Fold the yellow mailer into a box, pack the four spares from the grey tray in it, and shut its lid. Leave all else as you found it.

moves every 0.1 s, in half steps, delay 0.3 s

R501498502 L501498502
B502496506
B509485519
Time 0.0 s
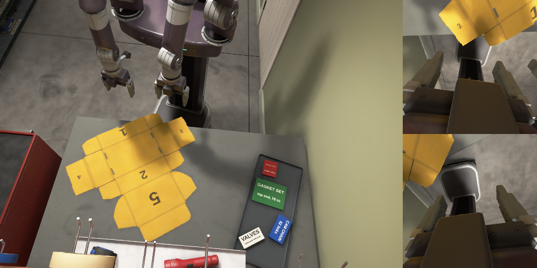C563 R432743421500600501404500528094e433617431 L487723400500600500404500529094e505603425

B517471536
B524460550
B527456555
B525459551
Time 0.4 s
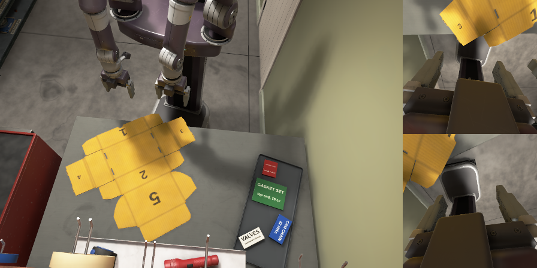C563 R431743419499600500403499524094e431617429 L487723399499600500403499525094e504603424

B519468541
B511482524
hold
hold
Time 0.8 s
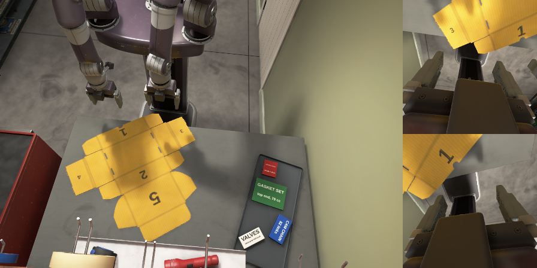C563 R420744404501600501400501510094e421617416 L478723393500600500401500510094e494603422

hold
hold
hold
hold
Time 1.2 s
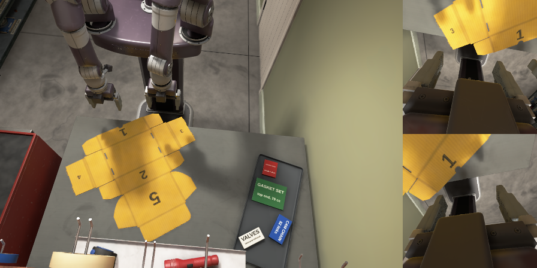C563 R421743402500600501400500507094e420616412 L480723393500600500400500508094e492603421

hold
hold
hold
hold
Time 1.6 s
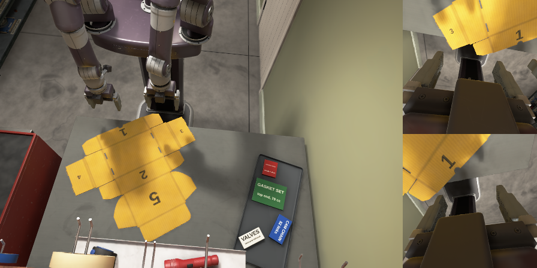C563 R420743401500600501400500507094e419617412 L478723392500600500400500508094e492603420

R486492470500488500476 L492502512500486500476
R470486439500476500500 L484506521500474500500
R462482423500468500500 L479510525500470500500
R459480417498466501500 L482512525500468500500
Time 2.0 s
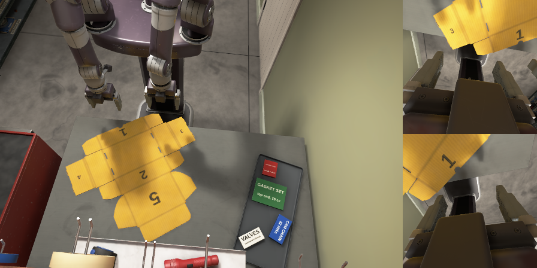C563 R420743401500600501400500506094e419617412 L479723392500600500400500507092e492603421

R460478414498466501500 L484516524500468500500
R461478415498466501500 L487520522500468500500
R461480415498466501500 L490524516500468500500
R461480415498466501500 L495528512500470500500
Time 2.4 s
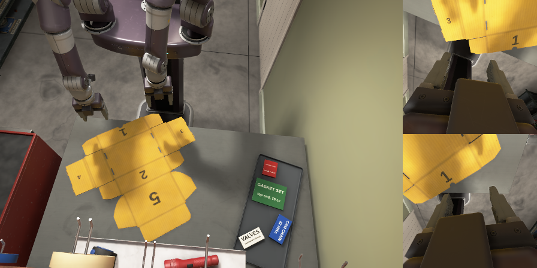C563 R412740384500600501402500483070e413617409 L475726397500600500401500484070e489604421

R468484428498470501500 L498530507500470500500
R475490442498476501500 L498528504501470502500
R487494469 L500516503501482502500
L501504502498494501500
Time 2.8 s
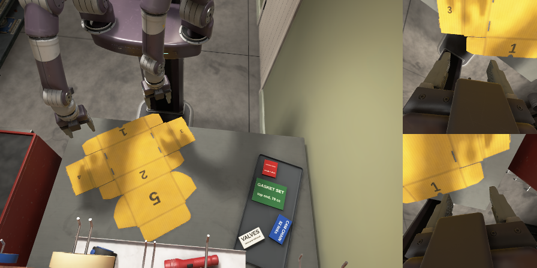C563 R404735366500600501409500459070e408620405 L473731400501600500408500462070e485607420

hold
hold
hold
hold
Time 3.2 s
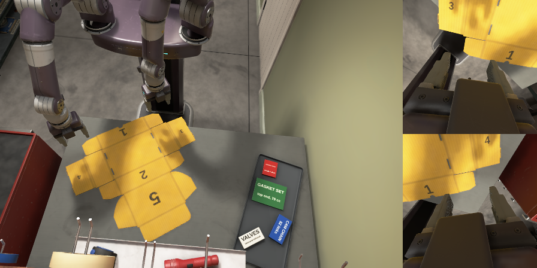C563 R401735360500600500412500452070e406622403 L473735400500600500413500451070e483610417

R501504502 L501502502
R501512502e499516498 L501512502e499514498
R501526502e500530500 L500528503e500530500
R501540502e499542498 L500542503e499542498
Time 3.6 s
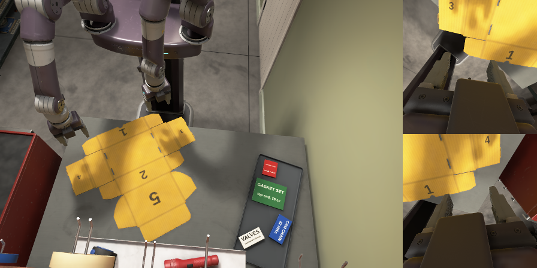C563 R401735360500600500412500452070e406622403 L473735400500600500413500451070e483610417

R501552502e498550494 L501550502e496550493
R501546502e499546496 L501546502e498546494
R500540503e499542498 L501540502e499542498
R500536503e498538501 L501536502e500540500
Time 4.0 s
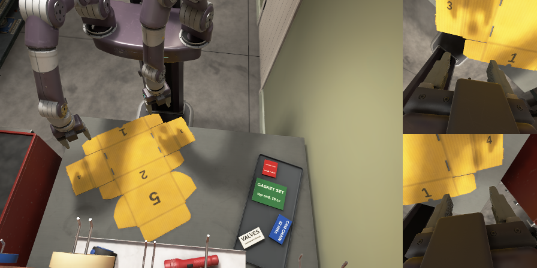C563 R401742360500600500412500452070e406628402 L472742400500600500413500451070e483616417

R501536504e500542500 L503538503e500540500
R501536502e500540500 L501538502e501540502
R501536502500498500500e500542500 L501538502e500540500
R501538502e500542500 L501538502e500540500
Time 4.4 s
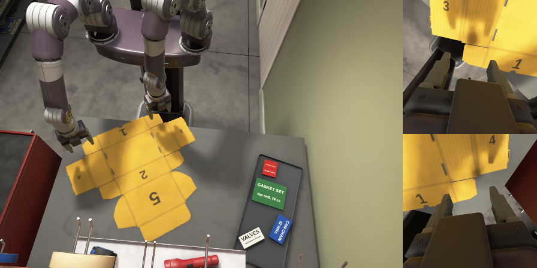C563 R401752360500600500412500452070e406637402 L473751400500600500413500451070e482625416

R501540502e499542498 L500540503e500542500
R501532502e498538501 L500534503e503536503
R501520502e499528506 L501520502e504526507
hold
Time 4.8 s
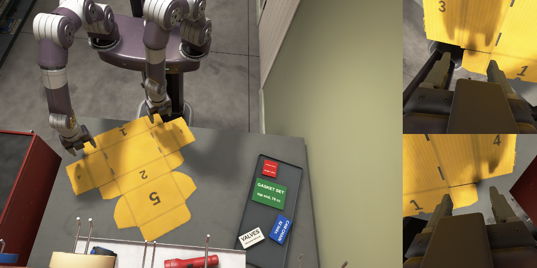C563 R401760360500600500413500451070e406646402 L473760400500600500413500451070e483634416

hold
hold
hold
hold
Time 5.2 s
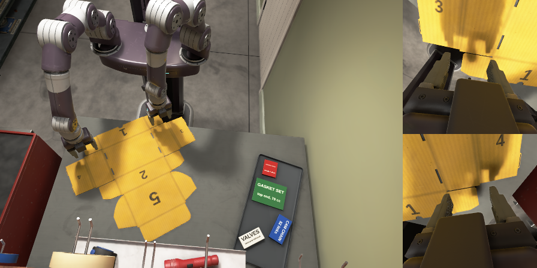C563 R401764360500600500413500451070e406652403 L473763400500600500413500451070e483639417

R481508505500500500460 L507510520500500500460
R462520511500500500460 L514522538500500500460
R453536513500500500460 L516536547500500500460
R456542510500500500470 L515542543500500500465
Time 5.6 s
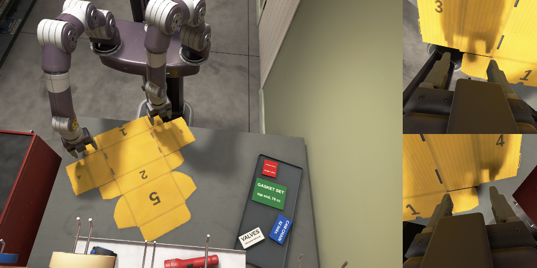C563 R401764360500600500413500451070e406651403 L473764400500600500413500451070e483639417

R474542506 L510542528
R493534504 L505534512
R503522503 L500524503
R505508503 L497512500
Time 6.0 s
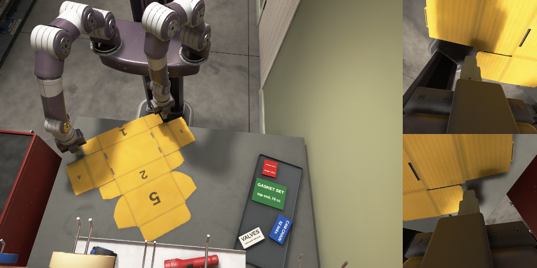C563 R392772362500600500413501451000e400656401 L476772409500600500413500451000e481644415

R511504507 L492504496
R516504510 L489500493
R515504511
hold
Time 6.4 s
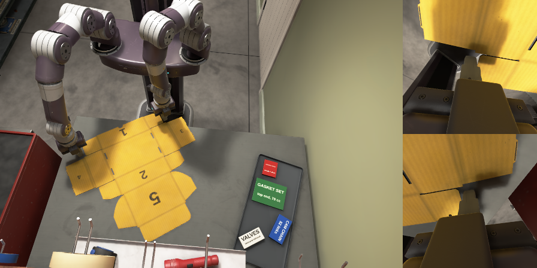C563 R391776362500600500413500451000e399660399 L475776409500600500413500451000e478649413

hold
R508504506
hold
hold
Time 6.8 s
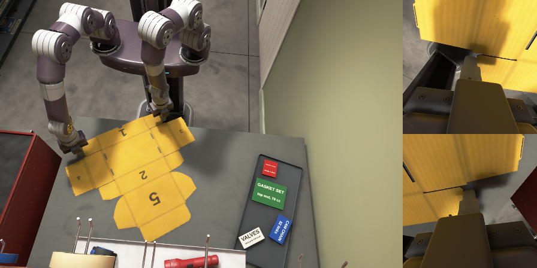C563 R393776363499600500413499451000e400659400 L474776409500600500413500451000e477649413

hold
hold
L501498502
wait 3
L500494500
R508502509499504498500e502504499 L503490497500502500500e501492494
R513498525499512498500 L522492489500510500500
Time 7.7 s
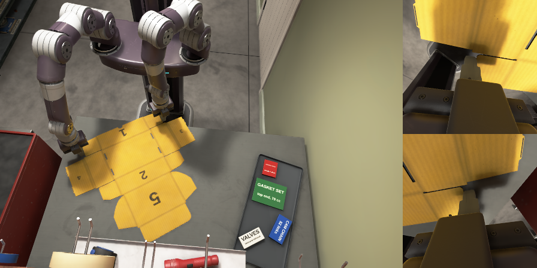C563 R393776363499600500413499451000e401659400 L474776409500600500413500451000e477649413

R521496547502522499500 L546496480500520500500
R528494565502530499500 L562498469498530501500
R535496573502536499500 L569498461498536501500
R540498576502538499500 L568498456498538501500
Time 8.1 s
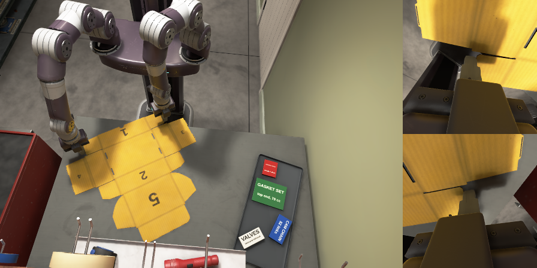C563 R394776366500600499410499456000e401658400 L477775407501600501410501456000e479648411

R543498576502538496500 L564498452498538501500
R546498574502536496500 L557498450497536500500
R548498567503534497500 L550498451497534500500e549506496
R545498557502530499500e529490507 L541496455497528500500e539506506
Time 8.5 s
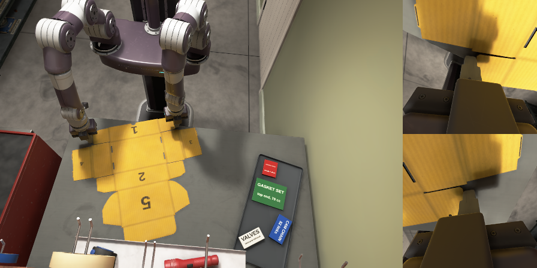C563 R400775380499600499402499480000e404653405 L492775399500600501402500480000e492648406

R537498545502524499500 L529496466498522501500
R523498525 L515498480498514501500
R510500509503504497500
hold
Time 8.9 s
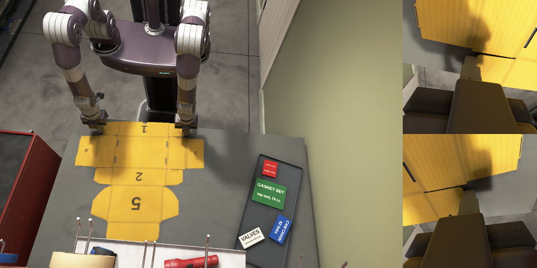C563 R409775392499600499400499503000e409650408 L502775390500600501400500503000e503649404

hold
hold
R507482499 L494484502
R512466495 L493468501
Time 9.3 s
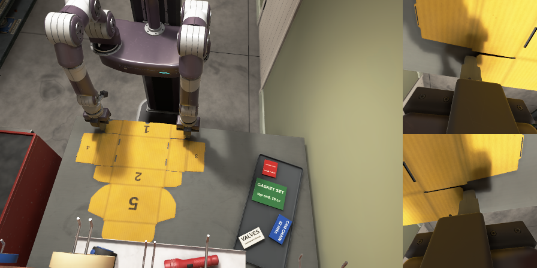C563 R410775394500600500400500507000e411649408 L503775388500600501400500507000e505649403

R517456496 L486458502
R517462499 L484464503
R496504501 L505504503
R476546502 L527546501
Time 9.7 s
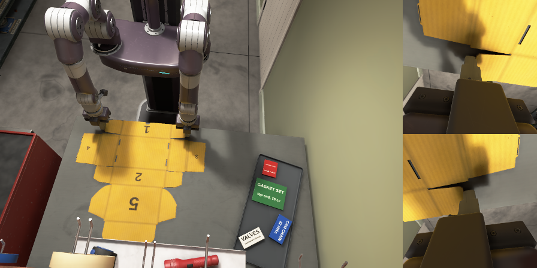C563 R411771393500600500400500507000e412646410 L503771387501600500400501507000e505647405

R484546500 L516546500
R507520499 L493522501
R515500503 L485502504
R509488505 L491488505
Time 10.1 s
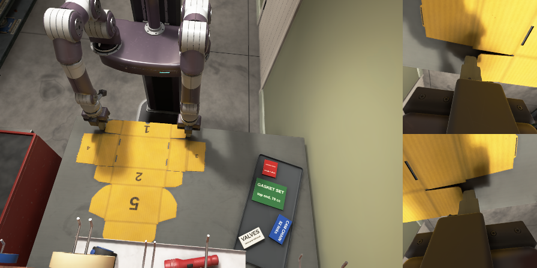C563 R409774394500600500400500507000e411647409 L505774387500600501400500507000e506647404

R514470501 L487470506
R520454499 L480456504
R530448498 L471452503
R538452499 L464454504
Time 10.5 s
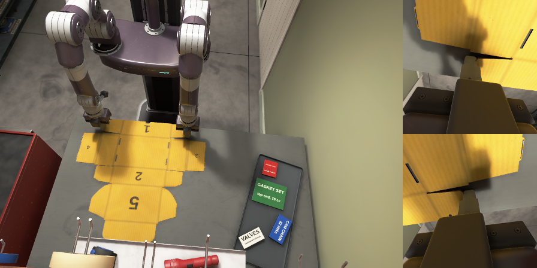C563 R411774393500600500400500506000e411649408 L503774387500600500400500507000e505649403

R546460498 L457460505
R550466497 L451466504
R553474498 L449476504
R556482498 L446484504
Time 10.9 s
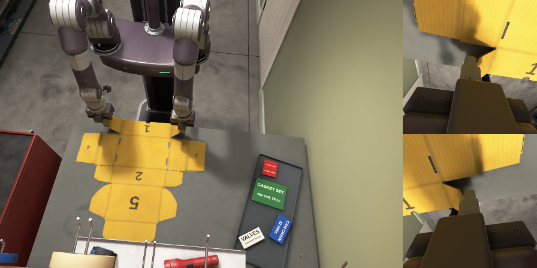C563 R417764393500600500400500506000e416641414 L497764388500600500400500507000e501641410

R557498500 L443498503
R557512500 L443512503
R550528497 L451526504
R541538500 L459536503
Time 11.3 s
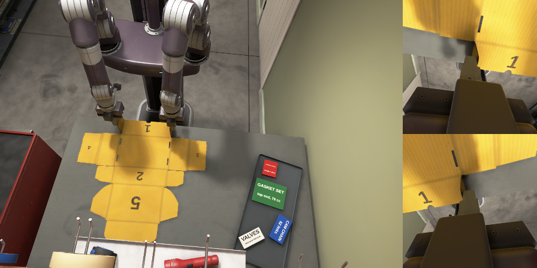C563 R429759392500600500400500507000e423637418 L485760388501600500400501507000e495638414

R530544501 L471544503
R518546500 L484548503
R508540501 L494542502
R501530502 L500530503
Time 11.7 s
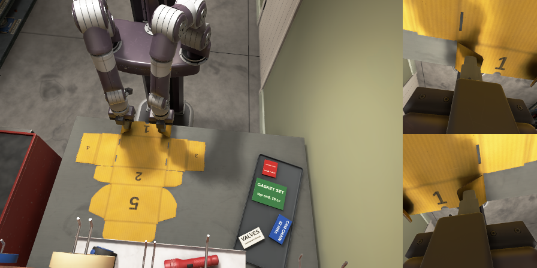C563 R438766392500600500400500507000e430642415 L476766389501600500400501507000e487642412

R498516504 L500514503
R494504502 L505504503
R469484503 L530484501
R437462503 L560462497
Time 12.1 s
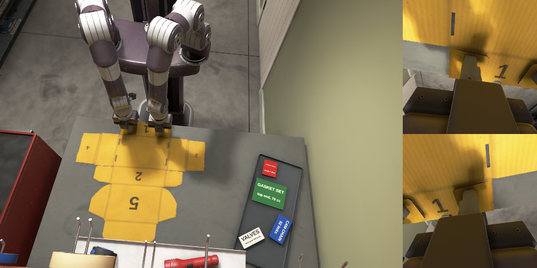C563 R440773392500600500400500507000e433649410 L474773389500600500400500507000e484649408

R421446493 L577448486
R417446481 L579446473499498498500
R428466451 L566466445
R440488422 L550488417
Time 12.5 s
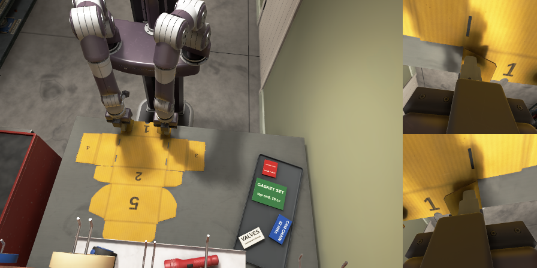C563 R432769391501600500400501507000e428646412 L482769388499600500400499507000e489646408

R449502404 L540502399
R454504401 L538504396
R454504401 L536504397
R455504405497498503500 L535504401
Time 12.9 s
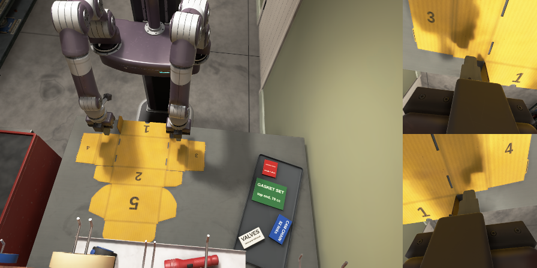C563 R418763379501600500400501507000e417643411 L495763375499600500400499506000e500643407

R459512404 L530514402
R466524406 L524524404
R477534423 L515534418
R490536444 L505536441
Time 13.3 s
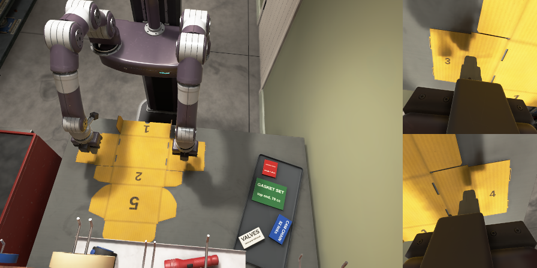C563 R409765359501600500400501506000e411651403 L501765353500600501400500506000e504651397

R497522471 L501524470497498500500
R499506490
hold
hold
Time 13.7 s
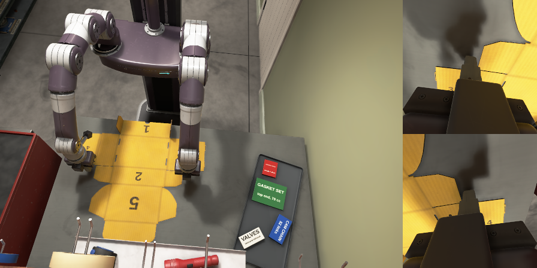C563 R405772344500600501400500506000e408665394 L504773337500600501400500506000e506665388

L500498500
hold
L500498500
L498496501
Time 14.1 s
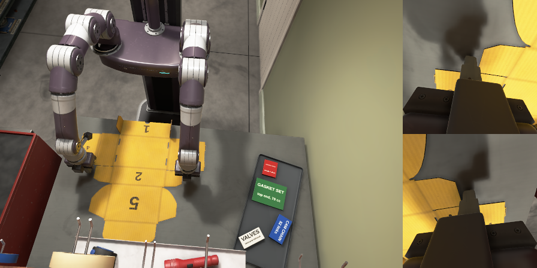C563 R405773343500600500400500506000e408667393 L504773337500600500400500505000e506667387

hold
R500498503 L498498501
hold
hold
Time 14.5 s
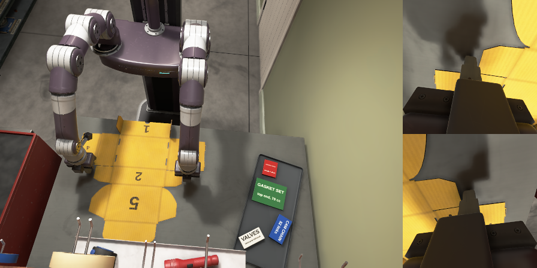C563 R405773343500600500400500506000e408667393 L504773337500600500400500505000e506667387

R506510501 L495512504
R513522500 L489522506
R517518499 L484518506
R517502499 L483502504
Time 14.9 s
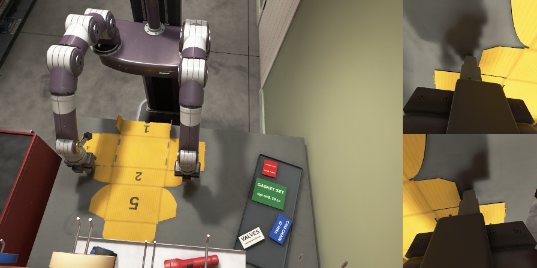C563 R405773343500600500400500506000e408667393 L503773337500600500400500505000e506667387

R514482501 L485484504
R508462501 L490466503
R516450500 L484452503
R518458503 L484458503
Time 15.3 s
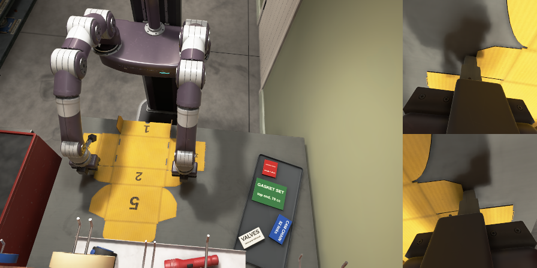C563 R408775343500600500400500506000e410669392 L501775337501600500400501505000e504668387

R497502503 L504502502
R474546503 L524546501
R483550501 L516548500
R507522499 L494522499
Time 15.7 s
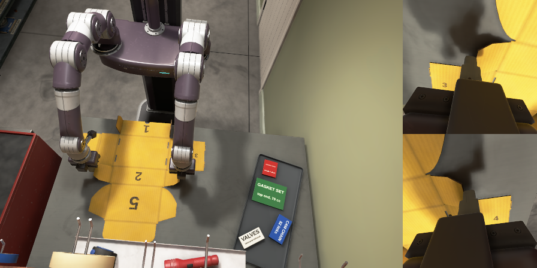C563 R410767343499600499400500505000e412663395 L499768338501600499400501505000e503663389

R514498501 L487498503
R510486502 L491488505
R513470503 L487470503
R520454502 L478454502
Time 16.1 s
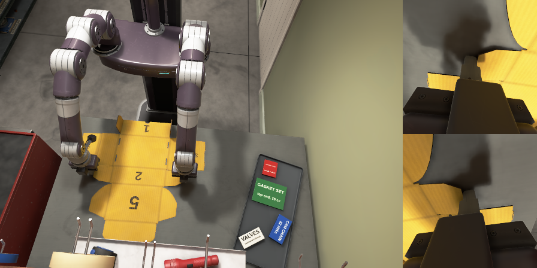C563 R408775342500600500400500506000e410669393 L501775337500600500400500505000e505668387

R530450501 L470450504
R537454501 L463452505
R544458500 L456460503
R548464499 L450466503
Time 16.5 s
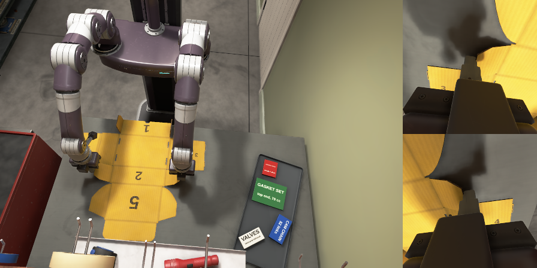C563 R411768342500600500400500505000e412665394 L498769337501600500400501505000e503664388

R551474499 L447474502
R554484499 L444482505
R558496501 L444498505
R558510501 L444512505
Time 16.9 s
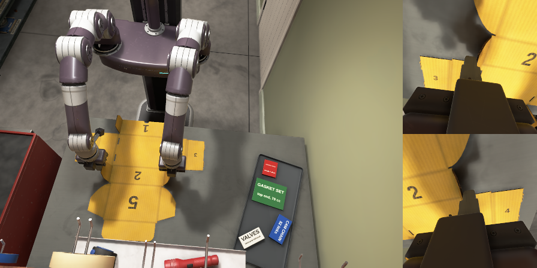C563 R420761342500600500400500506000e417659396 L488761338500600500400500505000e498659391

R551526499 L450526503
R541538500 L459538503
R528546500 L471546503
R517548502 L484548503
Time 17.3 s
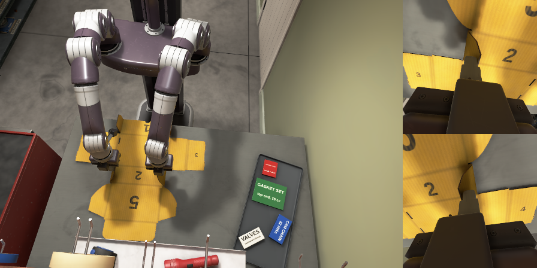C563 R432761342500600500400500506000e423660396 L477762339500600500400500505000e492660392

R507540502 L493540501
R501530502 L500530503
R498516501 L501514502
R493502501 L507504502
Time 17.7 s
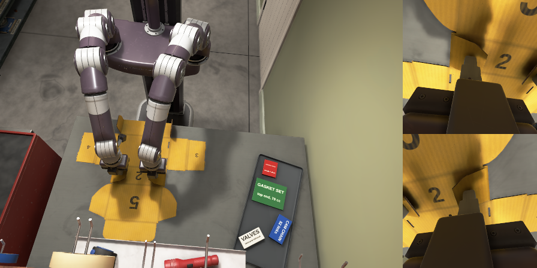C563 R438771341500600500400500506000e428668394 L471771339500600500400500505000e488667390

R470482502 L530486501
R441462505 L559466503
R425444510 L576446507
R418446524 L582446517
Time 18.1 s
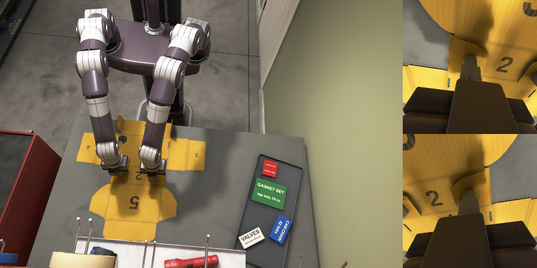C563 R437773341500600500400500506000e428670393 L472773339500600500400500505000e487670389

R419464544 L583462537
R422484562 L583482556
R426498574 L580496568
R428502579 L579502572
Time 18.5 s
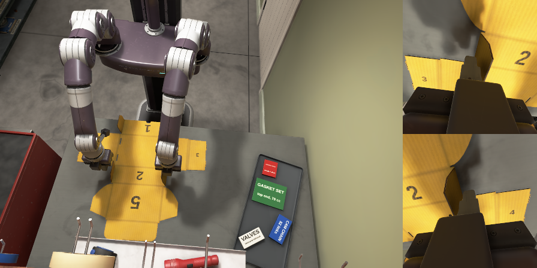C563 R421763344501600499400501506000e419661396 L488764340500600499400500505000e496660391

R424504574501498502500 L580504568
R417508566 L587506560502498499500
R412514550 L594512544
R412520535 L591520528
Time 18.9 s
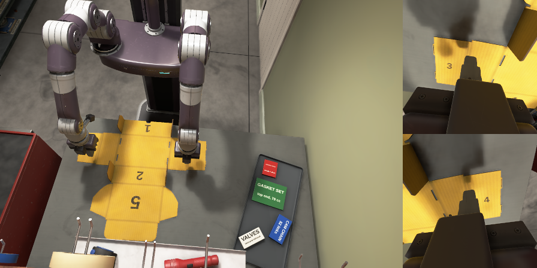C563 R405763359501600499400501506000e410652402 L505763354500600499400500505000e506652397

R436536520 L565536516
R465546511 L535546507
R487534506 L515532503
hold
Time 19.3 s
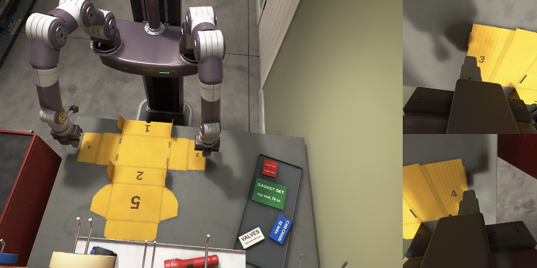C563 R387767368501600499400501505000e398650406 L524767361499600500400499504000e517650399

hold
L500498503
hold
hold
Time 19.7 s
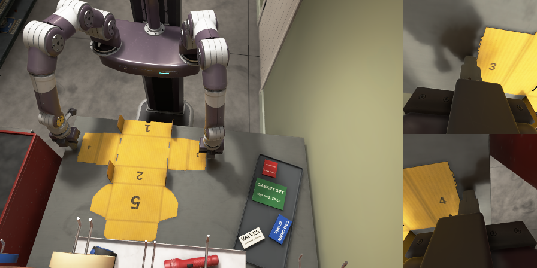C563 R385773369500600500400500505000e395655404 L527773362500600500400500504000e521655397

R507510502 L503510503
R515520506 L502520506
R521516506 L497516505
R520506502 L490504503
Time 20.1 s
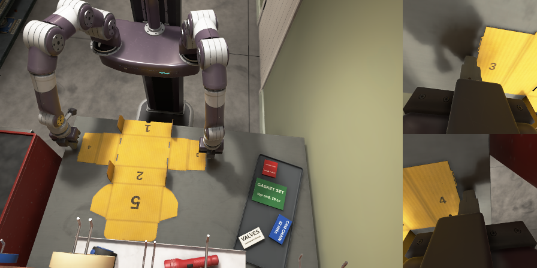C563 R385773369500600500400500505000e395655404 L526773362500600500400500504000e521655397

R514496501 L487498503
R507490502 L488492502
R507476502 L488476502
R513464503 L487462503
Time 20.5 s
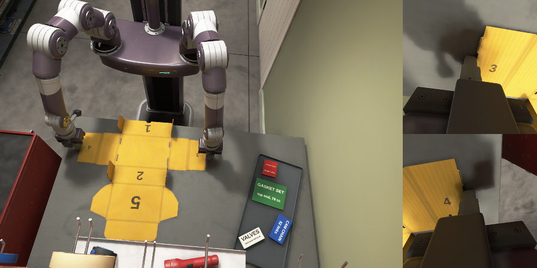C563 R389776370500600500400500505000e397657403 L526775362500600500400500504000e520657396

R520458502 L481458505
R525458502 L475458505
R531462503 L469460503
R533470502 L469468503
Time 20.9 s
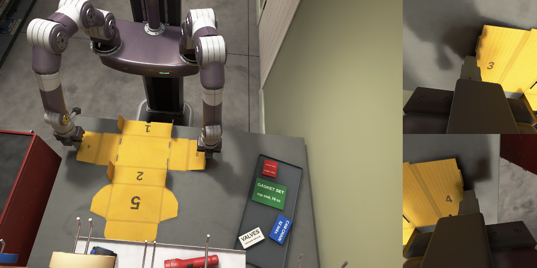C563 R389770370499600499400499505000e398653404 L524770362501600500400501505000e519654398

R510496502 L491496502
R484524503 L517522502
R470538504 L530536501
R471530503 L528530500
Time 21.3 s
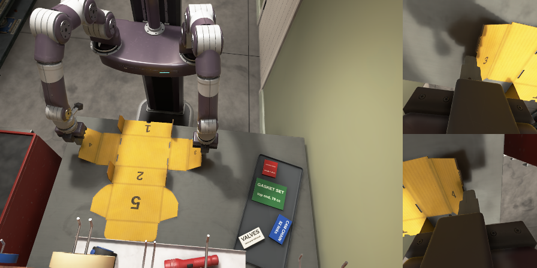C563 R394762369499600499400499505000e402647408 L520762363501600500400501505000e516647401

R487488503 L518496500
R508452504 L506464498
R549456503 L491458476
R584480501 L476472452497500500500
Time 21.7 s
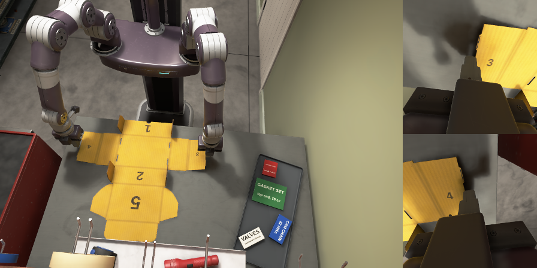C563 R388769370500600500400500505000e398652406 L526769362500600500400500505000e519652399

R600496495 L468488433496500501500
R603500492502500499540 L464496429496500501500
R603500495500500500540 L464498431493500501500
R604498500500500500540 L464498431493500501500
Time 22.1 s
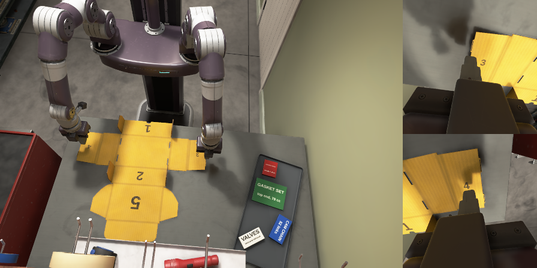C563 R401761370500600499400500505000e404646408 L523762355500600499400500504000e518649400

R602498501500500500540 L464498431493500501500
R602500498500500500540 L464498431493500501500
R603500495499500498515 L461498431492500499500
R603500495 L458500434492500499500
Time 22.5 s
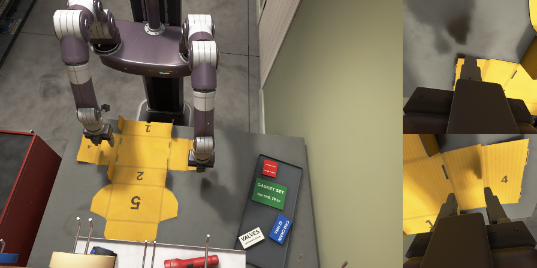C563 R422761368498600500400498505066e418646408 L515762340500600495400500504000e513655394

R600510498 L449500441491500502500
R590524498502500499500 L442500452491500502500
R564542499 L432502465493502501500
R533556499 L425504476492502499500
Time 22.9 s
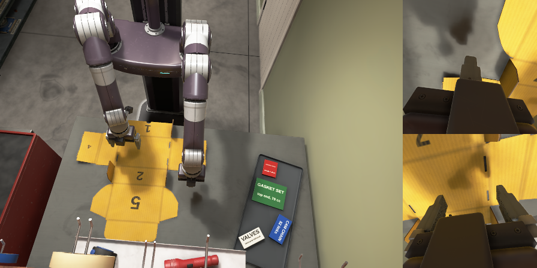C563 R444762367498600499400498505094e431648408 L506762325500600491400501504000e508663389

R508550501 L424506490493500501500
R501536502 L429508499493500501500
R500526503 L449514514
R500524503 L472518523497500500500
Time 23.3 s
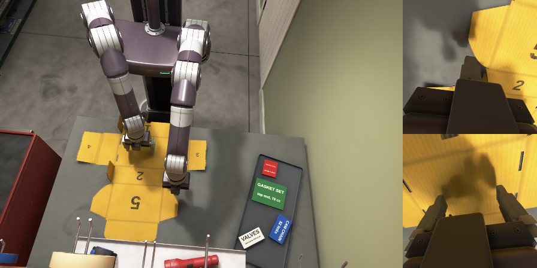C563 R455771366498600501400498505094e440656405 L492763319500599486400500505000e501669386

R500518503 L488512517
hold
L502502499
hold
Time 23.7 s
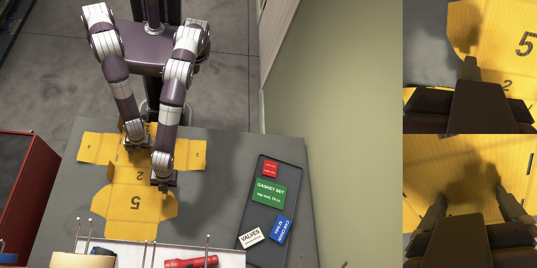C563 R455775366500600500400500505093e440660403 L482766322500599483400501505000e495669387

hold
hold
L503498513
L505496525
R498516501500502503500 L503488529
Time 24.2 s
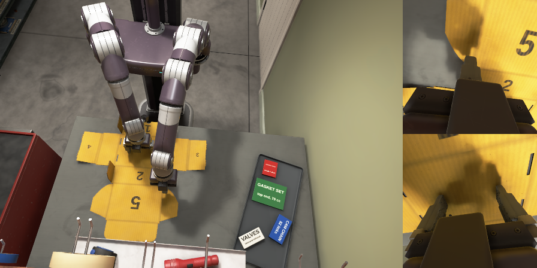C563 R455775366500600500400500505093e440660403 L482766322500599483400500505000e494670387

R498516501500504503500 L502476527498500501500
L502468530497500500500
L499464537497500500500
L500468550500500500500
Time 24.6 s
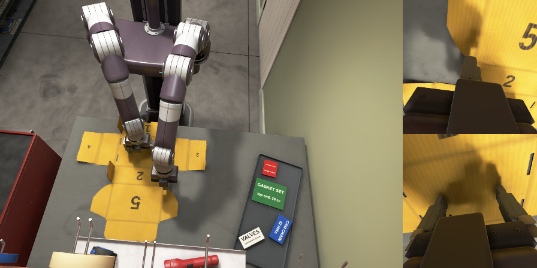C563 R455775366500600500400500505093e440661403 L483765325500598482400500505000e495666389

L500474557500500500500
L502484561500500500500
L504492564500500500500
L504502564500500500500
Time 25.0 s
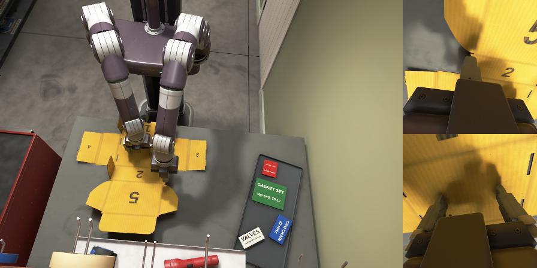C563 R455775366500600500400500505093e440661403 L483757332499598478400500505000e495655395

L503510563500500500500
R498516501500502503500 L503520557500500500500
R498516501500500503500 L504520551
L503492544
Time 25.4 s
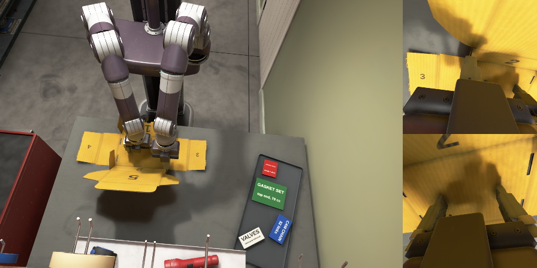C563 R455775366500600500400500505093e440661403 L483754343498597475400500505000e495646403

L502458543506500498500
L503458566514500498500
L503478594523500499500
Re503512497 L503494607528500500500e502470527
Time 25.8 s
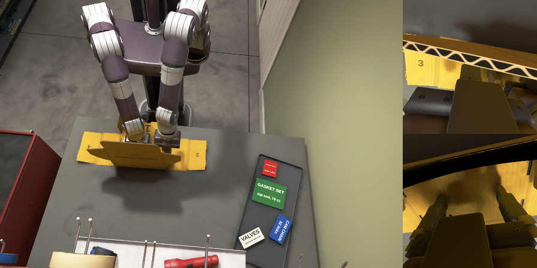C563 R455775366500600500400500505093e440661403 L484755354498597475400500505000e495643408

L503500610528500500500
L504504608528500500500
L506504610530500498500
L504502611530500498500
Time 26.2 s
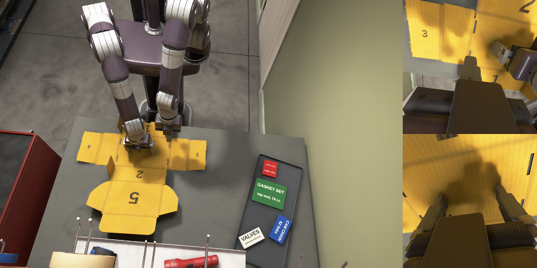C563 R455775366500600500400500505093e440661403 L485749372499599487400500505000e496635417

L503508607528500500500
Re508508491 L502534587528500500500e499500506
L503560560528500500500
L502572527520500499500
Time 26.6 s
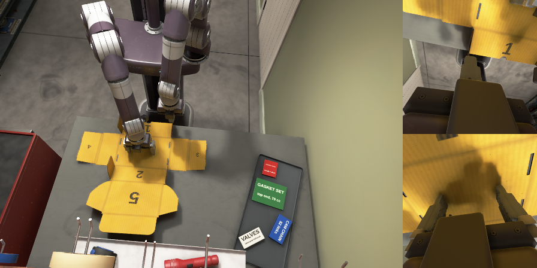C563 R455775366500600500400500505093e440661403 L486750395501600507400500505000e496631422

L501564507510500499500
L500536500
Le495508475
L500500500
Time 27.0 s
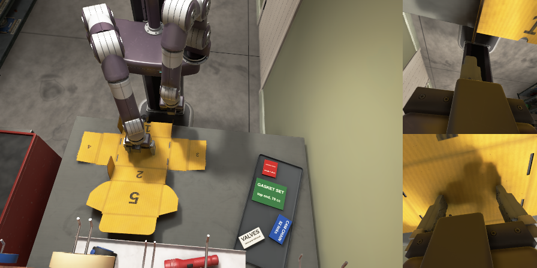C563 R455775366500600500400500505093e440660402 L487761409502597524400500505000e494639416

hold
L500500497
L500504482493500501500
L503506466483500501500
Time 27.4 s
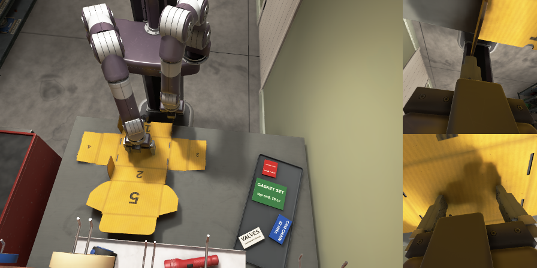C563 R455775366500600500400500505093e440660402 L487765409502597525400500505000e492643411

R499516506500498503500 L503496466
R499516508500496503500 L500482472494500499500
L499470467
L497466459
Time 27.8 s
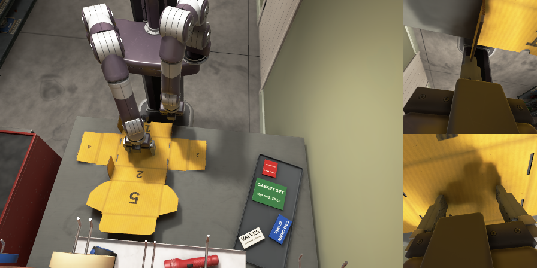C563 R455775366500600500400500505093e440660402 L487766405501598520400500505000e493643411

L496466449
L496470446
R499500496498500501500 L500506516502500499500
L502518537
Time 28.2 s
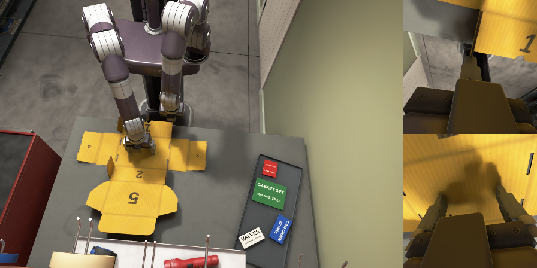C563 R455775367500600500400500504094e440660403 L487761400501598518400500505000e494639413

hold
hold
hold
R500506503501502502500 L500500513
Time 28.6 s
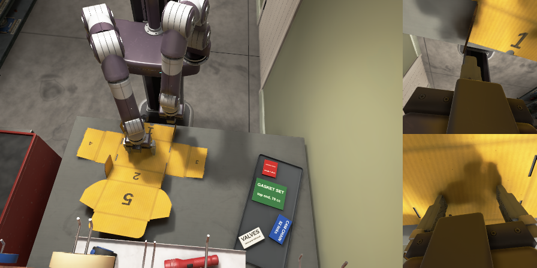C563 R455775366500600500400500504094e440660403 L487760398502598519400501505000e494639413

R498510504 L499500524
R495510504500498503500 L497500531
R492510506500494503500 L498502533498502501500
R491512510500492503500 L497510531
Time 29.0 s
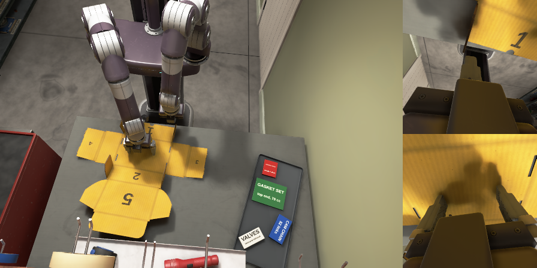C563 R455775366500600500400500505093e440660403 L487760399502598519400501505000e494639414

R487512513501490504500 L495516528
R486512514503490503500 L494518518
R486512514503490503500 L495520512
R487518513 L495518507498500501500
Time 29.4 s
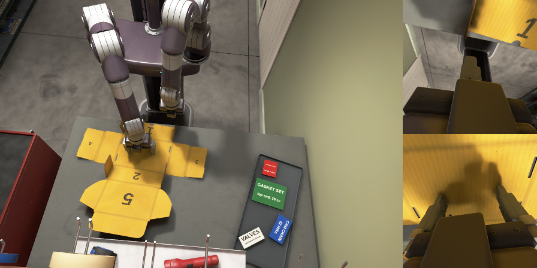C563 R455775366500600499400500502094e440660403 L487761406501598518400500506000e493638416

R491524510 L495514504
L497508503
hold
hold
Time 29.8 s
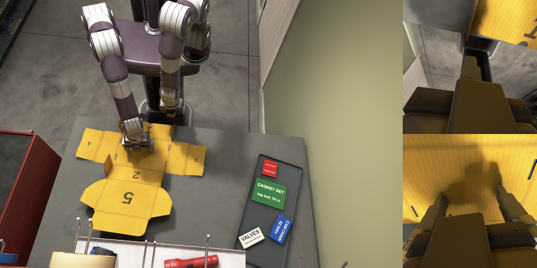C563 R454775367500600499400500497094e440659403 L486765408501598518400500506000e492641414

hold
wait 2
L496498501
hold
hold
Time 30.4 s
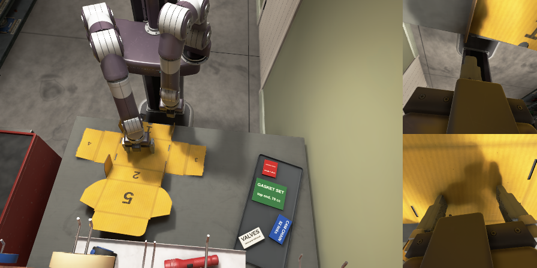C563 R454775367500600499400500497094e440659403 L486766409501598517400500506000e491642413

hold
R492526509 L514502467500508500500
R492528509 L527500441500514500500
R492528509501496504500 L521494446500510500500
L504484468
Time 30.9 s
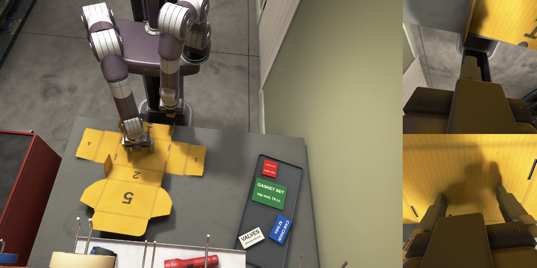C563 R454775367500600499400500497094e440659403 L485766409501598517400500506000e491642414

L496478477499502498500
L495478475
L494476471
L493474464
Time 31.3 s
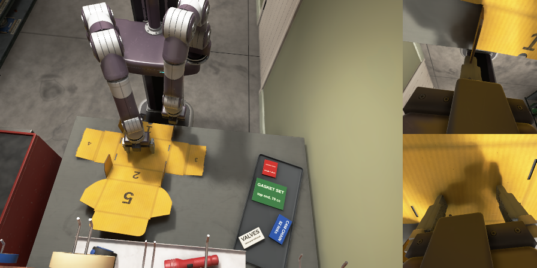C563 R454775367500600499400500497094e440659403 L489765400501598518401499513000e495642410

L493474454
L491478448
L490484441
L490492438
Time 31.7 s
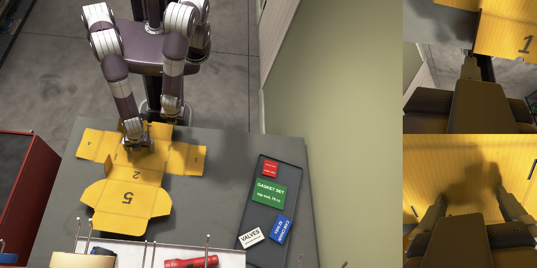C563 R454775367500600499400500497094e440660403 L488759396502598518401500514000e495640412

L491502440
L493510441
L494518445
L493522451
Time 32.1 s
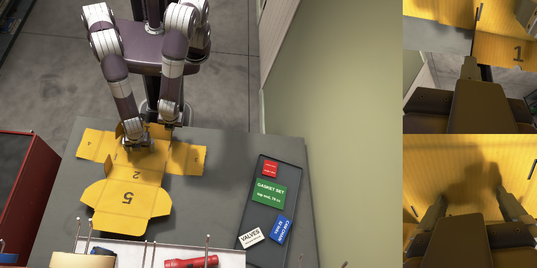C563 R454775367500600499400500497094e440659403 L487755385502598518401500513000e495640410

R492526509 L494520468
R492520509501498504500 L496516483
R492490509503502503500 L498516488
R492454509503506503500
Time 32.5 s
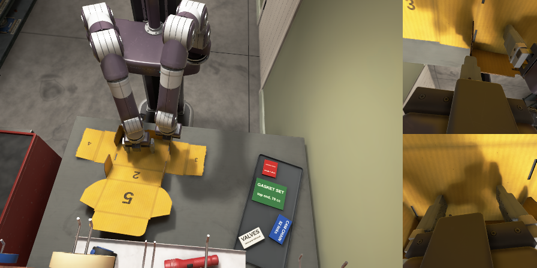C563 R454775367500600499400500497094e440659403 L485757374502598518401500514000e495645404

R496416501500508500500
R499402511500512500500
R498416541500514500500
R498440569500512500500
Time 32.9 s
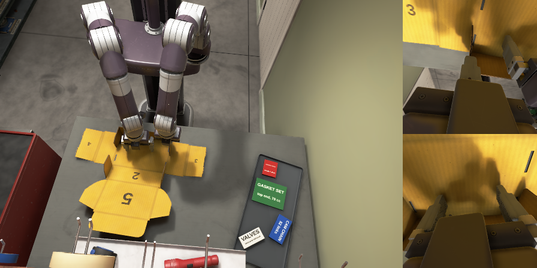C563 R453771369499600500400499500094e439656405 L485757372502598518401500514000e494646403

R500480572502510499500
R502512558502510499500
R500526534
R499524511
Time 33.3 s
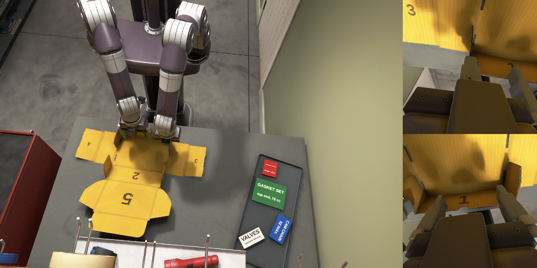C563 R453754377500600499400500509094e436641416 L485757372502598517401500514000e494646403

R499516498
R500516497 L497510497
L498486488
L495460473496500501500
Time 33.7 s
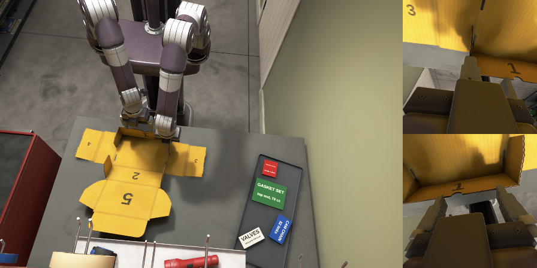C563 R453757385500600499401500513094e437640418 L485757372502599517401500513000e494646403

L491456442488500502500
L489470415483500501500
R499516496 L489490400480500504500
L488502395477500504500
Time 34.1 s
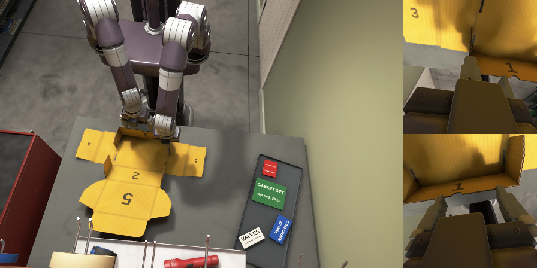C563 R453757385500600499401500513094e437640418 L484754369502599516401500514000e495644404

L486504392477500504500
L484506393478500502500
L485514395477500504500
L489524405478500502500
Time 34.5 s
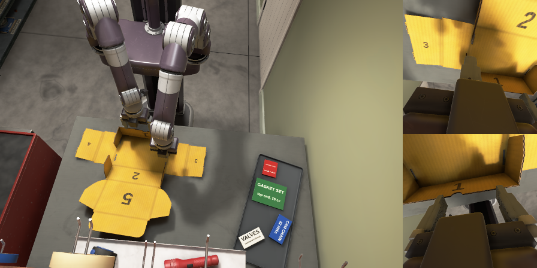C563 R453757385500600499401500513094e437640418 L482750350500600502401500513000e495648400

L493540438483500501500
L497548474
L499536496
L499514498
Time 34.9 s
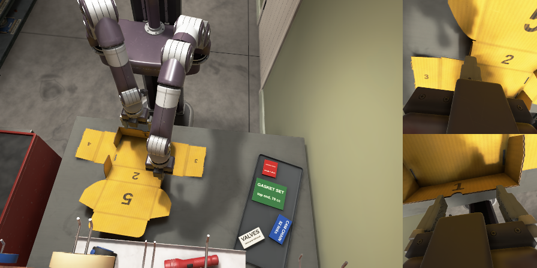C563 R453757385500600500401500513094e437640418 L479753329498599488401499514000e494658392

hold
hold
hold
hold
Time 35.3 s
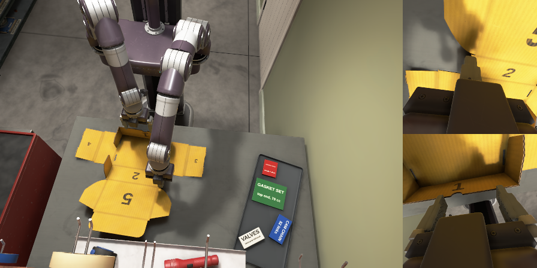C563 R453757385500600500401500513094e437640418 L478759325497599484401500514000e493663390

L502502499
L502504499
hold
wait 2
L500502497
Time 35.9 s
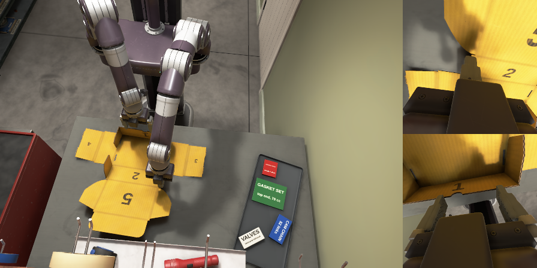C563 R453757385500600500401500513094e437640418 L478760325497599483401500514000e493663390

L500500500498500501500
L502488524496500501500
L505476550493500501500
L506476563493500501500
L506486560494500499500
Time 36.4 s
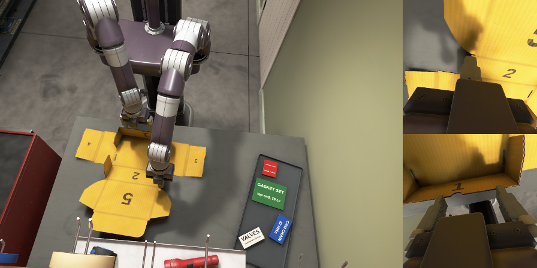C563 R453757385500600500401500513094e437640418 L478759326497598482401499514000e493663390

L506500557497500500500
L505508556
L505516553500500500500
L504520546
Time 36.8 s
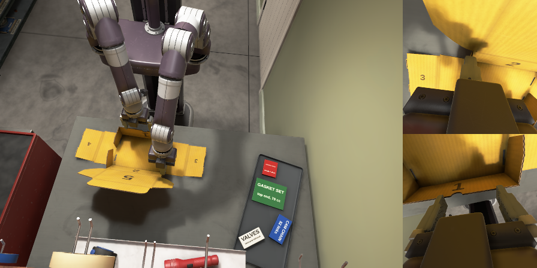C563 R453757385500600500401500513094e437640418 L480755338496597476401500514000e494651399

L505518540512500498500
L505512535526500497500
L504510533536500496500
L504508533537500495500
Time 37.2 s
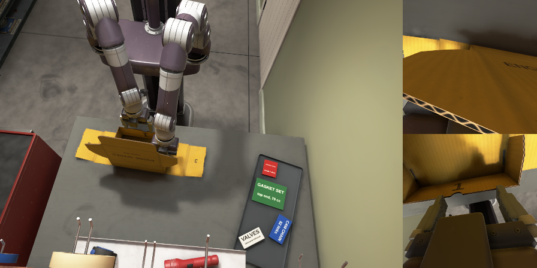C563 R453757385500600499401500513094e437640418 L481757349496597475401500514000e494647404

L504508533526500497500
L504512533
L503520526
L500520513
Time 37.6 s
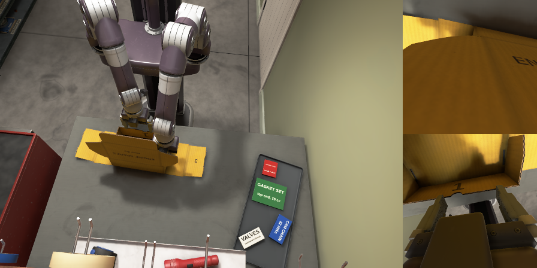C563 R453757385500600500401500513094e437640418 L482758356500600497401500514000e494648401

L499518506
L500516503
hold
hold
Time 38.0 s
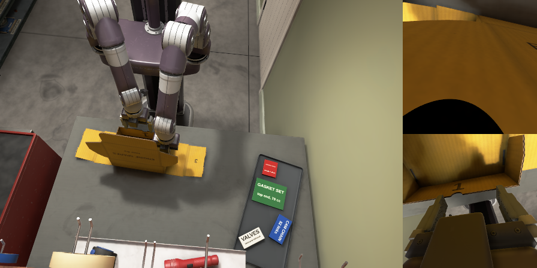C563 R453757385500600499401500513094e437640418 L483760360500600499401500514000e494648402

R491494492 L501508504
R479476484502500499460 L501504504
R453472469502502499460 L501504504
R431480458500502500460
R422488453498500501474
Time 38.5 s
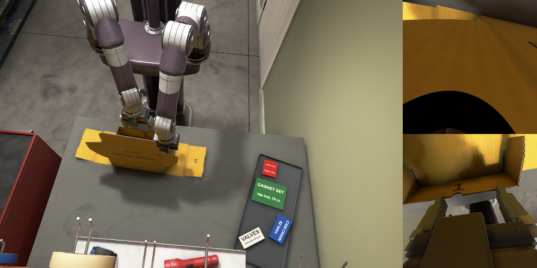C563 R452756385500600499401500513094e437640418 L483760360500600499401500514000e494648402

R422496453
R431516458
R445538465 L500504503
R468554480
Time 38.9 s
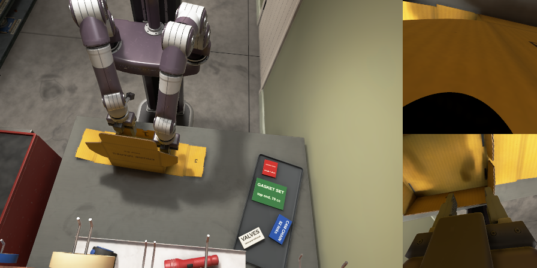C563 R440752376500600500401500514054e428638416 L483760360500600500401500514000e494647402

R488556492
R500538500
R504518502498502501464
R507506502
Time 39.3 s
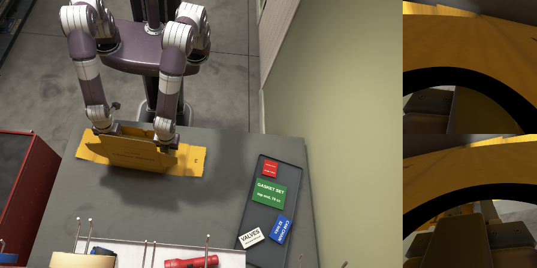C563 R428759369500600500401500514036e422645409 L483759360500600500401500514000e494647402

R506502501 L500504503
L497504503
L493504504
R501504502 L490504503
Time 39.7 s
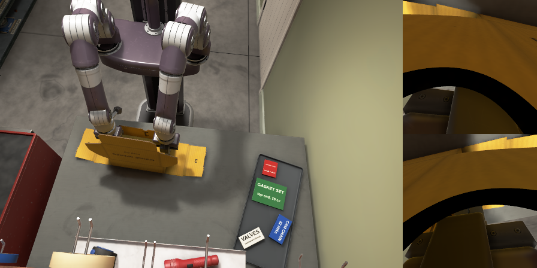C563 R429765369500600500401500514002e423648406 L483760360500600500401500514000e494647402

L493502504
R500506500 L514486501
L538472499
R500506500500500500500 L569480492
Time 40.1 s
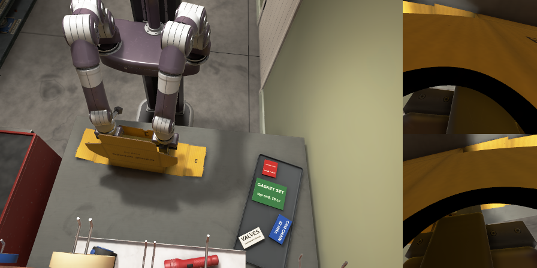C563 R429765369500600500401500514002e423648406 L482759360500600500401500514000e494647402

L591502487
L602514485
L605514485
L606514487
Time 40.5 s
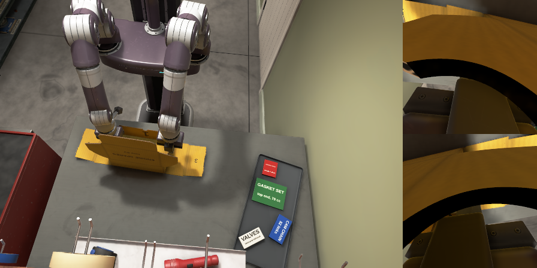C563 R429765369500600500401500514002e423649406 L489756360500600500401500514000e498645403

L601516486
L588534490
L570554491
L539566494
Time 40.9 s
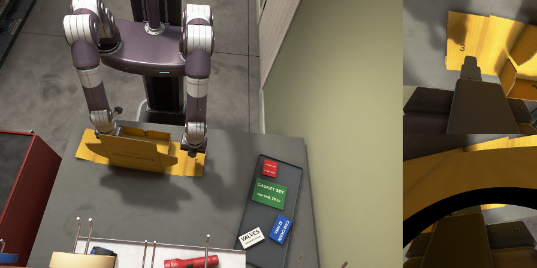C563 R429765369500600500401500514002e423649406 L511759356499600500401499514000e511648400

L512568498
R498506501 L500542500
L497516500
hold
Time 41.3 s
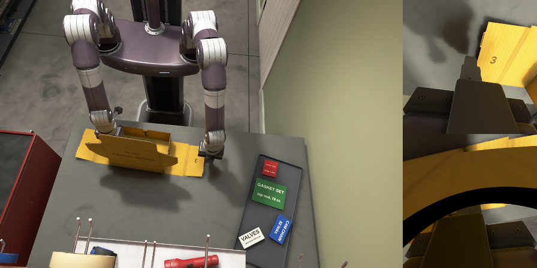C563 R429765369500600500401500514002e423649406 L526770355499600501401499514000e520656396

hold
hold
hold
L498496501
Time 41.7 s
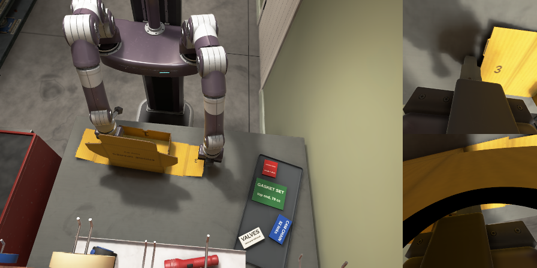C563 R429765369500600500401500514002e423649406 L526775354500600500401500514000e520660394

hold
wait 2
R496506501 L497498503 B500501500
R491506502 L491498502 B500503500
R484506503 L484498503 B500507500
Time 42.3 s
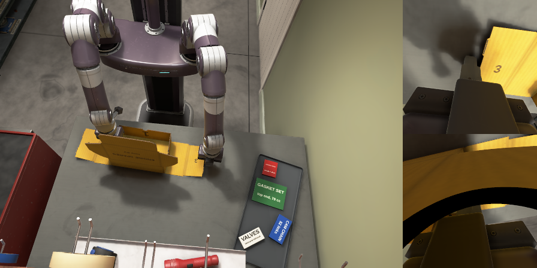C563 R429765369500600500401500514002e423649406 L526775354500600500401500514000e520660394

R478506502 L480498501 B500510500
R476506502 L477500501 B500513500
R476506502 L476500502 B500513500
R477506504 L477498504 B500512501
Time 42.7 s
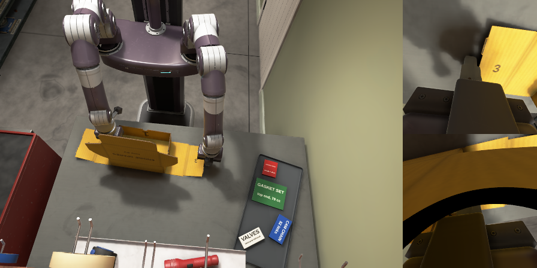C563 R429765369500600500401500514002e424648406 L525775355500600500401500514000e520660394

R480506504 L481498503 B500510501
R486506502 L486498502 B500507500
R493506501
L496498501
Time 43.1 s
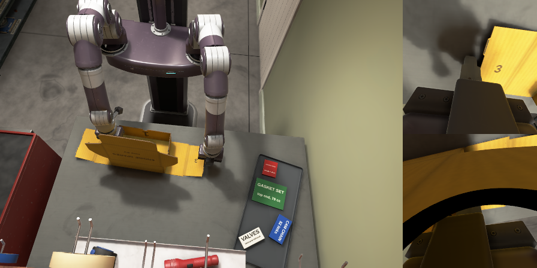C563 R430765369500600500401500514002e426648405 L526775355500600500401500513000e522659393

hold
hold
hold
R500498500 L488496502
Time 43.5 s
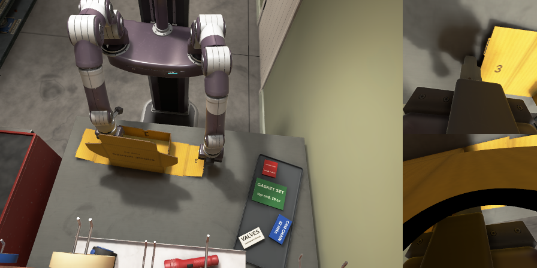C563 R430765369500600500401500514002e427648405 L526775355500600500401500514000e523659393

L477488504
L471472506501500510500
L470458507504500523500
L461456506503500529500
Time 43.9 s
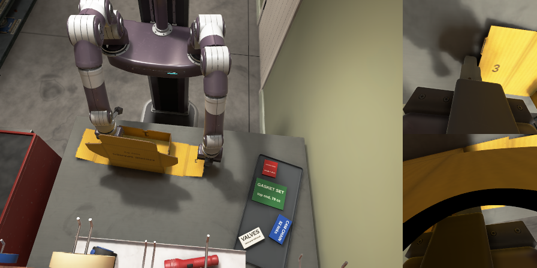C563 R430765368500600500401500514002e427648405 L524774354500600500401500514000e523659393

L448456507503500529500
R501500502 L437452508503500519500
L425444510
L417440512
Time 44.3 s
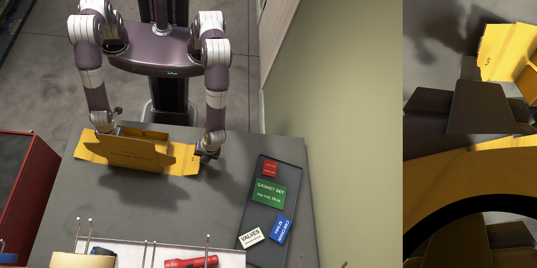C563 R429764368499600500401499514003e427648405 L518766356485599502402485514000e523654396

L417442512500498500540
L431456511500498500540
L447472508499500498540
L458486506500500497530
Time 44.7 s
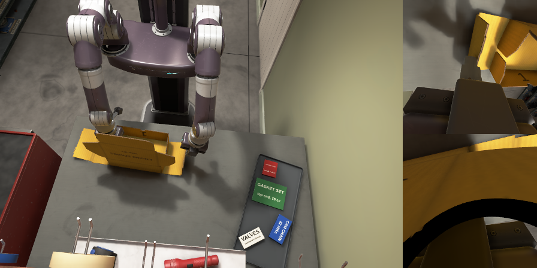C563 R429765368500600500401500514003e427648405 L502754358480598503403480513000e517646401

L458496506500500497500
L451508507
L447518508
L455526509
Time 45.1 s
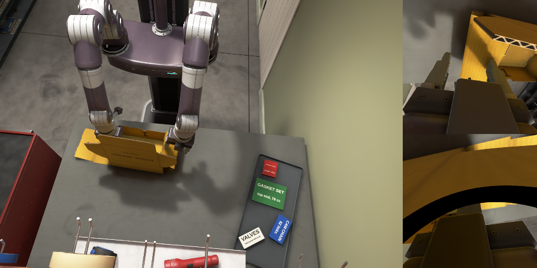C563 R429765368500600500401500514002e427648405 L491749359482598502402482513068e509642405

L467530507500500500492
L475532505
L478528502
L487518503
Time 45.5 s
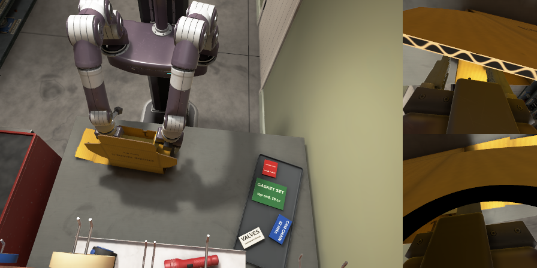C563 R429764368500600500401500514002e427648405 L481754361483598502402483513068e503644404

hold
hold
hold
L500516500500502500500
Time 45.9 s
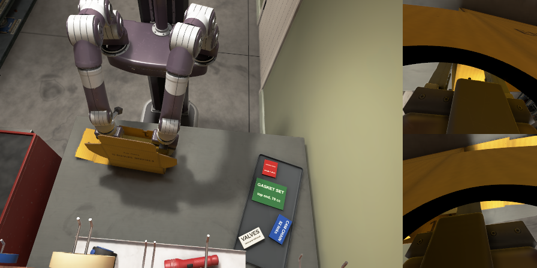C563 R429764368500600500401500514002e427648405 L477759361483598502402483513060e500648402

L500530500500502497500
L503530500498502488500
L510520499495500478490
L517510496484500474500
L521504491474498478482
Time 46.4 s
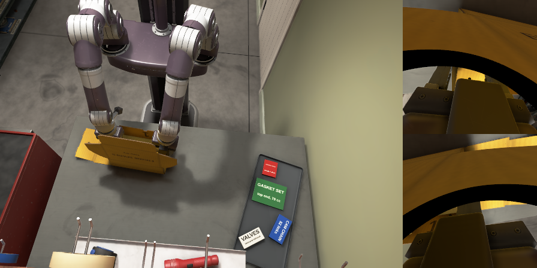C563 R429764368500600500401500514002e427648405 L477762361483599503402483514060e500650400

L523504486467498488500
L521508485463500497490
L514514486464500501476
L505520488467500504500
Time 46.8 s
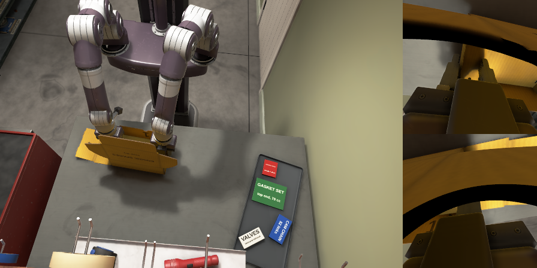C563 R429764368500600500401500514002e427648405 L480765359499600492401500514033e495650402

L499528490469500503500
L499534490470498502500
Re500500500 L501538494479496499500e514578561
Re499498498 L502536499490496498493e505554527
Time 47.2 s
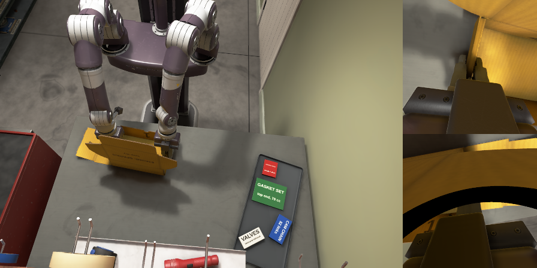C563 R430764368500600500401500514002e427648405 L482767356497594467401501514015e498652409

L503538500e497538505
Re500500500 L504538502499494496500e494538502
L504536502499494496504e494534502
Le495534507
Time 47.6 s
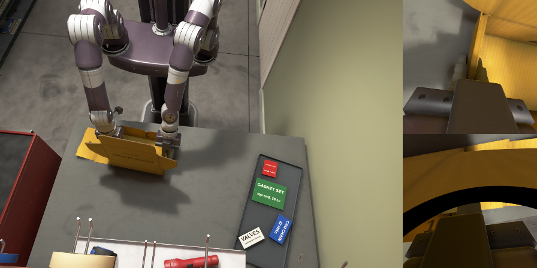C563 R430764369500600500401500514002e427648405 L482770355493588454401500516015e502664420

L503530500496496495500
hold
hold
hold
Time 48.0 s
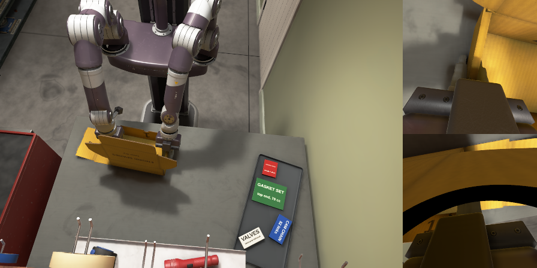C563 R430764369500600500401500514002e427648405 L482772355494589455401500515015e501664418

R500500500500498500514 L502524499495496497510
L502522499495496497506
R500500500500500500500
R499492498 L502518499
R494466499 L502512499
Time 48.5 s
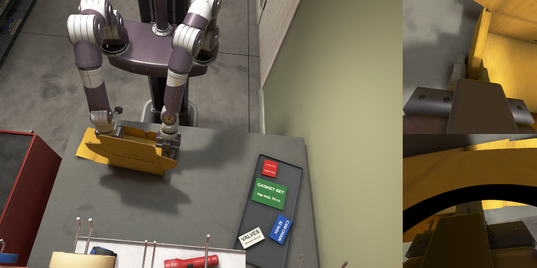C563 R430765369500600500401500514016e427648405 L482773355494589455401501515024e501664418

R483442501 L500504497
R448456509 L500492497
R413486518500502500484 L501482494492498499500
R394506520 L499478496503500497500
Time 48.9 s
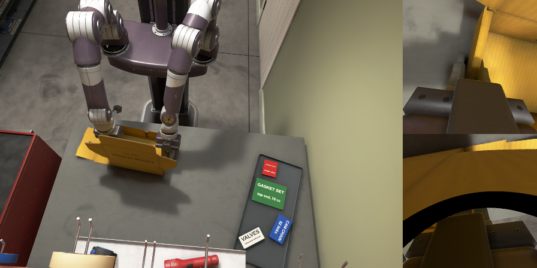C563 R429760368500600500401500514016e426646406 L482773356495590457401501514020e500664417

R392512520500502500500 L499476498515500496500
R402514517501502502500 L500482503520500496500
R412514516 L501484504520500499500
R425516516500502503500 L503486503517502499500
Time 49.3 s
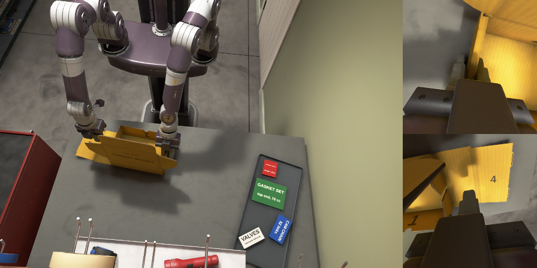C563 R411757372501600500401501515000e417642410 L482770356496591459401502514020e500661417

R442524515 L502488506517502499500
R452532511 L503488503514500498500
R460536508 L503488503514500498500
R474548506 L501486504517502499500
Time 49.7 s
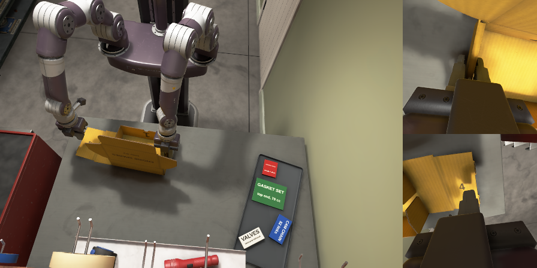C563 R393761375501600500401501516000e405644411 L482767356498596472401502515020e496650403

R493562504 L498482507523502499500
R511546501 L498480507526502499500
R523514496500502500500 L499480506527502498500
R529482497498502491500 L502486506517502499500
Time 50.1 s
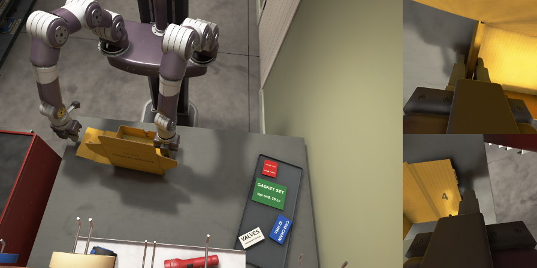C563 R386770376500600500401500516000e399650408 L483764357499599484401502516020e495647399

R530460498496500480500 L501494504507500499488
R537454495494498474500
R550458495495500473500
R567456493498500478500
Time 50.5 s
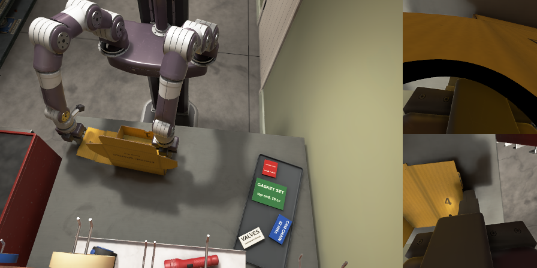C563 R390772375504600500402504517000e400654406 L482761358500600500402500517020e496647398

R579450492
R582440486 L500500500500500503497
R586440488499500498540
R575452490500500500540
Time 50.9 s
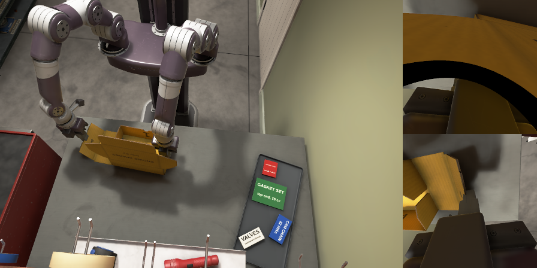C563 R401762373520598497403520517000e401647410 L482761358501600500401501517009e496648397

R557466494501500502540
R545484494501500502540
R542496494500500503528
R547506494
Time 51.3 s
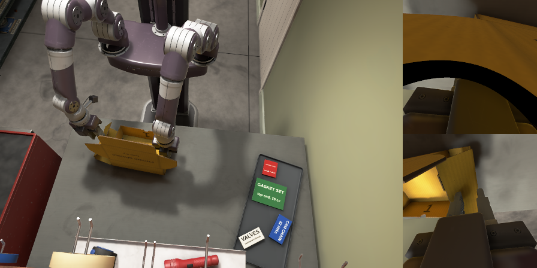C563 R417751370519598497403519517039e412639414 L482761358500600500401500517009e496648397

R555514494500500500500
R549524493
R537530495500500500492
R527532498
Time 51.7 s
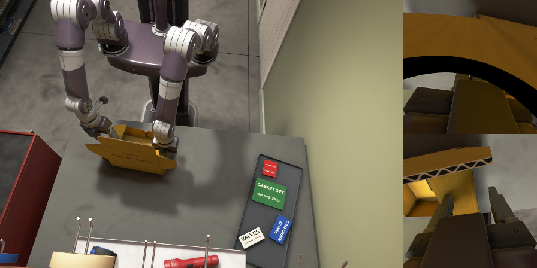C563 R426751369517598497403517517068e418638414 L482761358500600500402500517009e496648397

R523530499
R516520500
hold
hold
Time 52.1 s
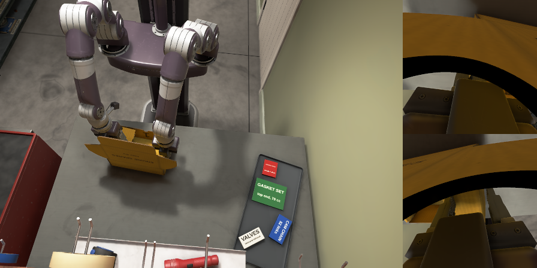C563 R434757368517599497403517517059e423642410 L482761358500600500402500517009e496648397

hold
hold
hold
hold
hold
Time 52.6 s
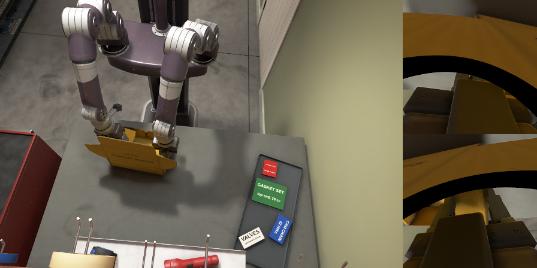C563 R435759367517598497403517517060e424644408 L482761358500600500402500517009e496648397

hold
L501498504
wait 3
R500516500500498500500
R500532500501498502500
R497532503502500512500 L500498500
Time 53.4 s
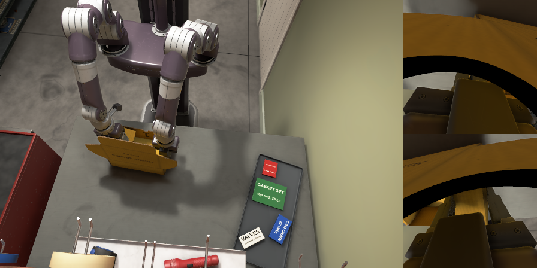C563 R435759367517598497403517517060e424644408 L482761358500600500401500517009e496648397

R491520502501500523490
R484508500492500528500
R478504495480502529482
R476504494471502522500
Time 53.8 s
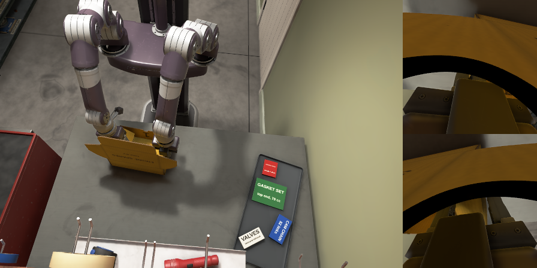C563 R435764367512599498402512516060e425648405 L482761358500600500401500517009e496648398

R480506491465500514490
R488512492467500507476
R492518494468500506500
R495526491470502507500 L501498502499502498506
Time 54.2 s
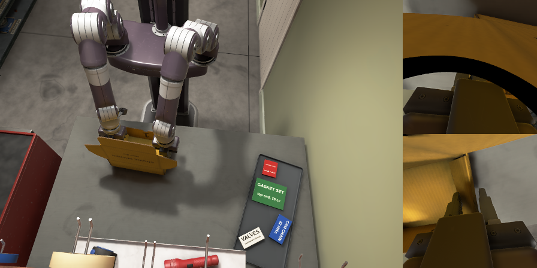C563 R430766366495598483401497517027e429647407 L482761358500600500401500517009e496648397

R495532491471502509500e498584585 Le497500500
R496536495477502506500e499572558 L500498500e500496500
R499536498
R498534501497502503505
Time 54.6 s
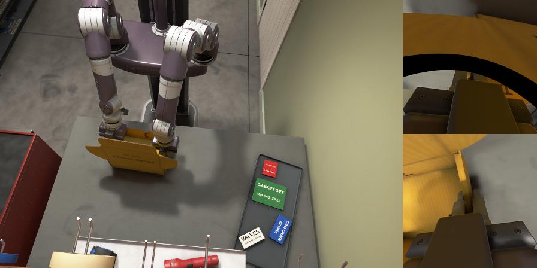C563 R429768364492592461401499517015e428655422 L482761359501600500401501517015e496648397

R498530501500502503504
R497532500
R497530500
hold
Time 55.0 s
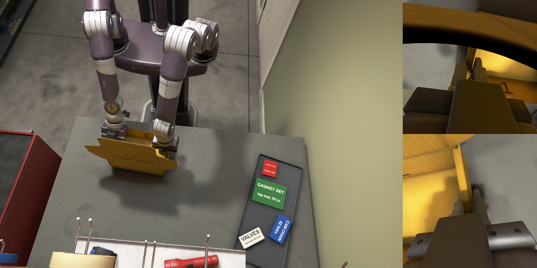C563 R429772364492589455401499517014e428663428 L482761359500600500402501517015e496647397

hold
hold
hold
hold
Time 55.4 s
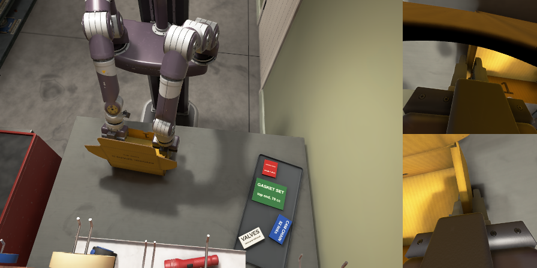C563 R429773364492589456401499517014e428663426 L483761359500600500402500517015e496647397

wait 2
L499500496
hold
L499500496
hold
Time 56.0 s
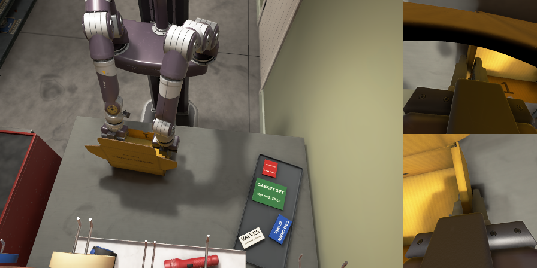C563 R429773364492589456401499517014e428663426 L483761359500600500402500517015e496647397

hold
R499524498495502504510 L500500497501498502493
R497522497495502504506 L501500494
Re502526509 L501500494500498500500
R497520497
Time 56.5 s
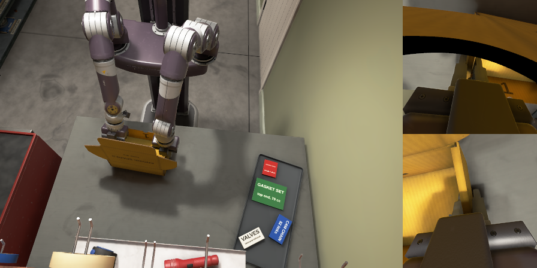C563 R429773364492589456401499517014e428663426 L482761358500600500402500517015e496648397

R497514497
R497506497 L502500496500500500497
R497496497 L502500496500500500506
R503486497493500504500e503496513 L507500499500498500500e503502500
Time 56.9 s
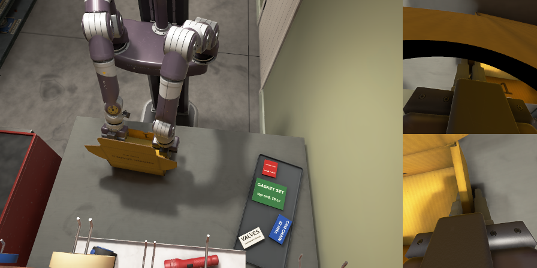C563 R429773364491590457401499517020e428663425 L483761358500600500401500516009e496648396

R526486497494498502500e514492504 L529498504499496498500e501502502
R553488498494496502500e527498501 L555498509500494500500
R572492500496496501500 L573496512500494500500
R580494499497494500500 L581498513500494500500
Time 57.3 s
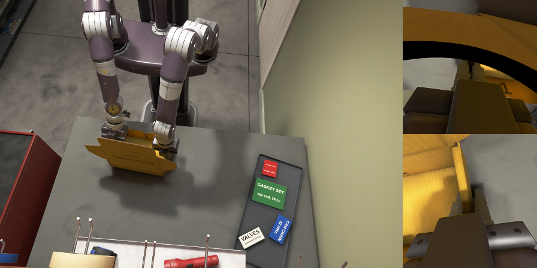C563 R429772364491589456402498517020e429661426 L483761357500600500401500517009e497648397

R579498502500494500500 L581498513
R579500502500494500500 L580500514500496500500
R578500500500494500500 L578498513500494500500
R577498501499494498500 L577498514499494498500
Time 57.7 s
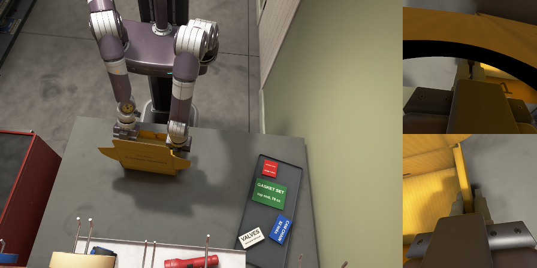C563 R442771363491588454401498514020e436660425 L497761359500600500401500512009e505645397

R569498502499494498500 L570498512499494498500
R559500503 L559500511
R534502500 L534500506
R511502501502498499508 L510500502500498500510
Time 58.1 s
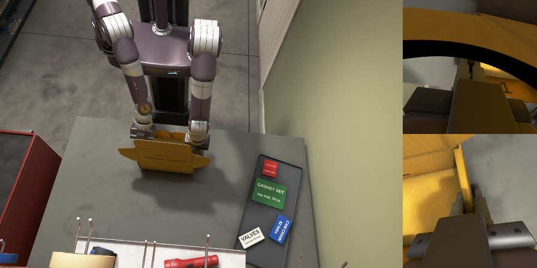C563 R459771363493588453401497510020e446661423 L514761361500600500400500509009e515643397

L498500501500498500509
hold
hold
R497496503 L498494501
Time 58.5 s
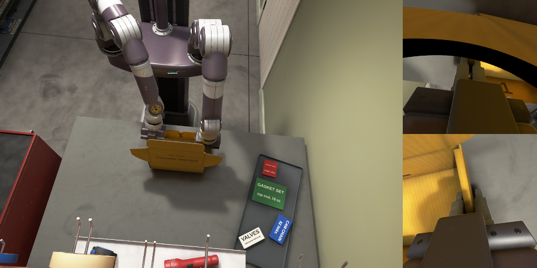C563 R468771363494588453400497508028e450662422 L522761362500600500400500507019e520643397

R498486507507500499500 L498476501
R499476511517500499500 L498458501
R500470513522500498500 L497458503
R500470513523500496500 L497468503502500499482
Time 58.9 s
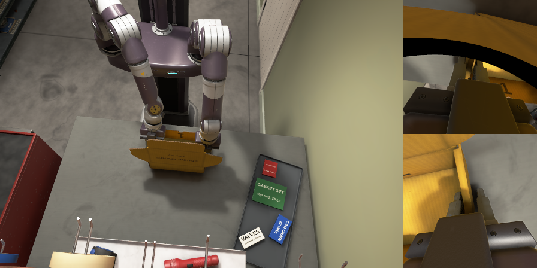C563 R467771363494588454400498508028e450661422 L522761362500600500400500506018e521643397

R497468513523500496500 L497484503
R497468513522500498500 L497498503
R499470514523498499500 L497508503
R500470516524498498500 L498514501
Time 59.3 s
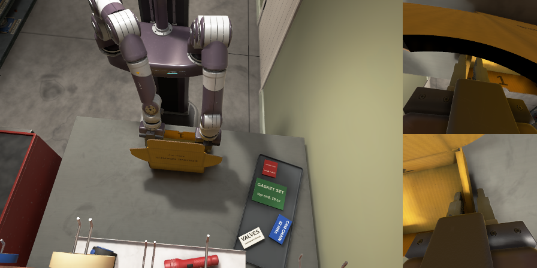C563 R468765365496594467400498508028e452651416 L522753362500600500400500506004e520638402

R500468516523500496500 L498516501
R500468516523500496500 L498516501
R500468516522500498500 L498516501
R500472513519498497500 L498522501
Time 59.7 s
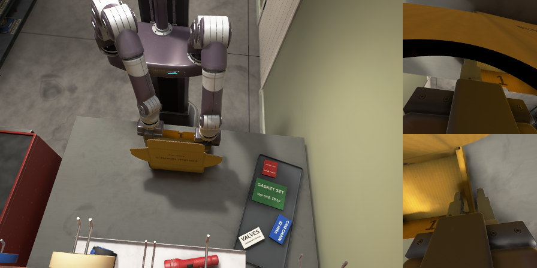C563 R467758368497598483400499507028e451644413 L521755362500600500400500506000e520639401

R501482504512498498500 L500522503
R500496500507500499500
hold
hold
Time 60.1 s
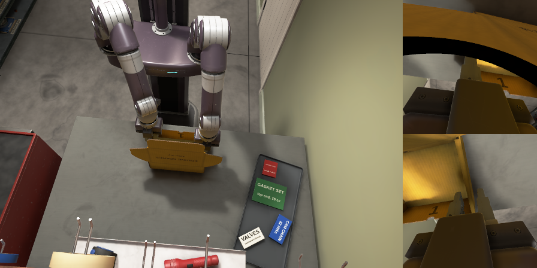C563 R468752371500600497400500506028e448641413 L521756362500600500400500506000e520640400

R502498499
hold
R494496502 L505502503
R481494505 L512472505
R468488511 L537452511
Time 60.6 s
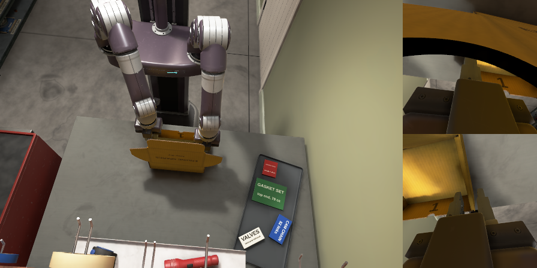C563 R468751371500600500400500506028e448642412 L521756362500600500400500506000e520640400

R457484520 L572454518
R452482524 L597472526
R450482521 L607480523
R452484517 L607484523500500500500
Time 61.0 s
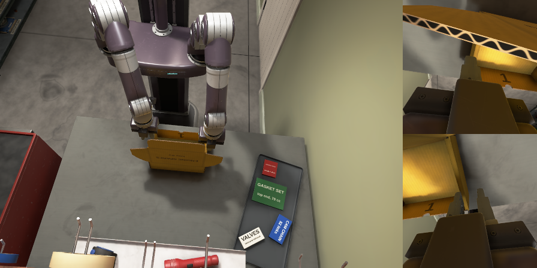C563 R463750372500600500400500506028e445640413 L527750363500600500400500507000e522637403

R454486517 L607486523
R459488516 L599486522
R467490514 L583488519
R479492509 L557490512
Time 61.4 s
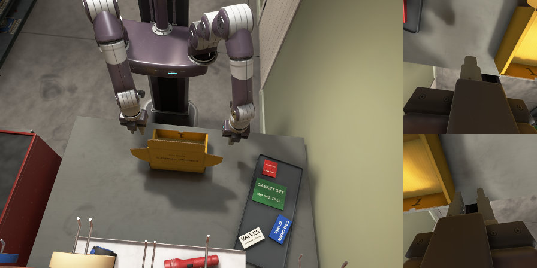C563 R453746376501600500400501506028e439635417 L550746367499600500400499507000e534634408

L526494507
hold
hold
hold
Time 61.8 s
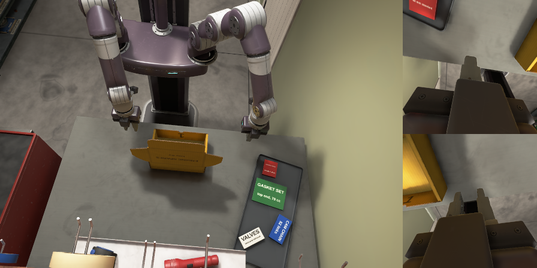C563 R447745379500600500400500506028e435632419 L565744370499600500400499507000e543635412

hold
R497498503
R495498504 L497498505
hold
hold
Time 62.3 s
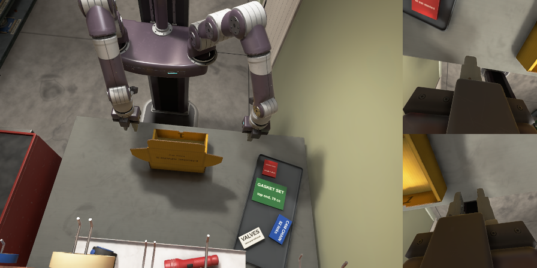C563 R447745379500600501400500506028e435632419 L565744370500600500400500507000e543635412

R500498503
hold
L500498500500500500540
L523506486499504498540
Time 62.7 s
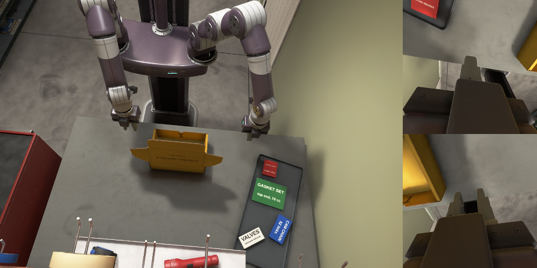C563 R447745379500600500400500506028e435632420 L565744371500600500400500507000e543635412

L551520468499510498540
L572530453500514500538
L582536445500516500500
L582538445499516498500
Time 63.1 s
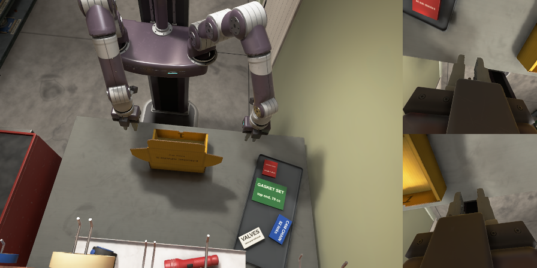C563 R447744379500600500400500506028e435632420 L567745369500600500400500508036e544636411

L579540445499516498500
L560544450499514498500
L538548458499512498500
L515532474
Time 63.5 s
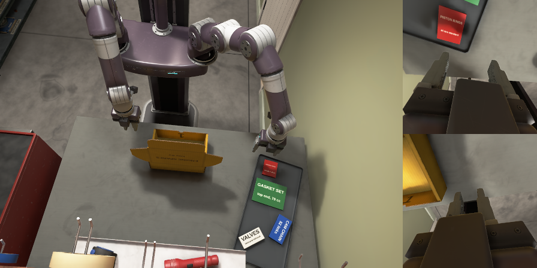C563 R447744379500600500400500506028e435632420 L583752358500600501402499518074e554650403

hold
hold
hold
L500524500
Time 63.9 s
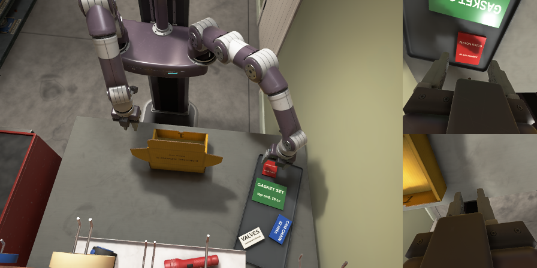C563 R447744379500600500400500506028e435632420 L592762349499600501404499526074e560666398

L499548498
L497554500
L496544501
L498526501
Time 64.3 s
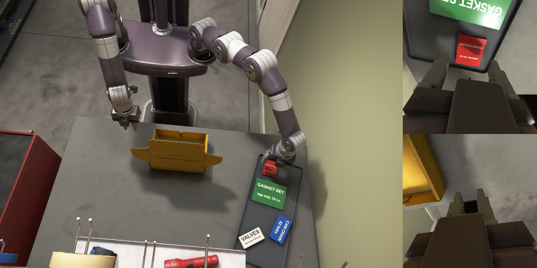C563 R447744379500600500400500506028e435632420 L592763349500600500404500526074e560668397

L498510504
L500500503
hold
L498498501500500500479
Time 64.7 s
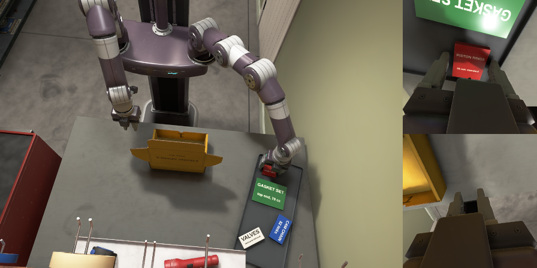C563 R447744379500600501400500506028e435632420 L592773349500600501404500526074e561674395

hold
hold
hold
hold
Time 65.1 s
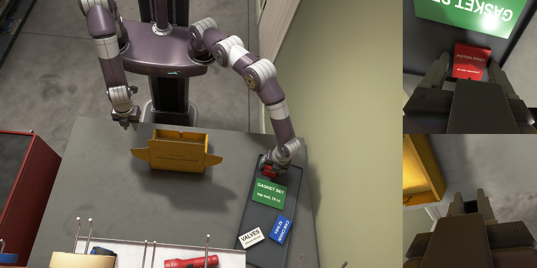C563 R447744379500600501400500506028e435632420 L592774349500600501404500526063e561675395

L498498501497500500495
L498494501
L497480503500500500500
L497464503
L498448501
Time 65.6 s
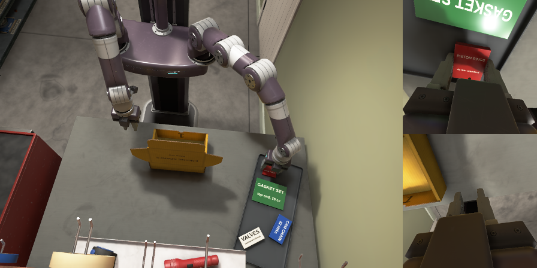C563 R447744379500600500400500506028e435632420 L592774349500600500404500526056e561675395

L498442501
L498458504
hold
L498496501
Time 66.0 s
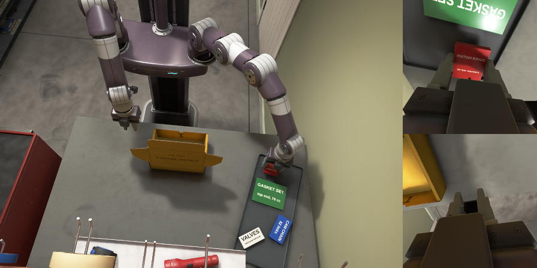C563 R447744379500600501400500506028e435632420 L592766348500600500404500526056e560670396

hold
hold
hold
L463480518500498500500
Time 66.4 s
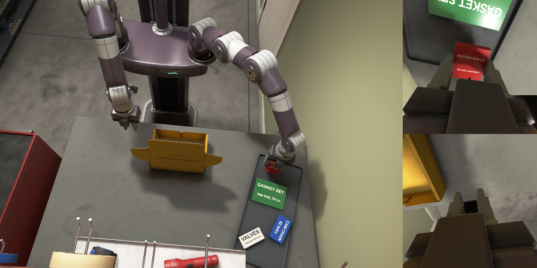C563 R447744379500600501400500506028e435632420 L592762349500600500404500526056e560667397

L426464533500496500500
L407454541500494500500
L402454542500492500500
L399460538501492502500
L396468532501494502500
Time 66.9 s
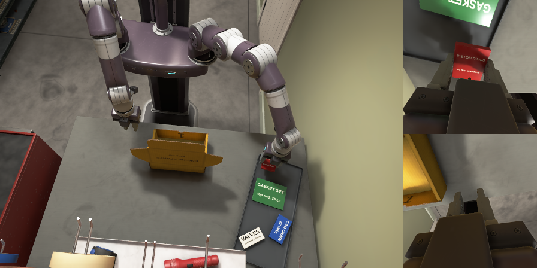C563 R447744379500600501400500506028e435632420 L585759352500600500403500525056e556658399

L393478524501494502500
L389486517501494502500
L388492510501492502500
L386496507501492502500
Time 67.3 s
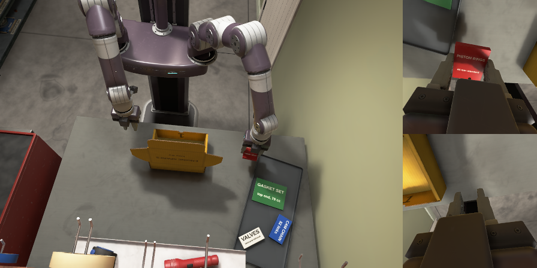C563 R447744379500600501400500506028e435632420 L565751359501600499402501520056e544643404

L387498505501494502500
L387498505501494502500
L386498504500494503500
L387498505500494503500
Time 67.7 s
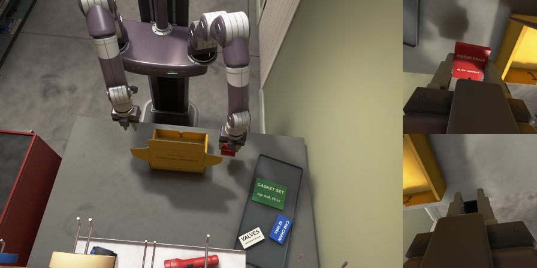C563 R447744379500600501400500506028e435632420 L542749361501600500401501514056e531637405

L389498504500492503500
L390502503
L399520504500496500500
L414544504
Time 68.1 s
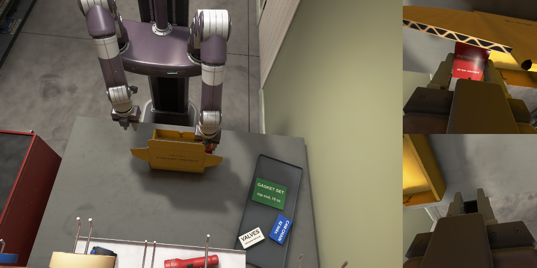C563 R447744379500600501400500506028e435632420 L518749362501600500401501510056e518636405

L447574502
L480592501500500503500
L497590503
L501570502
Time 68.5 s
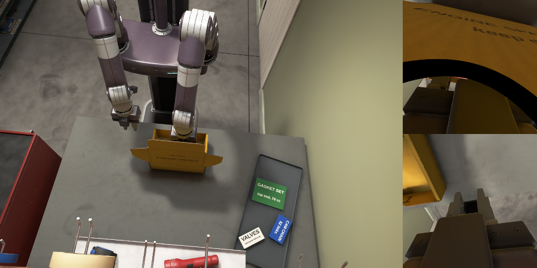C563 R447744379500600500400500506028e435632420 L497754363501600500400501507056e505639402

L500542503
L500516503498500501516
L500502503
hold
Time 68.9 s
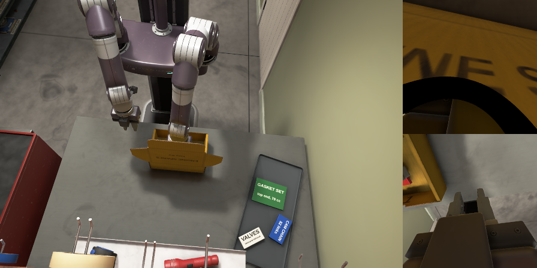C563 R447744379500600500400500506028e435632420 L495772363500600501400500507056e502652394

hold
hold
hold
R512498505498500501472 L498468501
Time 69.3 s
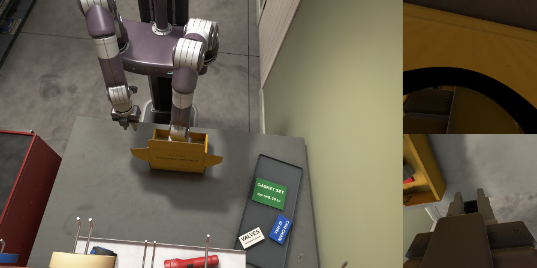C563 R447744379500600500400500506028e435632420 L495774363500600500400500507072e502653393

R523498509 L498434501
R531498513 L501408504
R536498512 L505400506
R535498510 L522410523
R530500508 L540428542502500499500
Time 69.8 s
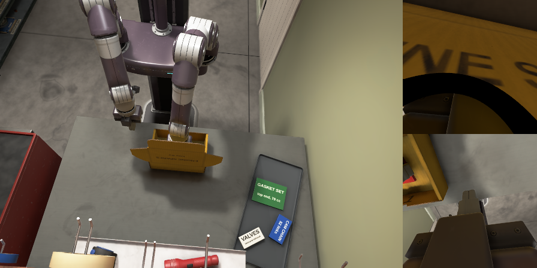C563 R449744379500600500400500506000e437632420 L495768363500600500400500507072e503648396

R526500509 L548450551
R519498507 L545470548
R509498505 L527486529
L510496512
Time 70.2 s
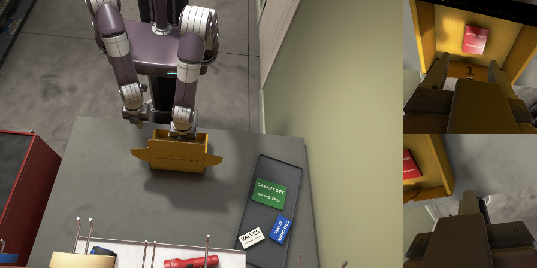C563 R457745381499600500400499506000e441632421 L499749367500600499400500507072e507635407

hold
hold
hold
B501506500
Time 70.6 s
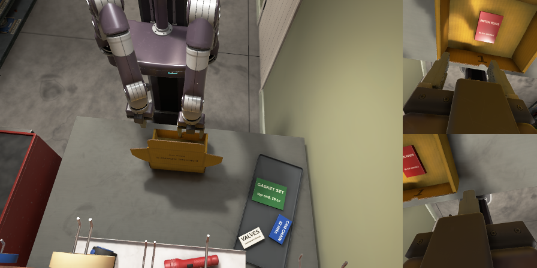C563 R459744382499600500400499506000e442632422 L506745373500600500400500507072e511630412

B502516500
B503527499
R510498499500500500500 B504538499
B505548499
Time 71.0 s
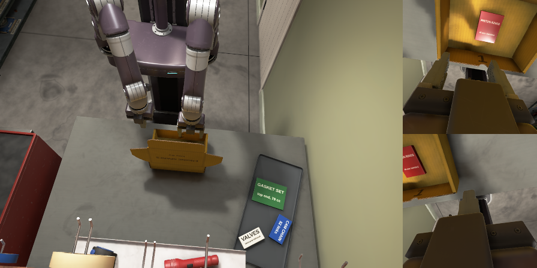C563 R459745382500600500400500506000e443632421 L506745373500600500400500507072e512630412

B506555498
B507560498
B508565498
B508567499
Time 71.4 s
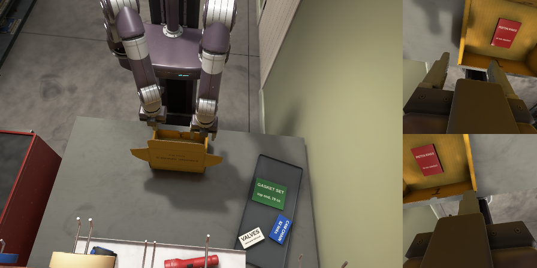C563 R474744379500600500400500506000e458632419 L521745370500600500400500507072e527630409

B508568498
B507566498
B507562498
L497498503 B506556499
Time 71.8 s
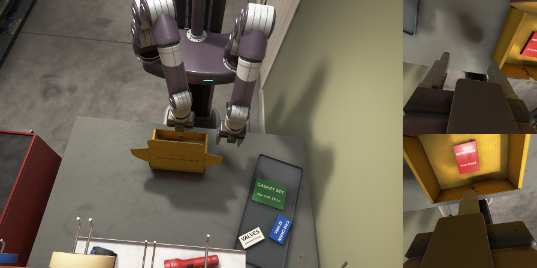C563 R501744374500600500400500507000e484632414 L547745365500600500400500507072e553630404

B506548499
B505539499
B503529499
B502518499
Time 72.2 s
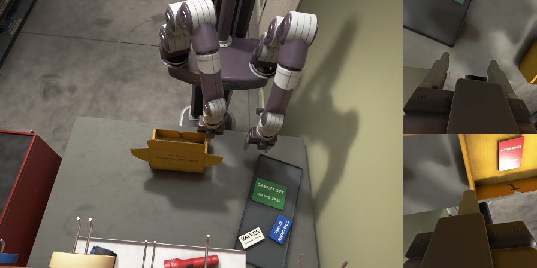C563 R527744369500600500400500508000e510632409 L573746360500600500400500508072e579630399

hold
hold
hold
hold
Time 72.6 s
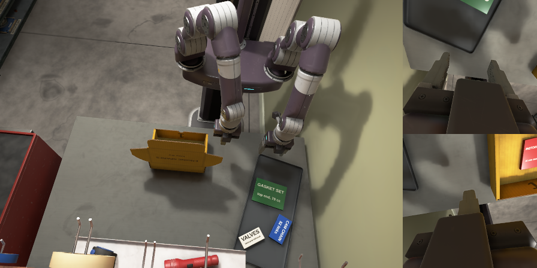C563 R540744367500600500400500508000e522632406 L586746357500600500400500508072e591630396

hold
hold
hold
hold
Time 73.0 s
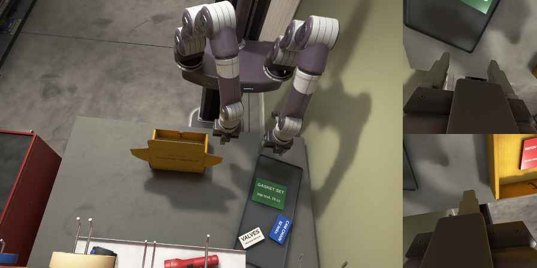C563 R539744367500600500400500508000e522632406 L585745357500600500400500508072e591630396

L499500496500500500492
L504510471500506500500
L508520438500512500500
L510528419500516500500
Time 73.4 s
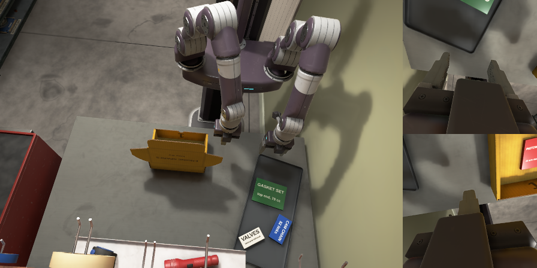C563 R539744367500600500400500508000e523632406 L586746357500600500400500508072e592630396

L511530410498518501500
L511534410497518500500
L509538414497518500500
L506542430497516500500
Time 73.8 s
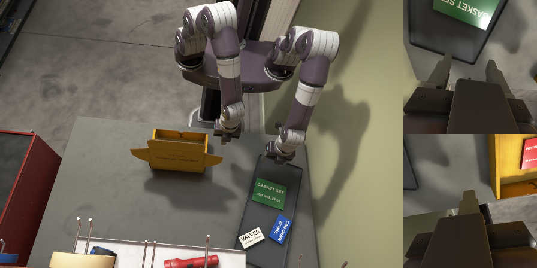C563 R539744367500600500400500508000e523632406 L587750346500600501401500516064e592637388

L503540451497512500500
L501524476
L499506493497502500500
hold
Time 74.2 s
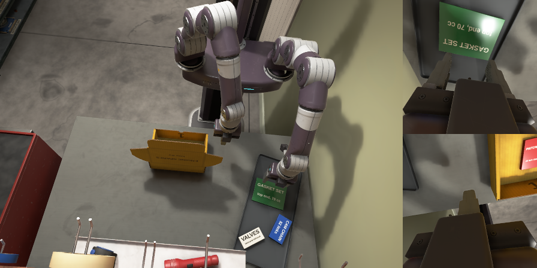C563 R539744367500600500400500508000e523632406 L589758328500600501404499528064e593650376

hold
L498522494500500500460
L497544487500500500460
L498552488500500500460
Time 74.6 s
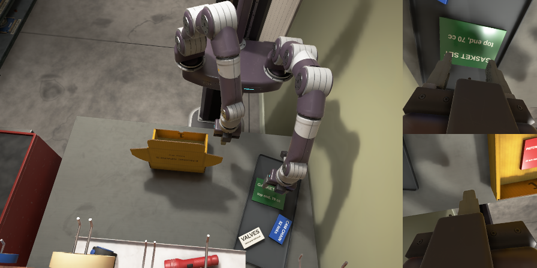C563 R539744367500600500400500508000e523632406 L589761325500600500405500531064e593654374

L499544496500500500480
L500528500
L498514501
L498506501
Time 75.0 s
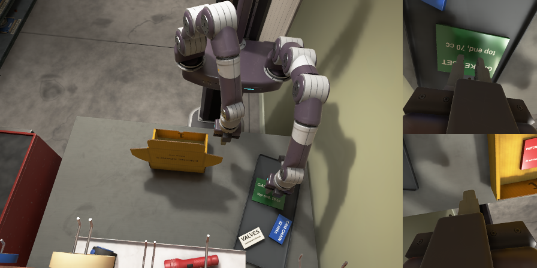C563 R539744366500600500400500508000e523632406 L589769322500600500405500531023e593661370

L500506503
L508506501500500500500
R504500499 L517506499
R535504492500504497500 L523506499
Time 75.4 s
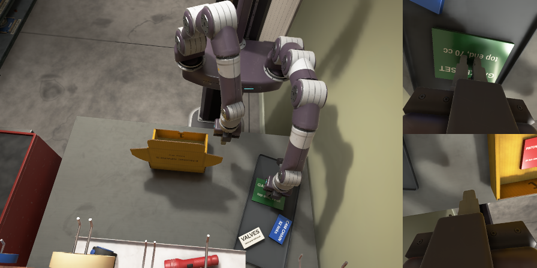C563 R539744367500600500400500508000e523632406 L589772322500600500405500531012e593664369

R567510483499508496500 L521504501
R582516471498510494500 L514496501
R585520458499510493500 L507486502500500500488
R575524443498512491500 L513466497501500502500
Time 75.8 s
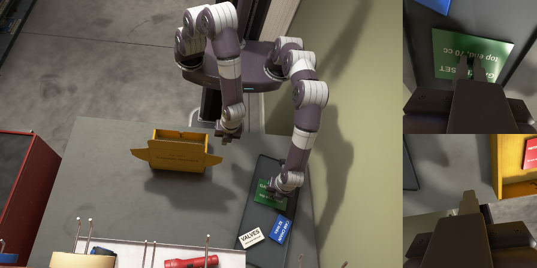C563 R542745366501600500400501509000e524633406 L591772321500600500405500531012e595664369

R559526430498512491500 L530452493501500504500
R544528419498510491500 L558462485502500509500
R532530411496510493500 L579480479503500510500
R532536411496512493500 L577490477504500507500
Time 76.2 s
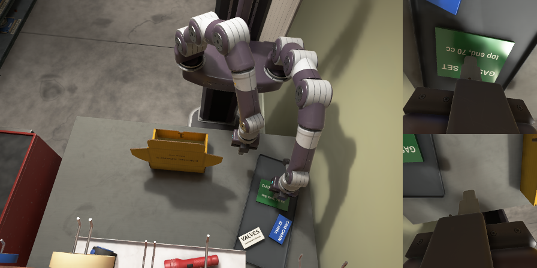C563 R559749357505600499402505517000e533641399 L594769321499600500405499531000e597662370

R535542417498512491500 L560494481502500506500
R534540438496510493500 L532496492
R531534459495508494500 L510496499
R519520482
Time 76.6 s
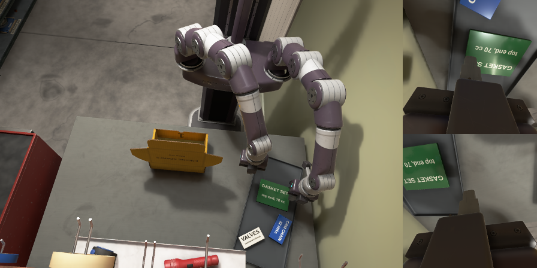C563 R568756339509600498404509525000e536657389 L609764316493600502405493531000e607663369

R506506495497502497500
hold
hold
hold
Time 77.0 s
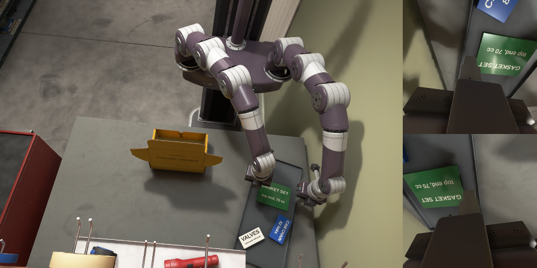C563 R574764329513599496405513530000e539670383 L613764315492600503405491531000e610665369

hold
R503524500 L495524504
R504548499 L493548504
R504552499 L494552502
R504540499 L494538502
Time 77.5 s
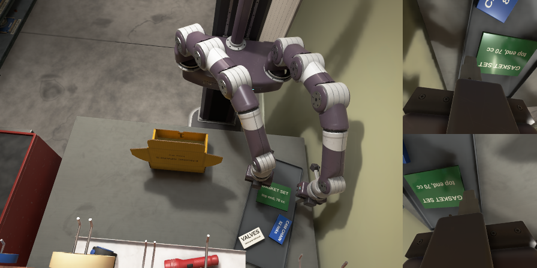C563 R574764328513599496406514530000e539670383 L613764315492600503405491530000e610665369

R506520501 L491520505
R506504501 L489504506
R510498499 L487500506
R509496498 L488498505
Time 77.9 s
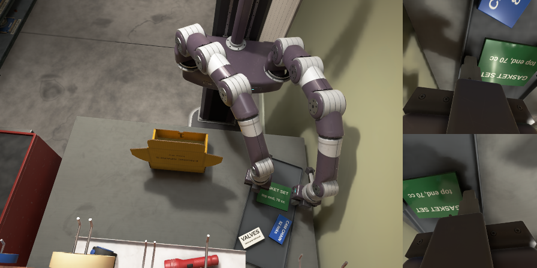C563 R576774328513599496406514530000e540678382 L612774315492600503405491530000e610672367

R504482499 L491484505
R504464499 L491466505
R503444500 L493446504
R503438503 L494440505
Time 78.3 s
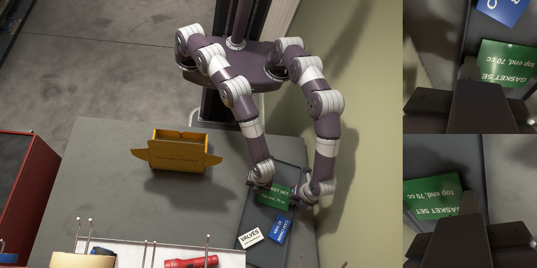C563 R577774327513599496406513530000e541680382 L611774315492600502405492530000e609672367

R504456502 L494458505
L494482505
R504494499
hold
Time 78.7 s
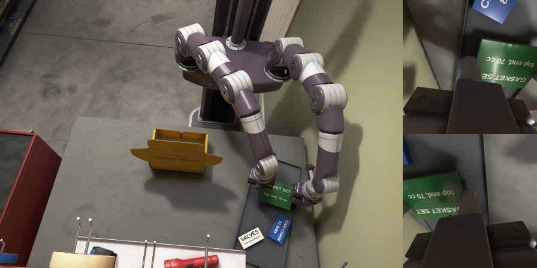C563 R577765327513599496406513530000e541674383 L610765315493600502405492531000e608665369

R503494500
hold
R499494506 L489496509
R486484527499496498500 L476488533501498502500
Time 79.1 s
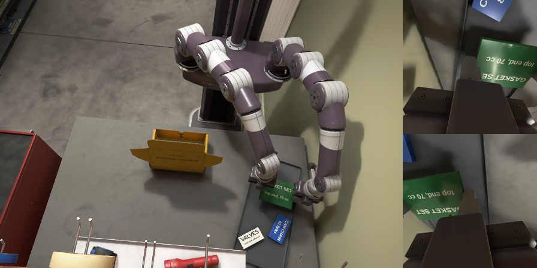C563 R577764327512599496406513530000e541673383 L611764315493600502405492531000e608664369

R470474554499494498500 L460476565501494502500
R456466573499494498500 L448468588500492503500
R451464582500492497500 L442466595501492502500
R450464583500492497500 L442466595501492502500
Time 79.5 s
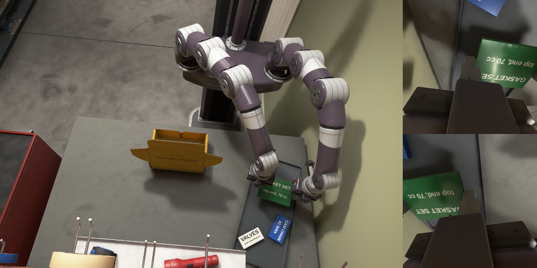C563 R575762331512599496405513529000e540669384 L608762319493600502405492529000e607661371

R450466581500492497500 L442468595503492503500
R446468579499492498500 L437470594503492503500
R441468576500492500500 L431470589503492503500
R429472565502492499500 L419474578503492503500
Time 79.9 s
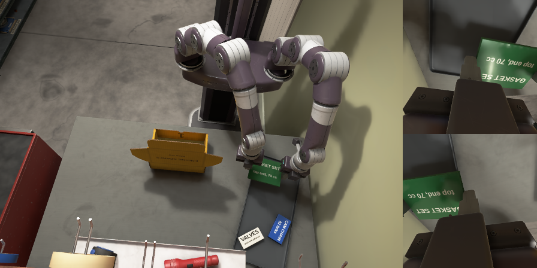C563 R564756348513599497404513524000e534651392 L598756338493600501403493524000e602645380

R416480549500492497500 L406480562504492502500
R405488530500490497500 L397488545504492502500
R399492514500490500500 L392494527503492503500
R396496506500492500500 L389496517501492504500
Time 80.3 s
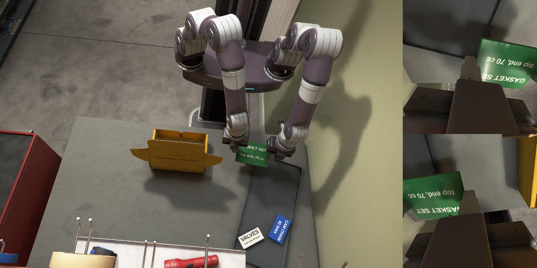C563 R549750363513599498403513518000e526638401 L584750355492600500402492518000e594635391

R396498503500492500500 L388496513500492503500
R396498503500492500500 L388496513500492503500
R396498503500492500500 L388496513501492504500
R396498506 L387496508
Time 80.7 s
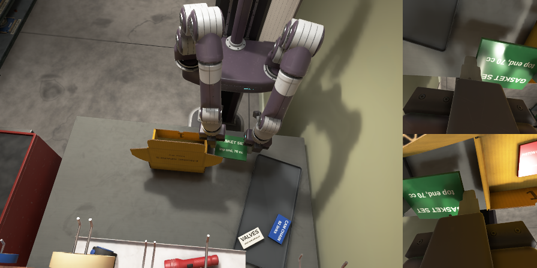C563 R528749365514599498402514512000e514634403 L563750360493600501401493512000e582633395

R396498506501496502500 L386496507498498504500
R394498505 L386496504
R395502502 L385498499
R398512499 L388508494
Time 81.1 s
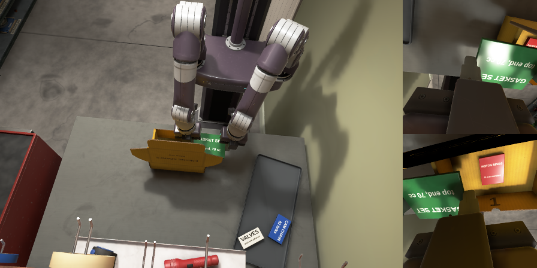C563 R505749366514599499401514507000e501633404 L540750362493600501401493507000e570636397

R411528496 L401524491
R445560496 L437556493
R482586500 L471586496
R501588502 L492586496
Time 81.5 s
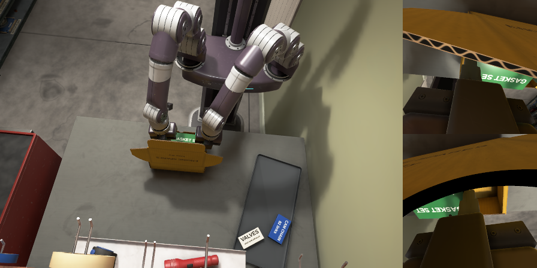C563 R483751365514599499401514506000e489635403 L518751362494600501400493507000e557643397

R505572503e484552462 L496568498
R505540503e490532475 L497538500
R504516505e494514489 L498516501
R497504505e492506499 L506502501
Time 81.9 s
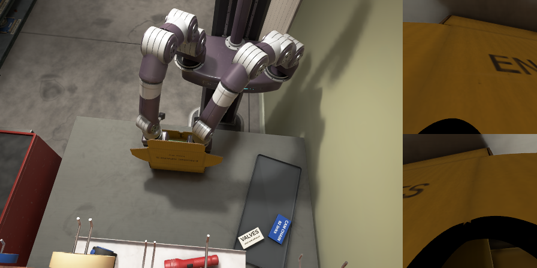C563 R477768364514599500401514507000e482647395 L512768361493600501401493507000e549656393

R489500506e487504500 L516500500e504500499
R490498503 L513498500
R496498501
hold
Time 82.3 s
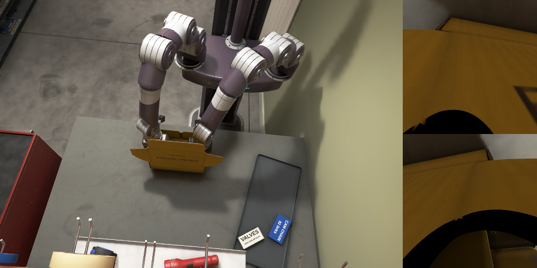C563 R477772365514599499401514507000e480651392 L513772361492600500401492507000e548659391

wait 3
R504498502 L504498499
hold
hold
L504498502
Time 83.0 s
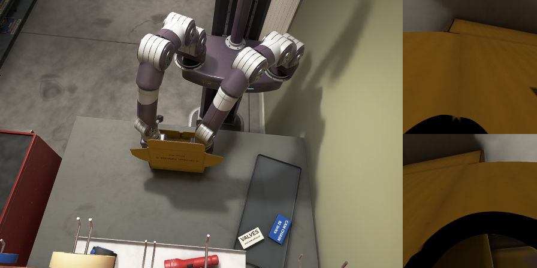C563 R475772364514599499401514506000e479651392 L514772361491600500401491507000e549659391

hold
hold
R503464500 L501466502
R501430502 L501430502
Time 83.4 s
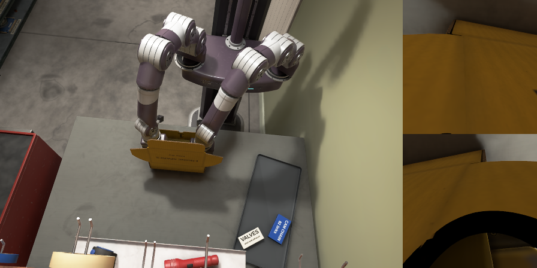C563 R476772364514599499401514506000e479651392 L514772361491600500401491507000e549659391

R498404504 L507404502
R489398509500500503500 L518400503497502500500
R460418523501500507500 L552424503494508499500
R427446540502500512500 L588458502493510501500
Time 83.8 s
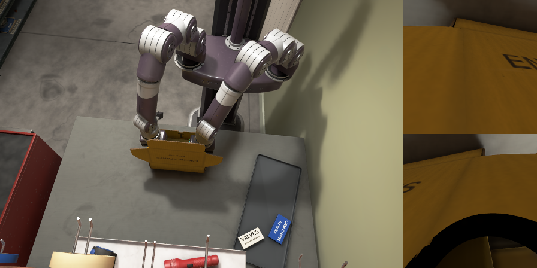C563 R475763364514599499401514506000e480646395 L514763361491600500401491507000e551654393

R408466548502500514500 L608482504493512501500
R404476551502500514500 L613492505492512499500
R415482548502500512500 L616496502492512499500
R433486538503500510500 L614498496492512499500
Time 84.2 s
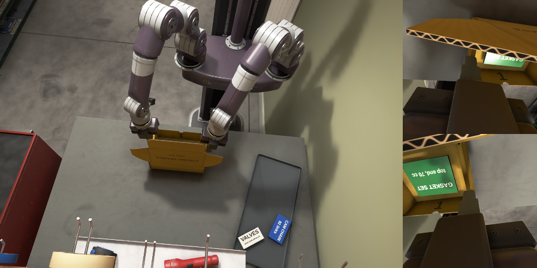C563 R465748370508600499401508506000e480635406 L527749361490599496401491513000e561640398

R461490522 L609500474492512499500
R486496509501500504500 L600504451490512498500
L582508427490512498500
L564508411492510499540
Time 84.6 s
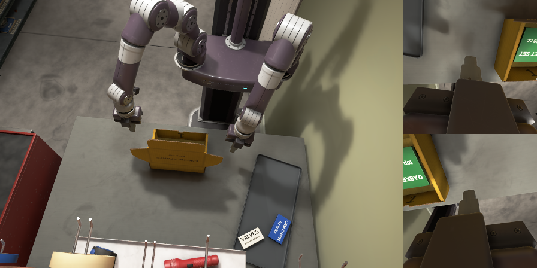C563 R448745379501600500400501506000e475632412 L550748360489599491403491522000e574633399

L556508401492510499540
L553508398490512498540
L552510400489512499529
L550510398487512500500
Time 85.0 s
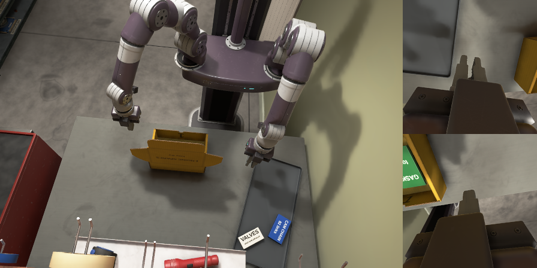C563 R448745379500600500400500506000e474632413 L566750343488598486405492531027e584636392

L552508397490512501500
L552508397490512501500
L552510397489510499500
L550510398487510500500
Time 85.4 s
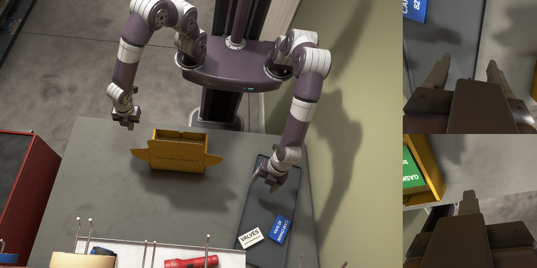C563 R448745379500600500400500506000e474632413 L576752321486597481408495539069e590645382

L549512397487512500500
L547518401487512500500
L536528418490510501500
L520536439493508501500
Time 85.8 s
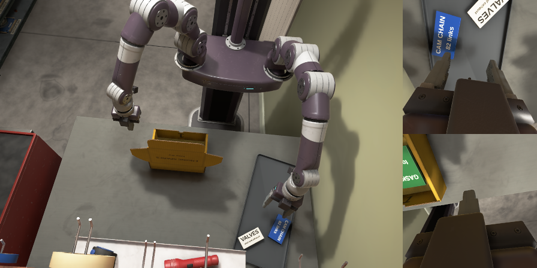C563 R448745379500600500400500506000e474632413 L586754299484596476412497547069e597658372

L509526467494504499500
hold
hold
hold
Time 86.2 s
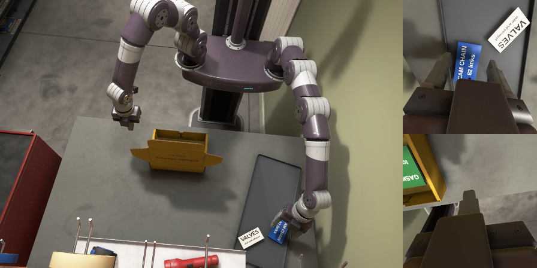C563 R448745379500600500400500506000e474632413 L592760283482594473415499553069e601678364

hold
hold
hold
L500500503
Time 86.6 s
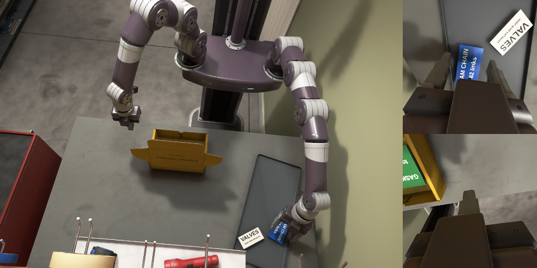C563 R448745379500600500400500506000e474632413 L592761283482594471415500553069e602680364

hold
hold
hold
L498522504500498500500
L497546505500496500500
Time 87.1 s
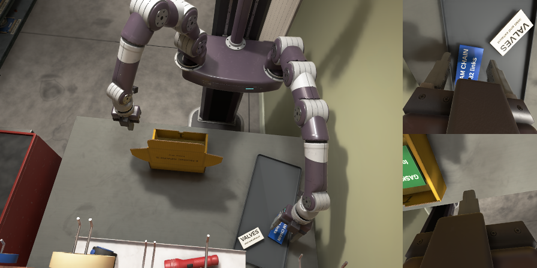C563 R448745379500600500400500506000e474632413 L592761283482594471415500553069e601680364

L497552505
L498544504
L500526503
L501512504
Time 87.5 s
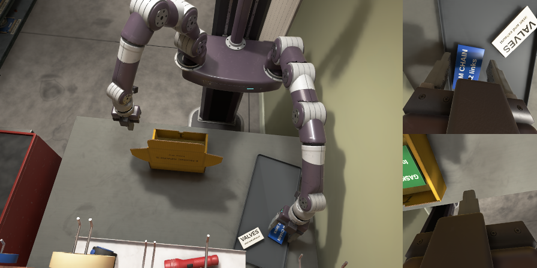C563 R448745379500600500400500506000e474632413 L591767283482594471414500552069e601684363

hold
hold
L501498502498500501481
hold
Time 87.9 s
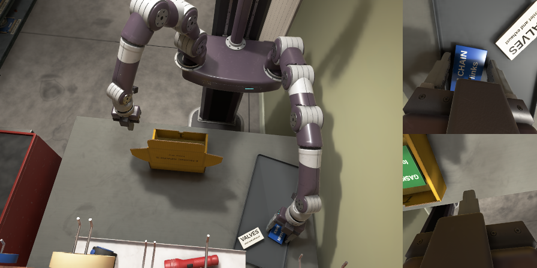C563 R448745379500600500400500506000e474632413 L591773283483594471414500552069e601688363

hold
L500498503
hold
L500498503500500500495
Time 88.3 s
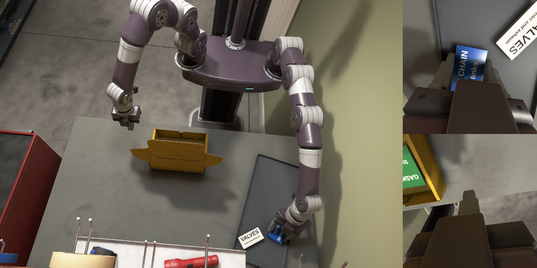C563 R448745379500600500400500506000e474632413 L591773283482594471414500552054e601688363

L500496503
L500482503
L501462502
L501446502
L501440504
L501460504
L500484503
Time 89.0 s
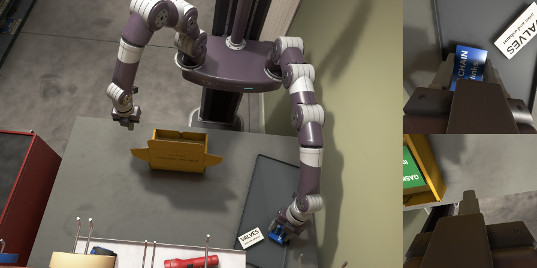C563 R448745379500600500400500506000e474632413 L591769283482594471414500552054e601685363

L501498502
hold
L498496510500498500500
L483490543500496500500
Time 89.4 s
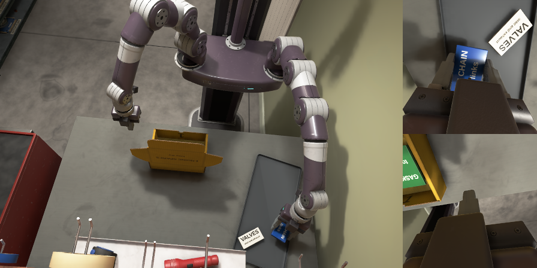C563 R448745379500600500400500506000e474632413 L591761283482594471414500552054e601679364

L470484580500492500500
L464480603500490500500
L462480610502490499500
L463482609503488500500
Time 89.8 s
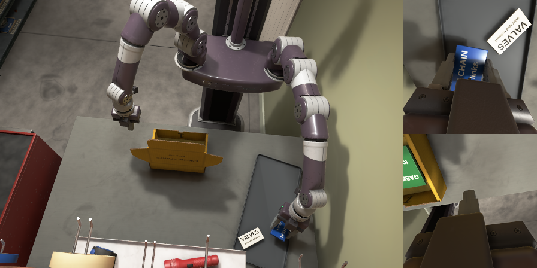C563 R448745379500600500400500506000e474632413 L590761286482594470414500551054e600674366

L460482609503488500500
L462482607503490500500
Re500500500 L462482607503490500500e472442547
L460482609501490502500
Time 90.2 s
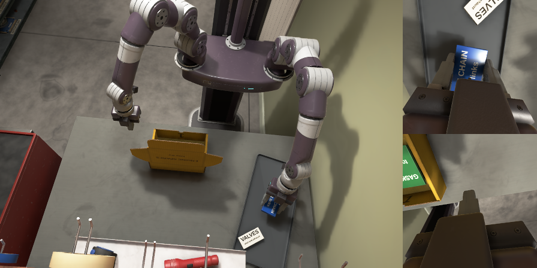C563 R448745379500600500400500506000e474632413 L582757308485594468410501543054e595654376

L461482606501490502500
L461484606503490500500
L455484602503488500500
L438486591501488502500
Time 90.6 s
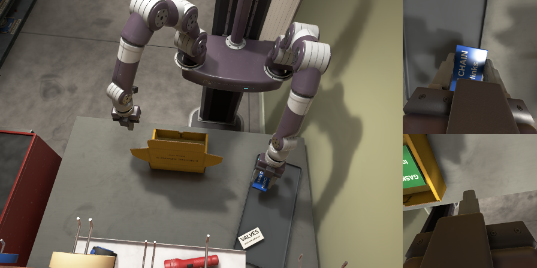C563 R448745379500600500400500506000e474632413 L574754331488594467407501536054e589641387

L422488572501490502500
L408492546501490502500
L399494522501490502500
L397496508501490502500
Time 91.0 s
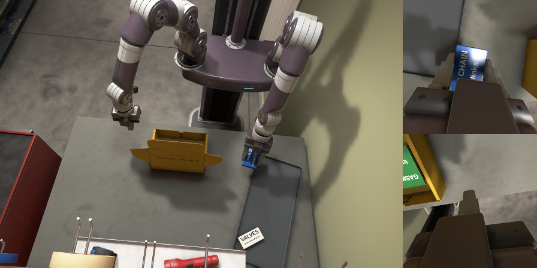C563 R448745379500600500400500506000e474632413 L564750351491594466404500528054e581633398

L396496500500492503500
L395496499500492503500
L391496497498490501500
L385498499500490503500
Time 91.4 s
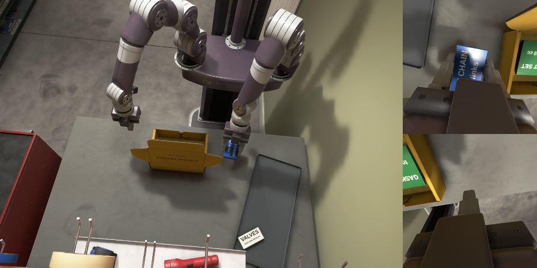C563 R448745379500600500400500506000e474632413 L544750358494594466402501520054e566632401

L385498499500490503500
L385498499500490503500
L387500498500492503500
L407524497
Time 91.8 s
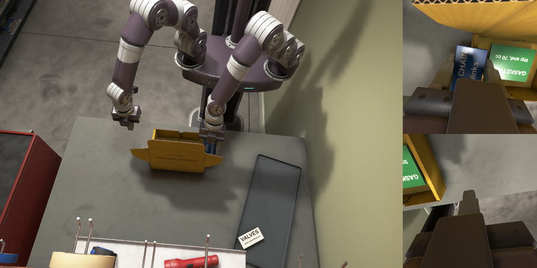C563 R448745379500600500400500506000e474632413 L521749358497594466401501513054e554638404

L436562498
L467580498498500501500
L489578499
L497554500
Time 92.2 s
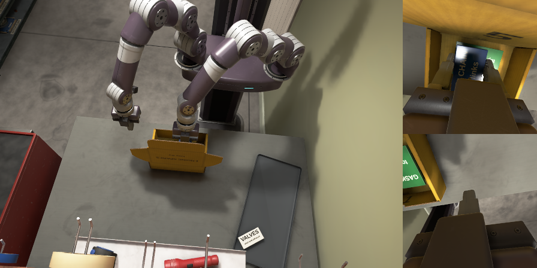C563 R448745379500600500400500506000e474632413 L499752358498594466400501507054e542649405

L500526500500500503515
hold
L503500500498500501500
hold
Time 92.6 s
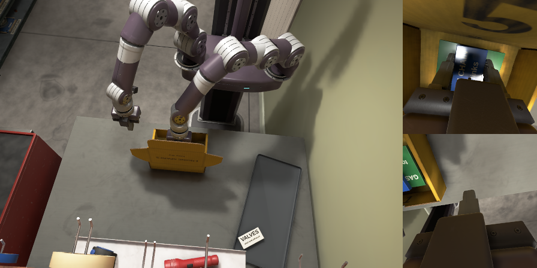C563 R448745379500600500400500506000e474632413 L494767358499594466400501507054e536661403

hold
hold
hold
hold
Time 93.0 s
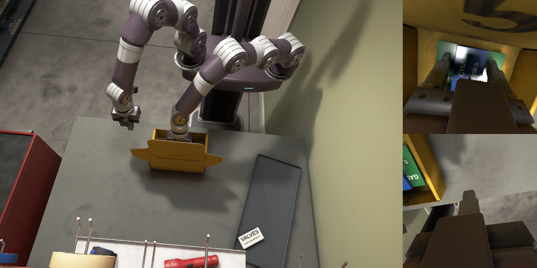C563 R448745379500600500400500506000e474632413 L494768358498594466400500507069e535662402

L504498502
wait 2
L501492502
L501468502
L504440502
L510418502500502500500
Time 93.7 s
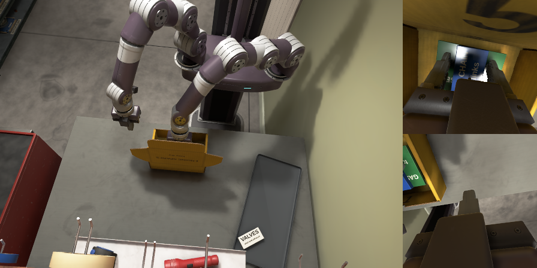C563 R448745379500600500400500506000e474632413 L494768358498594466400500507069e535662402

L521414503500506503500
L551438505501510504500
L582468507499514506500
L597488507499514506500
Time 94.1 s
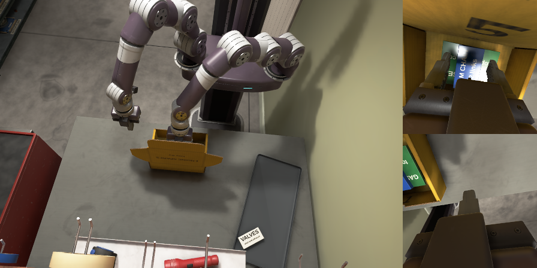C563 R448745379500600500400500506000e474632413 L495757358497594466400500508069e539654404

L600494508499514506500
L600496508499514506500
L597498510499514506500
L594500513499514506500
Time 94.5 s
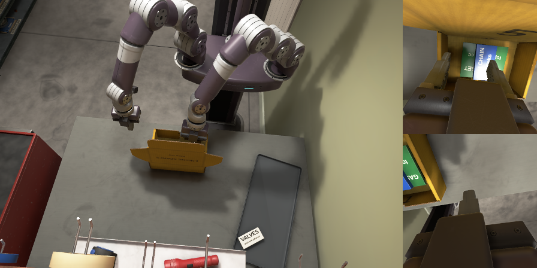C563 R448745379500600500400500506000e474632413 L509749359490593466402495517069e550640405

L594500513501514504500
L598502515501516504500
L602502514501516504500
L597502492496518498500
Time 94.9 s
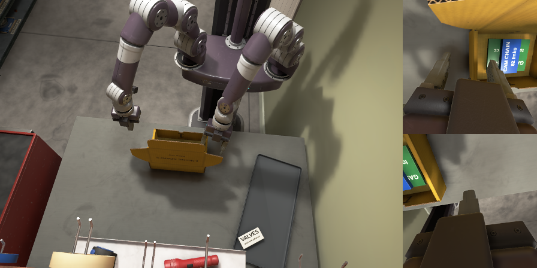C563 R448745379500600500400500506000e474632413 L529748359482592467404491527069e563634404

L590500461491520489495
L569502430489522483500
L544504406490522482500
L525508396489522481500
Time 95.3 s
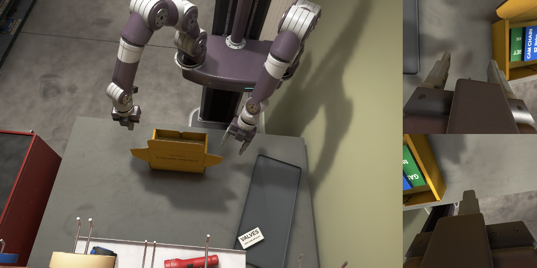C563 R448744379500600500400500506000e474632413 L549748360475592469409488539069e581636410

L516508391487524482500
L510504390486524483500
L507504390486524483500
L508506391486522483500
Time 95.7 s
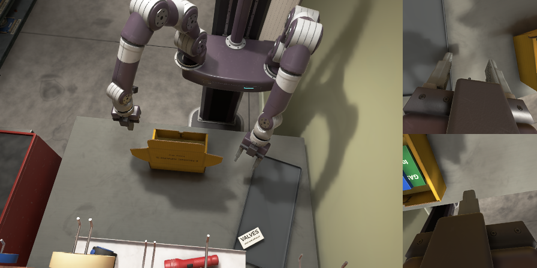C563 R448745379500600500400500506000e474632413 L559749342480592466416502554064e583637398

L507506390486522483500
L507504390486522483500
L509506389486524483500
L507508390486524483500
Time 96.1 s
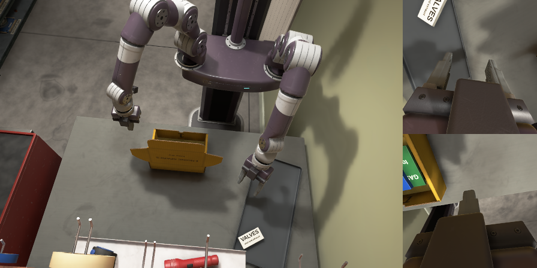C563 R448745379500600500400500506000e474632413 L561750319485591461427516567064e582643382

L506514391486524486500
L504522408487522487500
L502534431488518489500
L499528462491512492500
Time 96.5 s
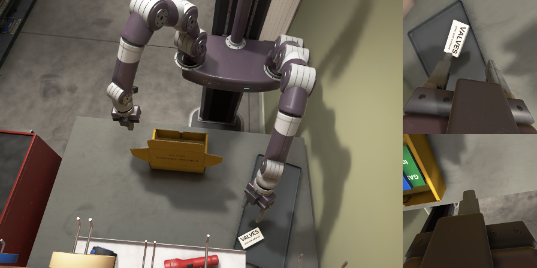C563 R448745379500600500400500506000e474632413 L563752295489589456443530576064e582656373

hold
L496500498
hold
Re505508506 L498500501500500500460
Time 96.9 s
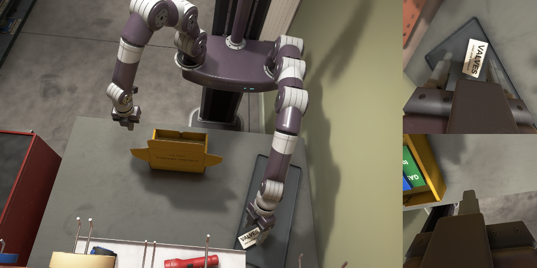C563 R448745379500600500400500506000e474632413 L563758280490587452455539580064e582671367

L499516493500498500460
L502538483498498501460
L502548480500498503480
L501548486500498503500
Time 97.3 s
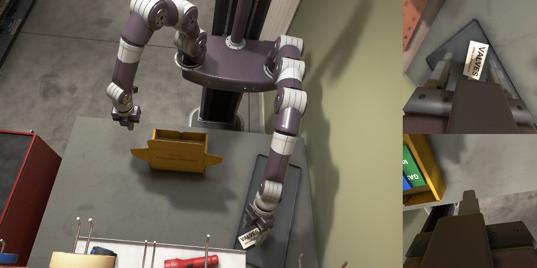C563 R448745379500600500400500506000e475633414 L563758280490587451456540580062e582672367

L501536494
L500520500
L501510504
R501498502
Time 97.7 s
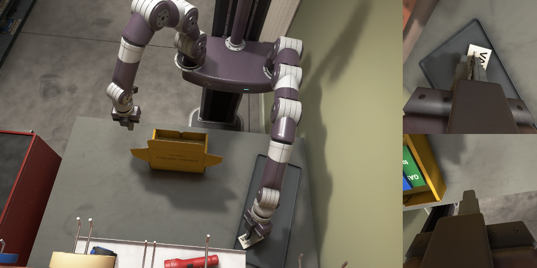C563 R448745379500600500400500506000e475633414 L563767276490587451454539580011e582684365

L508510516507500499500
L517512533516500497500
L527512548522500495500
L531512560525500495500
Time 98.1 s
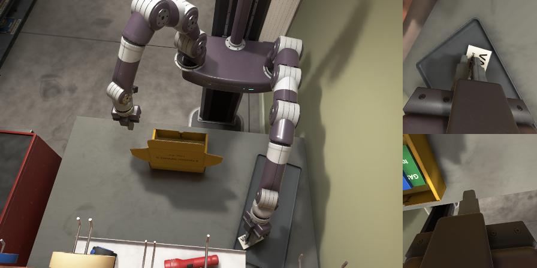C563 R448744379500600500400500506000e475633414 L563769276490586450454540579010e582686364

L535514564527500495500
L535512564530500496500
L533512564530500496500
L533512564529500494500
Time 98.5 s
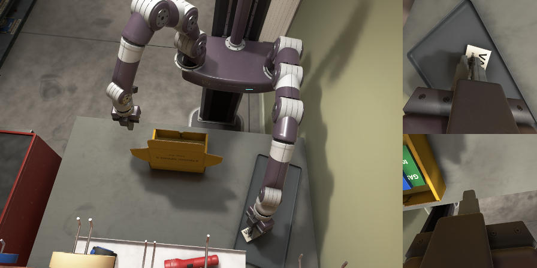C563 R448745379500600500400500506000e475633414 L567769284493592461455532583011e584681365

L531512560525500495500
L529510554523500496500
L519502536516500497500
L510492518507500499540
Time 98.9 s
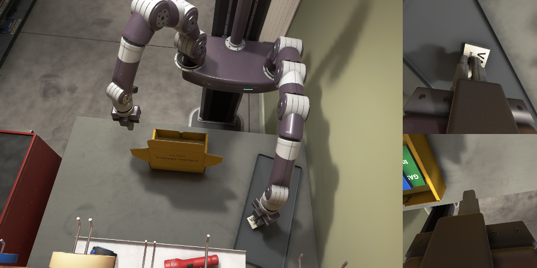C563 R448745379500600500400500506000e475633414 L574770296496598480456516588011e586677365

L505476509503500503540
L503458510502500509540
L508456516505500512517
L512464524506500513500
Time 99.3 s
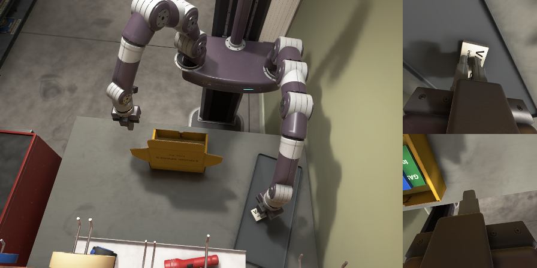C563 R448745379500600500400500506000e475633414 L578771303498600491456507589013e588675366

L511478519503500510500
hold
hold
L500500503
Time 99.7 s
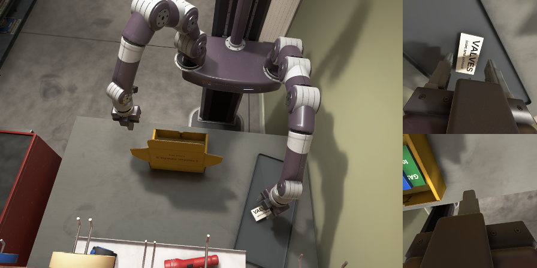C563 R448744379500600500400500506000e475633414 L579763306491599494455502590061e591667367

hold
L500516497500502500500
L499540490
L499550490500502500500
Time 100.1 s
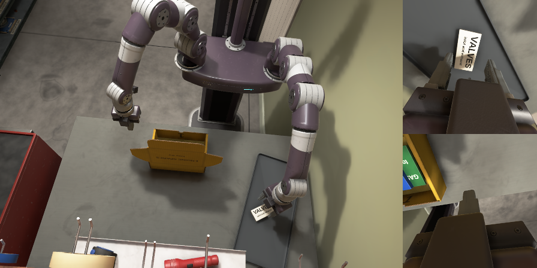C563 R448744379500600500400500506000e475633414 L580762307489599494455500589061e592666368

L499548493
L500534497
L501518502
L501504502
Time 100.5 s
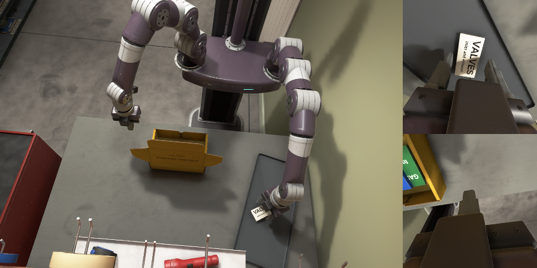C563 R448744379500600500400500506000e475633414 L579769305489599495457500590061e592673366

hold
hold
L501498502500500500479
hold
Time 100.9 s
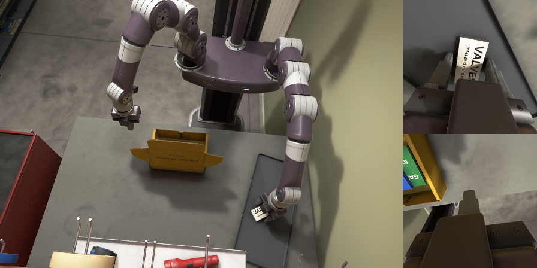C563 R448744379500600500400500506000e475633414 L579774304489599494457500590061e592677365

hold
hold
hold
L501498502500500500495
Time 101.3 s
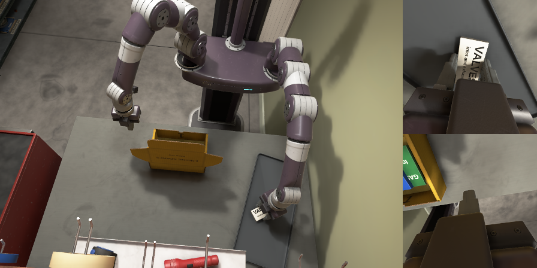C563 R448744379500600500400500506000e475633414 L579774304489599495457500590044e592677365

hold
L501486502
L501470502
L501452504
L501442504
L501452502
L501478502
hold
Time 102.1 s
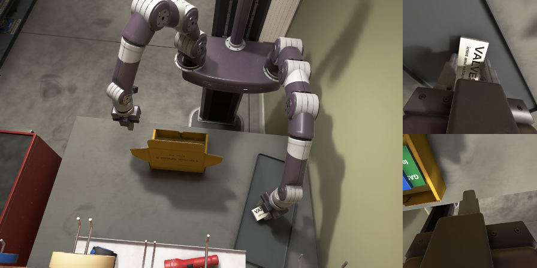C563 R448744379500600500400500506000e475633414 L579768304489599494457500590044e592673366

L501498502
L501498504
L493492532498492501500
L481482571498480501500
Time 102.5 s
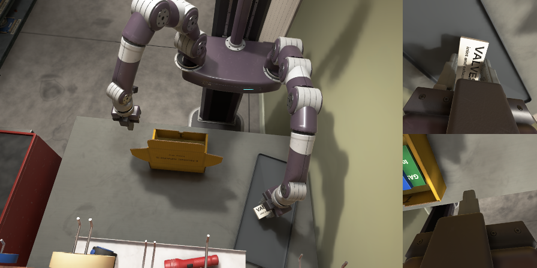C563 R448744379500600500400500506000e475633414 L579762304489599495457500590044e592669367

L473474598500474500500
L469474607503472500500
L469476609503472500500
L472476607503472500500
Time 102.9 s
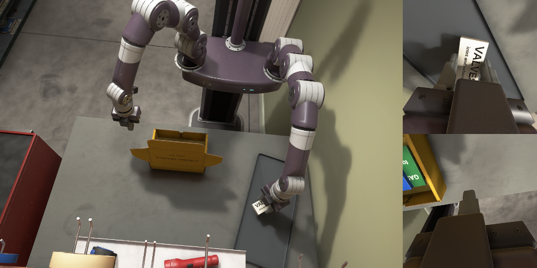C563 R448744379500600500400500506000e475633414 L578761311489599493451501587044e591661370

L472476607503470500500
L467476608503470500500
L458478603503472500500
L445478593503472500500
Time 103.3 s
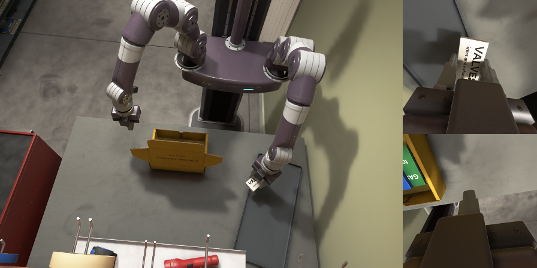C563 R448745379500600500400500506000e475633414 L571756333491599490434501575044e586645382

L425484570503470500500
L405490545501470502500
L393494524501472502500
L390496511501472502500
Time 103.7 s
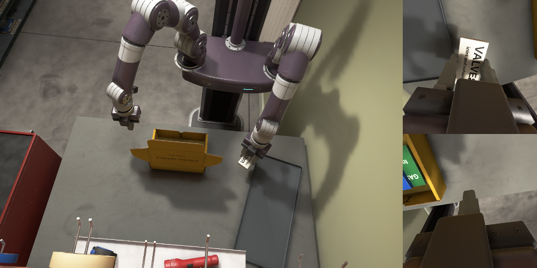C563 R448744379500600500400500506000e475633414 L562751354493599489419501559044e580635394

L390498506501470502500
L389500504500470503500
L388498503498472501500
L388498503498472501500
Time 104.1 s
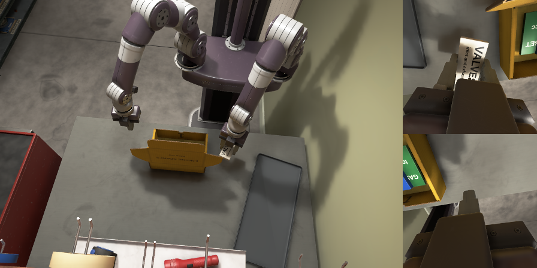C563 R448745379500600500400500506000e475633414 L541750361496599489409501541044e567635399

L389498504500472503500
L389498504500474503500
L402520504500482503500
L419548503498492501500
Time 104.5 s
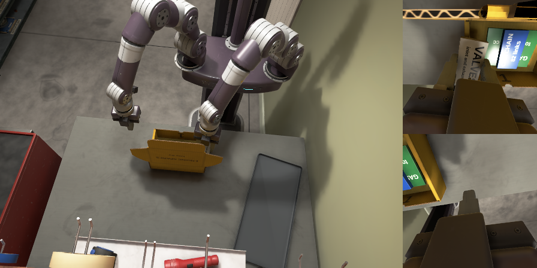C563 R448744379500600500400500506000e475633414 L518750362499599488402501520044e554642401

L449566501
L480568501
L497548500500500503500
L503524500500500503515
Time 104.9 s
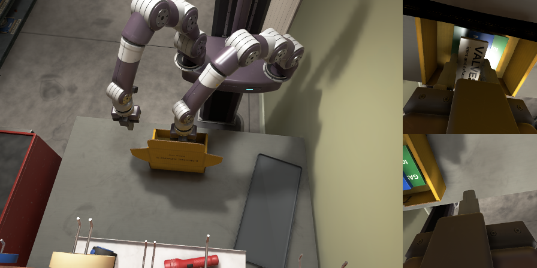C563 R448745379500600500400500506000e475633414 L497755363500599488400501507044e542655402

hold
hold
hold
hold
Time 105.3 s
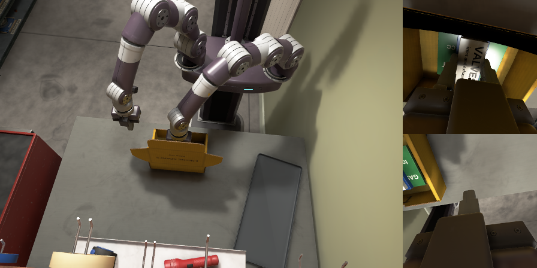C563 R448744379500600500400500506000e475633414 L494765363499599488400500507045e538662400

hold
R513464497 L501464502500500500460
R525430492 L504430502500500500460
R547414484497500500500 L513406503500498503460
R566416473494502499500 L527402501498498504490
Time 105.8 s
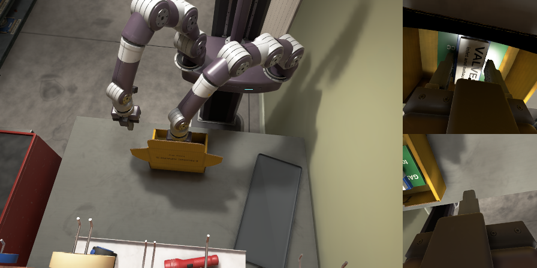C563 R448745379500600500400500506000e475633414 L494766363499599488400500507059e538663400

R579422463492502499500 L557422497496498508490
R583428462489500499500 L586448494496498511490
R586428460487500500500 L601462494496498514500
R586428460484500500500 L606466495496498514500
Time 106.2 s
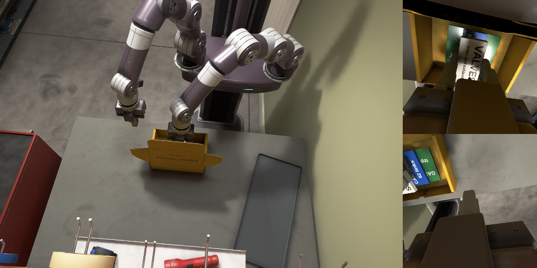C563 R456729375500600498400500507000e485625420 L497749363497599487400498506043e544650403

R587426461484500500500 L606468495497496513500
R586428460486500499500 L606470495496496511500
R581434451486500499500 L603470490496496511500
R572444440486500499500 L598470481496496511500
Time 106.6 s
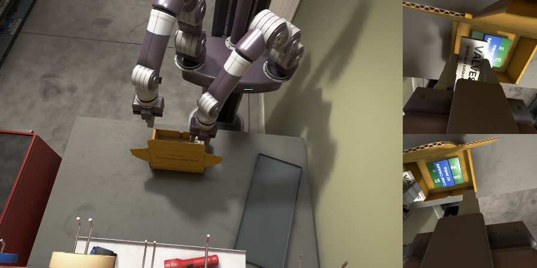C563 R473714366498599489400499507000e495620428 L516739361487598484401488505043e560635405

R546468430486498499500 L570476450497498513500
R518490431489498499500 L537486420496498511500
R503502453 L510494411496498508500
L497496427
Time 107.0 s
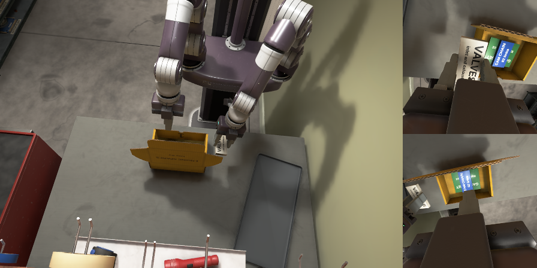C563 R490701356498598480400499507000e501618431 L537733358479596481402479503043e576627408

R500498500497500500500 L495496460
hold
hold
hold
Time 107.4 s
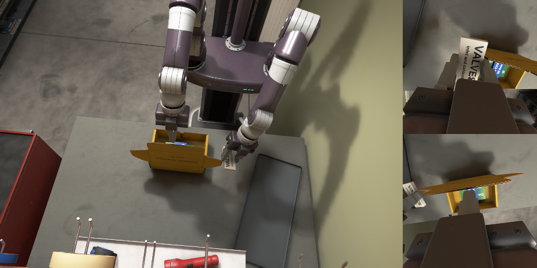C563 R492700346498597475400500507000e501620425 L541732341473594480404473502043e579630400

hold
hold
L498500501
R500498503
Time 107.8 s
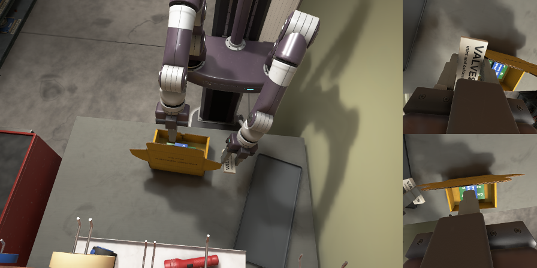C563 R492700346498597474400500507000e501620425 L541731340473594479404473502043e579631399

L498498501
hold
hold
hold
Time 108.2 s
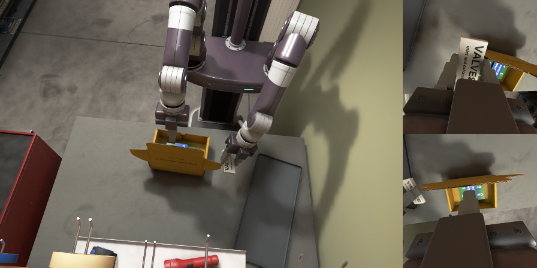C563 R492700346498597474400500507000e501620425 L541732340473594479404473502043e578631399

hold
R504498502 L504498502 B500499500
R507498502 L507498502 B500497500
R510498502 L511498501 B500495500
R511498501 L511498501 B500494500
R513500500 L514498501 B500493500
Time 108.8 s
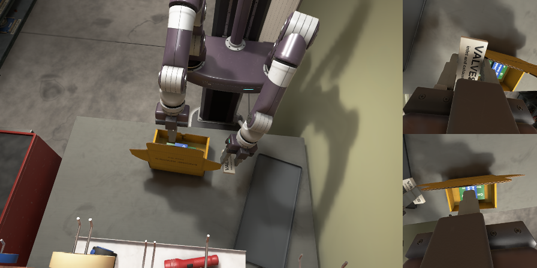C563 R492700346498597474400500507000e500620425 L541732340473594479404473502043e578631399

R517500499 L516498500 B500492500
R521498501 L520500499 B499491500
R521498501 L523500499 B499490500
R524498501 L524498501 B500488500
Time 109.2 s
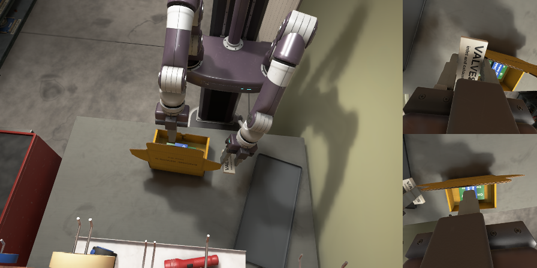C563 R492700346498597474400500507000e499620425 L540731340473594479404473502043e577631399

R526498499 L524498501 B500487500
R526498497 L527498498 B500486500
R529498497 L530498498 B499485500
R531498500 L530498498 B499485500
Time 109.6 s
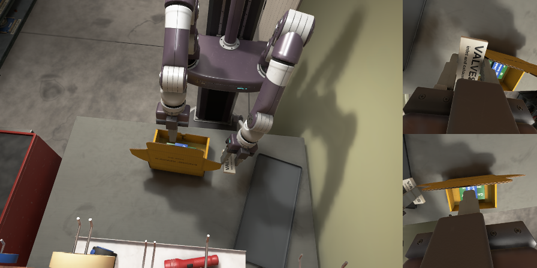C563 R492700346498597474400500507000e496620426 L541732340473594479404473502043e575631400

R533498502 L531498500 B499484500
R533498499 L533498499 B500484500
R533498496 L533498499 B500483500
R533498496 L534498497 B500483500
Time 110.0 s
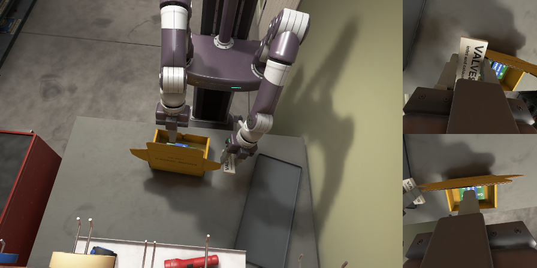C563 R492700346498597474400500507000e491620426 L540732340473594479404473502043e572630401

R533498499 L533498499 B499483500
R534498500 L533498499 B499483500
R536498499 L534498500 B499483500
R534498497 L536498499 B500483500
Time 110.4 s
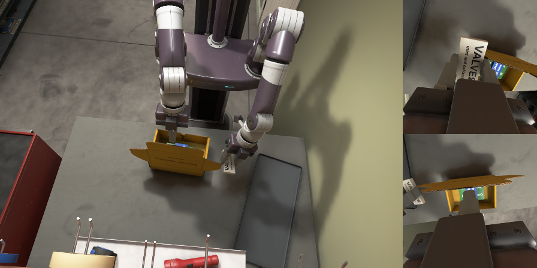C563 R492700346498597475400500507000e486621425 L541732339473594479404473502043e568630401

R531498497 L531500497 B500484500
R533500499 L531500497 B500484500
R531500500 L530498498 B499484500
R528498500 L528496500 B499485500
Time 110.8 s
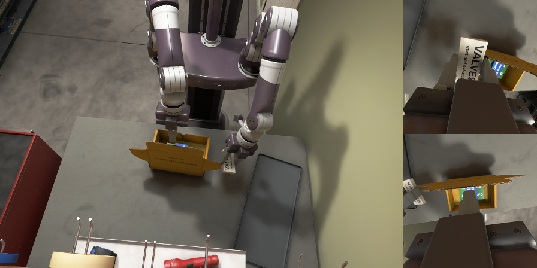C563 R492700346498597474400500507000e482621425 L541731340473594479404473502043e564629402

R527496501 L527498501 B500486500
R526498499 L526498499 B500487500
R524500498 L524500498 B500488500
R522500498 L521498501 B499489500
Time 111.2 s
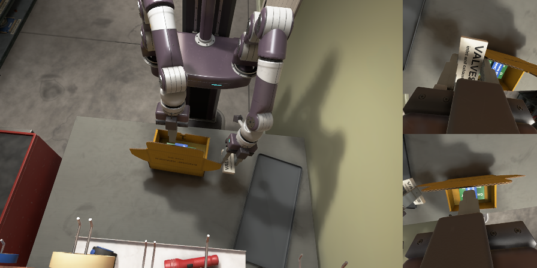C563 R492700346498597474400500507000e477622425 L540731340473594479404473502043e561630403

R518498500 L518498500 B500490500
R515496503 L516498500 B500492500
R514498501 L514498501 B500493499
R513500500 L513498500 B499494499
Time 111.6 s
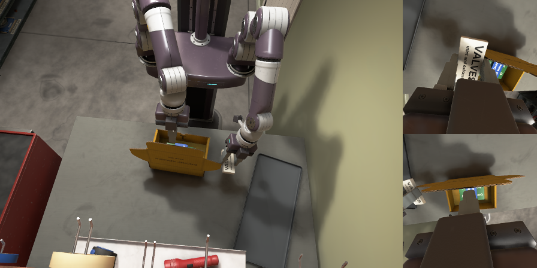C563 R492700346498597475400500507000e474623424 L540732340473594479404473502043e558630403

R508498501 L508498501 B500495500
R505498503 L504498502
B500498500
hold
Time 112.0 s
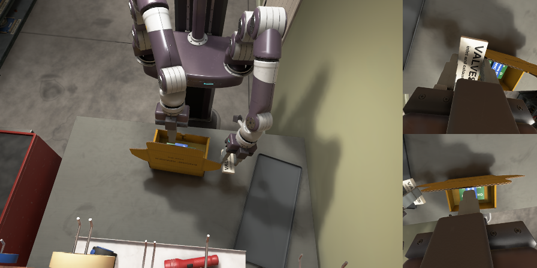C563 R491700346498597474400500507000e472623423 L540732340473594479404473502043e556630403

hold
hold
hold
R468496527 L507498515500500500504
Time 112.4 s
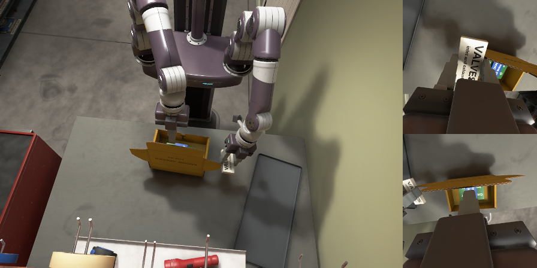C563 R491700346498597474400500507000e471623423 L540732340473594479404473502043e555630403

R433496551 L513500531
R411494561 L512508558501502494500
R402496561 L503522576502504490500
R397498552 L471536568504508486500
R398500540 L436544548506508482500
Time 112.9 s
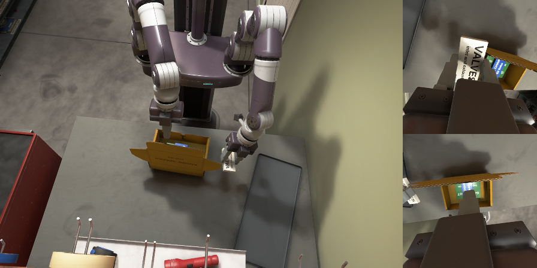C563 R485700350498597474400500507000e468621429 L542732342473594479404473502043e556629405

R408502533 L412546532506508482500
R425502526 L404538523504510483500
R457500517 L400528518504510483500
L397520513504508483500
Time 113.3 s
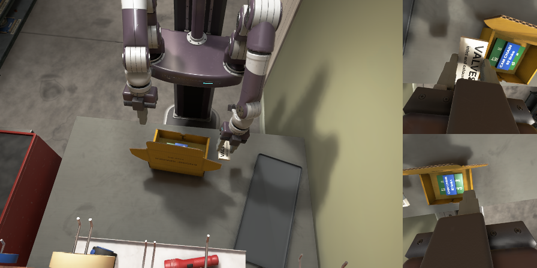C563 R464700361499597474400501507000e461618440 L536739356482597482402482506043e551628407

L397514510504508486500
L399516506502506490500
R500498500 L416540505502504496500
L440564503
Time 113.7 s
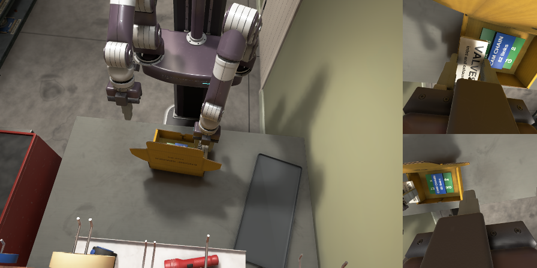C563 R454700365499597474400500507000e460617443 L515746359494599486401495512043e535632404

L470572502
R503498503 L491564502
L501540502
L504516502500500500515
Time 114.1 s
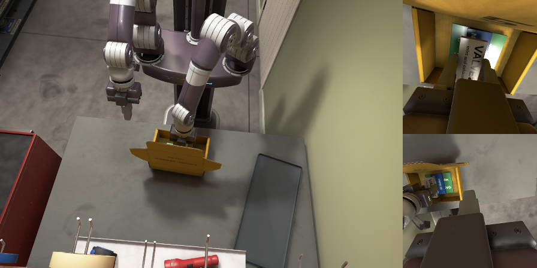C563 R454700365498597474400500507000e460617443 L497755361499599488401501515043e522641400

hold
hold
hold
hold
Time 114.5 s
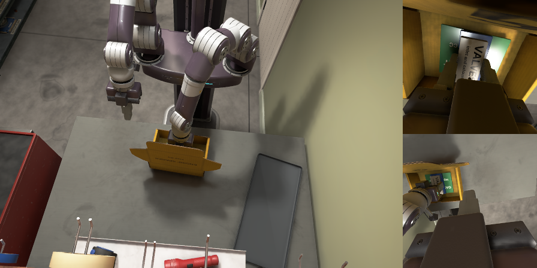C563 R454700365498597474400500507000e460617443 L496764361498599488401500515043e518647397

hold
hold
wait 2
R503498503
hold
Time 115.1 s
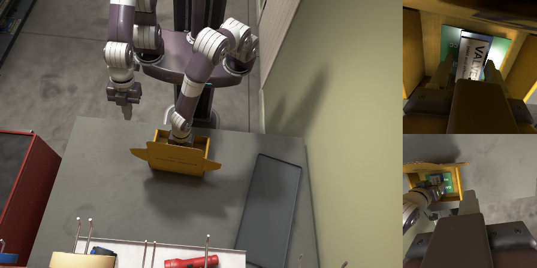C563 R454700365498597474400500507000e460617443 L496764361498599488401500515058e518647397

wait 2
L501464504
L504430505
L514410504500498503500
L530408501498498507460
L560426494498498510460
L588450490499498511460
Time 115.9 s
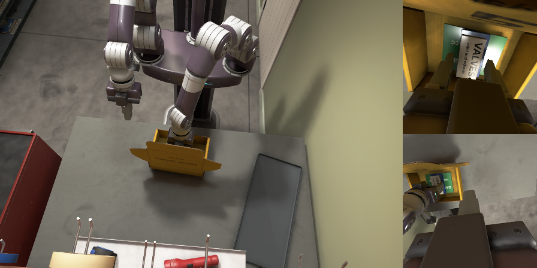C563 R454700365498597474400500507000e460617443 L496758361498599488401500515058e521643400

L599464488497496513477
R507498499 L602468488497496513500
R531494490500502500500 L605470488497496513500
R557492478500504500500 L603470487496498514500
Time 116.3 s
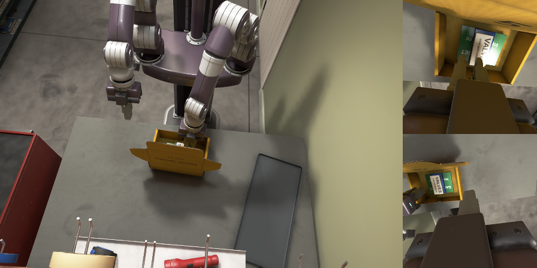C563 R454700365498597474400500507000e460617443 L507742360492599487401493514014e533631406

R577492470500504500500 L600470479496498514500
R586492465500504500500 L591472469497496513500
R586492462499504498500 L558480439497496513500
R583494459499504498500 L522488414497496513500
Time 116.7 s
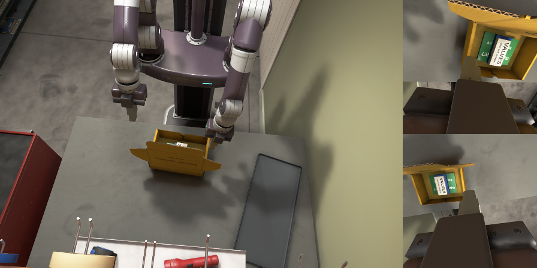C563 R460699362498597475400500508000e461617441 L528736356482597484402483512000e548627409

R577498449499504498500 L497494412
R569504442499504498500 L488496429
R556506448499504498500 L489498462
R541504458 L495496488
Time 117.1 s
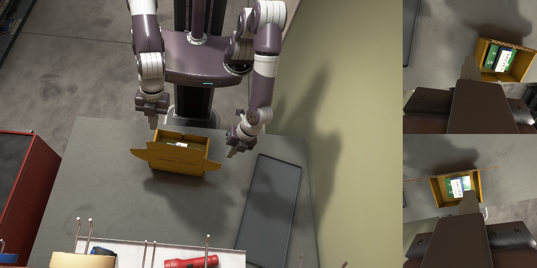C563 R478698354497597475401499511000e466620432 L541731344472594482404474510000e556629405

R520500478499502498500 L498496501
R506500495
hold
hold
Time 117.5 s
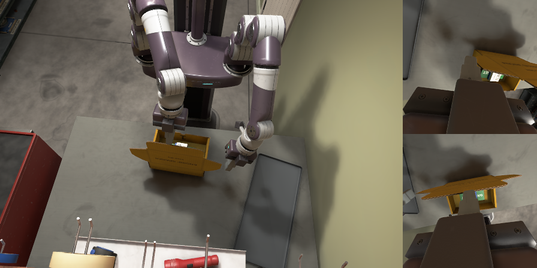C563 R490699343496597475401499514000e472625421 L539731334472594482404473509000e556633399

hold
hold
R497498503 L498498501
hold
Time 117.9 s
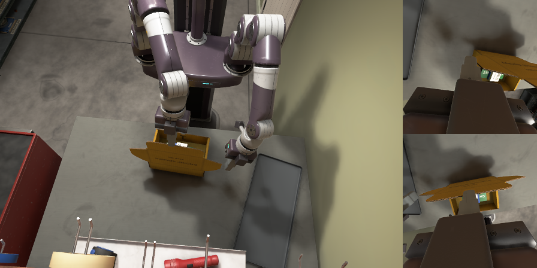C563 R491700342496597475401500515000e472625420 L539731334472594482404473509000e556633399

R497498503
hold
R498498501
hold
R500506503
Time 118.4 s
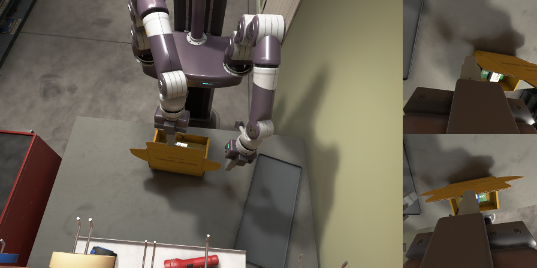C563 R491700342496597475401500515000e472625420 L539731334472594482404473509000e556633399

R500518503
R501522507
R500518513
R501510517
R501510523
R501512526500500500500
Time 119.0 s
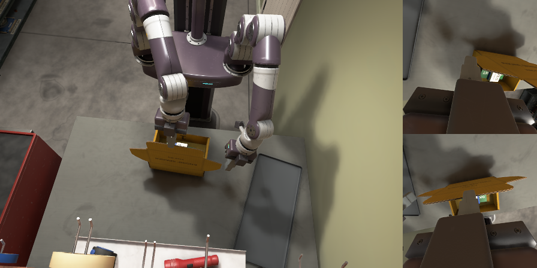C563 R491703342496597475401500515000e473626419 L539731334472594482404473509000e556633399

R503516529
R503524534
R503532541
R506546545
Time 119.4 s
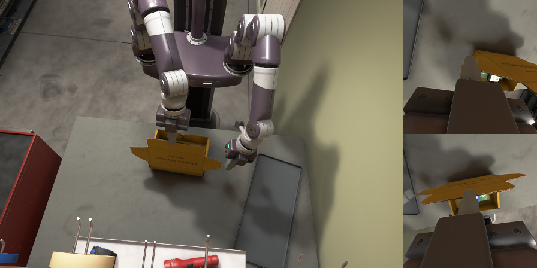C563 R492703346496596473401500515000e472624422 L539731334472594481404473509000e556633399

R505562540
R503566529
R503564519
R499558506
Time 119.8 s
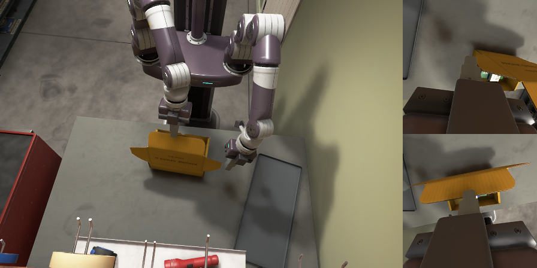C563 R493707354496596473401500515000e472622427 L539731334472594481404473510000e556633398

R498550491
R496542483
R495534478
R495528478
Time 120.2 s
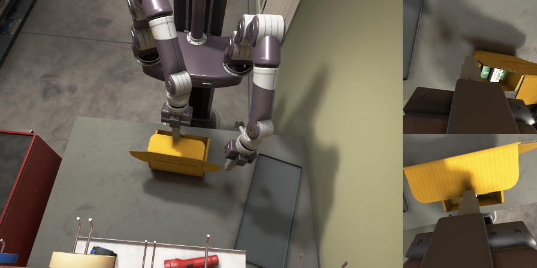C563 R493720358496597474401500515000e473625425 L539731334472594482404473509000e556633399

R495522478
R498510494
R502492522
R498482551500500497500
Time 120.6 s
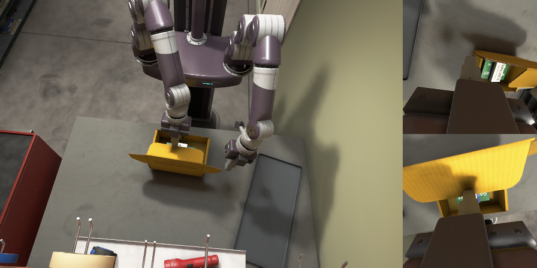C563 R493728353496597474401500515000e475629418 L539731334472594482404473509000e556633399

R488478570499500493500
R462484570499502490500
R430492556501502489500
R406502537503502487500
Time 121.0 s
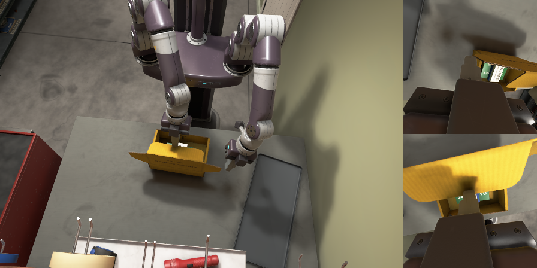C563 R493728356497597474401501515000e474627421 L539731334472594482404473509000e556633399

R397508520501502489500
R392510511501502489500
R391510510501502489500 L500498503
R395510502500502487500
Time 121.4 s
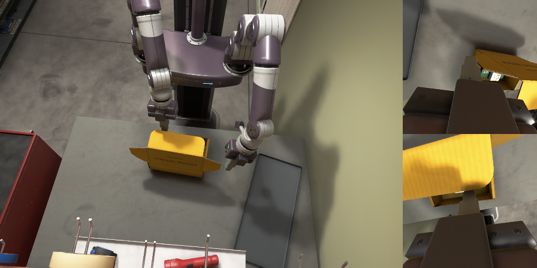C563 R480726368505596474402509516000e466622431 L539731334472594482404473510000e556633399

R398510486498502488500
R419512456499502490500
R453510422499502490500
R480506407501502492500
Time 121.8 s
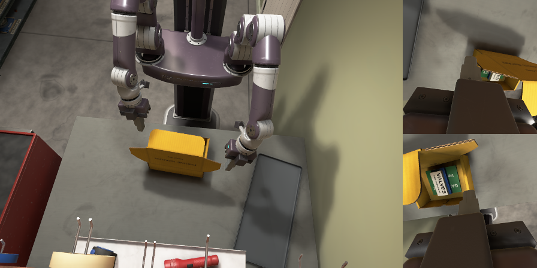C563 R458728369514596474403519517000e457623432 L539731334472594482404473509000e556633399

R493504417
R500500443
R501498476
R501496494
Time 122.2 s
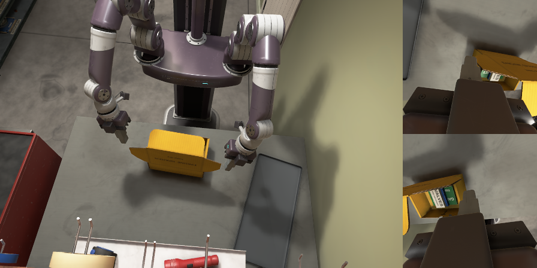C563 R447731355522594475405527518000e449629419 L539731334472594481404473509000e556633399

hold
hold
hold
R501498502
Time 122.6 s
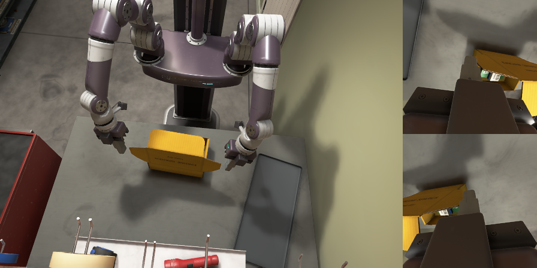C563 R446731348522594475405527518000e448632414 L539731334472594481404473510000e556633399

R503498503
hold
R501498502
hold
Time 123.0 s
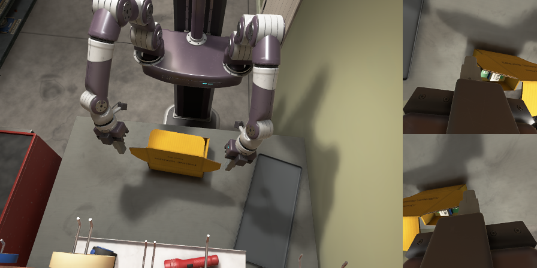C563 R446731347522594474405527518000e448632414 L539731334472594482404473509000e556633399

hold
R508498504 L490498503
R517498504499502498500 L480498504500502500500
R518498506 L480498507
R514498507 L486498509
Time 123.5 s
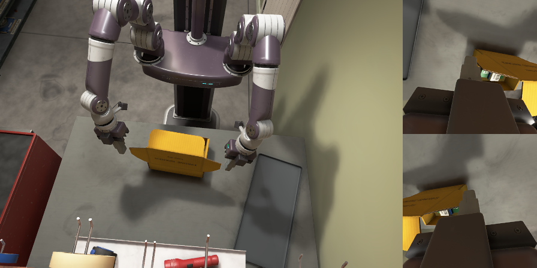C563 R447731347522594474405527518000e448632414 L539731334472594482404473509000e556633399

R510498515 L495498519
R512500527 L497498531
R517500536 L494498539
R522500539 L487498544
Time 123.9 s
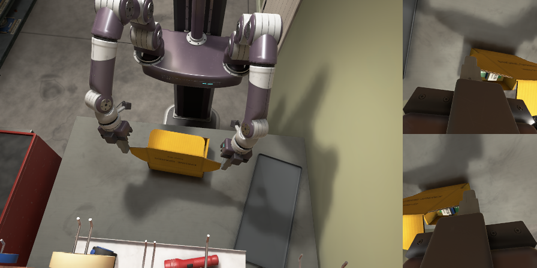C563 R450731348522594473406527519000e450631415 L535731335472594482404474510000e554632399

R529500538 L482500547
R537500535 L476500543
R541500531 L471500540
R545500523 L465500537
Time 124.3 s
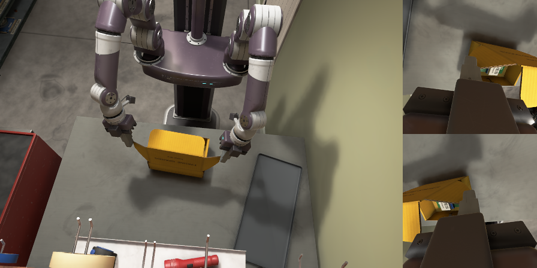C563 R453731355521594473406527519000e451629419 L535731343472594481404474510000e553630404

R547500516 L459500529
R549500509 L457498523
R548500502 L457498515
R537498498 L465498508
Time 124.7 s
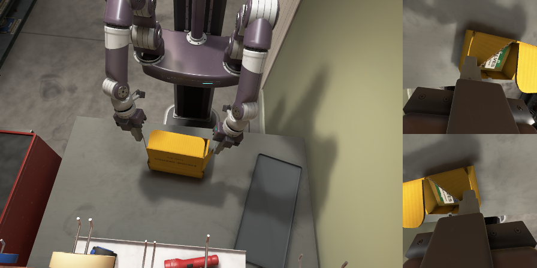C563 R461731361521594473406527519000e455627423 L528731351472594481404474510000e551627409

R491498502 L507498499
R443498506 L556498490
R415498501 L582498476
R412498485 L580498462
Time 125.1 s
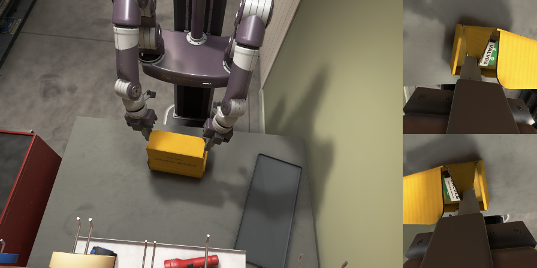C563 R469731361522594474406527519000e459626424 L521731353472594482404474510000e547626410

R440500456 L545498442
R473498436500500503500 L508498431
R492498452 L493500451
R497498481
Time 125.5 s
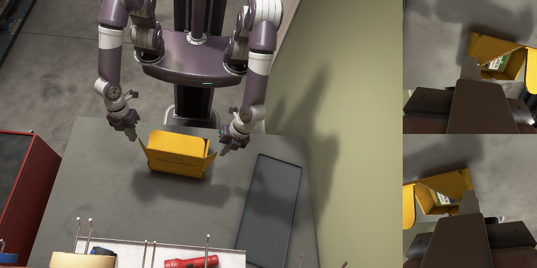C563 R453731359523594474406528519000e452628423 L536731346471594482404473510000e554628407

L501496502
hold
hold
R500500500
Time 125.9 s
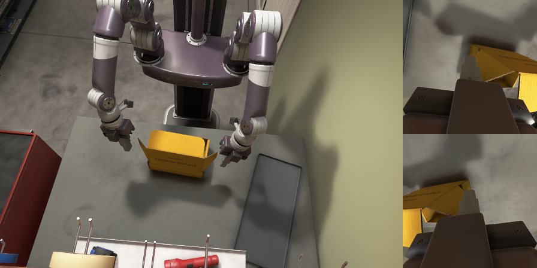C563 R451731350522594474406527519000e451631416 L535731338472594482404473510000e554631401

R500500500
L500498500
R500498503
hold
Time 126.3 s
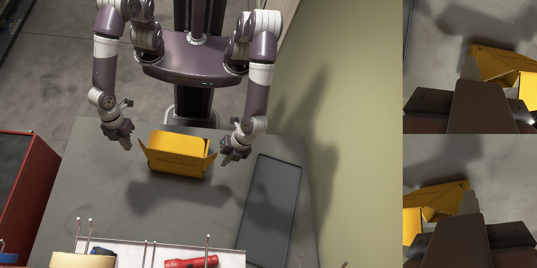C563 R451731351521594474406527519000e451631416 L535731338472594482404473510000e554631401

L501500502
hold
R516500494504500499500 L483498498503500500500
R544500481513502497500 L451498491513502500500
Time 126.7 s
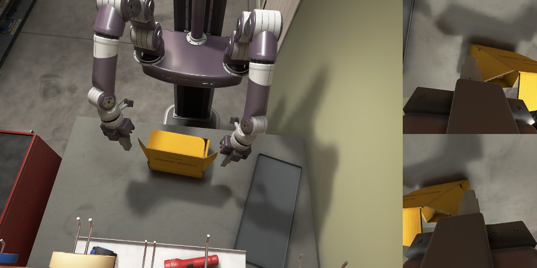C563 R451731351521594474406527519000e451631416 L535731338472594482404473510000e554631401

R556500474519502495500 L437500487520502499500
R549500480520500493500 L448502494520500499500
R535500495516500494500 L465500505516500500500
R524498506 L479498515
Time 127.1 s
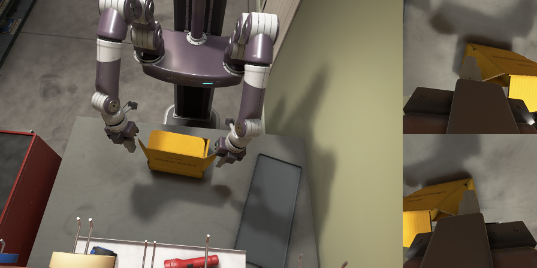C563 R457731348523595479406527521000e452632414 L529731337472595488404473510000e552633399

R520496509 L484496516
R522498505 L481498508
R520500499 L481498503
L487500500
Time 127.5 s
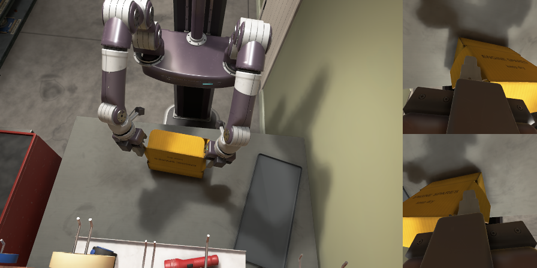C563 R463732346525596488407527524000e455634408 L522732337473596497404473507000e547636395

hold
hold
hold
R506500508489500499500 L496500511491500505500
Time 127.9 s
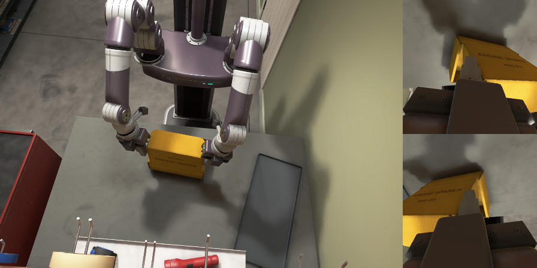C563 R466732346525596488407527524000e456634408 L520732338473596496404473507000e546636396

R508500516480500501500 L495500519481500505500
R510502525471500503500 L496502529472500507500
R513504531466500503500 L497504534466500510500
R513506534463500505500 L498508535464500509500
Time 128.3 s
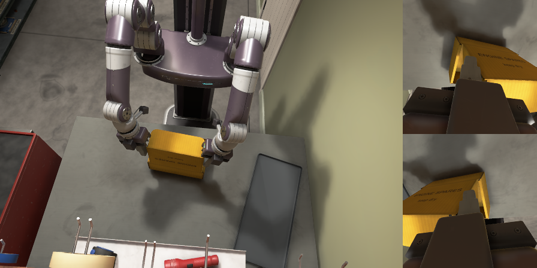C563 R466732347524596484406528522000e456633410 L520732338472596492404473508000e546635397

R511510535465500505500e509498536 L499512537465500508500e506492547
R512518542478500502500 L502520543480500504500
R513526547 L503528547
R514534548 L501536548
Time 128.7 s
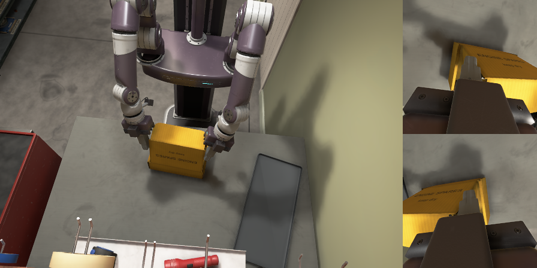C563 R467733353520590460405528515000e458629421 L521733344467589468406471515000e548630407

R514540545 L499542545501502502500
R515544540 L499546540
R513544534 L498546535
R510540525 L496542527
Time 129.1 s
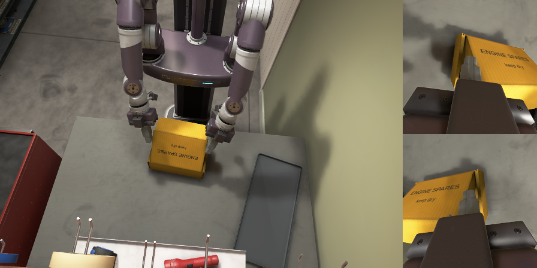C563 R468738362518587454405527514000e459631429 L523738353467587463406472517000e549631414

R507532518 L498534520
R495512512 L508514509
R481494505 L519494505504502502500
R478484489511496494500 L521476516513504503500
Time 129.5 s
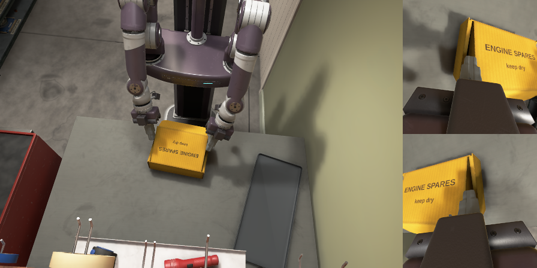C563 R469746369518587455405527514000e460638433 L524747359467587462406472517000e549638418

R487484475521494488500 L514464530524508504500
R492486462527492485500 L508460535529510504500
R494486461527492485500 L508460538532512504500
R492484465527492488500 L507458543532512504500
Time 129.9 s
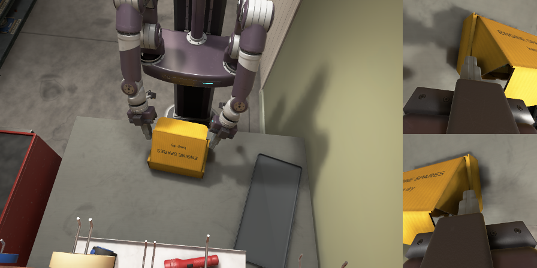C563 R466745368523588459406530513000e458635429 L527744362465588468406469517000e551636417

R492480468527492488500 L509456545531510503500
R491480471525492487500e480514451 L509458542528510503500e504492505
R493482472522494489500e487512469 L509464536525510502500e507488502
R495490481513496494500 L507476520517506502500
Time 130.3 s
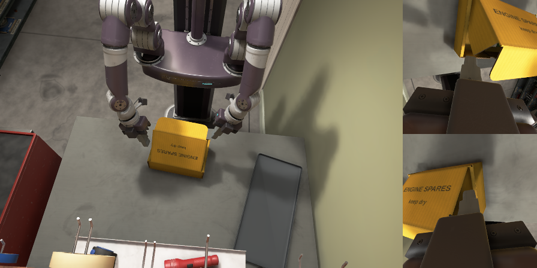C563 R465742360534592479408537514000e453631412 L528736370461592491409463517000e553626414

hold
L501498504
hold
hold
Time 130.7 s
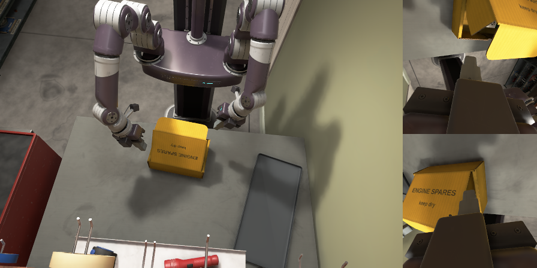C563 R464739355540591493410541516000e450635405 L530729375460591507410459516000e554623415

hold
hold
R500498503 L500498503
hold
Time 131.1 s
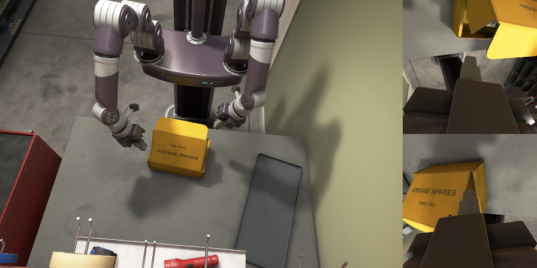C563 R464739355540591493410541516000e450635405 L530729375460591507410459516000e554623415

hold
hold
R501498502
R519494497 L484490500
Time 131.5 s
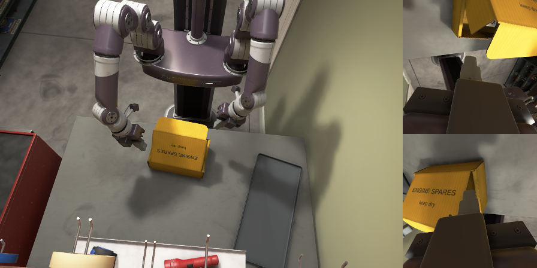C563 R464739355540591493410541516000e450635405 L530729376460591507410459516000e554623416

R549490490 L455474496
R575490484 L428470498
R591494484 L408484509
R592500489 L406500516
R583502493 L413510515
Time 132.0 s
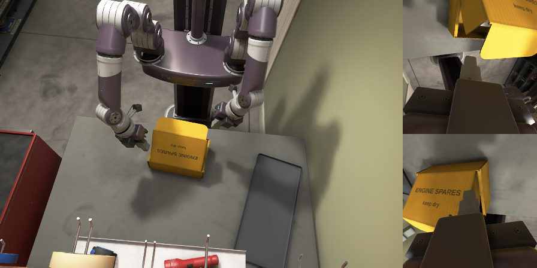C563 R468738354540591493410541516000e452634405 L526727375460591507410459516000e553622417

R560508507 L440520519
R531516521499502498500 L475536529501502502500
R512520527 L497550531
R505518525 L504560523498502501500
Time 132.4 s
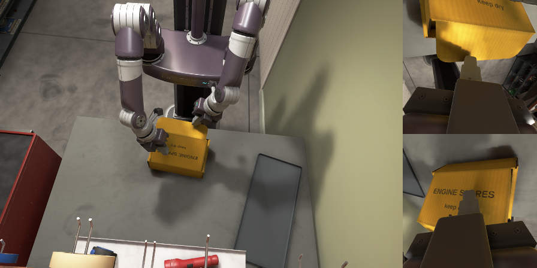C563 R487738351539592493410540516000e462635403 L507726377461592507410460516000e545622418

R504516517 L502560509
R503512513 L500554497
R502510509 L498544488
R501506507 L497532481
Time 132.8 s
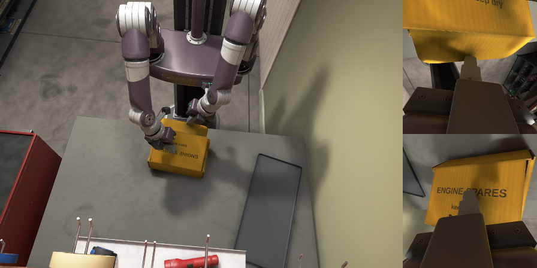C563 R491742355540591492410541517000e464636403 L504737382460591508410459517000e542626413

R501506507 L497524481
R501506507 L497518481
R502510509 L499514490
R502516512 L501512504
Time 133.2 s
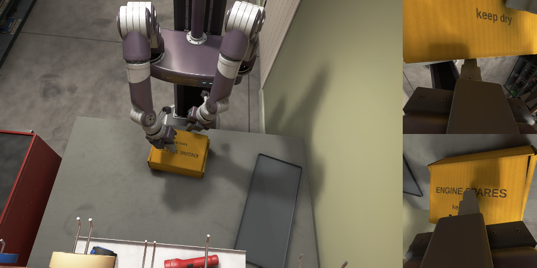C563 R491744357540591492410541517000e465636403 L503747380460591508410459517000e539633406

R502518512 L508502522
R502514509 L518482537
R501512507 L528474534499500496500
R502520509 L537480516497500487500
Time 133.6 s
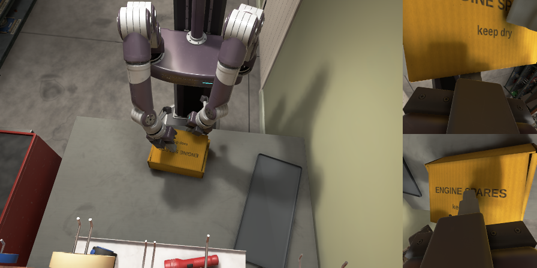C563 R491747358540591492410541517000e465637403 L503750378460591508410459517000e538636403

R502524509 L541488502496500480500
R501524507 L543488498496500477500
R501526504 L543488498498500476500
R501526504 L544488500498500476500
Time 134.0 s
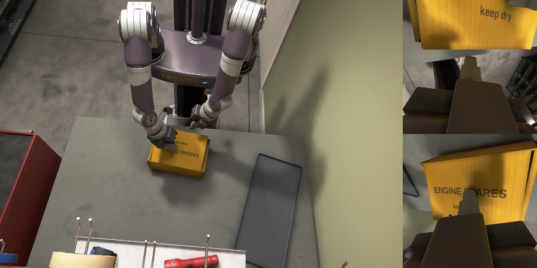C563 R492750359540591492410541517000e465639401 L509747384464593507409463518000e541631409

R500522503 L543490498496500477500
R500518503 L539490496496500480500
R500514503 L530492498497500484500
hold
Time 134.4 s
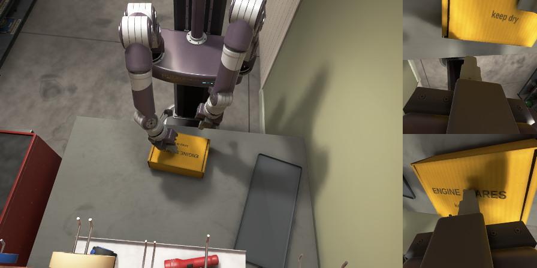C563 R492755360540591492410541517000e465642399 L517744383479598504404479518000e541627411

L504498499
hold
hold
R491476505504500507500 L517496489500500497540
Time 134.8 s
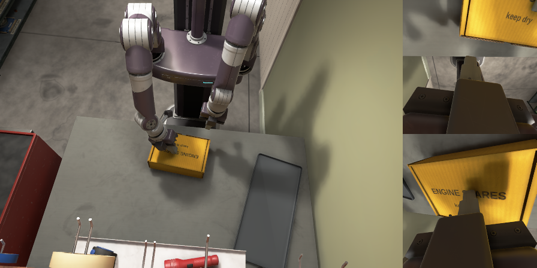C563 R492756360540591492410541516000e465643398 L523743382489599502402489518000e542625412

R478444511504500515500 L532492473499500496540
R450434524504500520500 L545488463498500494540
R420448541505500525540 L549488462499500493540
R399462548505500527540 L552486459498500491540
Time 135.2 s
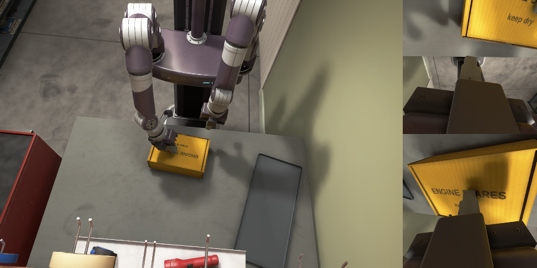C563 R491755361539592493410539517000e465642399 L525743381490599502402490519005e542625412

R392472551505500527540 L552488456498500491519
R389476551506500529540 L551488458498500491500
R393478550506500529540 L548488460
R407480544506502526517 L540490467498500494500
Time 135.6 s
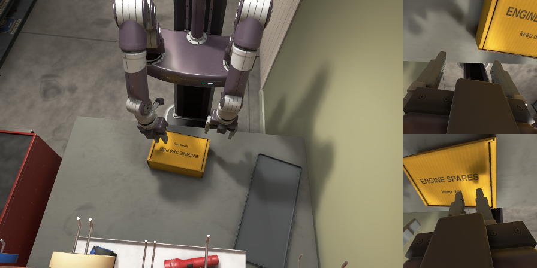C563 R476744367524597495405524518039e461631410 L535740372494600501402494519085e547625410

R426484536505502522500 L530494477
R454490523 L517496489499500496500
hold
L500498500
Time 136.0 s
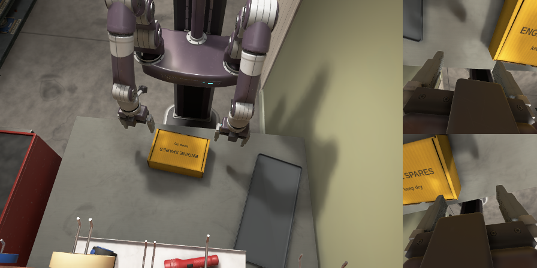C563 R455739377506600499402506518094e456625418 L544738363498600501402498519093e550626407

hold
hold
hold
hold
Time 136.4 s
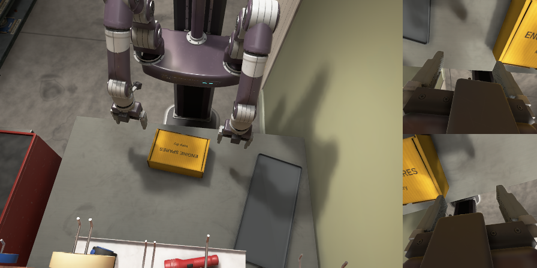C563 R449738380501600500402501519094e455624420 L546738362500600500402500519093e551627406

hold
hold
hold
hold
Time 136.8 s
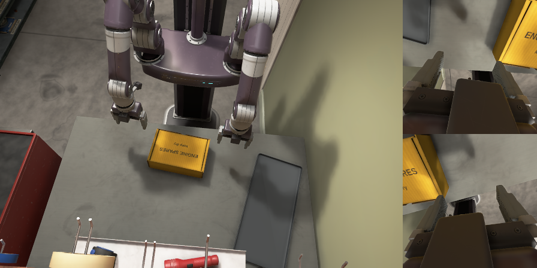C563 R449738380500600500402500519094e455624420 L546738362500600500402500519093e551627406

hold
hold
hold
hold
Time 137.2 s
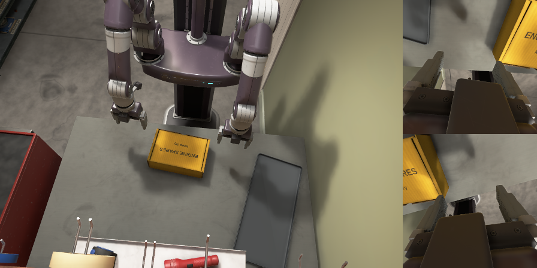C563 R449738380500600500402500519094e455624420 L546738362500600500402500519093e551627406

done
